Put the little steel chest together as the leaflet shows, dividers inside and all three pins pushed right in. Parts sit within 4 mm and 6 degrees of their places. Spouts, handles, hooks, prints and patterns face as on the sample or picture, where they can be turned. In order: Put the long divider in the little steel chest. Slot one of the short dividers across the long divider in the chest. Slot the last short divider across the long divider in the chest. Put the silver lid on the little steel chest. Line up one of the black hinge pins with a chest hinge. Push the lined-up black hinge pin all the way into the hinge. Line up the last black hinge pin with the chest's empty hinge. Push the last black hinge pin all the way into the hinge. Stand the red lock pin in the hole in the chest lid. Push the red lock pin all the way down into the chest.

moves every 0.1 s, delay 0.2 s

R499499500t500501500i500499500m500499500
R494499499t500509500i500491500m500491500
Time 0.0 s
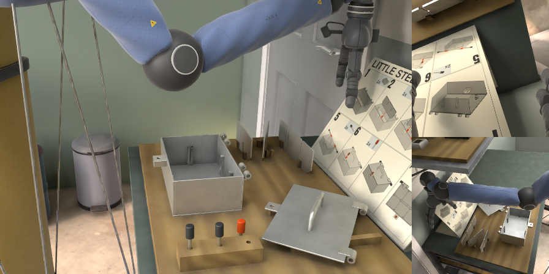C522 R593573513500600500523500597152t500408677i515590678m485590678e485545459

R486499498t500512500i500488500m500488500
R486498498t500511500i500489500m500489500e489509497
R492498499t500509499i500490499m500490499
Rt500507499i500489499m500489499
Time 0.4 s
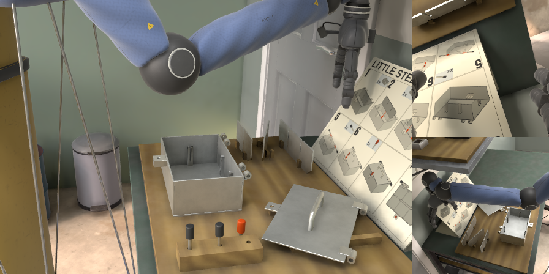C522 R590574513500600500523500597139t500418677i515580679m485580679e483546457

Rt500506500i500489500m500489500
Rt500506500i500488500m500488500
Rt500507500i500488500m500488500
Rt500508500i500488500m500488500
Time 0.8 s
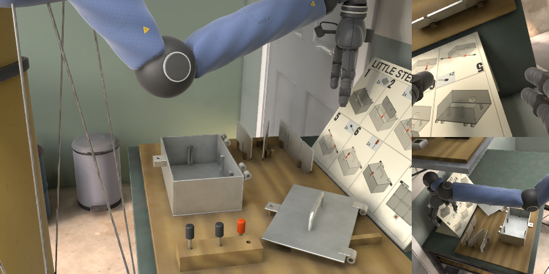C522 R589573513500600500523500597116t500427677i515566678m485566678e481548458

R498498502t500508500i500488500m500488500
Rt500509500i500488500m500488500
Rt500509500i500488500m500488500
Rt500509500i500488500m500488500
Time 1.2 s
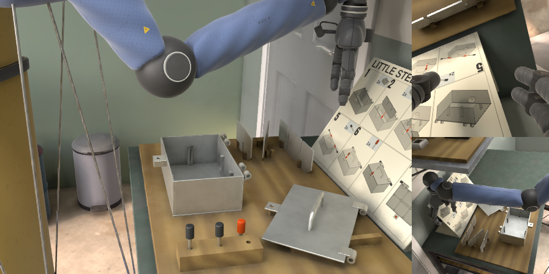C522 R589573513500600500523500597095t500436677i515553678m485553678e481548458

Rt500509500i500488500m500488500
Rt500509500i500488500m500488500
Rt500511500i500488500m500488500 B498499500
Rt500512500i500488500m500488500 B490494500
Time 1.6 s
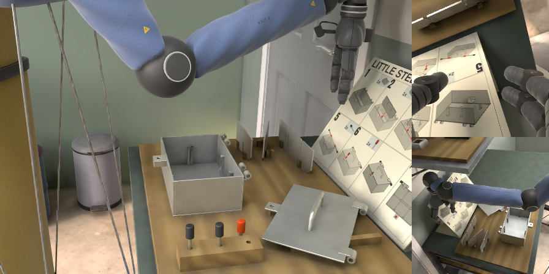C522 R589573513500600500523500597070t500447677i515539678m485539678e481548458

R498498500t500512500i500488500m500488500 B480488500
Rt500512500i500489500m500489500 B469482500
Rt500512500i500495500m500495500 B461477500
Rt500512500i500496500m500496500 B453472500
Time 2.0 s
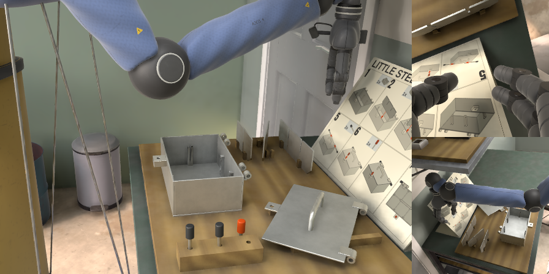C522 R584574511500600500523500597043t500460677i515525678m485525678e477548456

Rt500512500i500498500m500498500 B447468500
Rt500502499i500497499m500497499 B443466499
R500499500t500507497i500492497m500492497 B442466499
Rt500502500i500499500m500499500 B442466499
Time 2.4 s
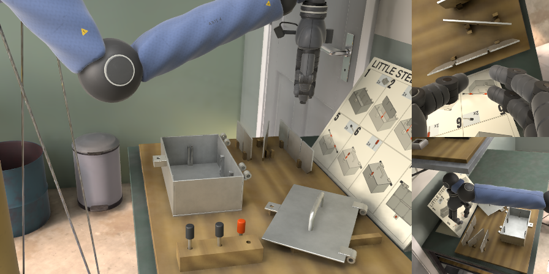C522 R560573504500600500523500597023t500474677i515520678m485520678e456548449

Rt500509498i500495499m500495499 B445467500
Rt500513496i500493497m500493497 B450470500
Rt500500501i500503501m500503501 B458475500
Rt500497503 B467481500
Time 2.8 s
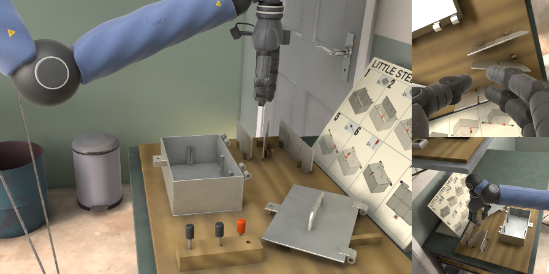C522 R534573495500600500523500597013t500480675i515516677m485516677e430548441

B477486500
Rt500498501 B487493500
hold
hold
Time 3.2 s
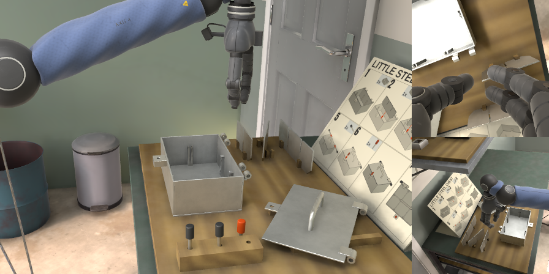C522 R520573491500600500523500597017t500479677i515519678m485519678e413547437

hold
hold
hold
hold
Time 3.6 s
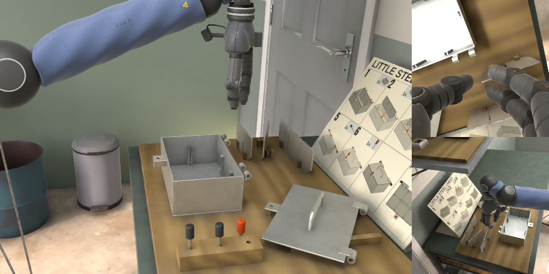C522 R521574491500600500523500597017t500479677i515519678m485519678e413547436

hold
hold
hold
hold
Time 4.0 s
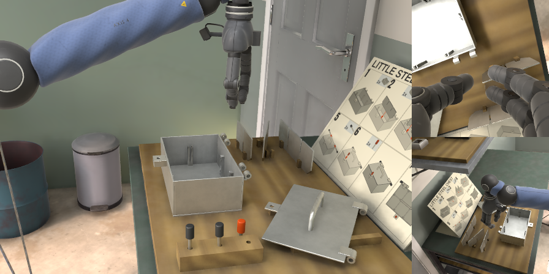C522 R520573491500600500523500597017t500479676i515519678m485519678e412548436

R501497499498498499500
R503495498496496497500
R507492496494493494500
R510491494491490492500
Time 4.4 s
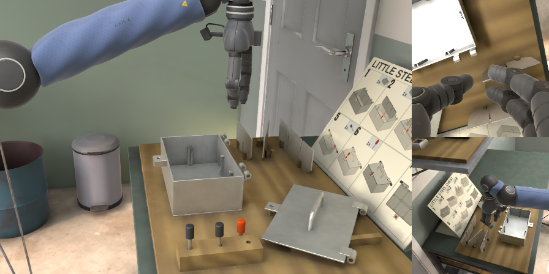C522 R521573491501600498522501598017t500479676i515519678m485519678e413547436

R513488493488487491500
R514487493486485490500
R515487492485483489500e513491475
R515487493483480489500e513490472
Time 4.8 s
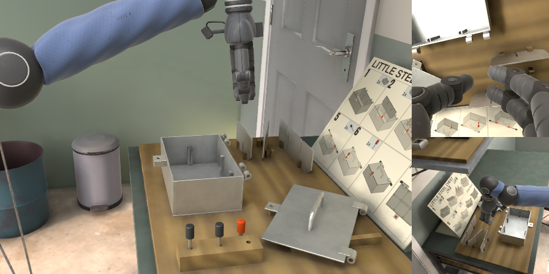C522 R527568487516597483505517598017t500479676i515519678m485519678e419544426

R514488493481477488500e515486467
R513491493479476489500e516483462
R511494492478475490500e516482460
R507499492478474492500e515481459
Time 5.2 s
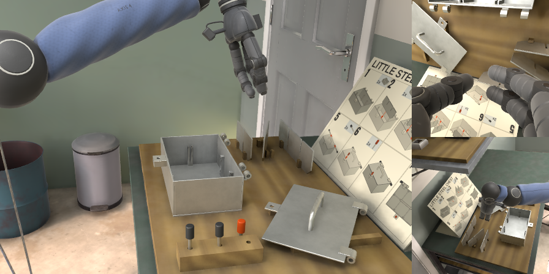C522 R533564484536587467483540590017t500479676i515519678m485519678e423540416

R503505489477473494500e513479457
R500511487477473495500e511477456
R497516486479474496500
R495516493487475496500
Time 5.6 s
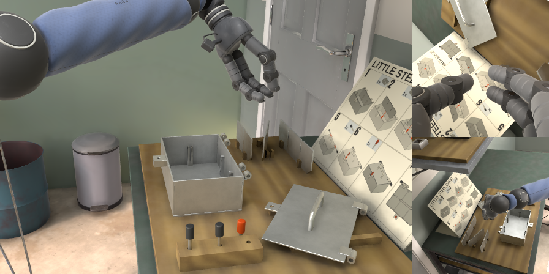C522 R537564479559569459460570560017t500479676i515519678m485519678e431531398

R494512507500478496500
R492506521511482496500e498488470
R489501529517486496500
R487498530518488498500
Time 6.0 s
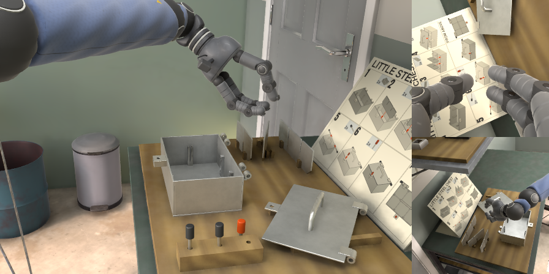C522 R535571479576559473450579535017t500479676i515519678m485519678e435520380

R484498529518490500500e494498481
R484497525516491501500e496496483
R485496522514492501500e497495485
R486497518512493502500e495498487
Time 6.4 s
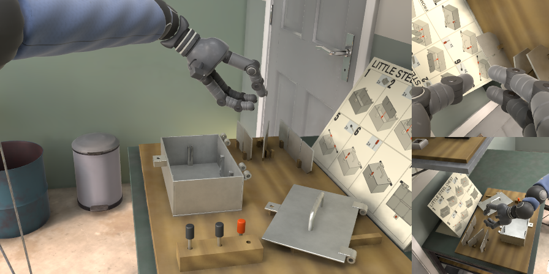C522 R529571492580560502446571546017t500479676i515519678m485519678e435514370

R488497514509495501500
R491497510506496501500
R495499507
R498499503
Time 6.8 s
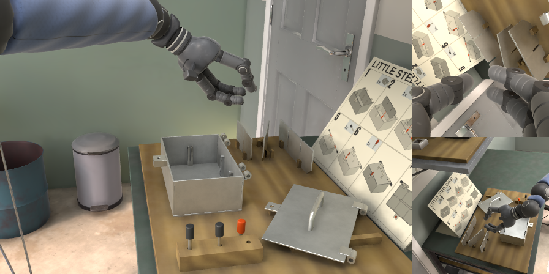C522 R524570497578560515441564550017t500479676i515519678m485519678e434512366

hold
hold
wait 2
R500498503e502498500
R500497506500498500500e504495501
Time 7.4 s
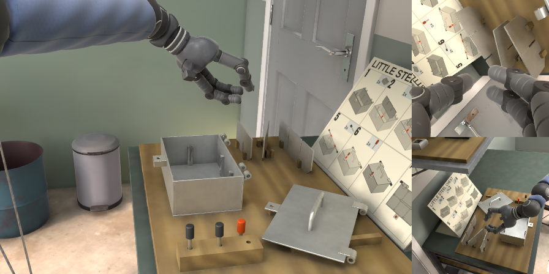C522 R524570498578561517440563550017t500479676i515519678m485519678e433513365

R499496510500496500500e506493502
R499495514500495500500e508491503
R498494518500494500500e511488504
R497493521500492500500e513484505
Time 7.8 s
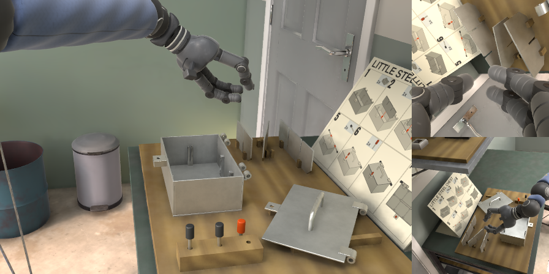C522 R524569500577560519439563548017t500479676i515519678m485519678e435511366

R496494523500490501500e514481506
R494494523499489502500e515479507
R493494524498489502500e518475508
R491496524498488503500e519472510
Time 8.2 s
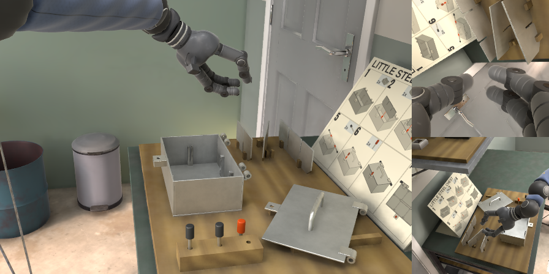C522 R523567508575561527434563542017t500479676i515519678m485519678e440504368

R490497523497487504500e519470510
R488498519496487505500e520465510
R486499516495487506500e520464512
R486501511494488507500e519462513
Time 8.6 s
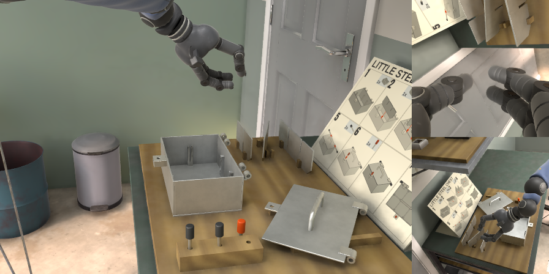C522 R520566518567564537426561528017t500479676i515519678m485519678e448493372

R485503506493489508500e518461514
R486503501492490508500e517460515
R486504496490491508500e516460514
R487503490489492509500e515458516
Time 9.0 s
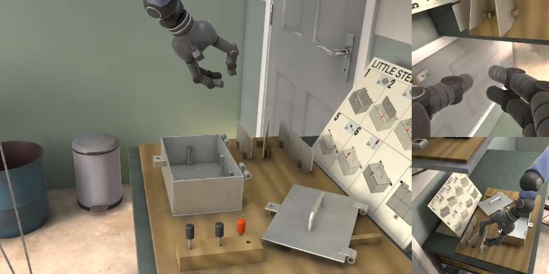C522 R514567522555572542418556510017t500479676i515519678m485519678e456478377

R488502486489494509500e513459517
R490501481488495509500e512457516
R491500478488496509500e510460517
R493499475488498509500e508463516
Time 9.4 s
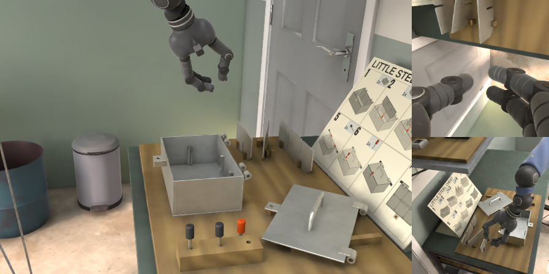C522 R508569518541583537412547494017t500479676i515519678m485519678e462461383

R494497474488499508500e506467516
R496495474488500507500e505469517
R497494474489501506500
R497494477490502505500e504475514
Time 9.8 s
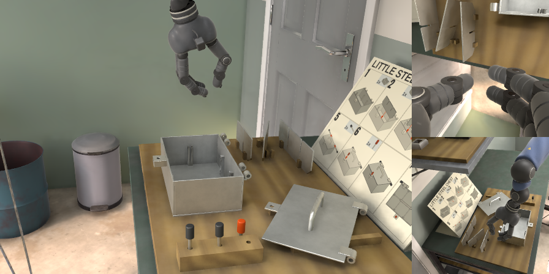C522 R505570508530592525408534483017t500479676i515519678m485519678e465445389

R498494479491502504500
R499493483492501503500e502478513
R498495486494501503500e501486508
R499495490495501502500e501490508
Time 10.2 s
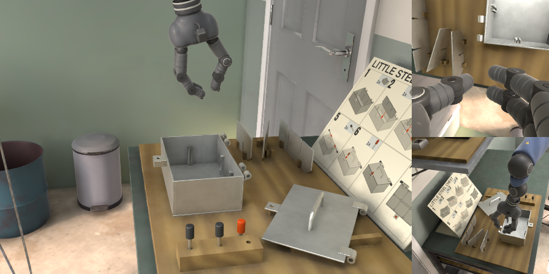C522 R504568497524597511405525481017t500479676i515519678m485519678e467434393

R499497495e501497506
R499498499
hold
R499499501
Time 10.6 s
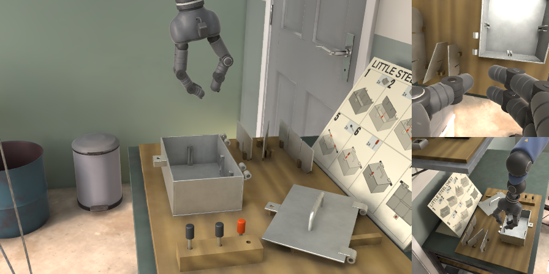C522 R503566492521598505404521481017t500479676i515519678m485519678e467429396

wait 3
R499498501
Re500502500
hold
Re500504500
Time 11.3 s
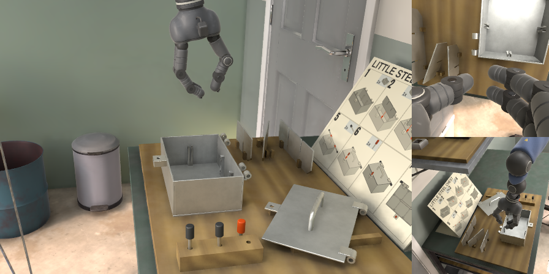C522 R503566492521598504404521481017t500479676i515519678m485519678e467429396

Re499504499
hold
Re499506498
R500497502e499506498
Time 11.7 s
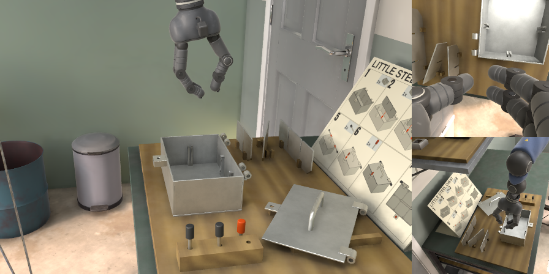C522 R503566491521598504404521481017t500479676i515519678m485519678e467430395

Re499508498
Re499506499
Re499508499
Re498508498
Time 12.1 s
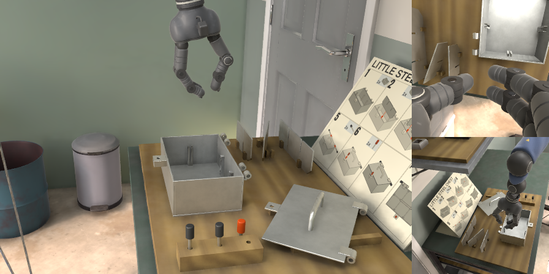C522 R503566492521598505404521481017t500479676i515519678m485519678e466431395

Re498508498
Re498509498
Re498509498
Re498509498
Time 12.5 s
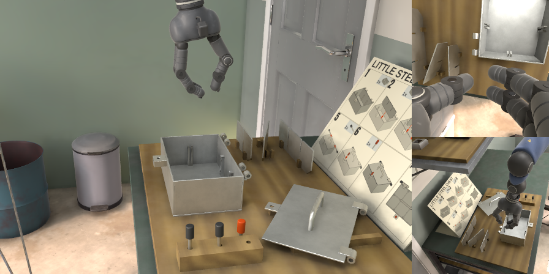C522 R503566492521598505404521481017t500479676i515519678m485519678e465434394

Re498509498
Re498509498
Re498509498
Re498509499
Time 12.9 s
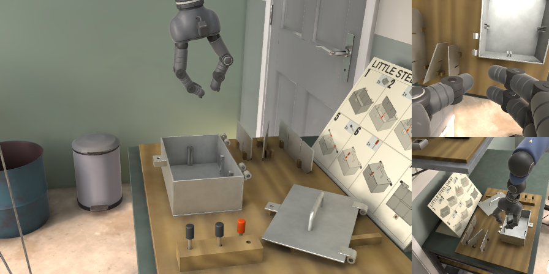C522 R503566492521598505404521481017t500479676i515519678m485519678e464436393

Re498508499
R499499501e498508499
Re498508499
Re497508499
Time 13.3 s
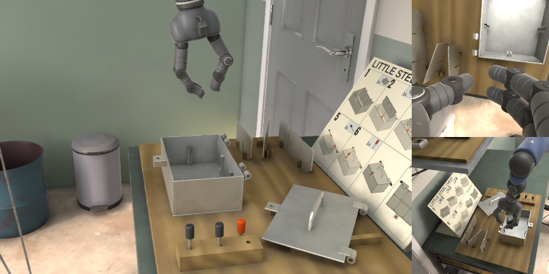C522 R503566492521598504404521481017t500479676i515519678m485519678e463439392

Re497509499
Re497511498
Re496509498
Re496510499
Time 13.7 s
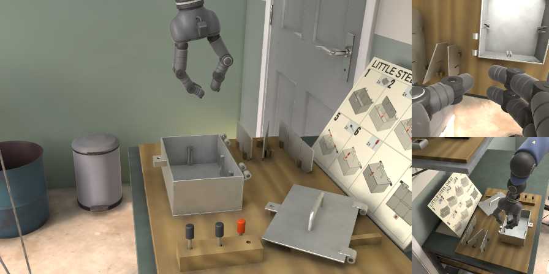C522 R503566492521598505404521481017t500479676i515519678m485519678e462442391

Re496511499
Re496511499
Re496511499
Re496511499
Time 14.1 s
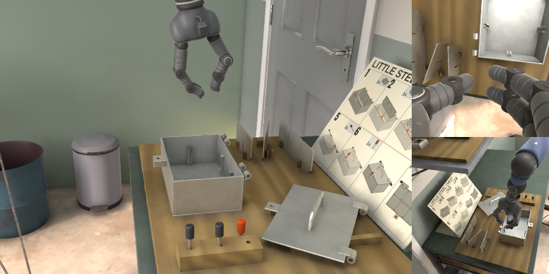C522 R503566492521598505404521481017t500479676i515519678m485519678e459445390

R500500501e496511499
Re496511500
Re496512499
Re496512499
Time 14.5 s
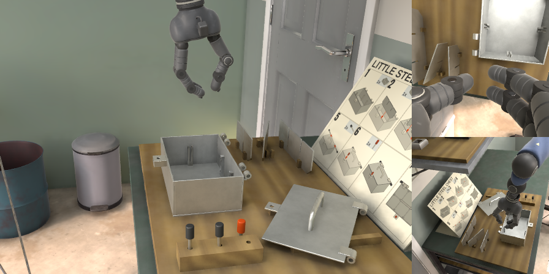C522 R503566491521598504404521481017t500479676i515519678m485519678e458448389

Re496510500
Re497509500
Re497507500
Re498508500
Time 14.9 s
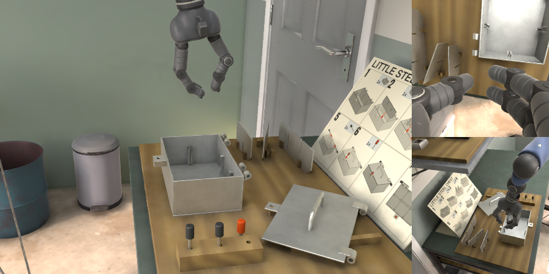C522 R503566492521598505404521481017t500479676i515519678m485519678e456452389

Re498507500
Re499507500
R499500501e499506501
Re500507500
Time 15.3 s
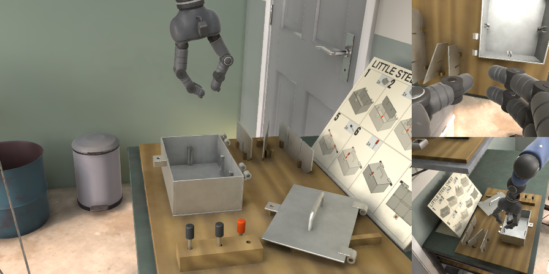C522 R503566492521598505404521481017t500479676i515519678m485519678e454454389

R499500501
hold
hold
hold
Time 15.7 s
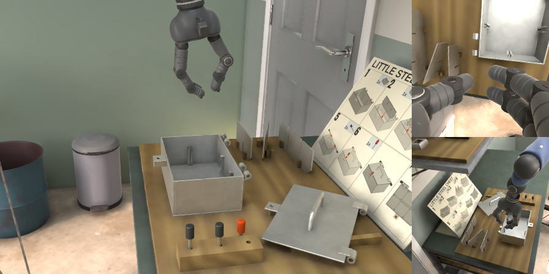C522 R503566492521598505404521481017t500479676i515519678m485519678e454455388

R507503503502514502500e498493510
R516506504505528503500e501497514
R524507506507538503500
R527509505507543503500e512523510
R529510504507545503500e508512516
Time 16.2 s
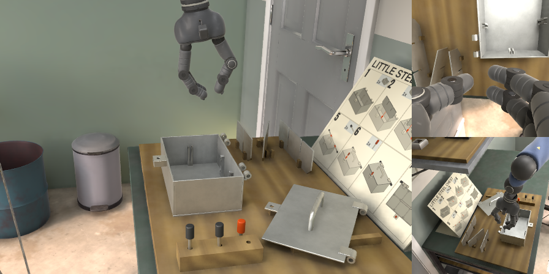C522 R506567492519598504402519500017t500479676i515519678m485519678e453453392

R528509506507546503500e507510518
R528508506507546502500e510518516
R527510506507546502500e508515518
R529509505507546502500e508514520
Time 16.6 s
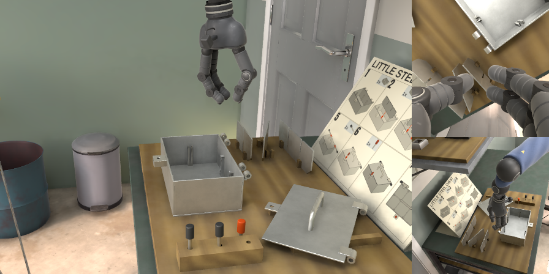C522 R518571494516599503421511560017t500479676i515519678m485519678e457459398

R529508506506547503500e507512523
R528509506506547503500e508515524
R528509506505546502500e507517524
R527510505505546502500e507516527
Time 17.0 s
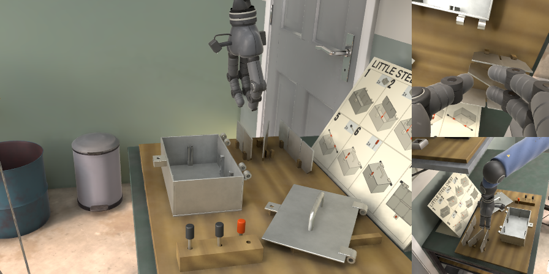C522 R530575496513599503475501597017t500479676i515519678m485519678e460465406

R528509505504547502500e506519526
R528508505504547502500e506518530
R528509505504547502500e506521532
R528509506503546501500e505523536
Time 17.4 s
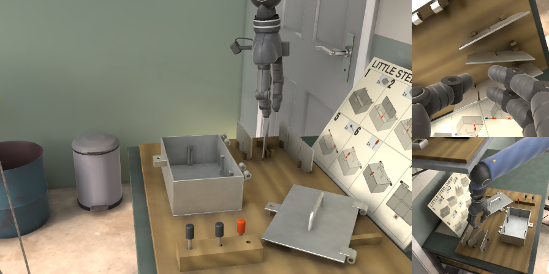C522 R544580498509600502549494587017t500479676i515519678m485519678e463473419

R527509505503545501500e503521536
R522508505502538501500
R517504503501530500500e501518530
R509502502501517500500e500511519
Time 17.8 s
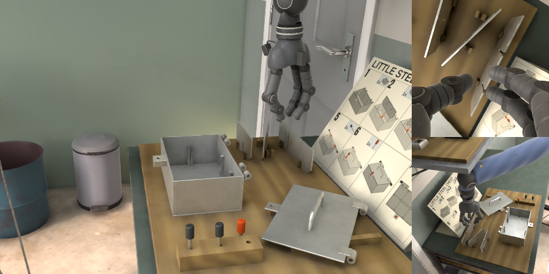C522 R556585500506600501592494539017t500479676i515519678m485519678e465480433

Re500505508
hold
hold
hold
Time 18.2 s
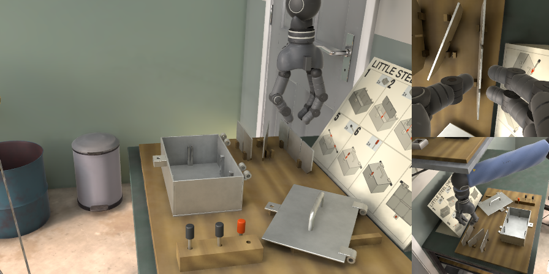C522 R559586500506600501598494519017t500479676i515519678m485519678e464482437

hold
hold
R498499499
hold
hold
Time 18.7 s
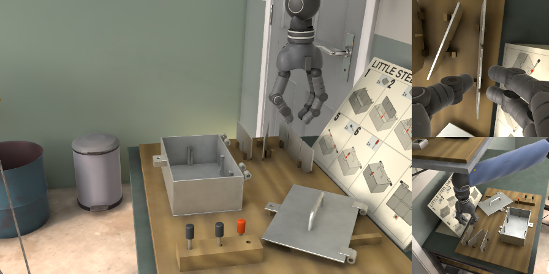C522 R559586500506600501598494519017t500479676i515519678m485519678e465482437

hold
R499506502
R500513504
R500517504500500499500
R500515503
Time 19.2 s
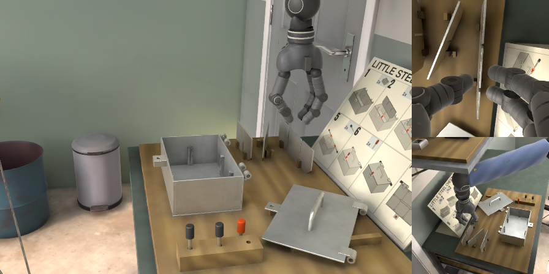C522 R559586500506600501598494519017t500479676i515519678m485519678e465483437

R499515501
R499516501
R499516500
R499513500
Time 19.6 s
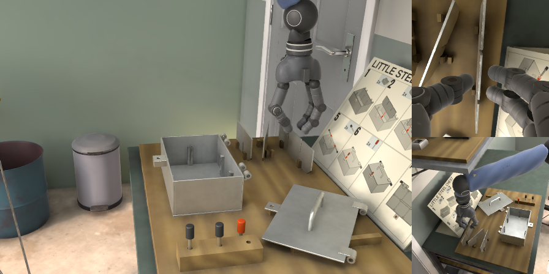C522 R560594502507600501598493519017t500479676i515519678m485519678e466487438

R499507500
hold
R498499500
hold
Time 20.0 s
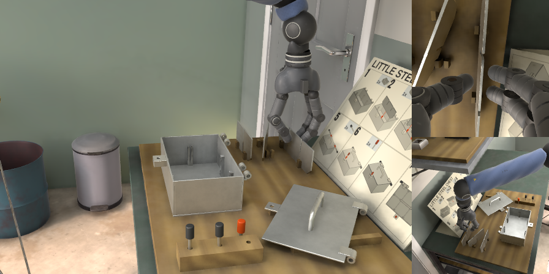C522 R560600502507600501598493519017t500479676i515519678m485519678e466491438

Rt500504500i500496500m500496500
R499498500t500505500i500495500m500495500
Ri500495500m500495500
Rt500505500i500495500m500495500
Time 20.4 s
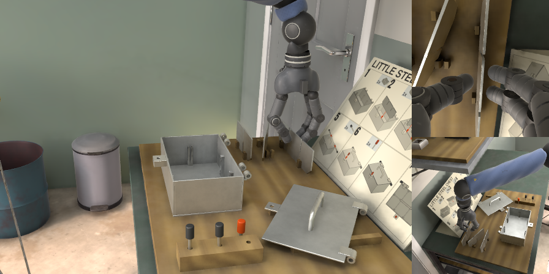C522 R560600502507600501598493519016t500480676i515519678m485519678e466491437

R499498500t500505500i500495500m500495500
Rt500505500i500495500m500495500
Rt500505500i500495500m500495500
Rt500503499i500497499m500497499
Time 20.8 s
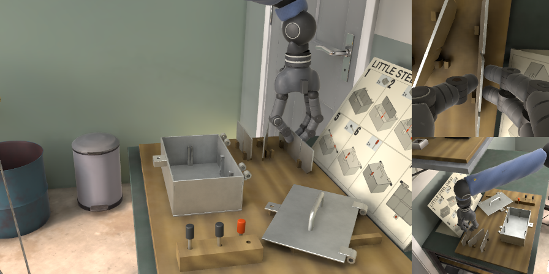C522 R560599502507600501598493519002t500487677i515512678m485512678e466491438

Rt500510495i500492496m500492496
Rt500518490i500487493m500486493
Rt500520489i500485492m500485492
Rt500520490i500485493m500485493
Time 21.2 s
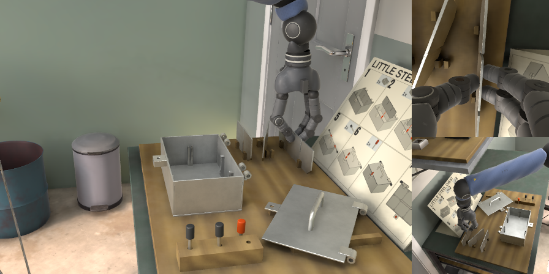C522 R560599502507600501598493519000t500489676i515510678m485510678e466491438

R498497500
R498494500
R499489500
R499477499
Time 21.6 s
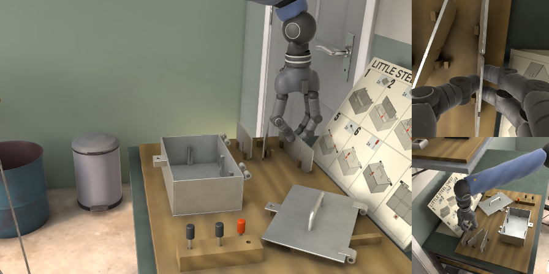C522 R560600502507600501598493519000t500490676i515509677m485509677e466491438

R498465499e496481504
R496450498
R491443495501500500500e493463494
R479455486e493460472
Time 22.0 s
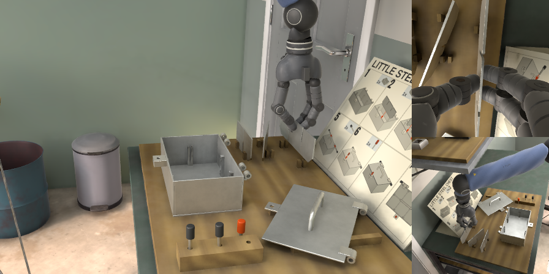C522 R560589501507600501598493519000t500490676i515509677m485510677e465486437

R467472478501500501500e494467454
R458486471502500502500e496480441
R452492467e495488433
R447497464e492491431
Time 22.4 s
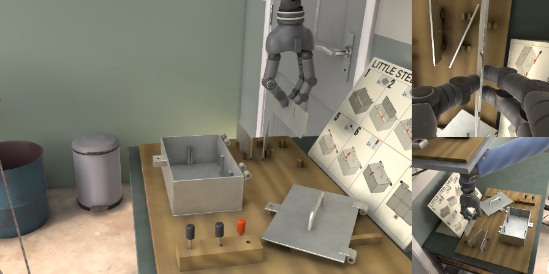C522 R550574495508600503598492519000t500490676i515510677m485510677e462470425

R444498464501500501500e489493433
R444499464502500502500e487495436
R444500464e485498439
R445501465501500502500e483499443
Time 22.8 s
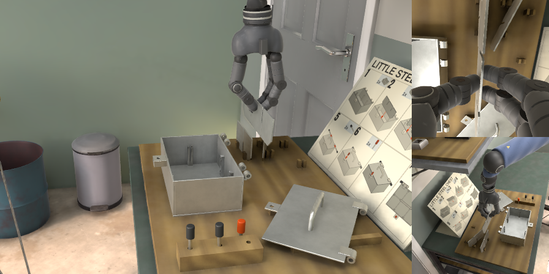C522 R529573481508600505598492519000t500490676i515510677m485510677e459464396

R446502466501500502500e482502447
R452502470501500502500e483503454
R463503477e487505465
R476502486e492504479
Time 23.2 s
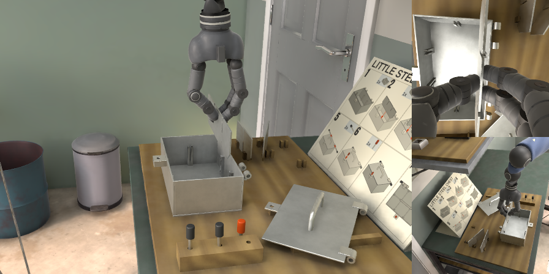C522 R507574466507600507598492519000t500490676i515510677m485510677e451462371

R489501495e497503491
Re500502497
R499498502500500501500
hold
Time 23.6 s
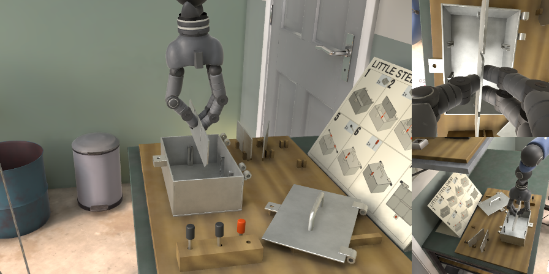C522 R499575460506600507598493519000t500490676i515510677m485510677e447463361

R499500501
R500504502
R500509502501499499500
R500511502
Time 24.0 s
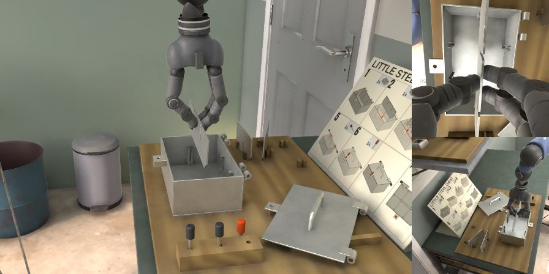C522 R499576460505600507598494518000t500490676i515510677m485510677e447463361

R499511501
R499510502
R499509501e502506500
R500508499e501505499
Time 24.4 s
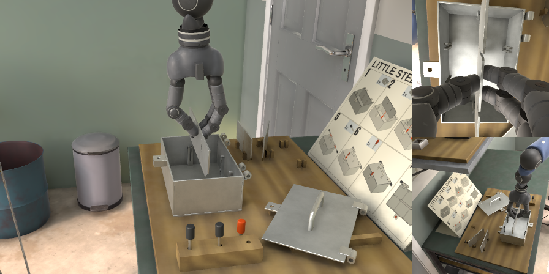C522 R499581461506599508598493519000t500490676i515510677m485510677e448466360

R500507499
R499507501499500499500
R499506503497500499500
R499505504494500499500
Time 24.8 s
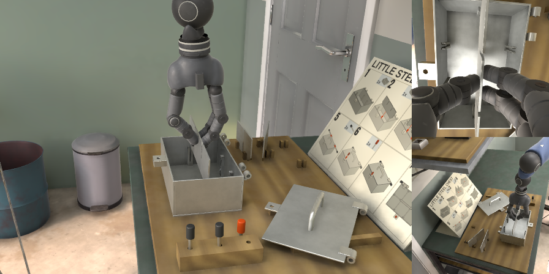C522 R499585460506599508598493519000t500490676i515510677m485510677e449469360

R499504505494500499500
hold
hold
hold
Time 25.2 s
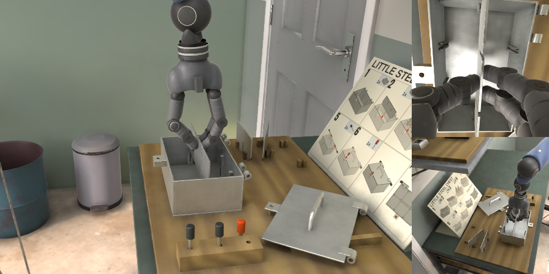C522 R499588461507600501598493520000t500490676i515510677m485510677e451468367

hold
hold
R499498503
R499498503
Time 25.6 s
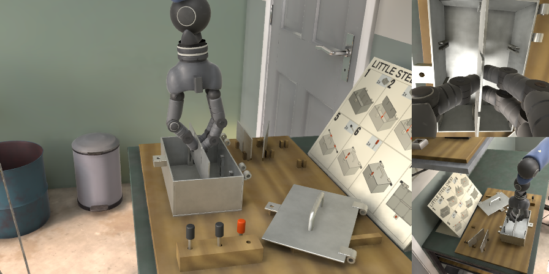C522 R499588461507600502598493520000t500490676i515510677m485510677e451468366

hold
hold
R499501501501500499500
R499504500501500498500
R499508500
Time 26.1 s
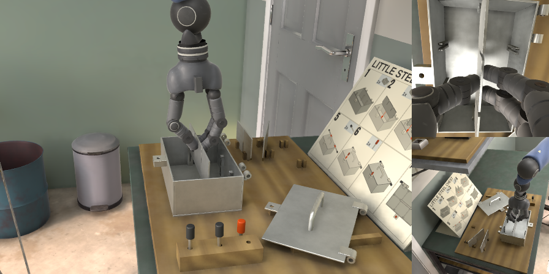C522 R499588461507600501598493520000t500490676i515510677m485510677e452468367

R499510501
R499513501e503510499
R499514501e503510499
R499514501e504512501
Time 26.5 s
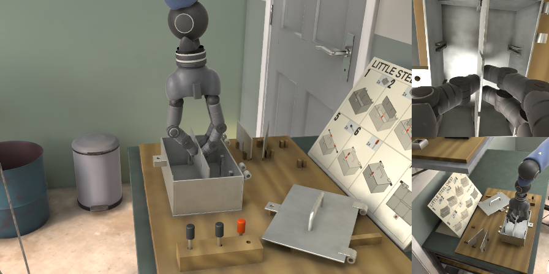C522 R499592461509600502598491520000t500490676i515510677m485510678e452471365

R499512501e503510500
R499507501e502507500
Re501503500
hold
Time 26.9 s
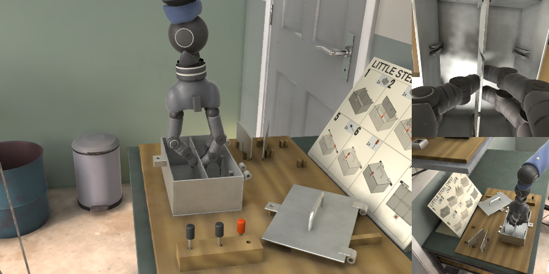C522 R499598461509600502598491520000t500490676i515510677m485510678e453475366

R499500501
R499501501t500514493i500488495m500488495
R499500501t500505498i500496499m500496499
Rt500499500i500501500m500501500
Rt500498500i500502500m500502500
R499498501t500497500i500503500m500503500
R499488501t500496500i500504500m500504500
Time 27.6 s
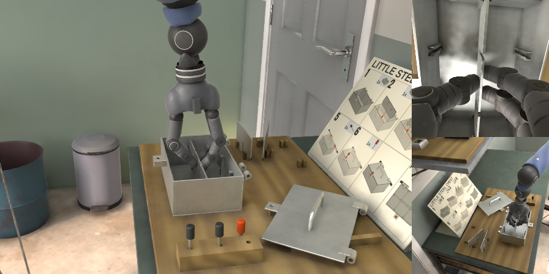C522 R499599461509600502598491520000t500489676i515510678m485510678e453475366

R500476503t500492500i500507500m500507500
R505471513e499484509
R511473526e504484523
R519481541e512492539
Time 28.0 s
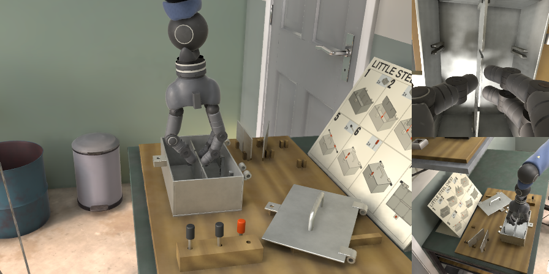C522 R499594461509600502598491520008t500484676i515515678m485515678e453473366

R525489550e516500549
R527495554e517505554
R526498554500500500500e515506556
R525500554500500500500e514509557
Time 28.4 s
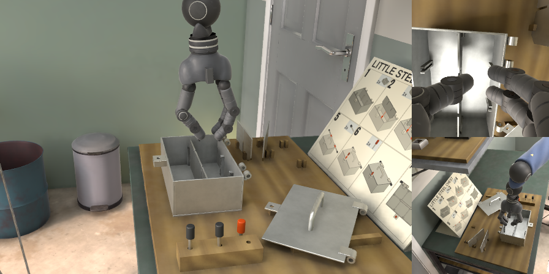C522 R508586479508600502598492520017t500480676i515519678m485519678e458469387

R526502554e512511559
R525504554e510513560
R524506551500500499500e507514558
R518505540e504512546
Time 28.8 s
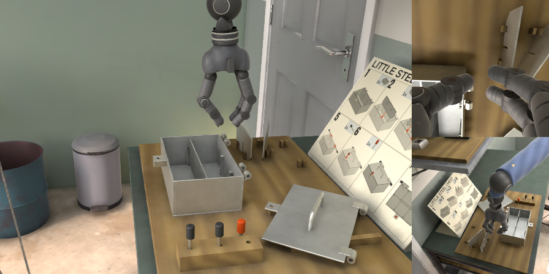C522 R518587498507600502598493520017t500479676i515519678m485519678e462471405

R513503528e502509533
R506500513
hold
hold
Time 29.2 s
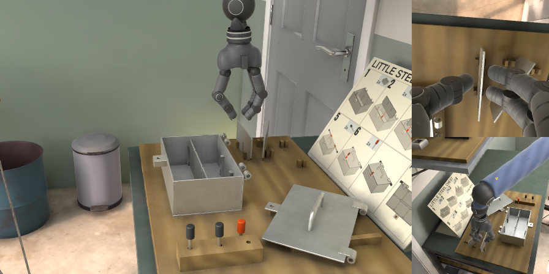C522 R526589515507600501598493520017t500479676i515519678m485519678e464475425

R499499499
hold
hold
hold
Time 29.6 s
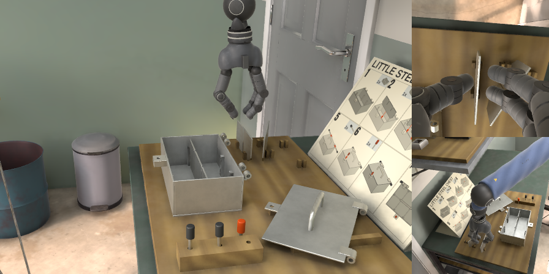C522 R527589516508600502598492520017t500479676i515519678m485519678e464475426

R499499499
hold
hold
hold
R499505500500500501500
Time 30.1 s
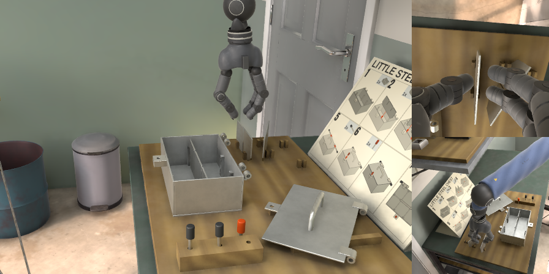C522 R527589516508600502598492520017t500479676i515519678m485519678e464475425

R499512500500501501500
R499516500
R499516501
R499515501
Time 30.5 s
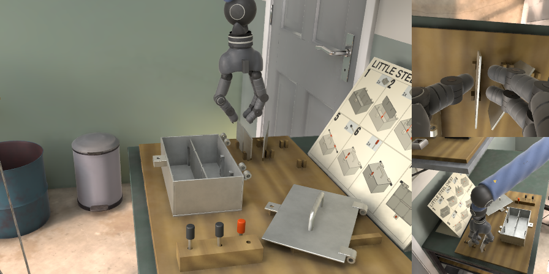C522 R527593516507600502598493519017t500479676i515519678m485519678e464477426

R498513500
R498508500
hold
hold
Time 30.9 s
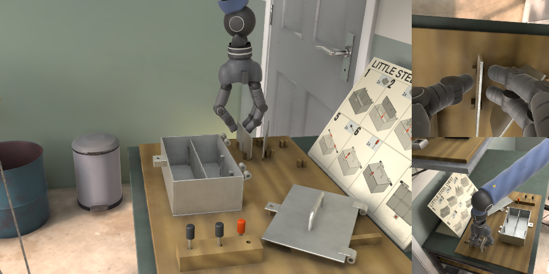C522 R527599516507600502598493519017t500479676i515519678m485519678e465481426

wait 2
Rt500503500i500496500m500496500
R499498500t500504500i500495500m500495500
hold
R499498500t500504500i500495500m500495500
Rt500504500i500495500m500495500
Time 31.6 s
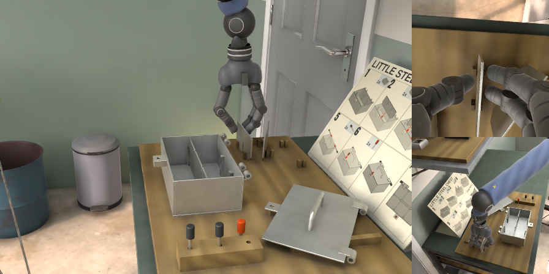C522 R527599516507600502598493519011t500482676i515516678m485516678e466482426

Ri500495500m500495500
Rt500504501i500495500m500495500
Rt500504501i500495500m500496500
Rt500503499i500498499m500497499
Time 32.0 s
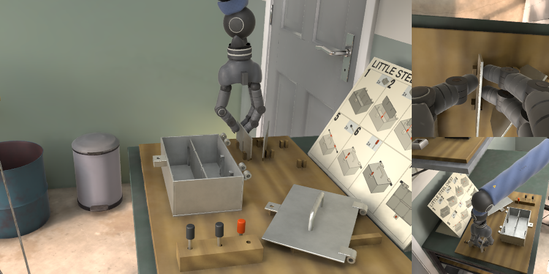C522 R527599516507600502598493519002t500486676i515511678m485511678e466482426

Rt500510494i500492496m500492496
Rt500517490i500486493m500486493
Rt500519490i500485493m500485493
R499495500t500519490i500485493m500485493
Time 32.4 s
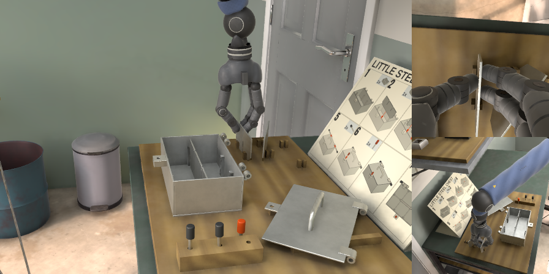C522 R527599516507600502598493519000t500488676i515509678m485509678e466482426

R499491500
R499481500e498490503
R496472497499497500500e496482501
R487465486499485500500e493471483
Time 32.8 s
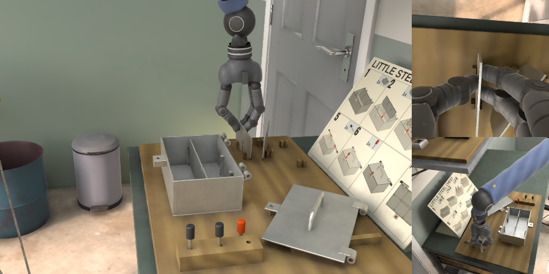C522 R527597516507600502598493519000t500488676i515508677m485508678e465480425

R478463473499472500500e490464466
R472463464499464500500e487461456
R468465461499460500500e484461454
R466470459499458500500e481462453
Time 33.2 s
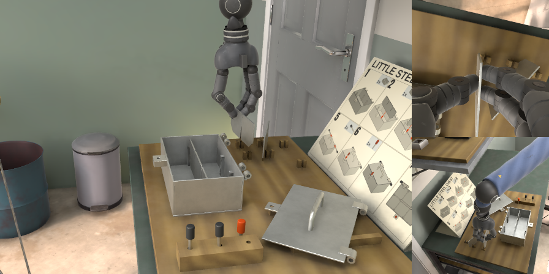C522 R522586510507600502592493538000t500488676i515508677m485508678e462469418

R465475457499457500500e479466452
R464484455499457500500e479473452
R463493454499457500500e479478453
R462501455499459499500e479483454
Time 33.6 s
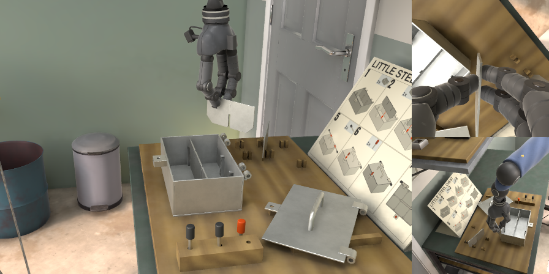C522 R509574494507600505555492583000t500488676i515508677m485508678e454453398

R465505458499462499500e481488458
R472506467499470499500e485493468
R481504477499479499500
R490501490499489500500
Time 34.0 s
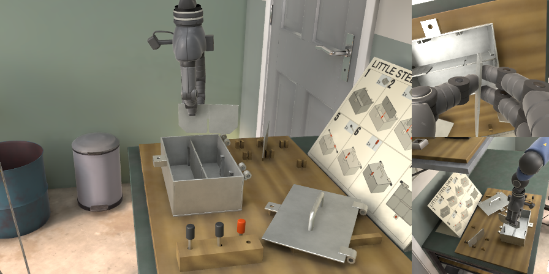C522 R494573475505600508500492600000t500488676i515508677m485508678e445445378

R496499498
hold
hold
R499504501500501500500
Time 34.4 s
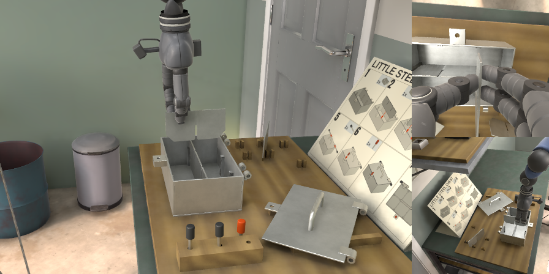C522 R489575469504600508480493598000t500488675i515508677m485508678e442443373

R498510501501501501500
R498514502501501501500
R499514501
R499514501
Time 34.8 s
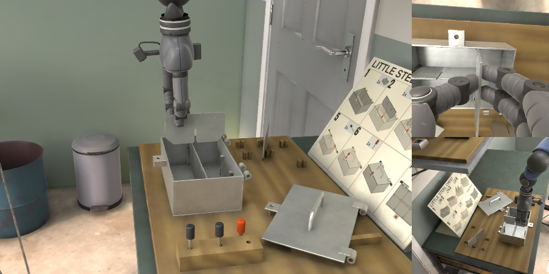C522 R488578469503600508482492598000t500488675i515508677m485508678e444447372

R499514501e506510501
R500514502e506510501
R499514502e506511501
R497512501e504510500
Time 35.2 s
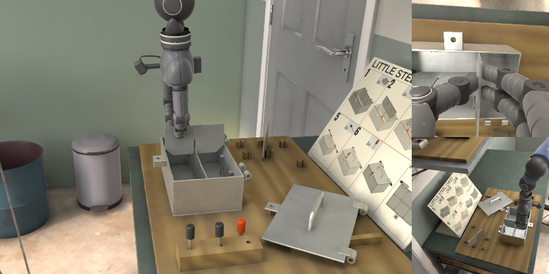C522 R489584469503600509482492598000t500489675i515508677m485509678e446450373

Rt500517492i500486494m500483492e502506499
hold
hold
R498502500
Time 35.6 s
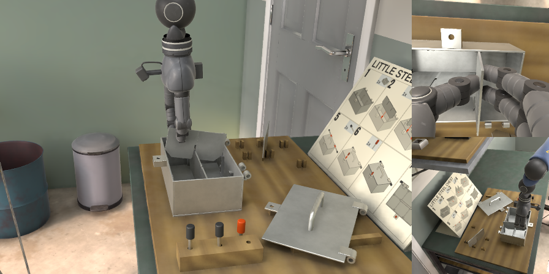C522 R490586469504600509482492598000t500490674i515508677m485509678e447451373

R498498500500500500500
R497496500502500495500
R495494500503500490500t500518492i500485493m500484493
R494493499504501488500
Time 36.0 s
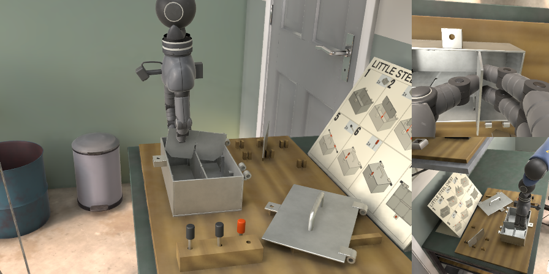C522 R490586469504600509482492598000t500489675i515508677m485509678e446451372

R494493499504501488500
R496495500502500492500
Re498498497
hold
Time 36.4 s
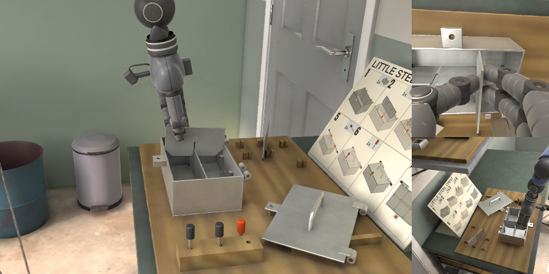C522 R488584468518597514481490598000t500490675i515509678m485510678e443450365

hold
hold
R499498501
R499498502
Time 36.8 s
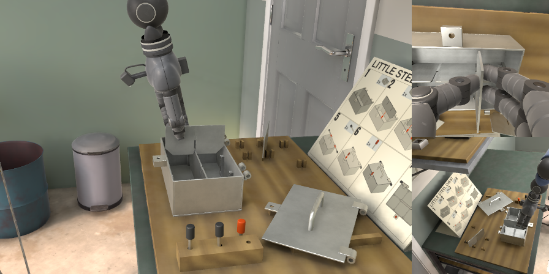C522 R488584468521597514481490598000t500490675i515509678m485510678e442450365

hold
hold
hold
R499500502501500497500
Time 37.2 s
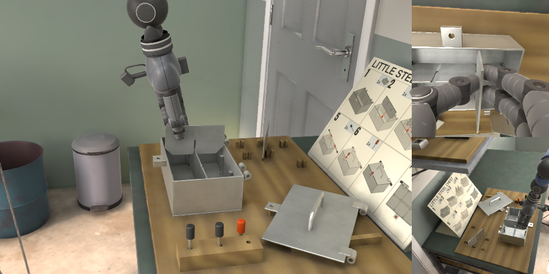C522 R488584468521597514481490598000t500490675i515509678m485510678e443450365

R498501502502501495500
R498504502501501496500
R499506501
R499509502
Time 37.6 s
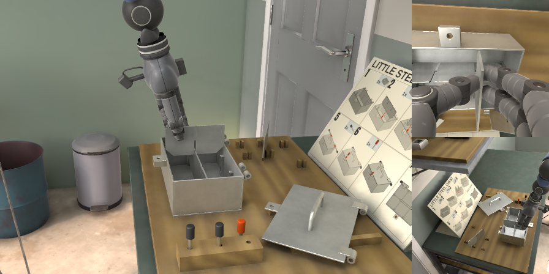C522 R488585469525596515481489598000t500490675i515509678m485510678e443450364

R499509501
R499506501
hold
hold
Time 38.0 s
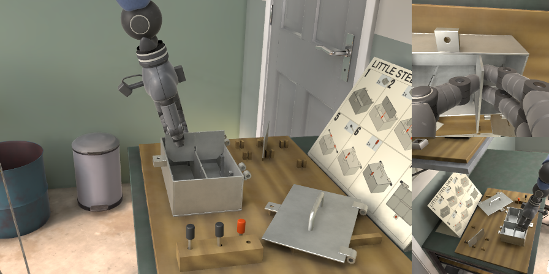C522 R488589469525596515481490598000t500490675i515509678m485510678e444454365

hold
R500502501e501502499
R500506500500499500500e502505499
R500510500e504510500
R500512501500500501500e505511499
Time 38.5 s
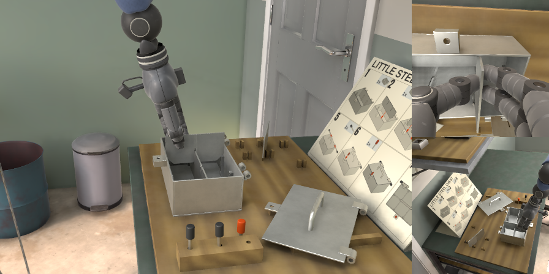C522 R488590469525596515481490598000t500490675i515509678m485509678e445454365

R500513501500500503500e506512502
R500512501499500505500
R500512502498500507500
R501510502498500508500
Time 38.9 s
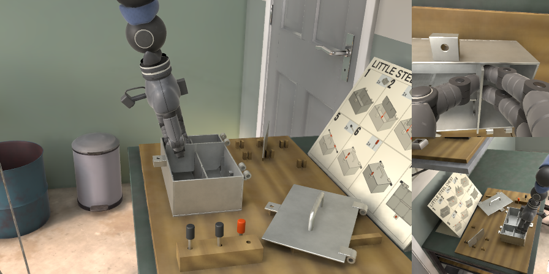C522 R488596468521597515481489598000t500490675i515509678m485510678e447457366

R500506501
R499502501500500502500
hold
hold
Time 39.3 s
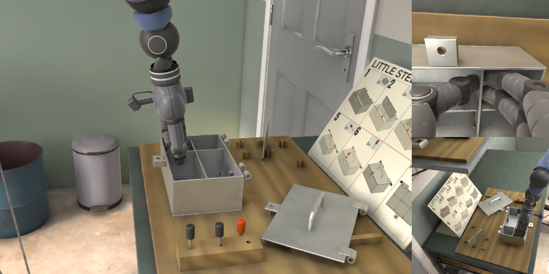C522 R488599469513598513482489598000t500490675i515509678m485509678e449460368

R499501501t500514493i500488495m500488494
Rt500505498i500496498m500496498
Rt500499500i500501500m500501500
R499498501t500498500i500502500m500502500
R499488501t500497500i500503500m500503500
R501477502499499500500t500496500i500504500m500504500
R510469508498493500500t500492501i500508500m500508500e495480510
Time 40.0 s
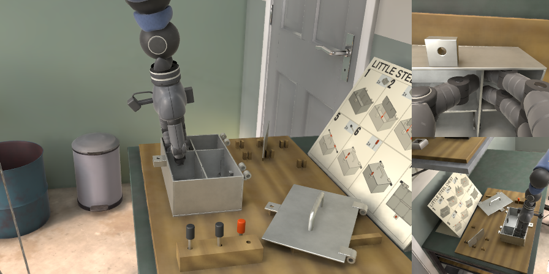C522 R488599469513598514482489598001t500488676i515511678m485511678e449460368

R521469515497486501500t500494501e499479523
R536476523495477502500e506483538
R547484528494471502500m500502500e512489552
R552490532494468502500t500499500e514494561
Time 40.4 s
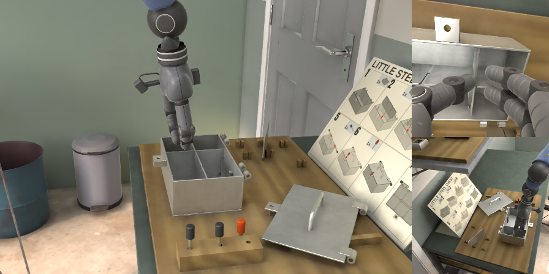C522 R493589471511599512472491596014t500481676i515517678m485518678e447453372

R551494532495467502500e513497565
R551499531496467502500e513503569
R551503531497467502500e513511571
R550508530497468502500e517528567
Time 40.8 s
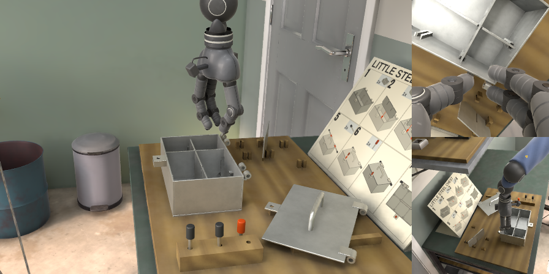C522 R513584483502600508434496575017t500480676i515519678m485519678e452449396

R547510528497470502500e518541561
R537510522498476502500e515542549
R525507516499483501500e510533538
R512503508500491500500e505519520
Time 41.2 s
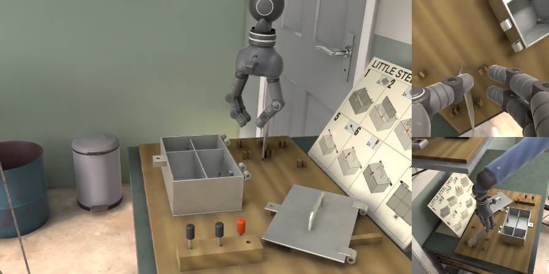C522 R534587495495600503408494538017t500480676i515519678m485519678e458458424

R502500503500497499500e502509508
hold
hold
hold
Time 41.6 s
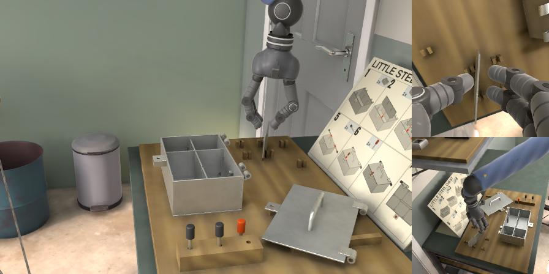C522 R541589500493600502403493522017t500479676i515519678m485519678e460466434

hold
R499499499
R499499499
hold
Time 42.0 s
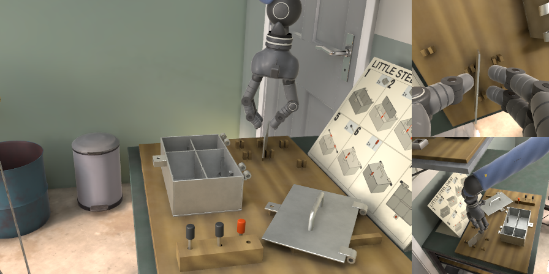C522 R541589500493600502403493523017t500479676i515519678m485519678e460466434

hold
R499506500e505514501
R499513500e508522499
R500517499e508524499
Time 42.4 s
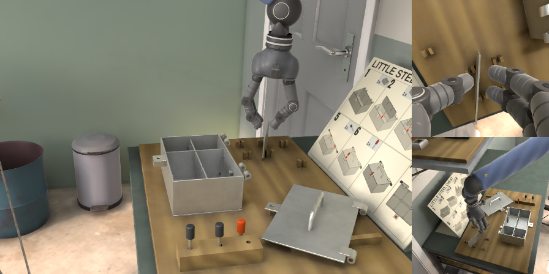C522 R541589499493600502403493523017t500479676i515519678m485519678e460466433

R500516500e507523499
R498515500e507524499
R498513501e506521500
R499508501
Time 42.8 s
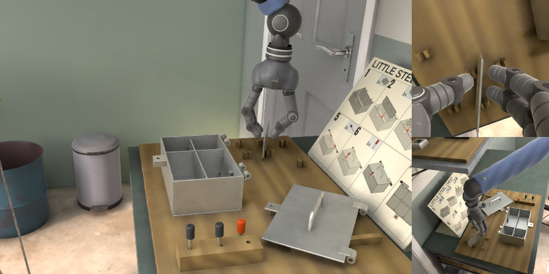C522 R541596499493600502403493523017t500479676i515519678m485519678e463473431

hold
hold
hold
hold
Rt500504500i500495500m500496500
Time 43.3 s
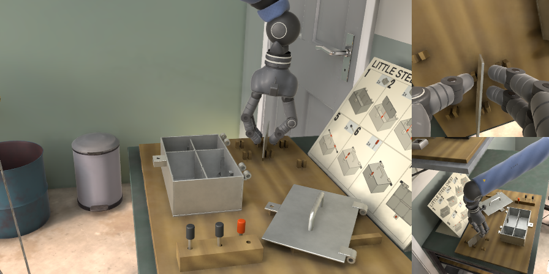C522 R541599499493600502403493523017t500479676i515519678m485519678e464478430

R499498500m500495500
Rt500504500i500495500m500495500
Rt500504500i500494500m500495500
Rt500504500i500495500m500495500
Rt500504500i500494500m500495500
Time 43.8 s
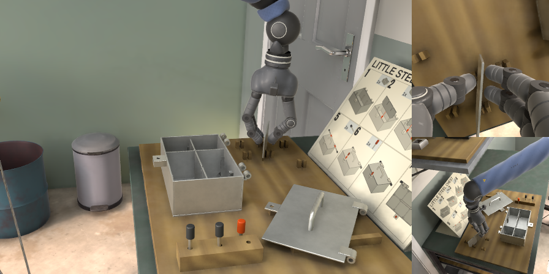C522 R541599499493600502403493523009t500483676i515514678m485515678e464478430

Rt500504500i500495500m500495500
Rt500504501i500499500m500495500
Rt500503498i500496498m500496498
R499499500t500511494i500490495m500491495
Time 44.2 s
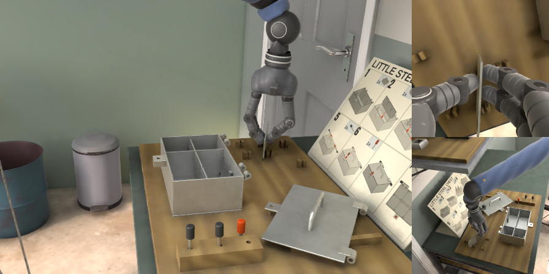C522 R541599499493600502403493523001t500487677i515510679m485511679e464478430

Rt500518490i500484492m500485492
R499498500t500520490i500484493m500485493
R499495500
R498490500i500484493
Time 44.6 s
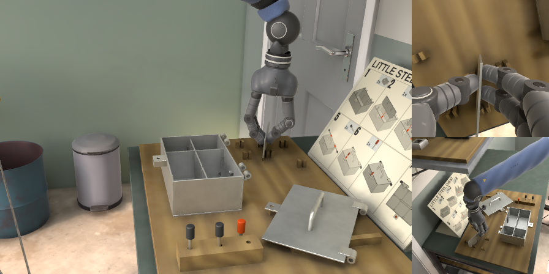C522 R541599499493600502403493523000t500489676i515509678m485509678e464478430

R497478499500501500500m500485493
R494466495500504500500
R483459483500513499500
R471459471500522498500e492472444
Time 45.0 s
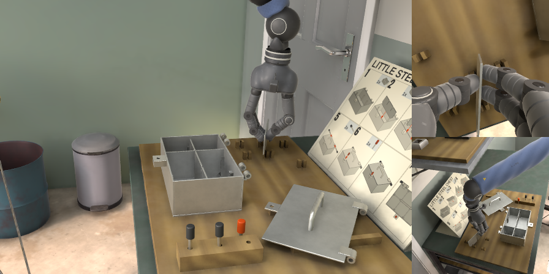C522 R541596499493600502403493523000t500489676i515508678m485509678e464475430

R463463461501528498500e487467434
R458472457501529499500e485474431
R455482454501530499500e485488426
R454491454502530500500e485500424
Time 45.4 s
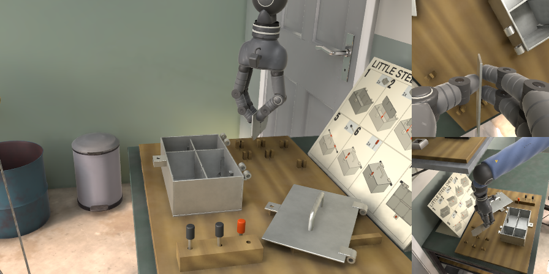C522 R531580489497600503413496548000t500489676i515508678m485509678e460462410

R454496453502529500500e483506427
R454498453502529500500e480508430
R453498454502529500500e477510433
R456498457502527500500e475509439
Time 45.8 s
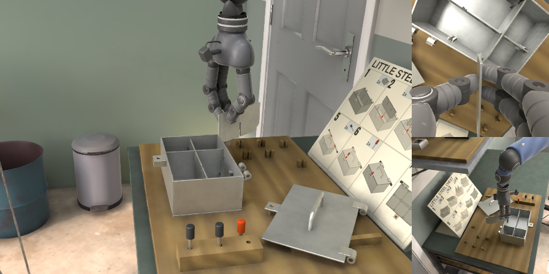C522 R513575470501600506440496580000t500489676i515508678m485509678e452459379

R465498466502521501500e478507452
R475499476501515501500
R487499489501508501500
R495499498500503501500
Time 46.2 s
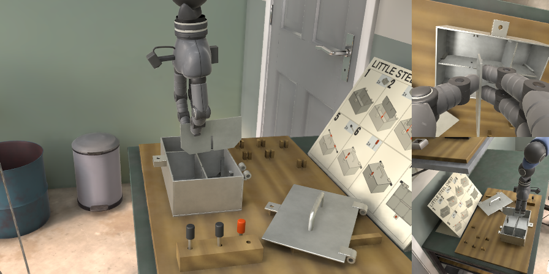C522 R495575450505600508476493597000t500489676i515508678m485509678e441461351

hold
hold
R498503501500501500500
R498508501500502500500
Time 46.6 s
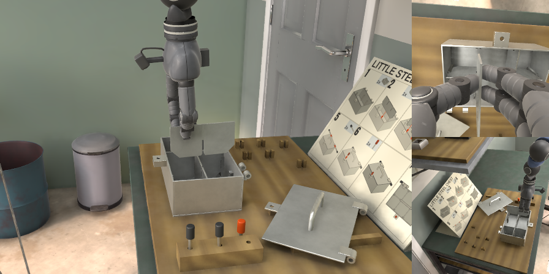C522 R493575449504600508480493598000t500489676i515508678m485509678e440462349

R498511502500502500500
R499511502500502500500
R499511502
R499509502
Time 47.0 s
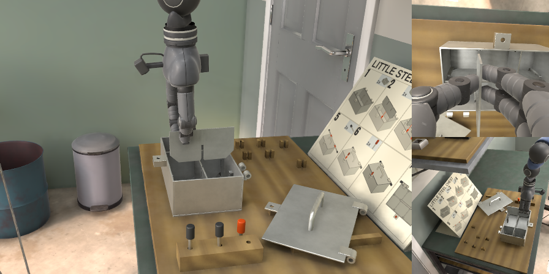C522 R492578449504600508483493598000t500489676i515508678m485509678e441464349

R499504501
R499500501
hold
hold
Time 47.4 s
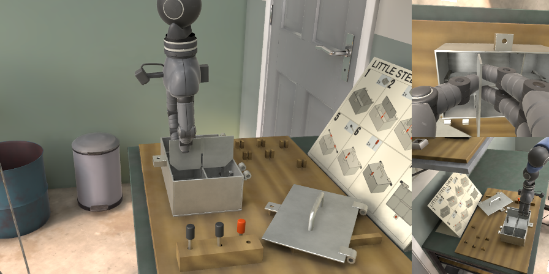C522 R492583449504600508484493598000t500489676i515508678m485509678e442467350

hold
hold
R500498502
hold
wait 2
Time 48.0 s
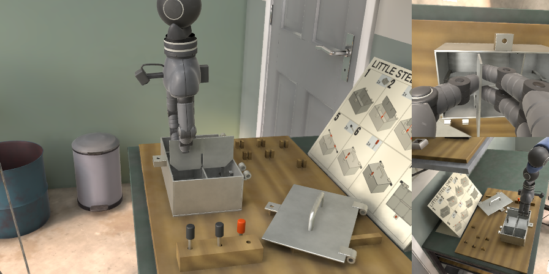C522 R492583449504600508484493598000t500489676i515508678m485509678e442467350

R499500502501500499500
R499503502
R499506501
R499507501500500500500e502505501
R499508501500500501500e502505501
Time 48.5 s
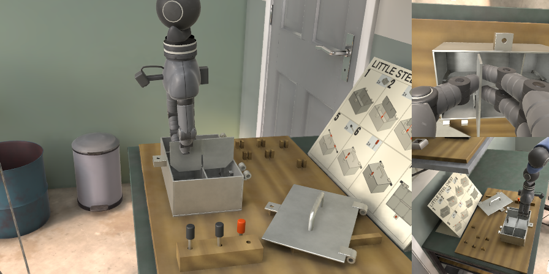C522 R492584449504600509484492598000t500489676i515508678m485509678e442468349

R499508501
R499505501
hold
hold
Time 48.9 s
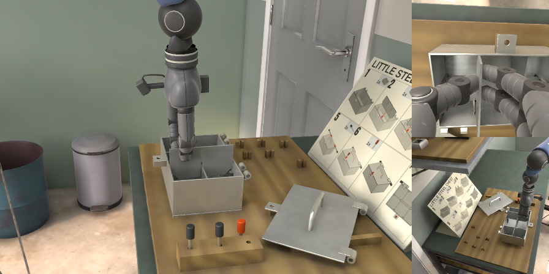C522 R492588449503600509484492598000t500489676i515508678m485509678e443470350

hold
R500501501
R500505500
R500508500499500500500i500486494m500484493
R499510501
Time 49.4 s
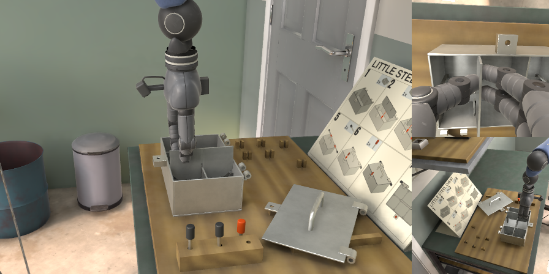C522 R492589449503600509484492598000t500489676i515508678m485509678e444471350

R499513502
R499515501
R499514501
R499512501
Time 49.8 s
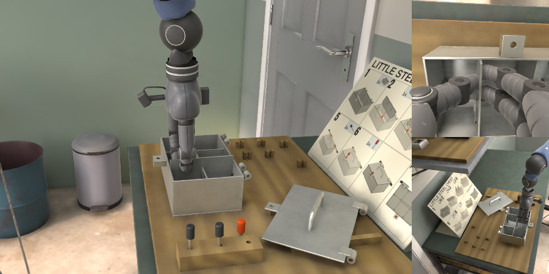C522 R493594449503600508484492598000t500489676i515508678m485509678e445474350

R499507501
hold
hold
hold
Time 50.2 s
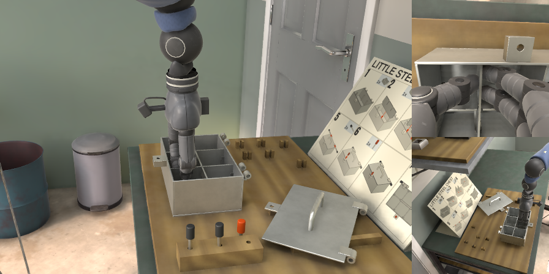C522 R493599449503600508484492598000t500489676i515509678m485510678e446477350

Rt500510496i500493497m500492496
Rt500499500i500499500m500499500
Rt500498500i500501500m500501500
R499498501t500497500i500503500m500503500e500498501
R499487501t500497500i500504500m500504500e497491499
R501474501500499500500t500492500i500510500m500509500e495485499
R514469496499493500500t500490500i500512500m500511500e495482501
R530471490498486499500e497481506
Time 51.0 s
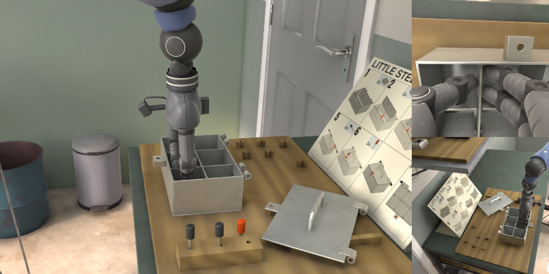C522 R493597449503600508484492598003t500486676i515511678m485512678e446475350

R545478485498480499500e501483513
R555484482497476499500t500498501e506486520
R559491480497475499500e510491525
R561495479497474499500e513494530
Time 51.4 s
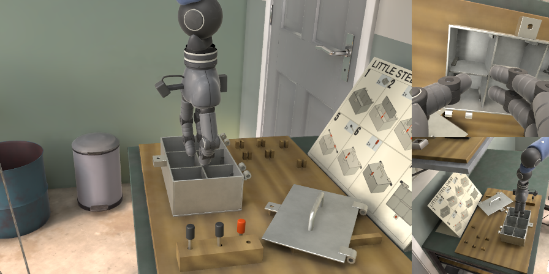C522 R507585444502600507462494592024t500476676i515523678m485523678e445466355

R560500479497474499500e515498534
R559505480497474499500e517503537
R558509480497474498500e519508540
R555511481497475498500e520511543
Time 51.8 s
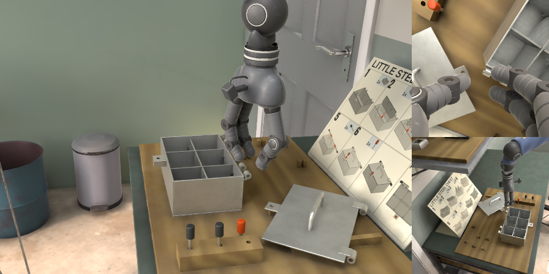C522 R529584436500600504435497576025t500475677i515523678m485523678e449464365

R544510485497480499500
R531506491498486499500
R515502495498493498500
R504500499
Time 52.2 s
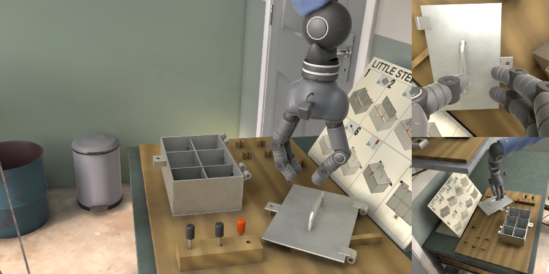C522 R553589427499600501412498547025t500475677i515523678m485523678e457467384

R499499500
hold
R499500501500500500500
R500507500
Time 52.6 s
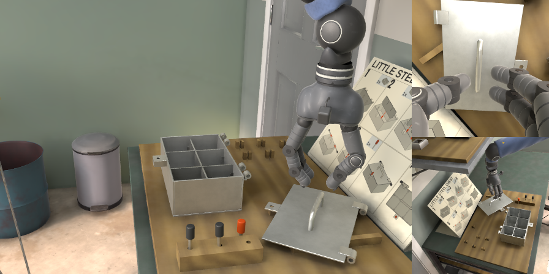C522 R555589426500600500410500543025t500475677i515523678m485523678e457467385

R500515499e506520499
R500519499e507527496
R500519498e507526497
R500517500
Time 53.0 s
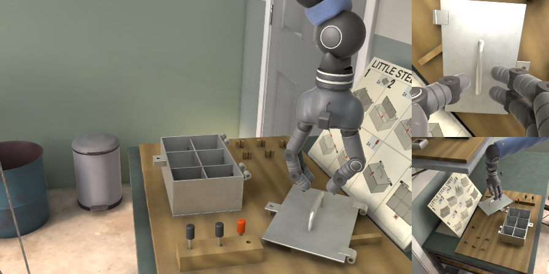C522 R556592426500600500410500543025t500475677i515523678m485523678e458470384

R499516501
R498509502
hold
hold
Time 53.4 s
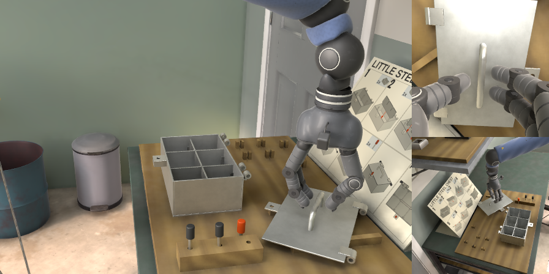C522 R556600425500600500410500543025t500475677i515523678m485523678e460478382

hold
hold
Rt500506500i500495500m500495500
hold
Rt500506500i500495500m500495500
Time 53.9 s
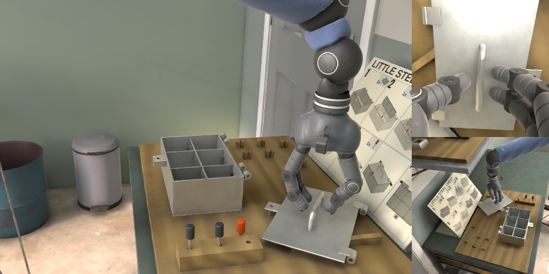C522 R556601425500600500410500543025t500475677i515523678m485523678e460478382

Rt500506500i500495500m500494500
Rt500506500i500495500m500495500
Rt500506500i500495500m500494500
Rt500501500i500495500m500494500
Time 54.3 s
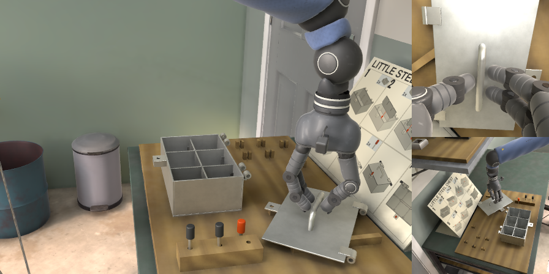C522 R556601425500600500410500543011t500483677i515517678m485517678e460478382

Rt500502499i500499500m500498499
Rt500510495i500494497m500493496
R500499501t500518491i500489494m500488494
Rt500523489i500484493m500484493
Rt500521490
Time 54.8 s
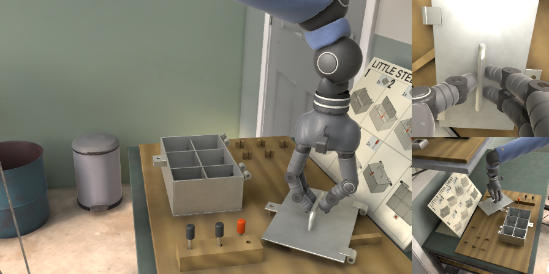C522 R556601425500600500410500543006t500485677i515514678m485514678e460478382

R499491501i500485494
R499480501m500484493
R499466502500497500500
R499450502500492500500
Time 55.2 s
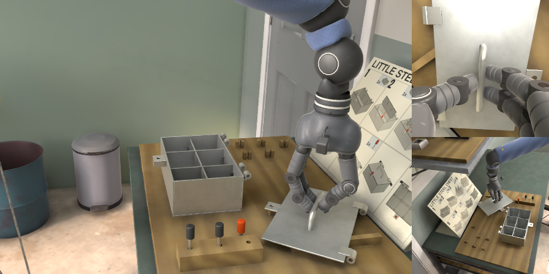C522 R556601425500600500410500543004t500487676i515514678m485514678e460478382

R492448505499488500500
R481456510499484500500
R469472517499482500500e489473496
R461484522500483500500e489478491
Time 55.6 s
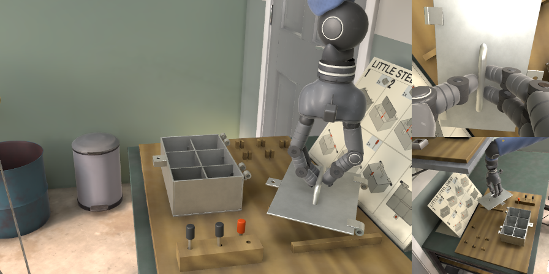C522 R554583426500600500405501532004t500487676i515514678m485514678e455464382

R455493525500484501500e490483490
R453496526500484501500e491486491
R453495526500484501500e491486493
R454494526500484501500e492487495
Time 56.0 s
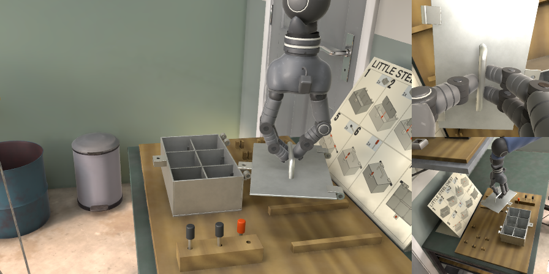C522 R540578434501600499401501510004t500487676i515514678m485514678e451456378

R458493523500486501500e494490497
R467495519500489501500e496493499
R480495512500493501500e498496500
R491496506e500500501
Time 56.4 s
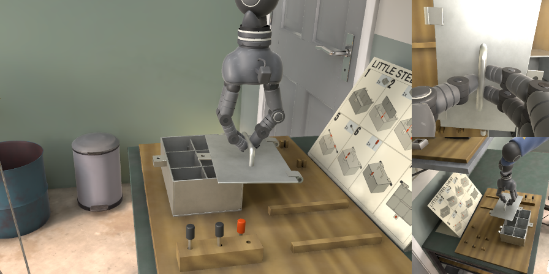C522 R522578444501600498401501488004t500487676i515514678m485514678e447450375

Re501502501
hold
hold
R490497508501499500500
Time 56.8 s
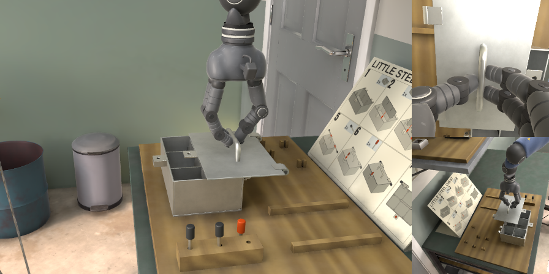C522 R516578447500600498402500482004t500487676i515514678m485514678e446448375

R481497516
R474498521
R473498523501500500500e501500503
R472499523501499500500e501500503
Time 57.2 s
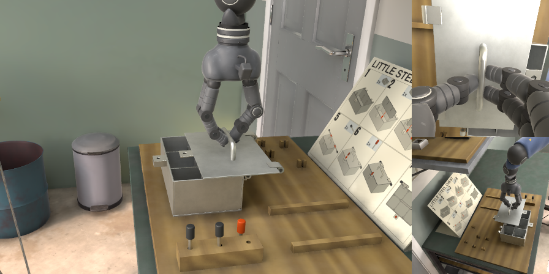C522 R513578450500600499402500481004t500487676i515514678m485514678e446448374

R474500521e502502503
R482503515e504505502
R491507508e505508501
R497509503i500484493e505509500
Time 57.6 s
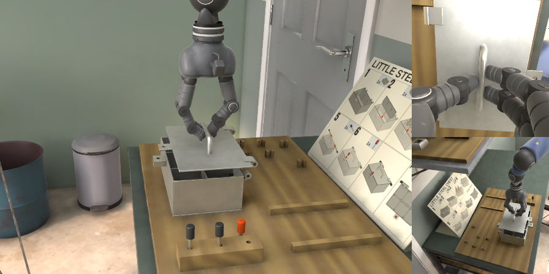C522 R502579459500600500402500480004t500487676i515514678m485514678e446448375

R499508501501500500500e504509500
R500506501e504508501
R499506501e503506500
R499504501
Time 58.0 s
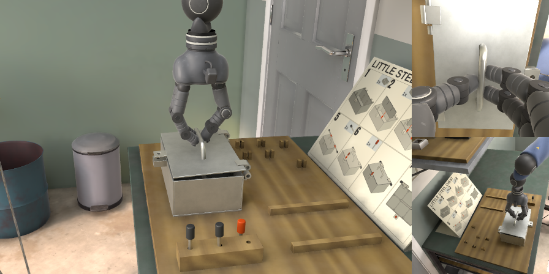C522 R500584460500600501402500480004t500487676i515514678m485514678e448451375

hold
hold
R498498501499500503500
R499491502499500506500
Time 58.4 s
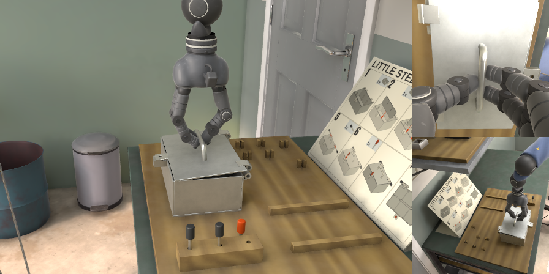C522 R500584460501600501402501480004t500487676i515514677m485513678e448451375

R499491503500500505500
R499492503500500503500
R499497501
R499501501
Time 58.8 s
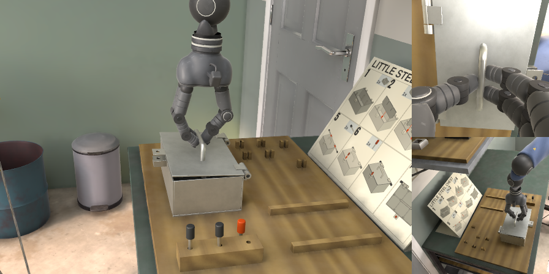C522 R500584461495600501402495480004t500487676i515514678m485514678e448451377

R499504501
R500504501
R500502501
Rt500519491m500483493
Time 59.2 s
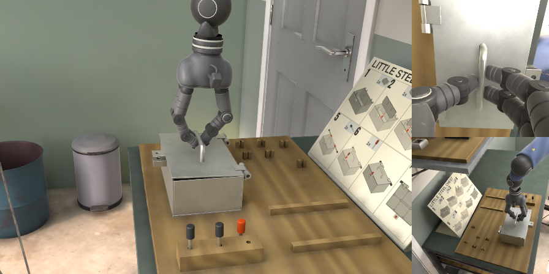C522 R500585461494600500402494480004t500487676i515514678m485514678e449452378

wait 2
R499502501t500510496i500491497m500491497
R499501501t500499500i500499500m500499500
Rt500498500i500501500m500502500
Rt500497500i500503500m500503500
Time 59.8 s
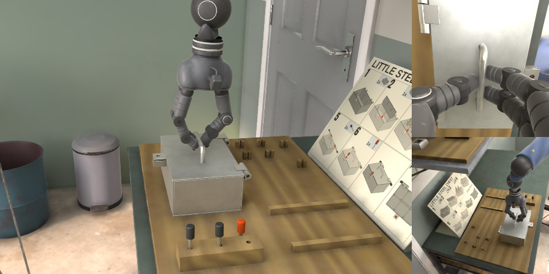C522 R500586461494600500402494480004t500487676i515514678m485514678e449453378

Rt500497500i500504500m500504500
R499497501t500492500i500508500m500508500
R499485500500502500500t500492500
R499474496501507500500t500493500
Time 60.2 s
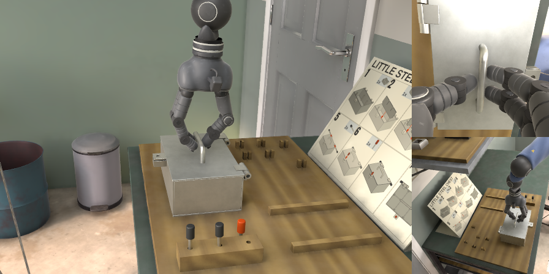C522 R500586461494600500402494480011t500483676i515517678m485517678e450453378

R498475487504522499500
R497484477507537498500e482512444
R497490470510544499500e478522432
R497491469511545500500e474526430
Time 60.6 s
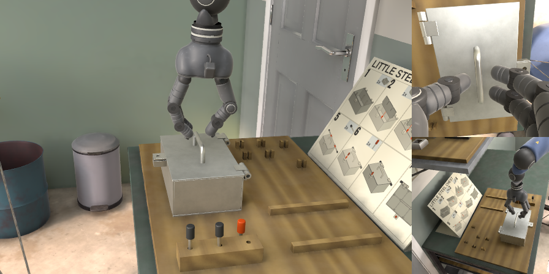C522 R500578457496600505400495501025t500476676i515523678m485523678e446451371

R497491471513545502500e471531431
R496492473514544503500e468533434
R497493473515543505500e465536436
R497495472517542507500e462540439
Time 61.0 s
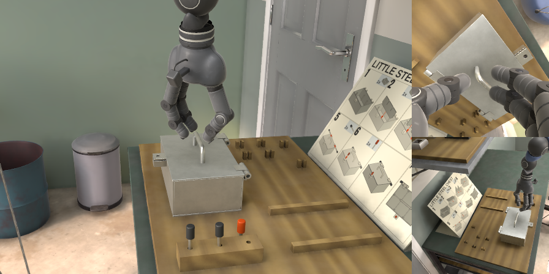C522 R499575444504597523421489560025t500475676i515523678m485523678e435461343

R497497472519541509500e458541442
R497499473520540511500
R497501474520539513500
R497504474521537514500
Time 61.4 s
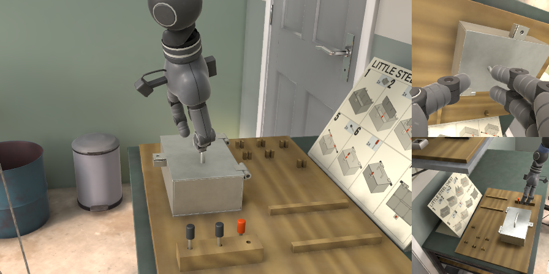C522 R498573431514589543477460589025t500475676i515523678m485523678e415479313

R497506475523536515500e452546460
R497509475524535517500e451544464
R497511475525533519500e452544469
R497513475525532521500e454542474
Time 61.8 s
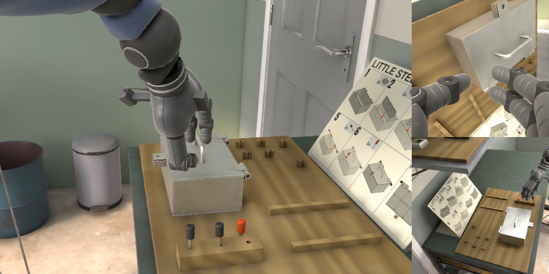C522 R497575422522578558527438574025t500475676i515523678m485523678e401493300

R497515475526530523500
R497516476526528524500
R498517475527527526500
R498516475527526528500
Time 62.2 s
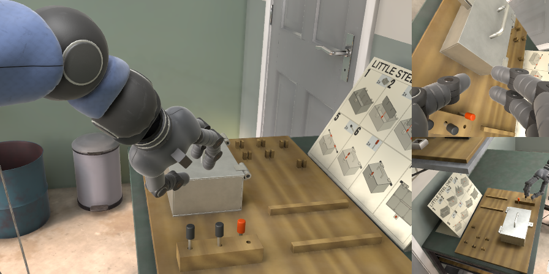C522 R497580411529563572571435527026t500475676i515523678m485523678e383509289

R498516475527524529500e466526491
R497516476527522529500
R498513480523518526500
R498510484518513521500
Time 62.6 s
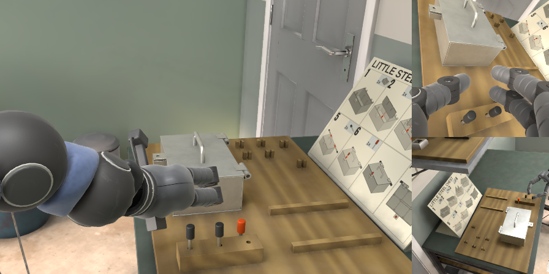C522 R496587401535546581592469478026t500475676i515523678m485523678e368522284

R499505492511507512500
hold
hold
hold
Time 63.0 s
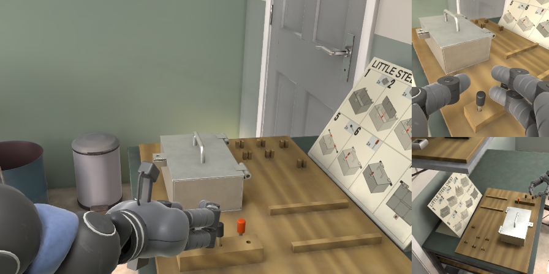C522 R496591395538537585591500459026t500475676i515523678m485523678e361529283

R500506501506500497500
R500513500512500494500
R500519499515500493500
R500518499515500493500
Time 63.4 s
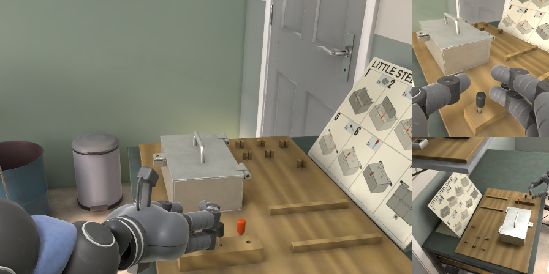C522 R496592395538531587591500459026t500475676i515523678m485523678e361531283

R499518500511501495500e500523505
R499515501505501497500
R499507502
hold
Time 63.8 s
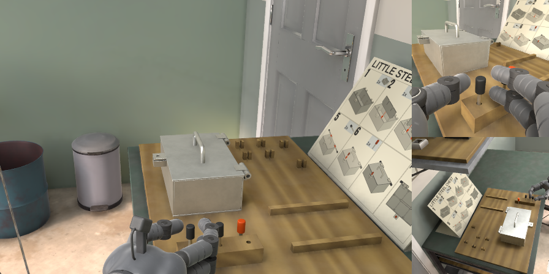C522 R496600394540513591591500459026t500475676i515523678m485523678e360542285

hold
R500499501
Rt500504500i500496500m500496500
Ri500495500m500495500
Rt500504500m500495500
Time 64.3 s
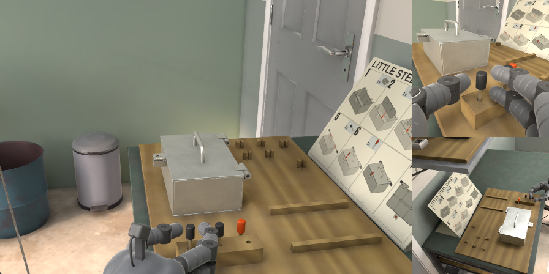C522 R496601394541512590591500459026t500475676i515523678m485523678e360543285

Rt500504500i500495500m500495500
Rt500504500i500495500m500495500
Rt500504500i500495500m500495500
Rt500504500i500495500m500495500
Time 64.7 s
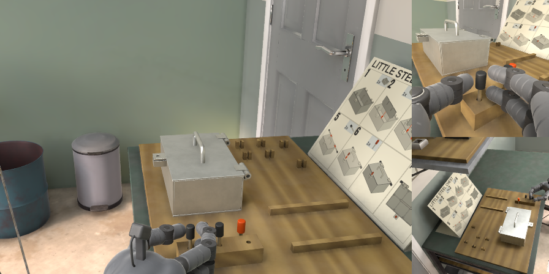C522 R496601394541512590591500459016t500480676i515518678m485518678e360543285

Rt500499500i500499500m500495500
Rt500499500m500495500
Rt500504499i500496499m500497499
Rt500514495i500490496m500493496
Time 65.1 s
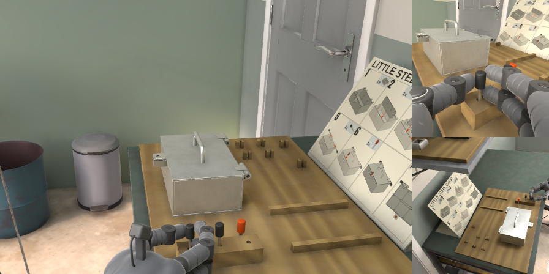C522 R496601394541513590591500459009t500482677i515515679m485513678e360543285

Rt500521491i500485494m500488494
R499497501t500522490i500483493m500485493
R499487501
R499475503t500520491i500482493
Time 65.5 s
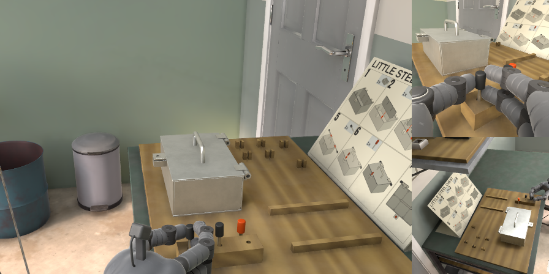C522 R496601394541513590591500459006t500484676i515514678m485511678e360543285

R501466511497500499500
R503463522493499499500
R506463537486499499500e519475500
R507464549481499499500e531469503
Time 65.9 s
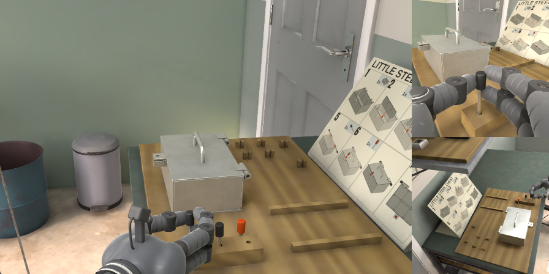C522 R497591397541514590591498459005t500485676i515514678m485511678e360538284

R508467557476498499500
R508472558474497500500
R508480556474497502500
R508487553475497503500e569462528
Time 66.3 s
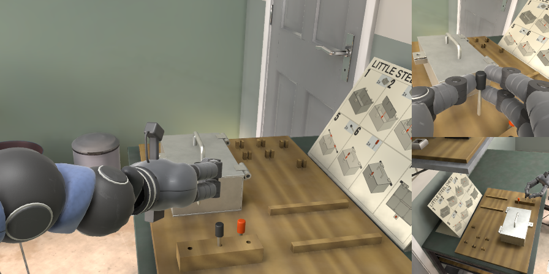C522 R499580414540534585592488462005t500485676i515514678m485511678e371529286

R508493550476497503500e571460534
R507497546477497503500e568461539
R506499544479496503500e566461546
R506501542480496504500e563468549
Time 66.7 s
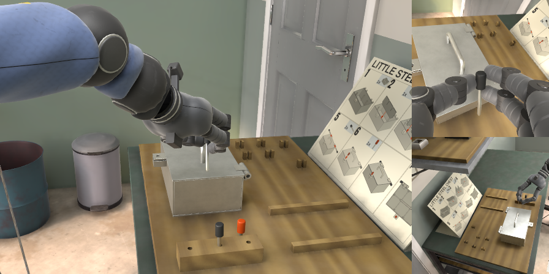C522 R503575435535563570594479472005t500485676i515514678m485511678e398514297

R506501541481496504500e561482554
R506501540481497504500e558483558
R506500540481497504500e555473564
R505501540482496504500e549467567
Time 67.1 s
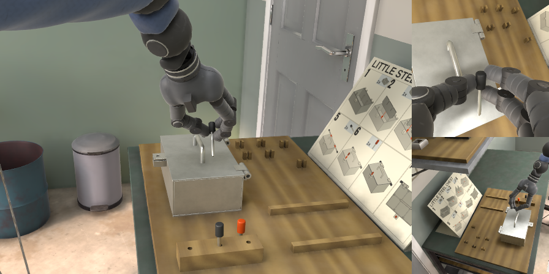C522 R506576452528581551596477484005t500485676i515514678m485511678e425502317

R505501539484496505500e543467569
R505501538484496505500e537463572
R506501539484496504500e533465575
R506502540485495504500e530475579
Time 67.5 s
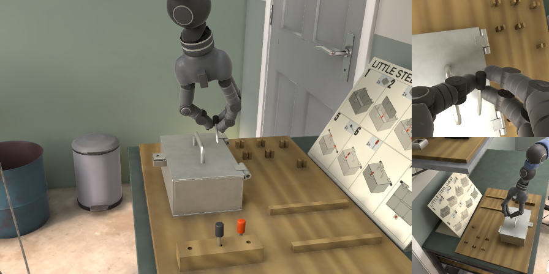C522 R508578467520593531598481495005t500485676i515514678m485511678e445490344

R506502542485495505500e526481580
R506503541486495505500e522485583
R506502543487495504500e517487583
R507502543487495504500e512491583
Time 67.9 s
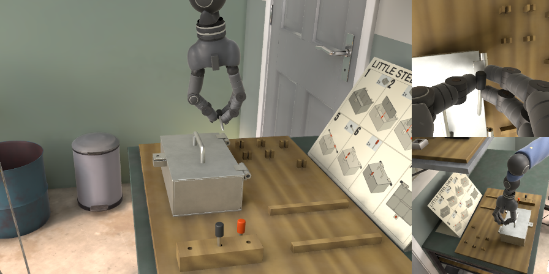C522 R511579483512599512599488505005t500485676i515514678m485511678e458478376

R506502541489495504500e507491581
R504503535491495503500e501487573
R504501525494496502500e496484553
Re497491527
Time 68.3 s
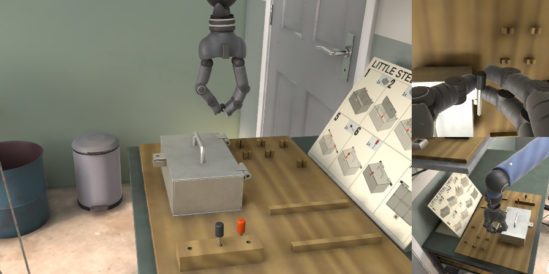C522 R514581500504600495599497514005t500485676i515514678m485511678e463472410

R500498502
R499499499500500499500
hold
hold
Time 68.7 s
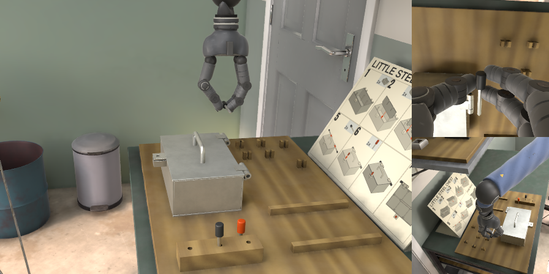C522 R515581506502599489599500517005t500485676i515514678m485511678e462468424

hold
hold
R499499499
hold
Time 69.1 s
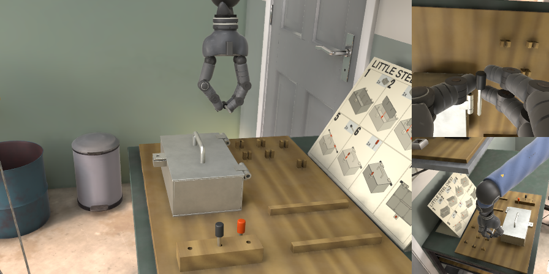C522 R515581506503599489598499517005t500485676i515514678m485511678e462467424

hold
R498499500t500519491i500482491
hold
hold
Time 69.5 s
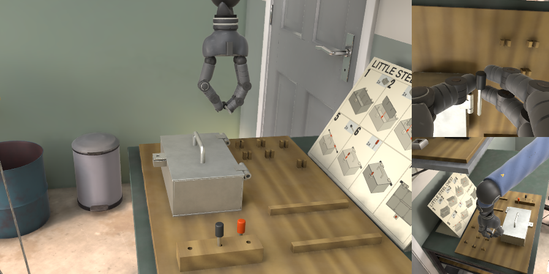C522 R515581506503599489598499517005t500485676i515514678m485511678e462468424

R496507502e501502506
R493516504e500500508
R490523504e502506508
R490524503500500500500e504513504
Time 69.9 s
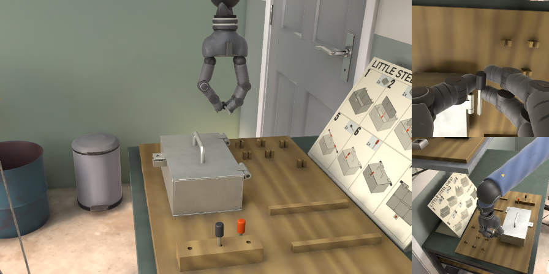C522 R515582506503599489599499517005t500485676i515513678m485511678e462467424

R491523501e505516501
R494518500e504512500
R496509499
R498502500500500500500
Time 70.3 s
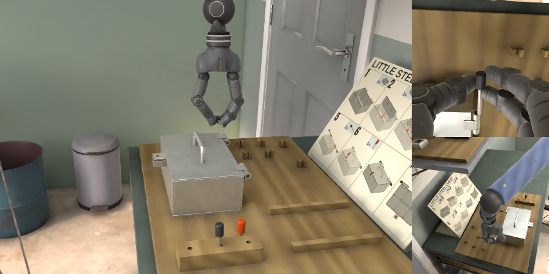C522 R511593507502599489599500517005t500485676i515513678m485511678e463471426

hold
hold
R500498497499501500500
R501497494498501499500
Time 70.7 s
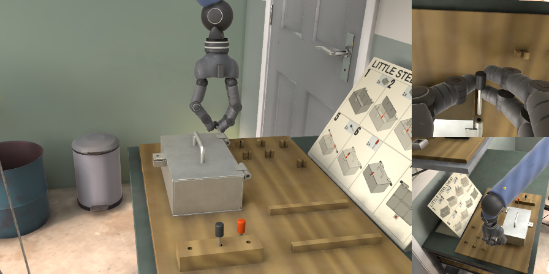C522 R510595507502599489599500517005t500485676i515513678m485511678e463472426

R501499494
R500501495
R499501496
R500499497
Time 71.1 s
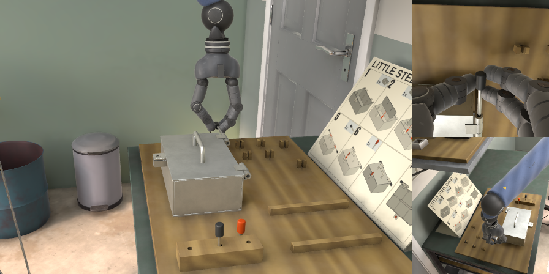C522 R511595505503599487599499516005t500485676i515513678m485511678e463471425

R500498498
hold
hold
R500499495
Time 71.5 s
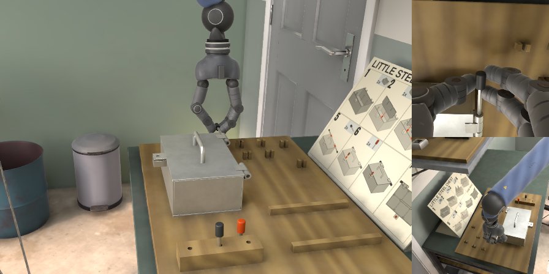C522 R511595504503599487599499516005t500485676i515514678m485511678e463471425

R500499491
R500499492
hold
hold
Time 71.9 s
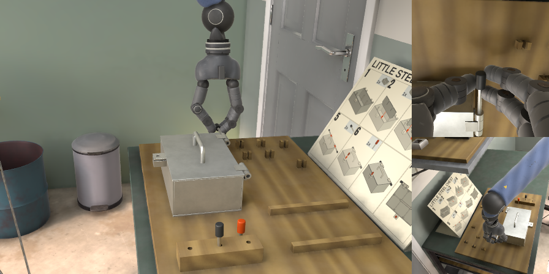C522 R511595503503599487599499516005t500485676i515514678m485511678e463471423

R500499498t500510496i500491497m500492497
R500499499t500501500i500499500m500499500
Rt500499500i500501500m500502500
R499499499t500498500i500503500m500503500
Rt500497499i500503499m500504499
R499499502t500494500i500506500m500508500
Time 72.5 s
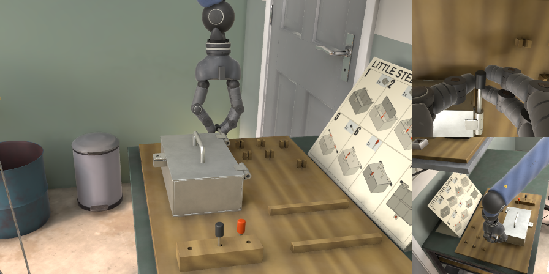C522 R511595503503599487599499516008t500483677i515515678m485513678e463471423

R498499507t500494500i500505500
R496499514t500497500
R495499519
R497499522
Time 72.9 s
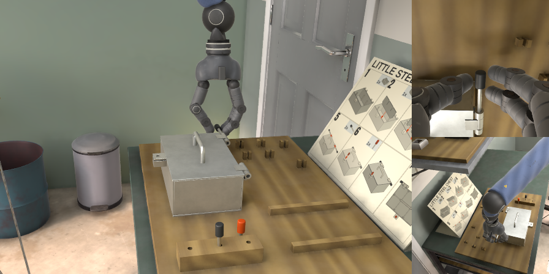C522 R511595504503599487599499516021t500477676i515521678m485520678e463472425

R505498518
R513497512e499502519
R514497502
R509498494
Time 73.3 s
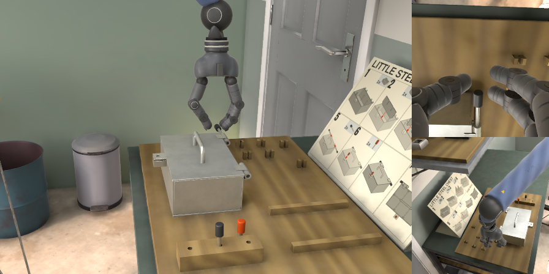C522 R511595511503599487599499516022t500477676i515521678m485521678e463473431

R505498488
R503498487
R502498486
R502499485t500500501
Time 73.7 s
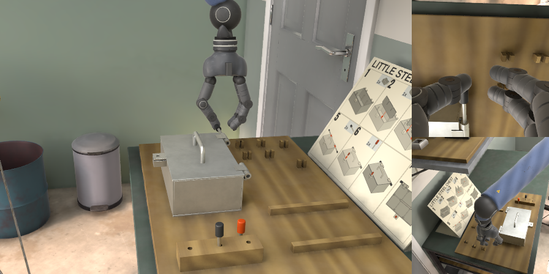C522 R516595510503599487599499516022t500477676i515521678m485521678e463473432

R501499488
hold
hold
hold
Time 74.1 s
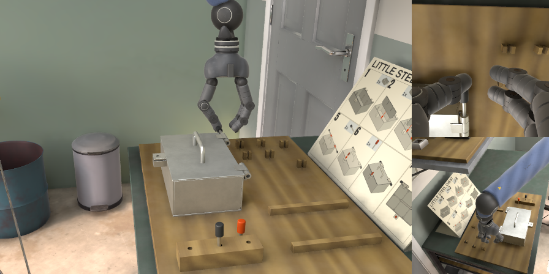C522 R517595506503599487599499516022t500477677i515521678m485521678e463472428

R500499493
R501499489
R501499486t500499500
R501499485
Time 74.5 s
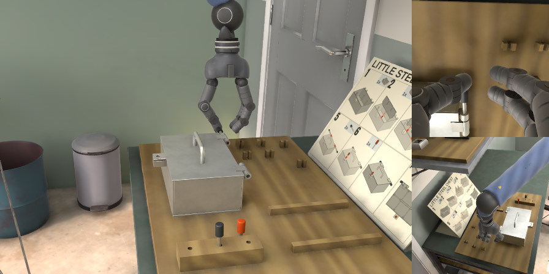C522 R517595505503599487599499516022t500477677i515521678m485521678e463472427

R502499485
R502499486
R501499489
hold
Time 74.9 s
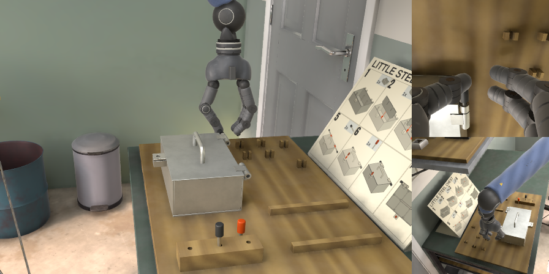C522 R518595500503599487599499516022t500477677i515521678m485521678e463472423

hold
R498493501501499501500t500498500i500502500m500502500e499497501
R496485502503499501500t500497500e497490496
R495472487507498503500e493480469
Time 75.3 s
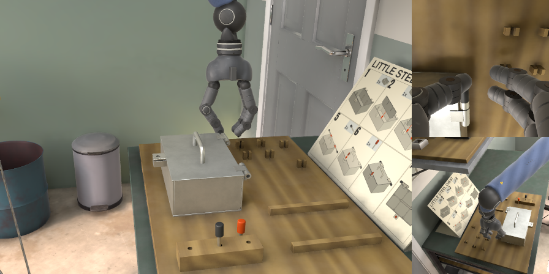C522 R518594500502599488599500516022t500477677i515522678m485522678e463471422

R495462469512497504500e491479439
R496459457515497506500t500501500e488487420
R496461455517498506500t500501500e486496418
R497468455517498507500e484505418
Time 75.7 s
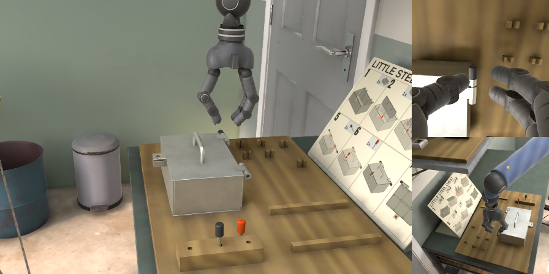C522 R516583492499600499598501519027t500474677i515523678m485523678e460465409

R497478454518498507500e482512420
R496487453519497507500
R496497450520497507500
R495506446520498507500
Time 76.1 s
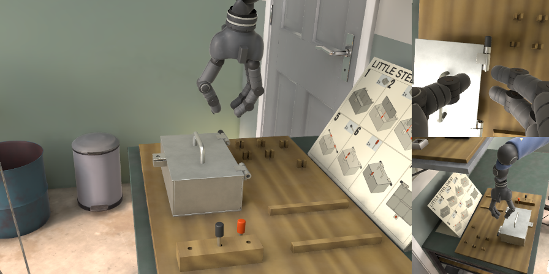C522 R515572474490597523597505523026t500475677i515523678m485523678e454464376

R495514443521498507500e473543430
R495517439523498507500e470545435
R495519438523498507500e470546443
R495520436523498507500e471545451
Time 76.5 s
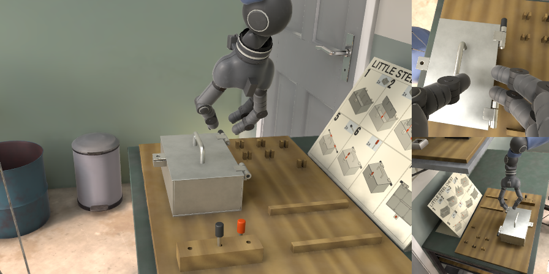C522 R512575448479582553596506529026t500475677i515523678m485523678e440483338

R495520437522498506500e475540464
R495520438521498505500e479533472
R494520439520499505500e483527480
R494519440518499504500
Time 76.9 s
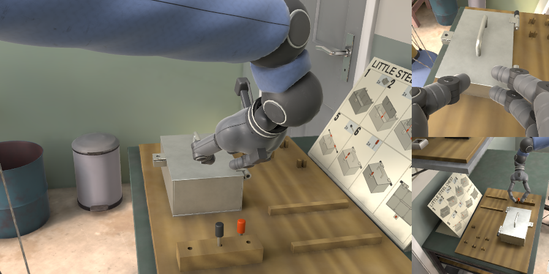C522 R511582425472562573594504533026t500475677i515523678m485523678e431496324

R495516446515499503500
R496512459512499502500
R497507476507499502500
R499502491
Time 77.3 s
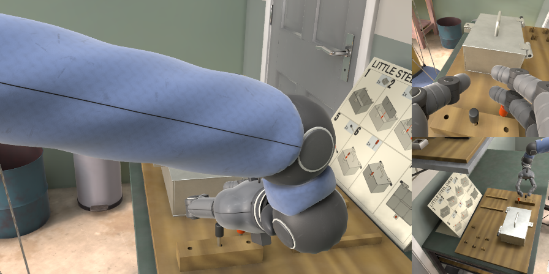C522 R509589401469541586594500534026t500475677i515523678m485523678e424505316

hold
R499498502
hold
hold
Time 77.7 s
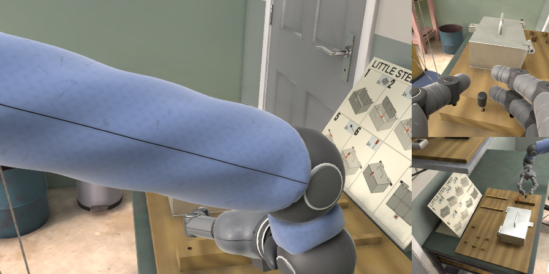C522 R508591396467537587594500535026t500475677i515523678m485523678e424506316

hold
R500499503
hold
hold
hold
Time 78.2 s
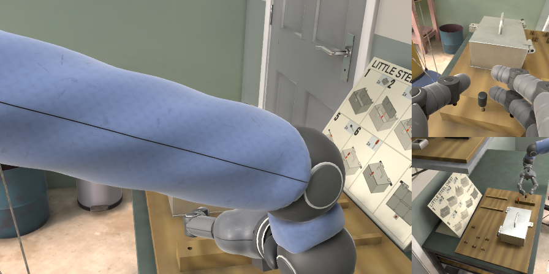C522 R508591396467537587594500535026t500475677i515523678m485523678e425505317

R500506501507500502500
R501513500513500505500
R501519500517500506500
R502518501516500506500
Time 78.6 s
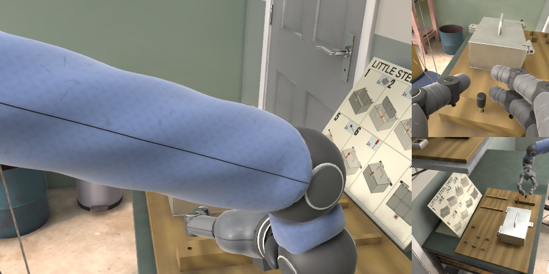C522 R508591397467534588594500535026t500475677i515523678m485523678e425507317

R500518501511500504500
R499515502505500502500
R498508502
hold
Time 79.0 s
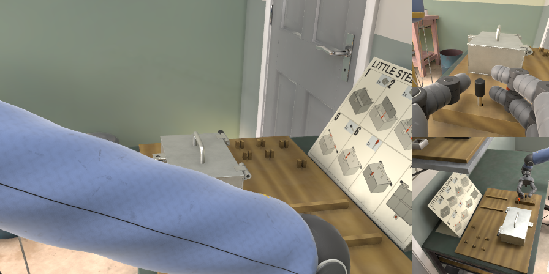C522 R510599396465513593593500536026t500475677i515523678m485523678e430521322

hold
Rt500504500i500496500m500496500
Rt500505500i500495500m500495500
Rt500505500i500495500m500495500
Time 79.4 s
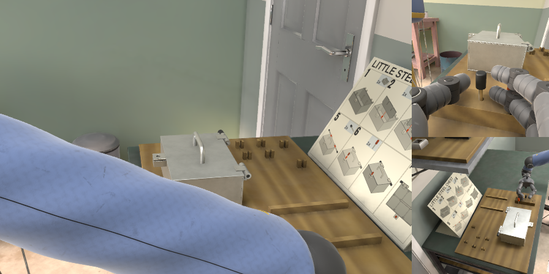C522 R509601396465512593593500536026t500475677i515523678m485523678e430523323

Rt500505500i500495500m500495500
Rt500505500i500495500m500495500
Rt500505500i500495500m500495500
Rt500505500i500495500m500495500
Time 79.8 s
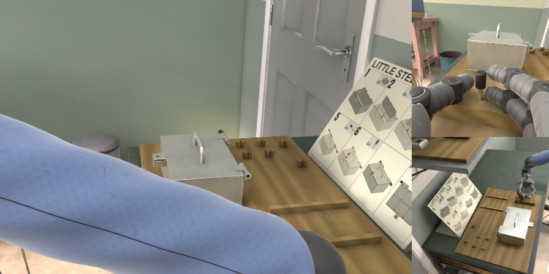C522 R509601396465512593593500536015t500481677i515518678m485518678e430523323

Rt500500499i500499500m500495500
Rt500504498i500496498m500497498
Rt500512495i500490496m500491496
Rt500520491i500485494m500487494
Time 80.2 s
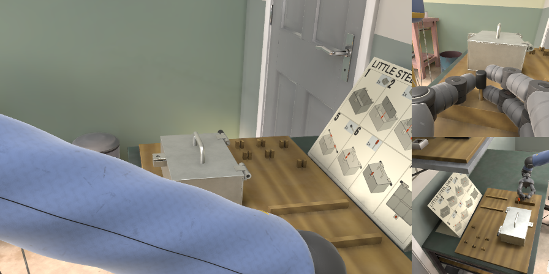C522 R509601396465512593593500535009t500484677i515515679m485514679e430523323

Rt500522490i500484493m500485493
R499497501
R499487501i500484493
R500475501500500498500t500519491
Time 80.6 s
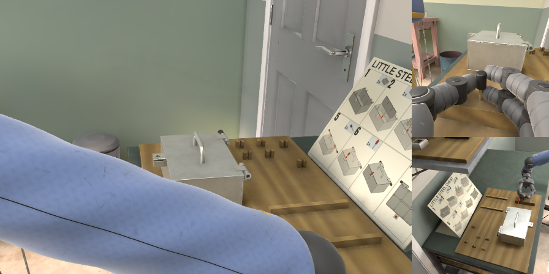C522 R509601396465512593593500536005t500486676i515514678m485513678e430523323

R502469503500499488500
R503471506500496476500
R505478508500493466500
R508485509500491460500
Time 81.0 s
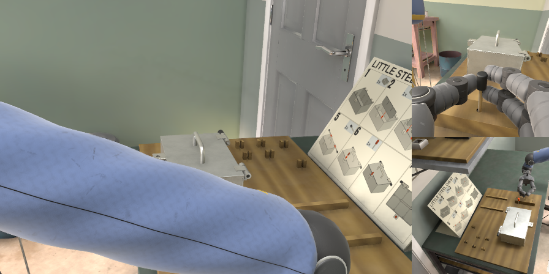C522 R510594396465514593593494536005t500486676i515514678m485512677e428518320

R509489510498489458500
R508491510497487458500
R507492510495484460500
R508493510494482461500
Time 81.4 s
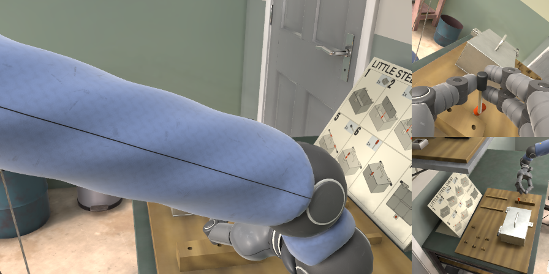C522 R513588399466533588572448547004t500486676i515514678m485512677e426504318

R509493510493480462500
R508495510492478463500e509452525
R508495511491476465500e509462524
R508496511490474467500e509471523
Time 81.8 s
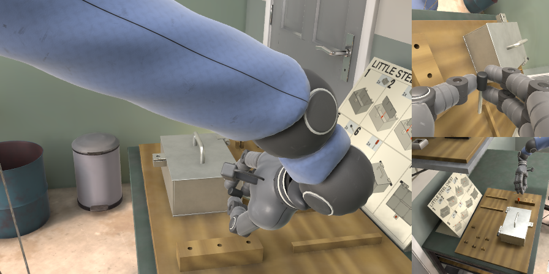C522 R517586403472560575513425565004t500486676i515514678m485512677e429477327

R508496511489472469500e510477523
R508496511488470471500e511482522
R507496512488468473500e512487522
R508497512488466475500e513492521
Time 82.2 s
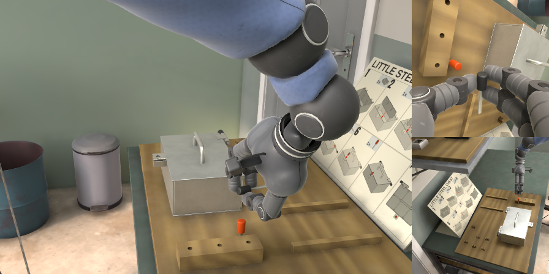C522 R521586407479578559461438568004t500486676i515514678m485512677e431468333

R508498512487464478500e515494524
R508497513487463480500e515494525
R509498514487461482500e516490530
R509498513488461484500e515489531
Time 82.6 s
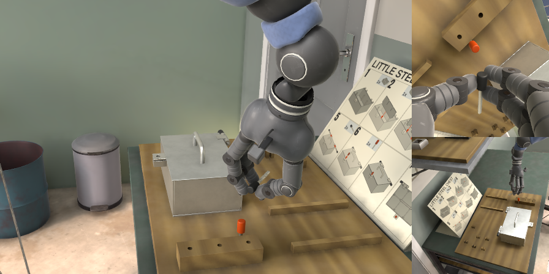C522 R524585410488592536416471545004t500486676i515514678m485512677e435463341

R508498511490466488500e513491528
R505498509492473492500e511499519
R503498505495484496500e508504510
hold
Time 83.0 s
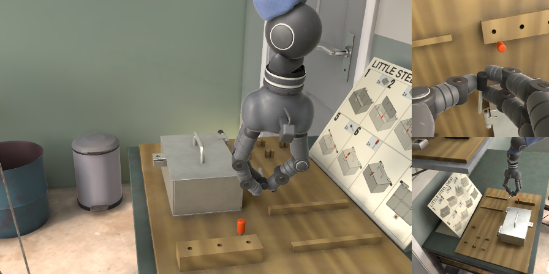C522 R529585414496599516400496497004t500486676i515514678m485512677e440459352

hold
hold
R499505508500500499500
R499513514500499499500
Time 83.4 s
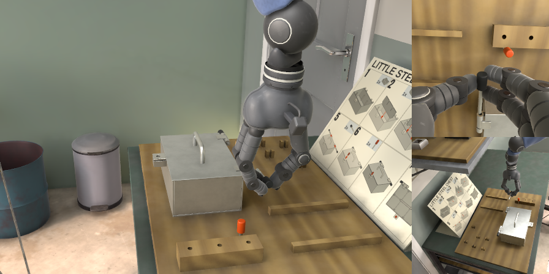C522 R530585415497599511401499483004t500486676i515514678m485512677e441459354

R497518516i500483492
R497517515500499500500
R495515512
R495512509
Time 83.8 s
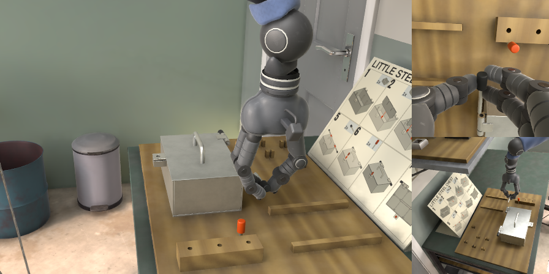C522 R529590419498599511402500482004t500486676i515514678m485512677e444462356

R496505505
hold
hold
hold
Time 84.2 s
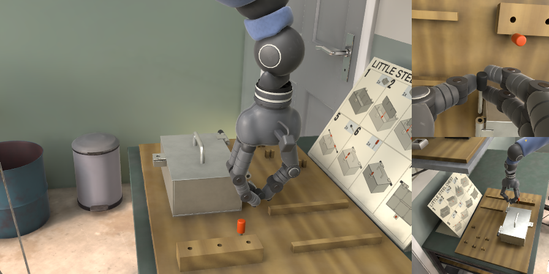C522 R528596422498599511402500482004t500486676i515513678m485512677e445465356

R499499501505500501500
R499499501509500502500
R499499499507500501500
R499498500503500500500
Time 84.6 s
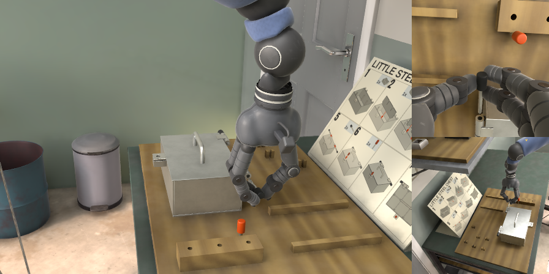C522 R528595423496598517402500482004t500486676i515513678m485512677e444467352

hold
hold
hold
hold
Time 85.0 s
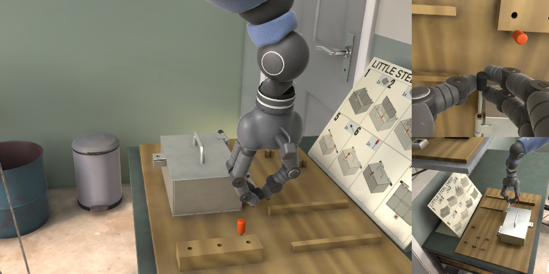C522 R528595423496598520402500482004t500486676i515513678m485512677e443468351

hold
R499499500
hold
hold
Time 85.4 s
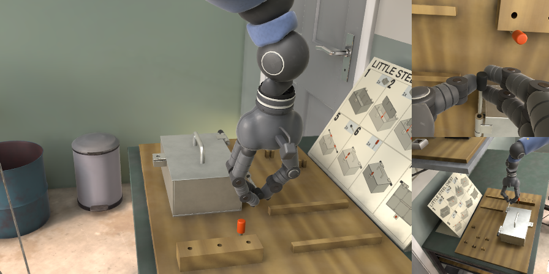C522 R528595422496598520402500482004t500486676i515513678m485512677e443468351

hold
R499497504
R499497506499501500500
R499498507
R498500507499500500500
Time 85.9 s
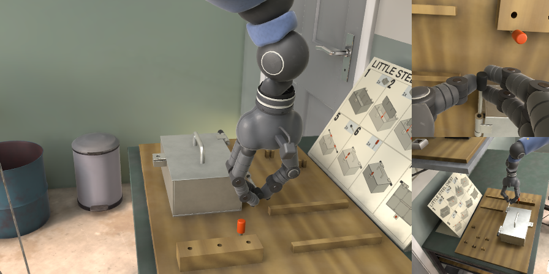C522 R528595423496598520402500482004t500486676i515513678m485512677e443468351

R498500505
R499499504
R499498503
hold
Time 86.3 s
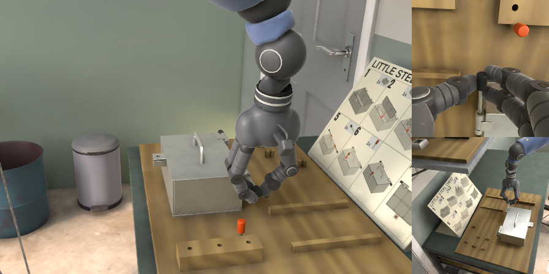C522 R527595425496598519402500482004t500486676i515513677m485512677e444468352

hold
R498499506
R498499510
R498499509
hold
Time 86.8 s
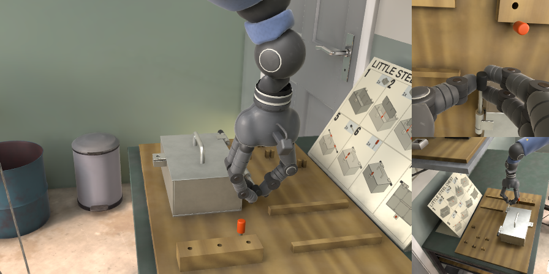C522 R527595426496598519402500483004t500486676i515513677m485512677e444468352

hold
R499498504t500510496i500492497m500493497
R499498503t500501500i500499500m500499500
R499499502t500498500i500501500m500501500
Rt500497500i500502500m500502500
Rt500497500i500504500m500504500
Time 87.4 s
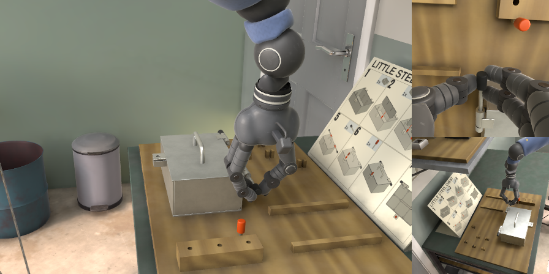C522 R527595426496598519402500483006t500486676i515514678m485513677e445468353

Rt500494500i500506500m500506500
R500499498m500506500
R500499494t500496500
R502498488t500498500i500502500
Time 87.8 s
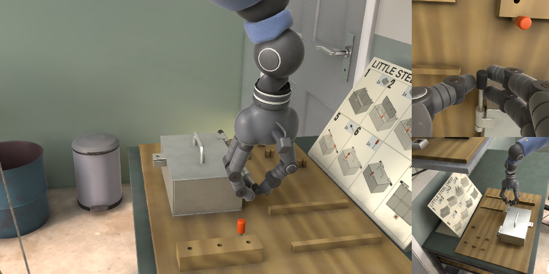C522 R527595427496598519402500482013t500481676i515518678m485517678e445468353

R502498483e497499496
R500498481500498500500
R496497483500495500500
R489497488500492500500
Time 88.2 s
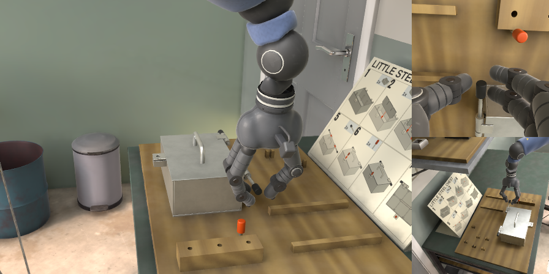C522 R528595422496598519402500482021t500477676i515521678m485521678e443468351

R484497494500489500500
R486497502500492500500
R492497509
R496499513
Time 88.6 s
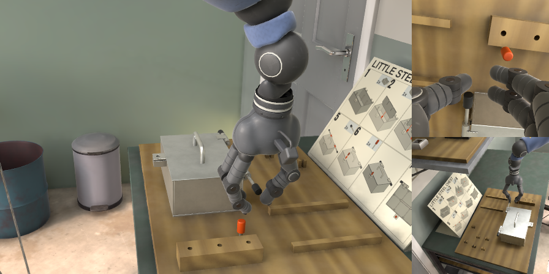C522 R524595416494598519404500472022t500477676i515522678m485521678e441465348

R497500514
R497499516500499500500t500498501
R496498516
R497498513t500497501
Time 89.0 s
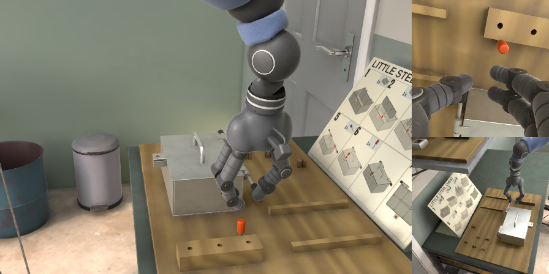C522 R522595419494598519405500470020t500479676i515522678m485521678e441465349

Rt500497501
R499498505t500497501
Rt500497501
hold
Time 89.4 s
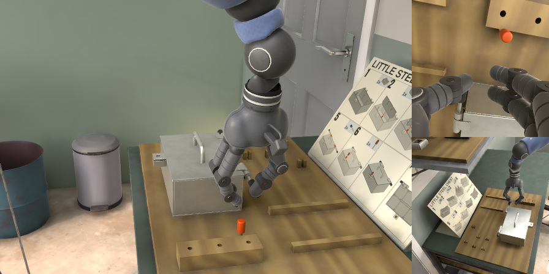C522 R521595422494598518405500470021t500478676i515522678m485521678e442465350

R499498506t500497501
R499498510
R498499514t500496501
R497499516
R497499517
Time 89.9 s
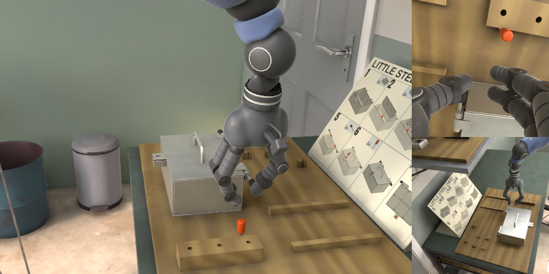C522 R521595424494598518405500470021t500477676i515522678m485521678e442465351

R497498517
R497499515
hold
R498498507
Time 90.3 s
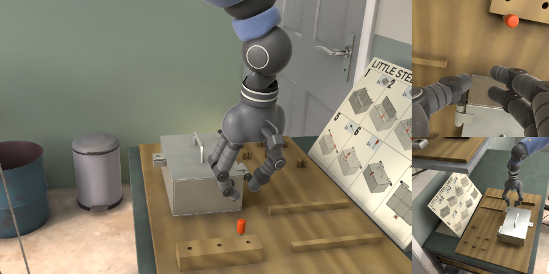C522 R521595428494598518405500470022t500477676i515522678m485521678e443465353

hold
hold
hold
R500496494
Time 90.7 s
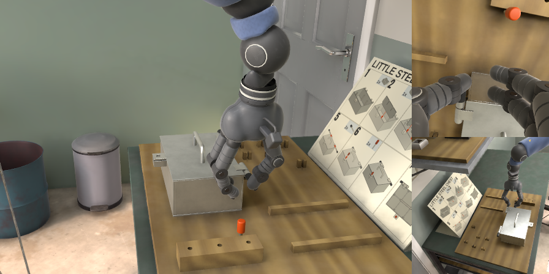C522 R520595429494598518405500470022t500477676i515522678m485521678e443465353

R501494481500501500500e494497491
R498491465501505500500t500499501e486497478
R493491456501508500500t500502500
R492492459501508500500
R494494472501506500500t500502499
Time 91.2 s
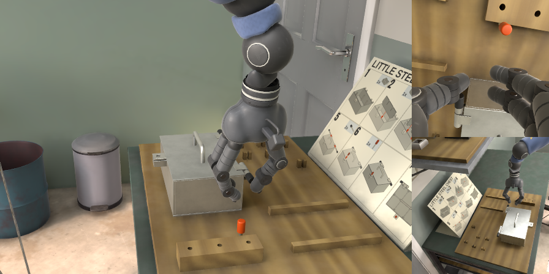C522 R521593422494598519404500472025t500474677i515522678m485521678e440463349

R497496488
hold
hold
hold
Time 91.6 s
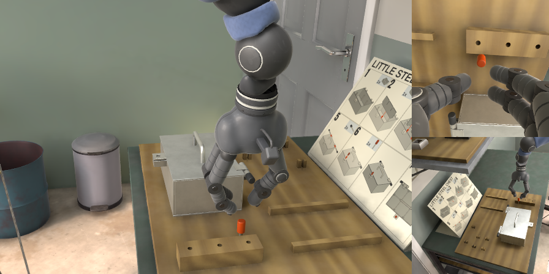C522 R518591409496598521402501481022t500476677i515522678m485521678e433464338

R500505499
R500511497499500501500
R500516498
R501516500
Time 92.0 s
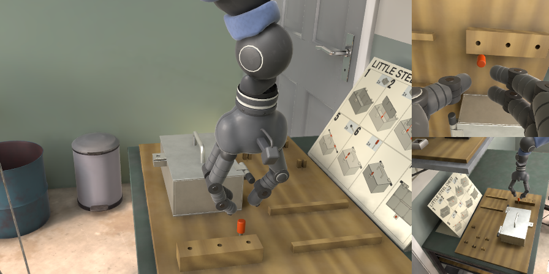C522 R518592408496598521402500481022t500476677i515522678m485521678e434465338

R500515500
R499512500
R498507501
hold
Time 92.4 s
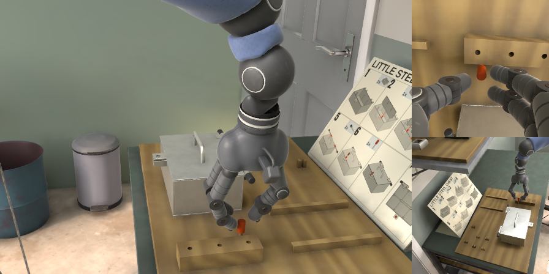C522 R519598408495598520402499481022t500476677i515522678m485521678e436468339

hold
hold
hold
R500499501t500504500i500496500m500497500
Rt500505500i500495500m500496500
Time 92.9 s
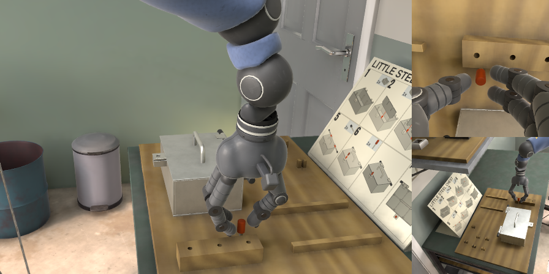C522 R519601408495598520402499481022t500476677i515522678m485521678e436469339

Rt500505500
Rt500505500i500495500m500496500
Rt500505500i500495500m500496500
Rt500505500i500495500
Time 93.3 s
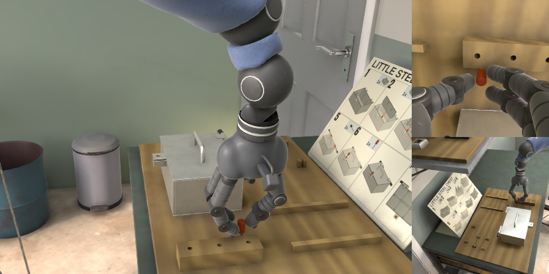C522 R519601408495598520402499481014t500481677i515517678m485518678e436469339

Rt500505500i500495500m500496500
Rt500499500i500500499m500496501
Ri500500499
Rt500499499m500495500
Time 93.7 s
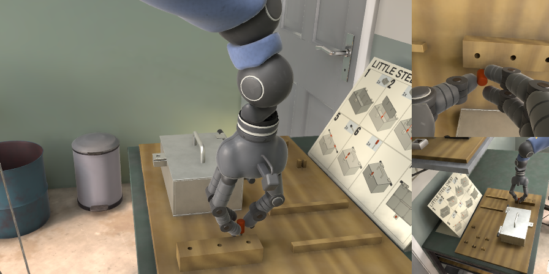C522 R519601408495598520402499481006t500485677i515514679m485514678e436469339

Rt500502499m500499499
Rt500509497i500494498m500495498
Rt500516494i500488496m500491496
Rt500514494i500488495m500491496
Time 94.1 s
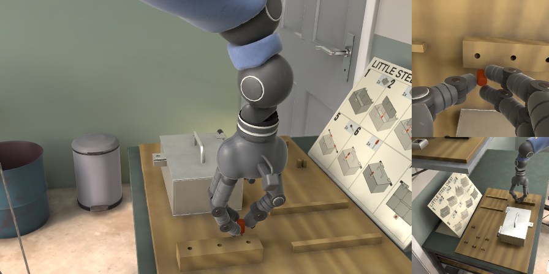C522 R519601408495598520402499481005t500484676i515515678m485510678e436469339

R499498501t500511495i500487495
R499495501i500485494
R499490501i500484494m500497499e499496501
R498480502t500510496m500496499e496489501
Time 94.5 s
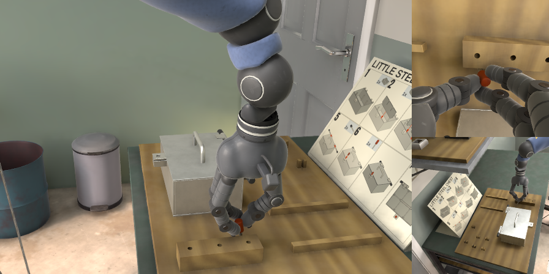C522 R519600408495598520402499481000t500490675i515515678m485503675e436469339

R495471506e495485502
R484468518500500502500t500511495i500483493m500496498e495483503
R471471531499500504500t500512495m500496498
R463473540499500505500i500483493
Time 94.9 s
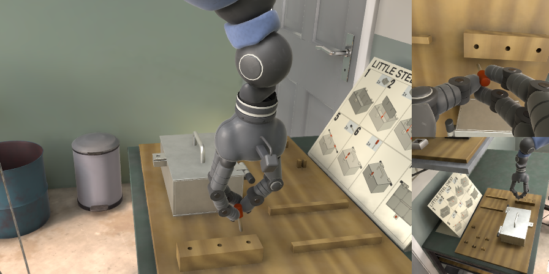C522 R517592409495598520402499481000t500489675i515515678m485502675e434465339

R462473542499500505500t500514493i500481492m500494497
R461474542499500505500t500515493
R460477542499500505500i500480492e502487513
R459484544499500506500e505491514
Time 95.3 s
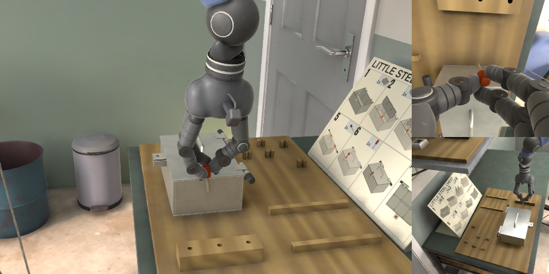C522 R503581425490598519402493481000t500490675i515515678m485502675e432457341

R461492543500500506500e508497514
R469499534500500505500
R478502524500500503500
R488502513
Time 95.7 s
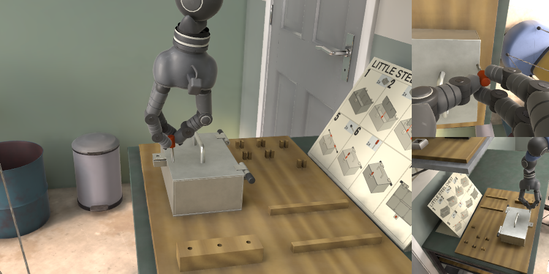C522 R486576442483597517403486481000t500490675i515515679m485502675e434453347

hold
hold
hold
hold
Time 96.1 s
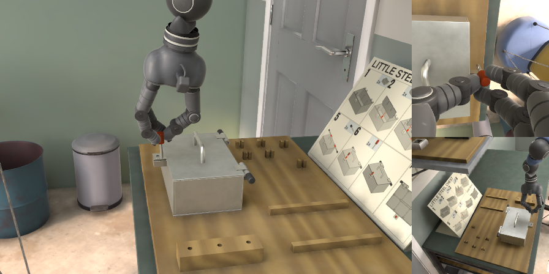C522 R482577446481597517403485481000t500490675i515515679m485502675e435453349

R499499502
R499499503
hold
hold
Rt500514494i500479491m500494497
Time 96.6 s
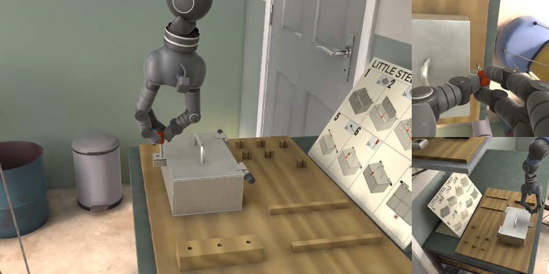C522 R482577446481597517403484481000t500490675i515515679m485502675e436454349

hold
R499499502
R498500509497499501500
R496501518495499502500
R496501524493499503500
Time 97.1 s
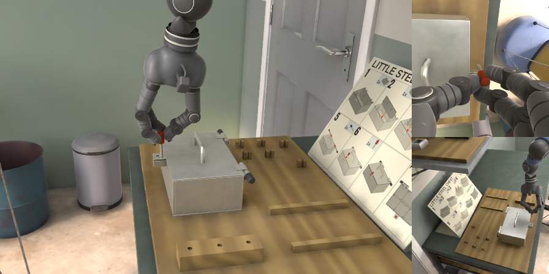C522 R482577446481597517403484481000t500489676i515515678m485501675e437453351

R495501524493499503500
R496502520494499502500
R496504515495499502500
R497503509
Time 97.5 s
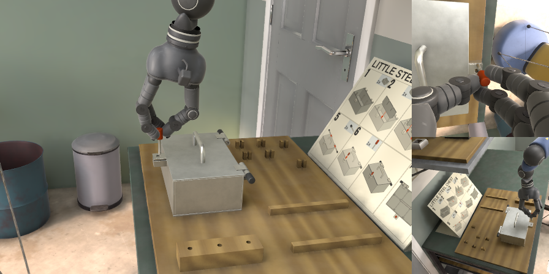C522 R481578454477597509404479481000t500489676i515515678m485501675e442452362

hold
hold
R499500501501500497500
R499502503501501496500
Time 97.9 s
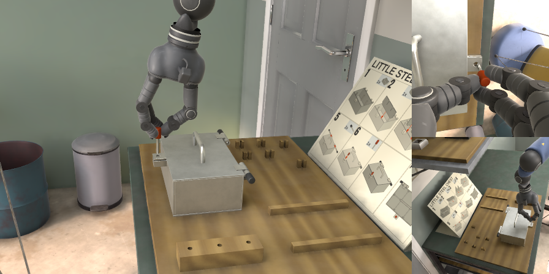C522 R480579458475597505405477481000t500489676i515515678m485501675e445452368

R499504502501501496500
R499505502
R499505501
R499506501t500514494i500478490
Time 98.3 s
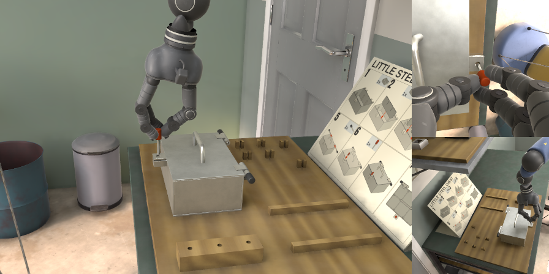C522 R480580458480598506403481482000t500489676i515515678m485501675e445453366

R499507501e502504501
R499508501
hold
hold
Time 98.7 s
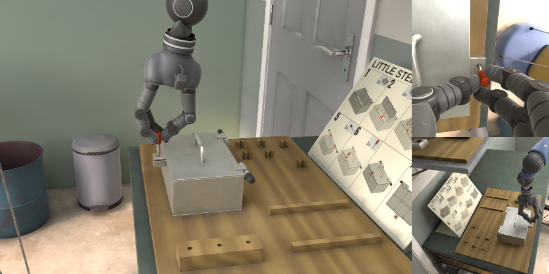C522 R480583458480598506403481482000t500490676i515515678m485501675e445454366

hold
Rt500510496i500483493m500495498
R500499501t500503499i500494498m500498499
Rt500499500i500501500m500501500
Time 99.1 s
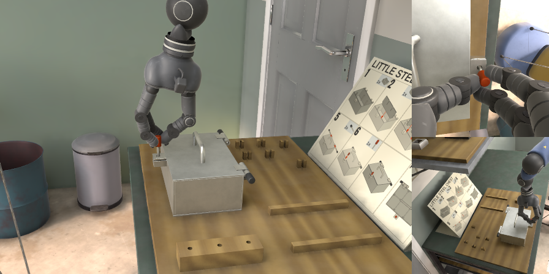C522 R480584458480598506403481482000t500489676i515515678m485501675e445454366

Rt500498500i500502500m500502500
Rt500497500i500503500m500504500
R499497501t500496500i500504500m500505500
R499489501502500499500t500490500i500509499m500515502
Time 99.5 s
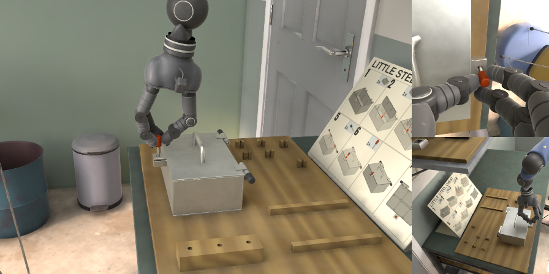C522 R480584458480598506403481482000t500487676i515517679m485503675e445454366

R499480501506500497500i500506499m500515502e488494480
R502478502513501493500i500502499m500513502e478496459
R505481503520501490500i500499500e472510441
R507491503519501491500m500504501
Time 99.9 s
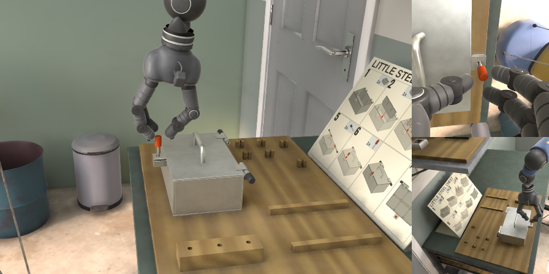C522 R480578459485598515403488481021t500478676i515524678m485518677e440452358

R507502503512501494500
R505509505506501498500
R502510505
R499509503
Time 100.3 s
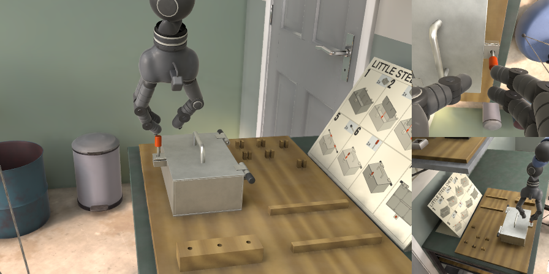C522 R483577460494594532402500481022t500477676i515522678m485521678e435457345

R498509501
R499509500500500499500i500501501
R499509500
R499508501
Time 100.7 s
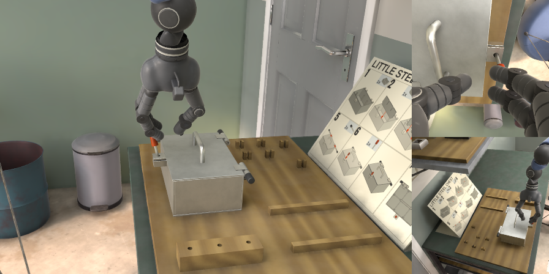C522 R484581460494594533402500481022t500477676i515521677m485521678e436461343

R499508502
R499506502i500503501
Ri500504502m500501501
R498498500i500505502
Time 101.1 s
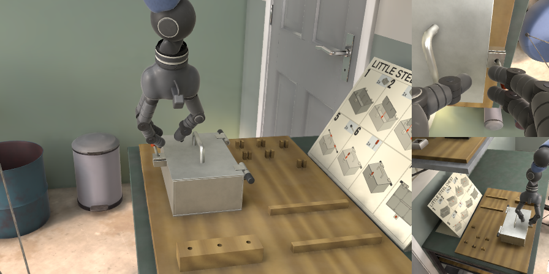C522 R484584460494594534402500481020t500477676i515519677m485520677e437464343

R498492501i500506502m500502501
R498486501i500507502
R499482501e494490499
R499486501i500505501e496492500
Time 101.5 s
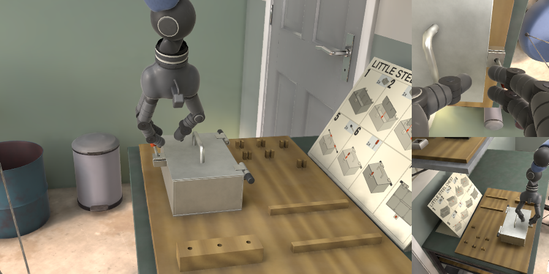C522 R484582460494594534402501481022t500477676i515521678m485521678e436462343

Ri500500499
Ri500497499
hold
hold
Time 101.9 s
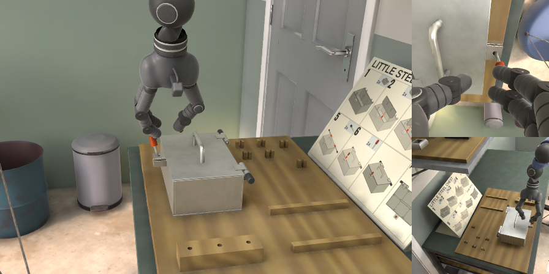C522 R483578460494594533402501481024t500477676i515525679m485522678e435460343

hold
R496493501497500497500
R491488502492500493500
R481492506484501486500
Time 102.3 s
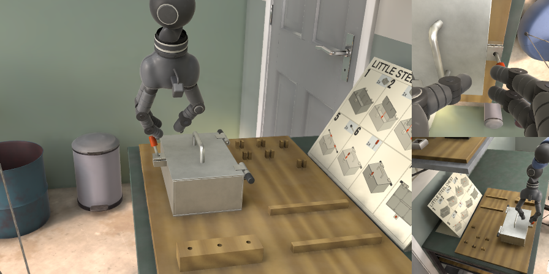C522 R483578460495595532402502481022t500477676i515522678m485522678e435459343

R474501510477501481500e514464555
R475505510477501481500
R481505508481501484500
R489502504489500491500
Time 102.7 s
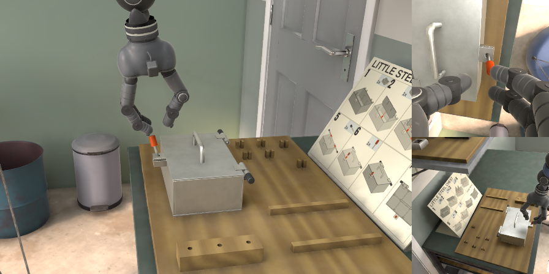C522 R476577462515598510403517480022t500477676i515522678m485522678e437448355

R495500501495500497500
hold
R499500501500500500500
hold
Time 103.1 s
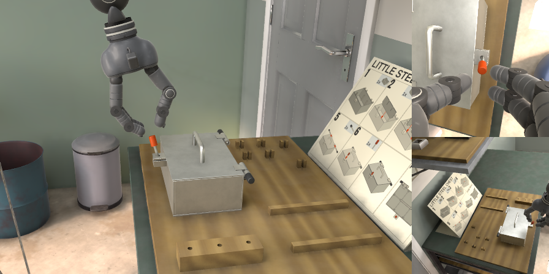C522 R473578462526597497406524478022t500477676i515522678m485522678e440440373

hold
hold
hold
R501505499
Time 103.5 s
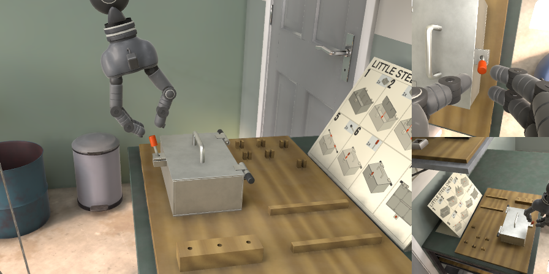C522 R473578463526597497406525478022t500477676i515522678m485522678e441440373

R502511498
R503514498499501501500
R504513498
R502508500
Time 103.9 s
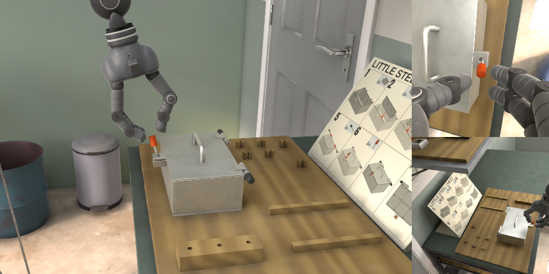C522 R474582461525597497405524478022t500477676i515522678m485522678e442443373

hold
hold
hold
R499499501
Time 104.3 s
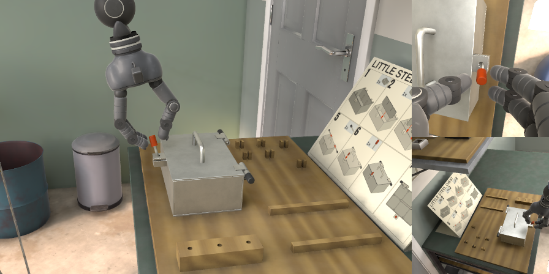C522 R475584461525597496405523478022t500477676i515522678m485522678e443445373

Rt500504501i500494500m500495500
hold
Rt500504500i500494500m500495500
Rt500506500i500494500m500495500
Rt500506500i500494500m500495500
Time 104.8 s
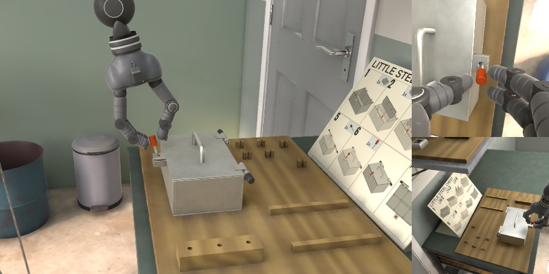C522 R475585461525597496405523478017t500479677i515518678m485519678e444445373

Ri500494500m500495500
Rt500500499i500499500m500495500
Ri500499499m500495500
Rt500500499m500495500
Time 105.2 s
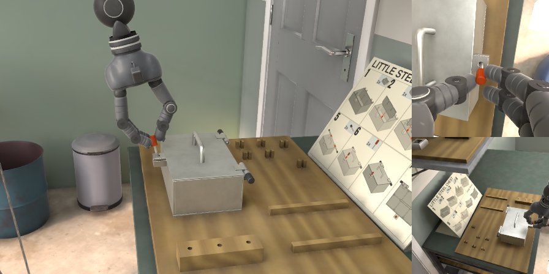C522 R475584461525597496405523478007t500484677i515514679m485513678e443445373

Rt500506499i500494498m500498499
Rt500513495i500488496m500494496
Rt500519492i500483493m500489494
Rt500519491i500482492
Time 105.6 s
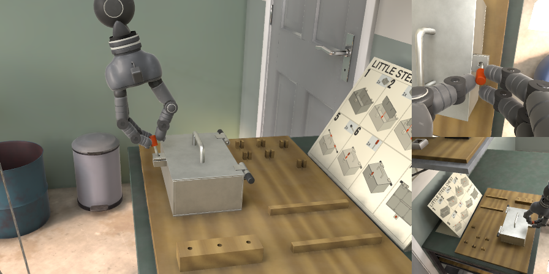C522 R475585461525597496405523478005t500484677i515514679m485508678e443445373

hold
Ri500481492
Rt500517492
hold
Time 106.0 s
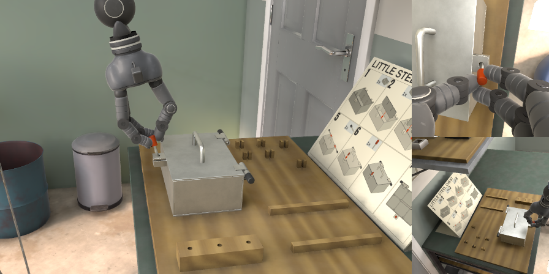C522 R475585461525597496405523479000t500487676i515513679m485500673e444445374

R500498500502500502500
R502497499505500506500
R504497497509500510500
R506497496511500513500e490519455
R507497495512500513500
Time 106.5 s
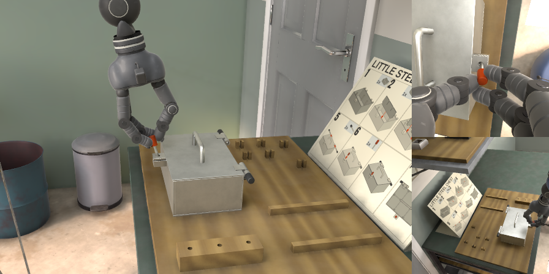C522 R475584460517599502404517480000t500488676i515514679m485500673e442448365

R508497496512499513500
R506500497510499511500
R504503499506500507500
R501507501503500503500
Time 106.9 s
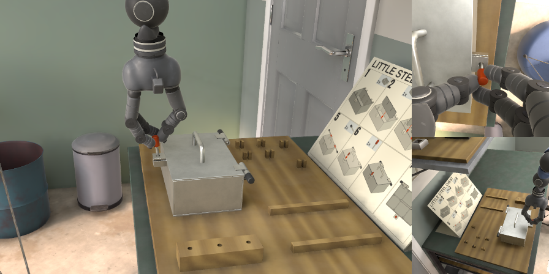C522 R478583458499598518402502481000t500488676i515514679m485500673e439457351

R499510502
R499509501
R499506501
hold
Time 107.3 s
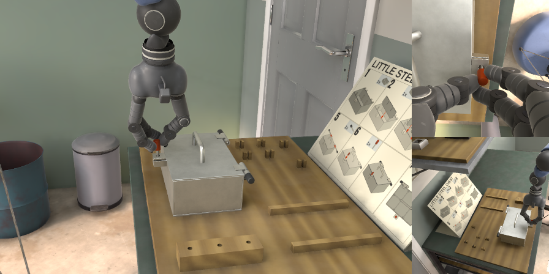C522 R478586458496598520402500481000t500488676i515514679m485500673e439460349

hold
hold
R500504502501500500500
R501507502501500501500
R501509501501500502500
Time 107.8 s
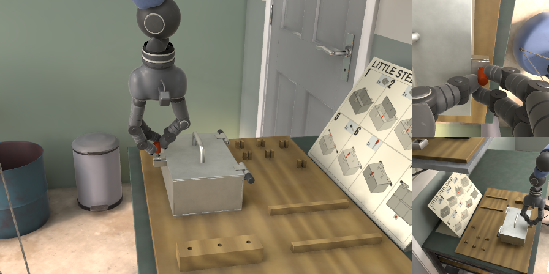C522 R478587458496598521402500481000t500488676i515514679m485500673e439461349

R501509502
R500506502501500500500
hold
hold
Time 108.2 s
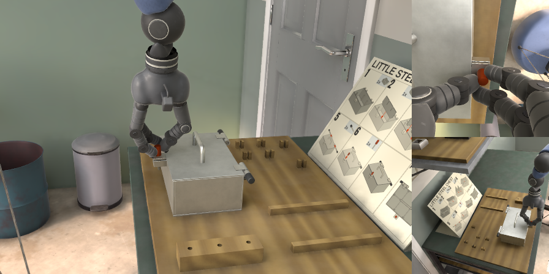C522 R479589458493597522402498481000t500488675i515514678m485500673e440463349

R500506502500500502500
R501506502500500503500
R501506502500500504500
R501505502500500503500
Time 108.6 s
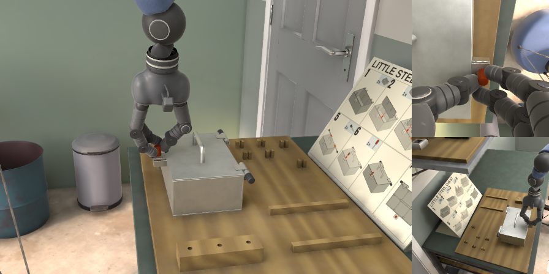C522 R479589458492597522402496481000t500488675i515514678m485500673e441463349

hold
hold
R499505502
hold
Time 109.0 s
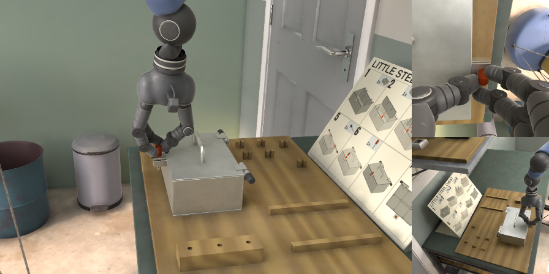C522 R479589458487597521402491481000t500488675i515514678m485500674e442464351

Rt500512494i500486495m500498499
R499503502t500504499i500495499m500499500
R499502502t500499500i500501500m500501500e499501498
R499501502t500498500i500502500m500502500e499500498
Rt500497500i500503500m500504500
Rt500496499i500504500m500505500
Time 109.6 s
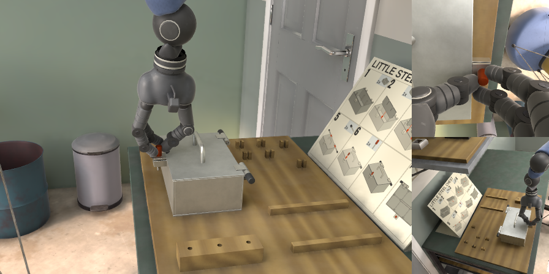C522 R479589458487597521402491481000t500487676i515515678m485501674e441463351

R498500502t500486500i500513500m500519503
R498494501t500479500i500519500m500522503
R499487500t500480501i500522500m500529503
R500476495t500484501i500513500m500522502
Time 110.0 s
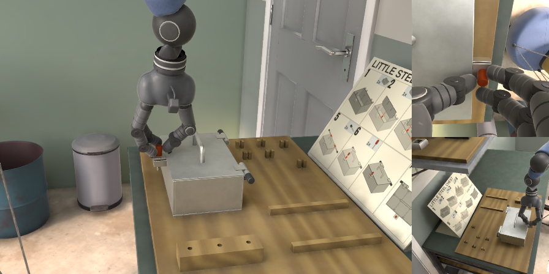C522 R479589458487597522402492481009t500482675i515519678m485507674e441463351

R501468488t500493500
R503465478m500507501e480480484
R504467472e478481482
R504472473e480485484
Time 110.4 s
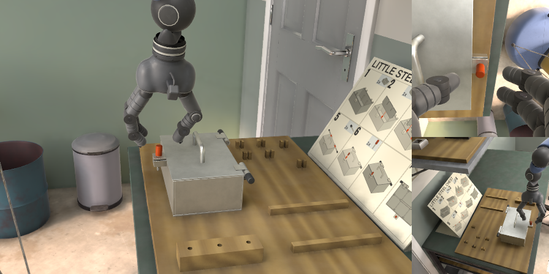C522 R480580456488597522402492481054t500460676i515539678m485536678e437458348

R503478479
R502487489t500500501
hold
hold
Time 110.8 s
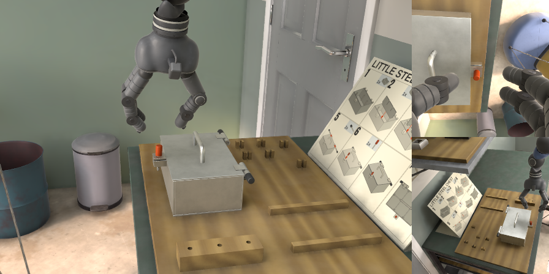C522 R481569445488597522402492481056t500460676i515539678m485538678e429451341

hold
R501508512502501499500t500505500i500496500m500496500
R502518525505501498500t500513500i500489501m500488500
R503528536508501497500i500489501m500488500
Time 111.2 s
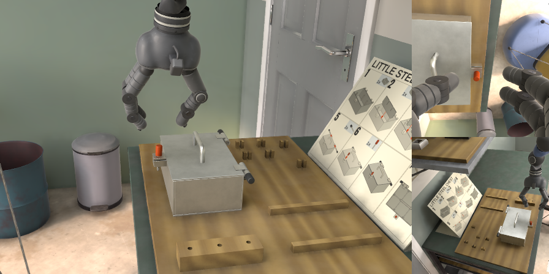C522 R482568444488597522402492481056t500460677i515539678m485538678e428451341

R504530539509500496500t500512500i500488500m500488500e517533501
R502526529507500497500t500506500i500494500m500495500
R500517516t500504500i500494500m500495500
R499511506502501498500t500505499i500496499m500497499
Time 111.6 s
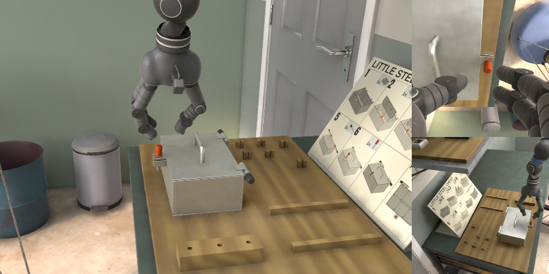C522 R484580458492594532402498481029t500474677i515527678m485525678e436463343

R499508502t500501500i500497500m500498500
R500508501
R501507502500500500500i500498501
Ri500498502
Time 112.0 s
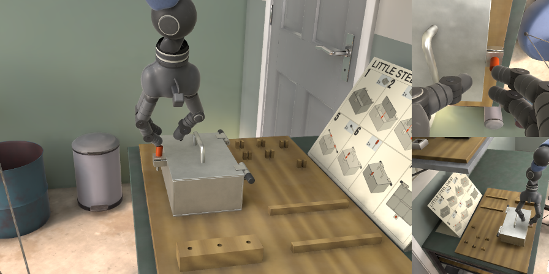C522 R483583460493594534402500482022t500478677i515523677m485522678e437466342

hold
hold
R499506501i500497502
R498505500
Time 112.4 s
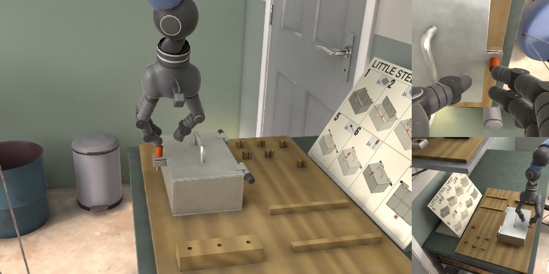C522 R484583460492594533402498482023t500477677i515523677m485522678e437465343

R497505500
R497504500i500498503
hold
hold
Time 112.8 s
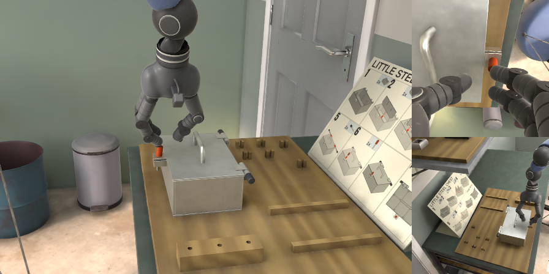C522 R483583459492594533402498482022t500477677i515521677m485522678e437465342

Ri500501502
hold
Ri500502502
R497505501i500503502
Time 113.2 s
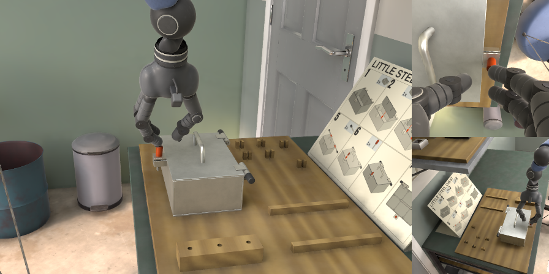C522 R483583459492594533402499482021t500477677i515519678m485522678e436465342

R495504501
R496504501
Ri500504502
Ri500502500
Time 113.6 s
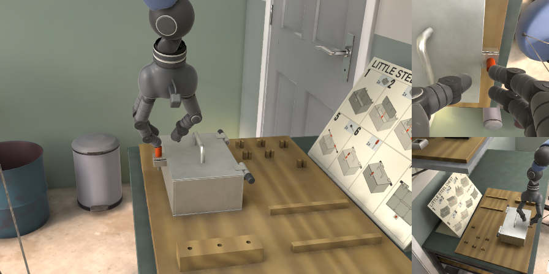C522 R482583459493594533402499482022t500477677i515520679m485522678e436466341

hold
R498500501
R499495501i500501500
R499489501
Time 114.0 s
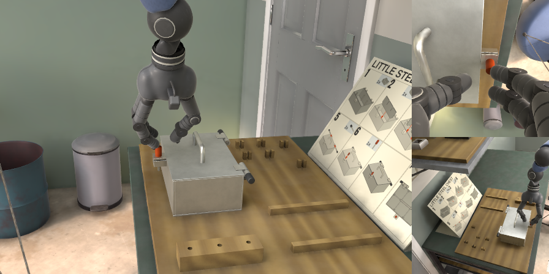C522 R482584459493594534402499481023t500477677i515522679m485522678e436466341

R499485502i500500499
R499486501i500499499
R499492501
hold
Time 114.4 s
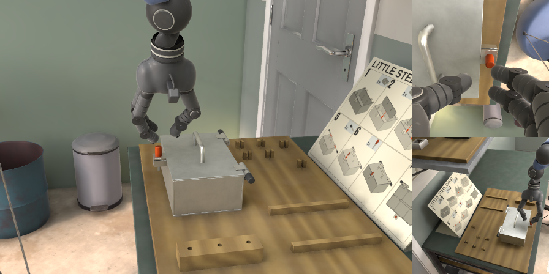C522 R482579459493594534402500482023t500477677i515523679m485522678e434464340

hold
hold
R500488496t500496500i500503500m500503500e494492496
R501477489t500488500i500512500m500512500e487486492
R502467484t500484500i500516500m500516500e482483488
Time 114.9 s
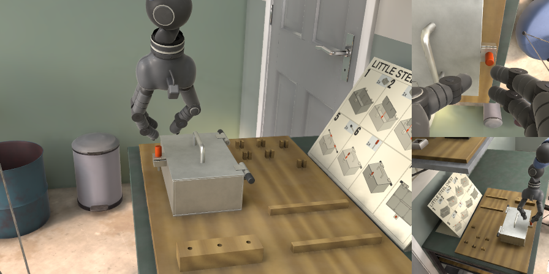C522 R482579459493594534402499482023t500477677i515522678m485522678e434464340

R502465482e481484487
R503468484
R503476488
R502487495
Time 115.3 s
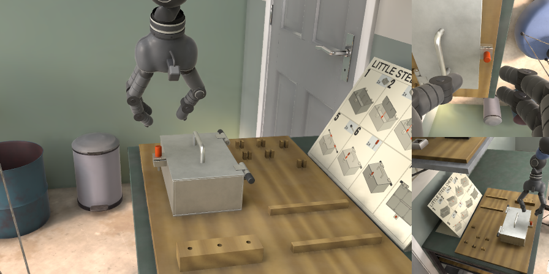C522 R482567453494594534402500482050t500463677i515536678m485536678e428456336

hold
hold
hold
hold
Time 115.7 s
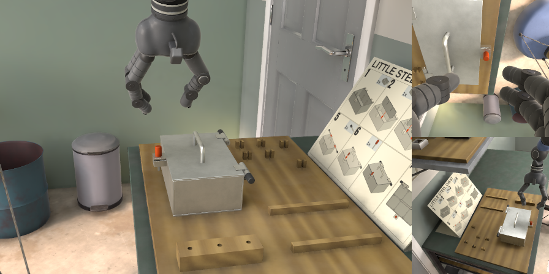C522 R483561449493594534402500481055t500461677i515538678m485538678e424453334

hold
hold
R499499501
hold
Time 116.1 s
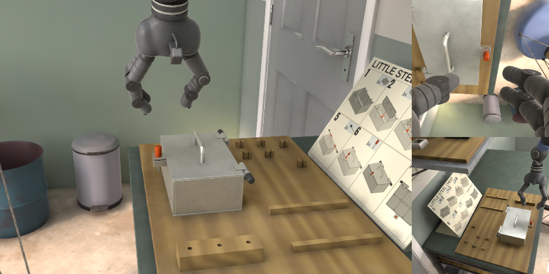C522 R483561449493594534402500482055t500461677i515538678m485538678e424453334

hold
hold
hold
hold
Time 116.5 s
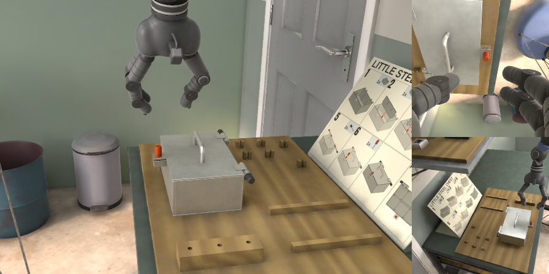C522 R483561449493594534402500482055t500461677i515538678m485538678e424453334

done
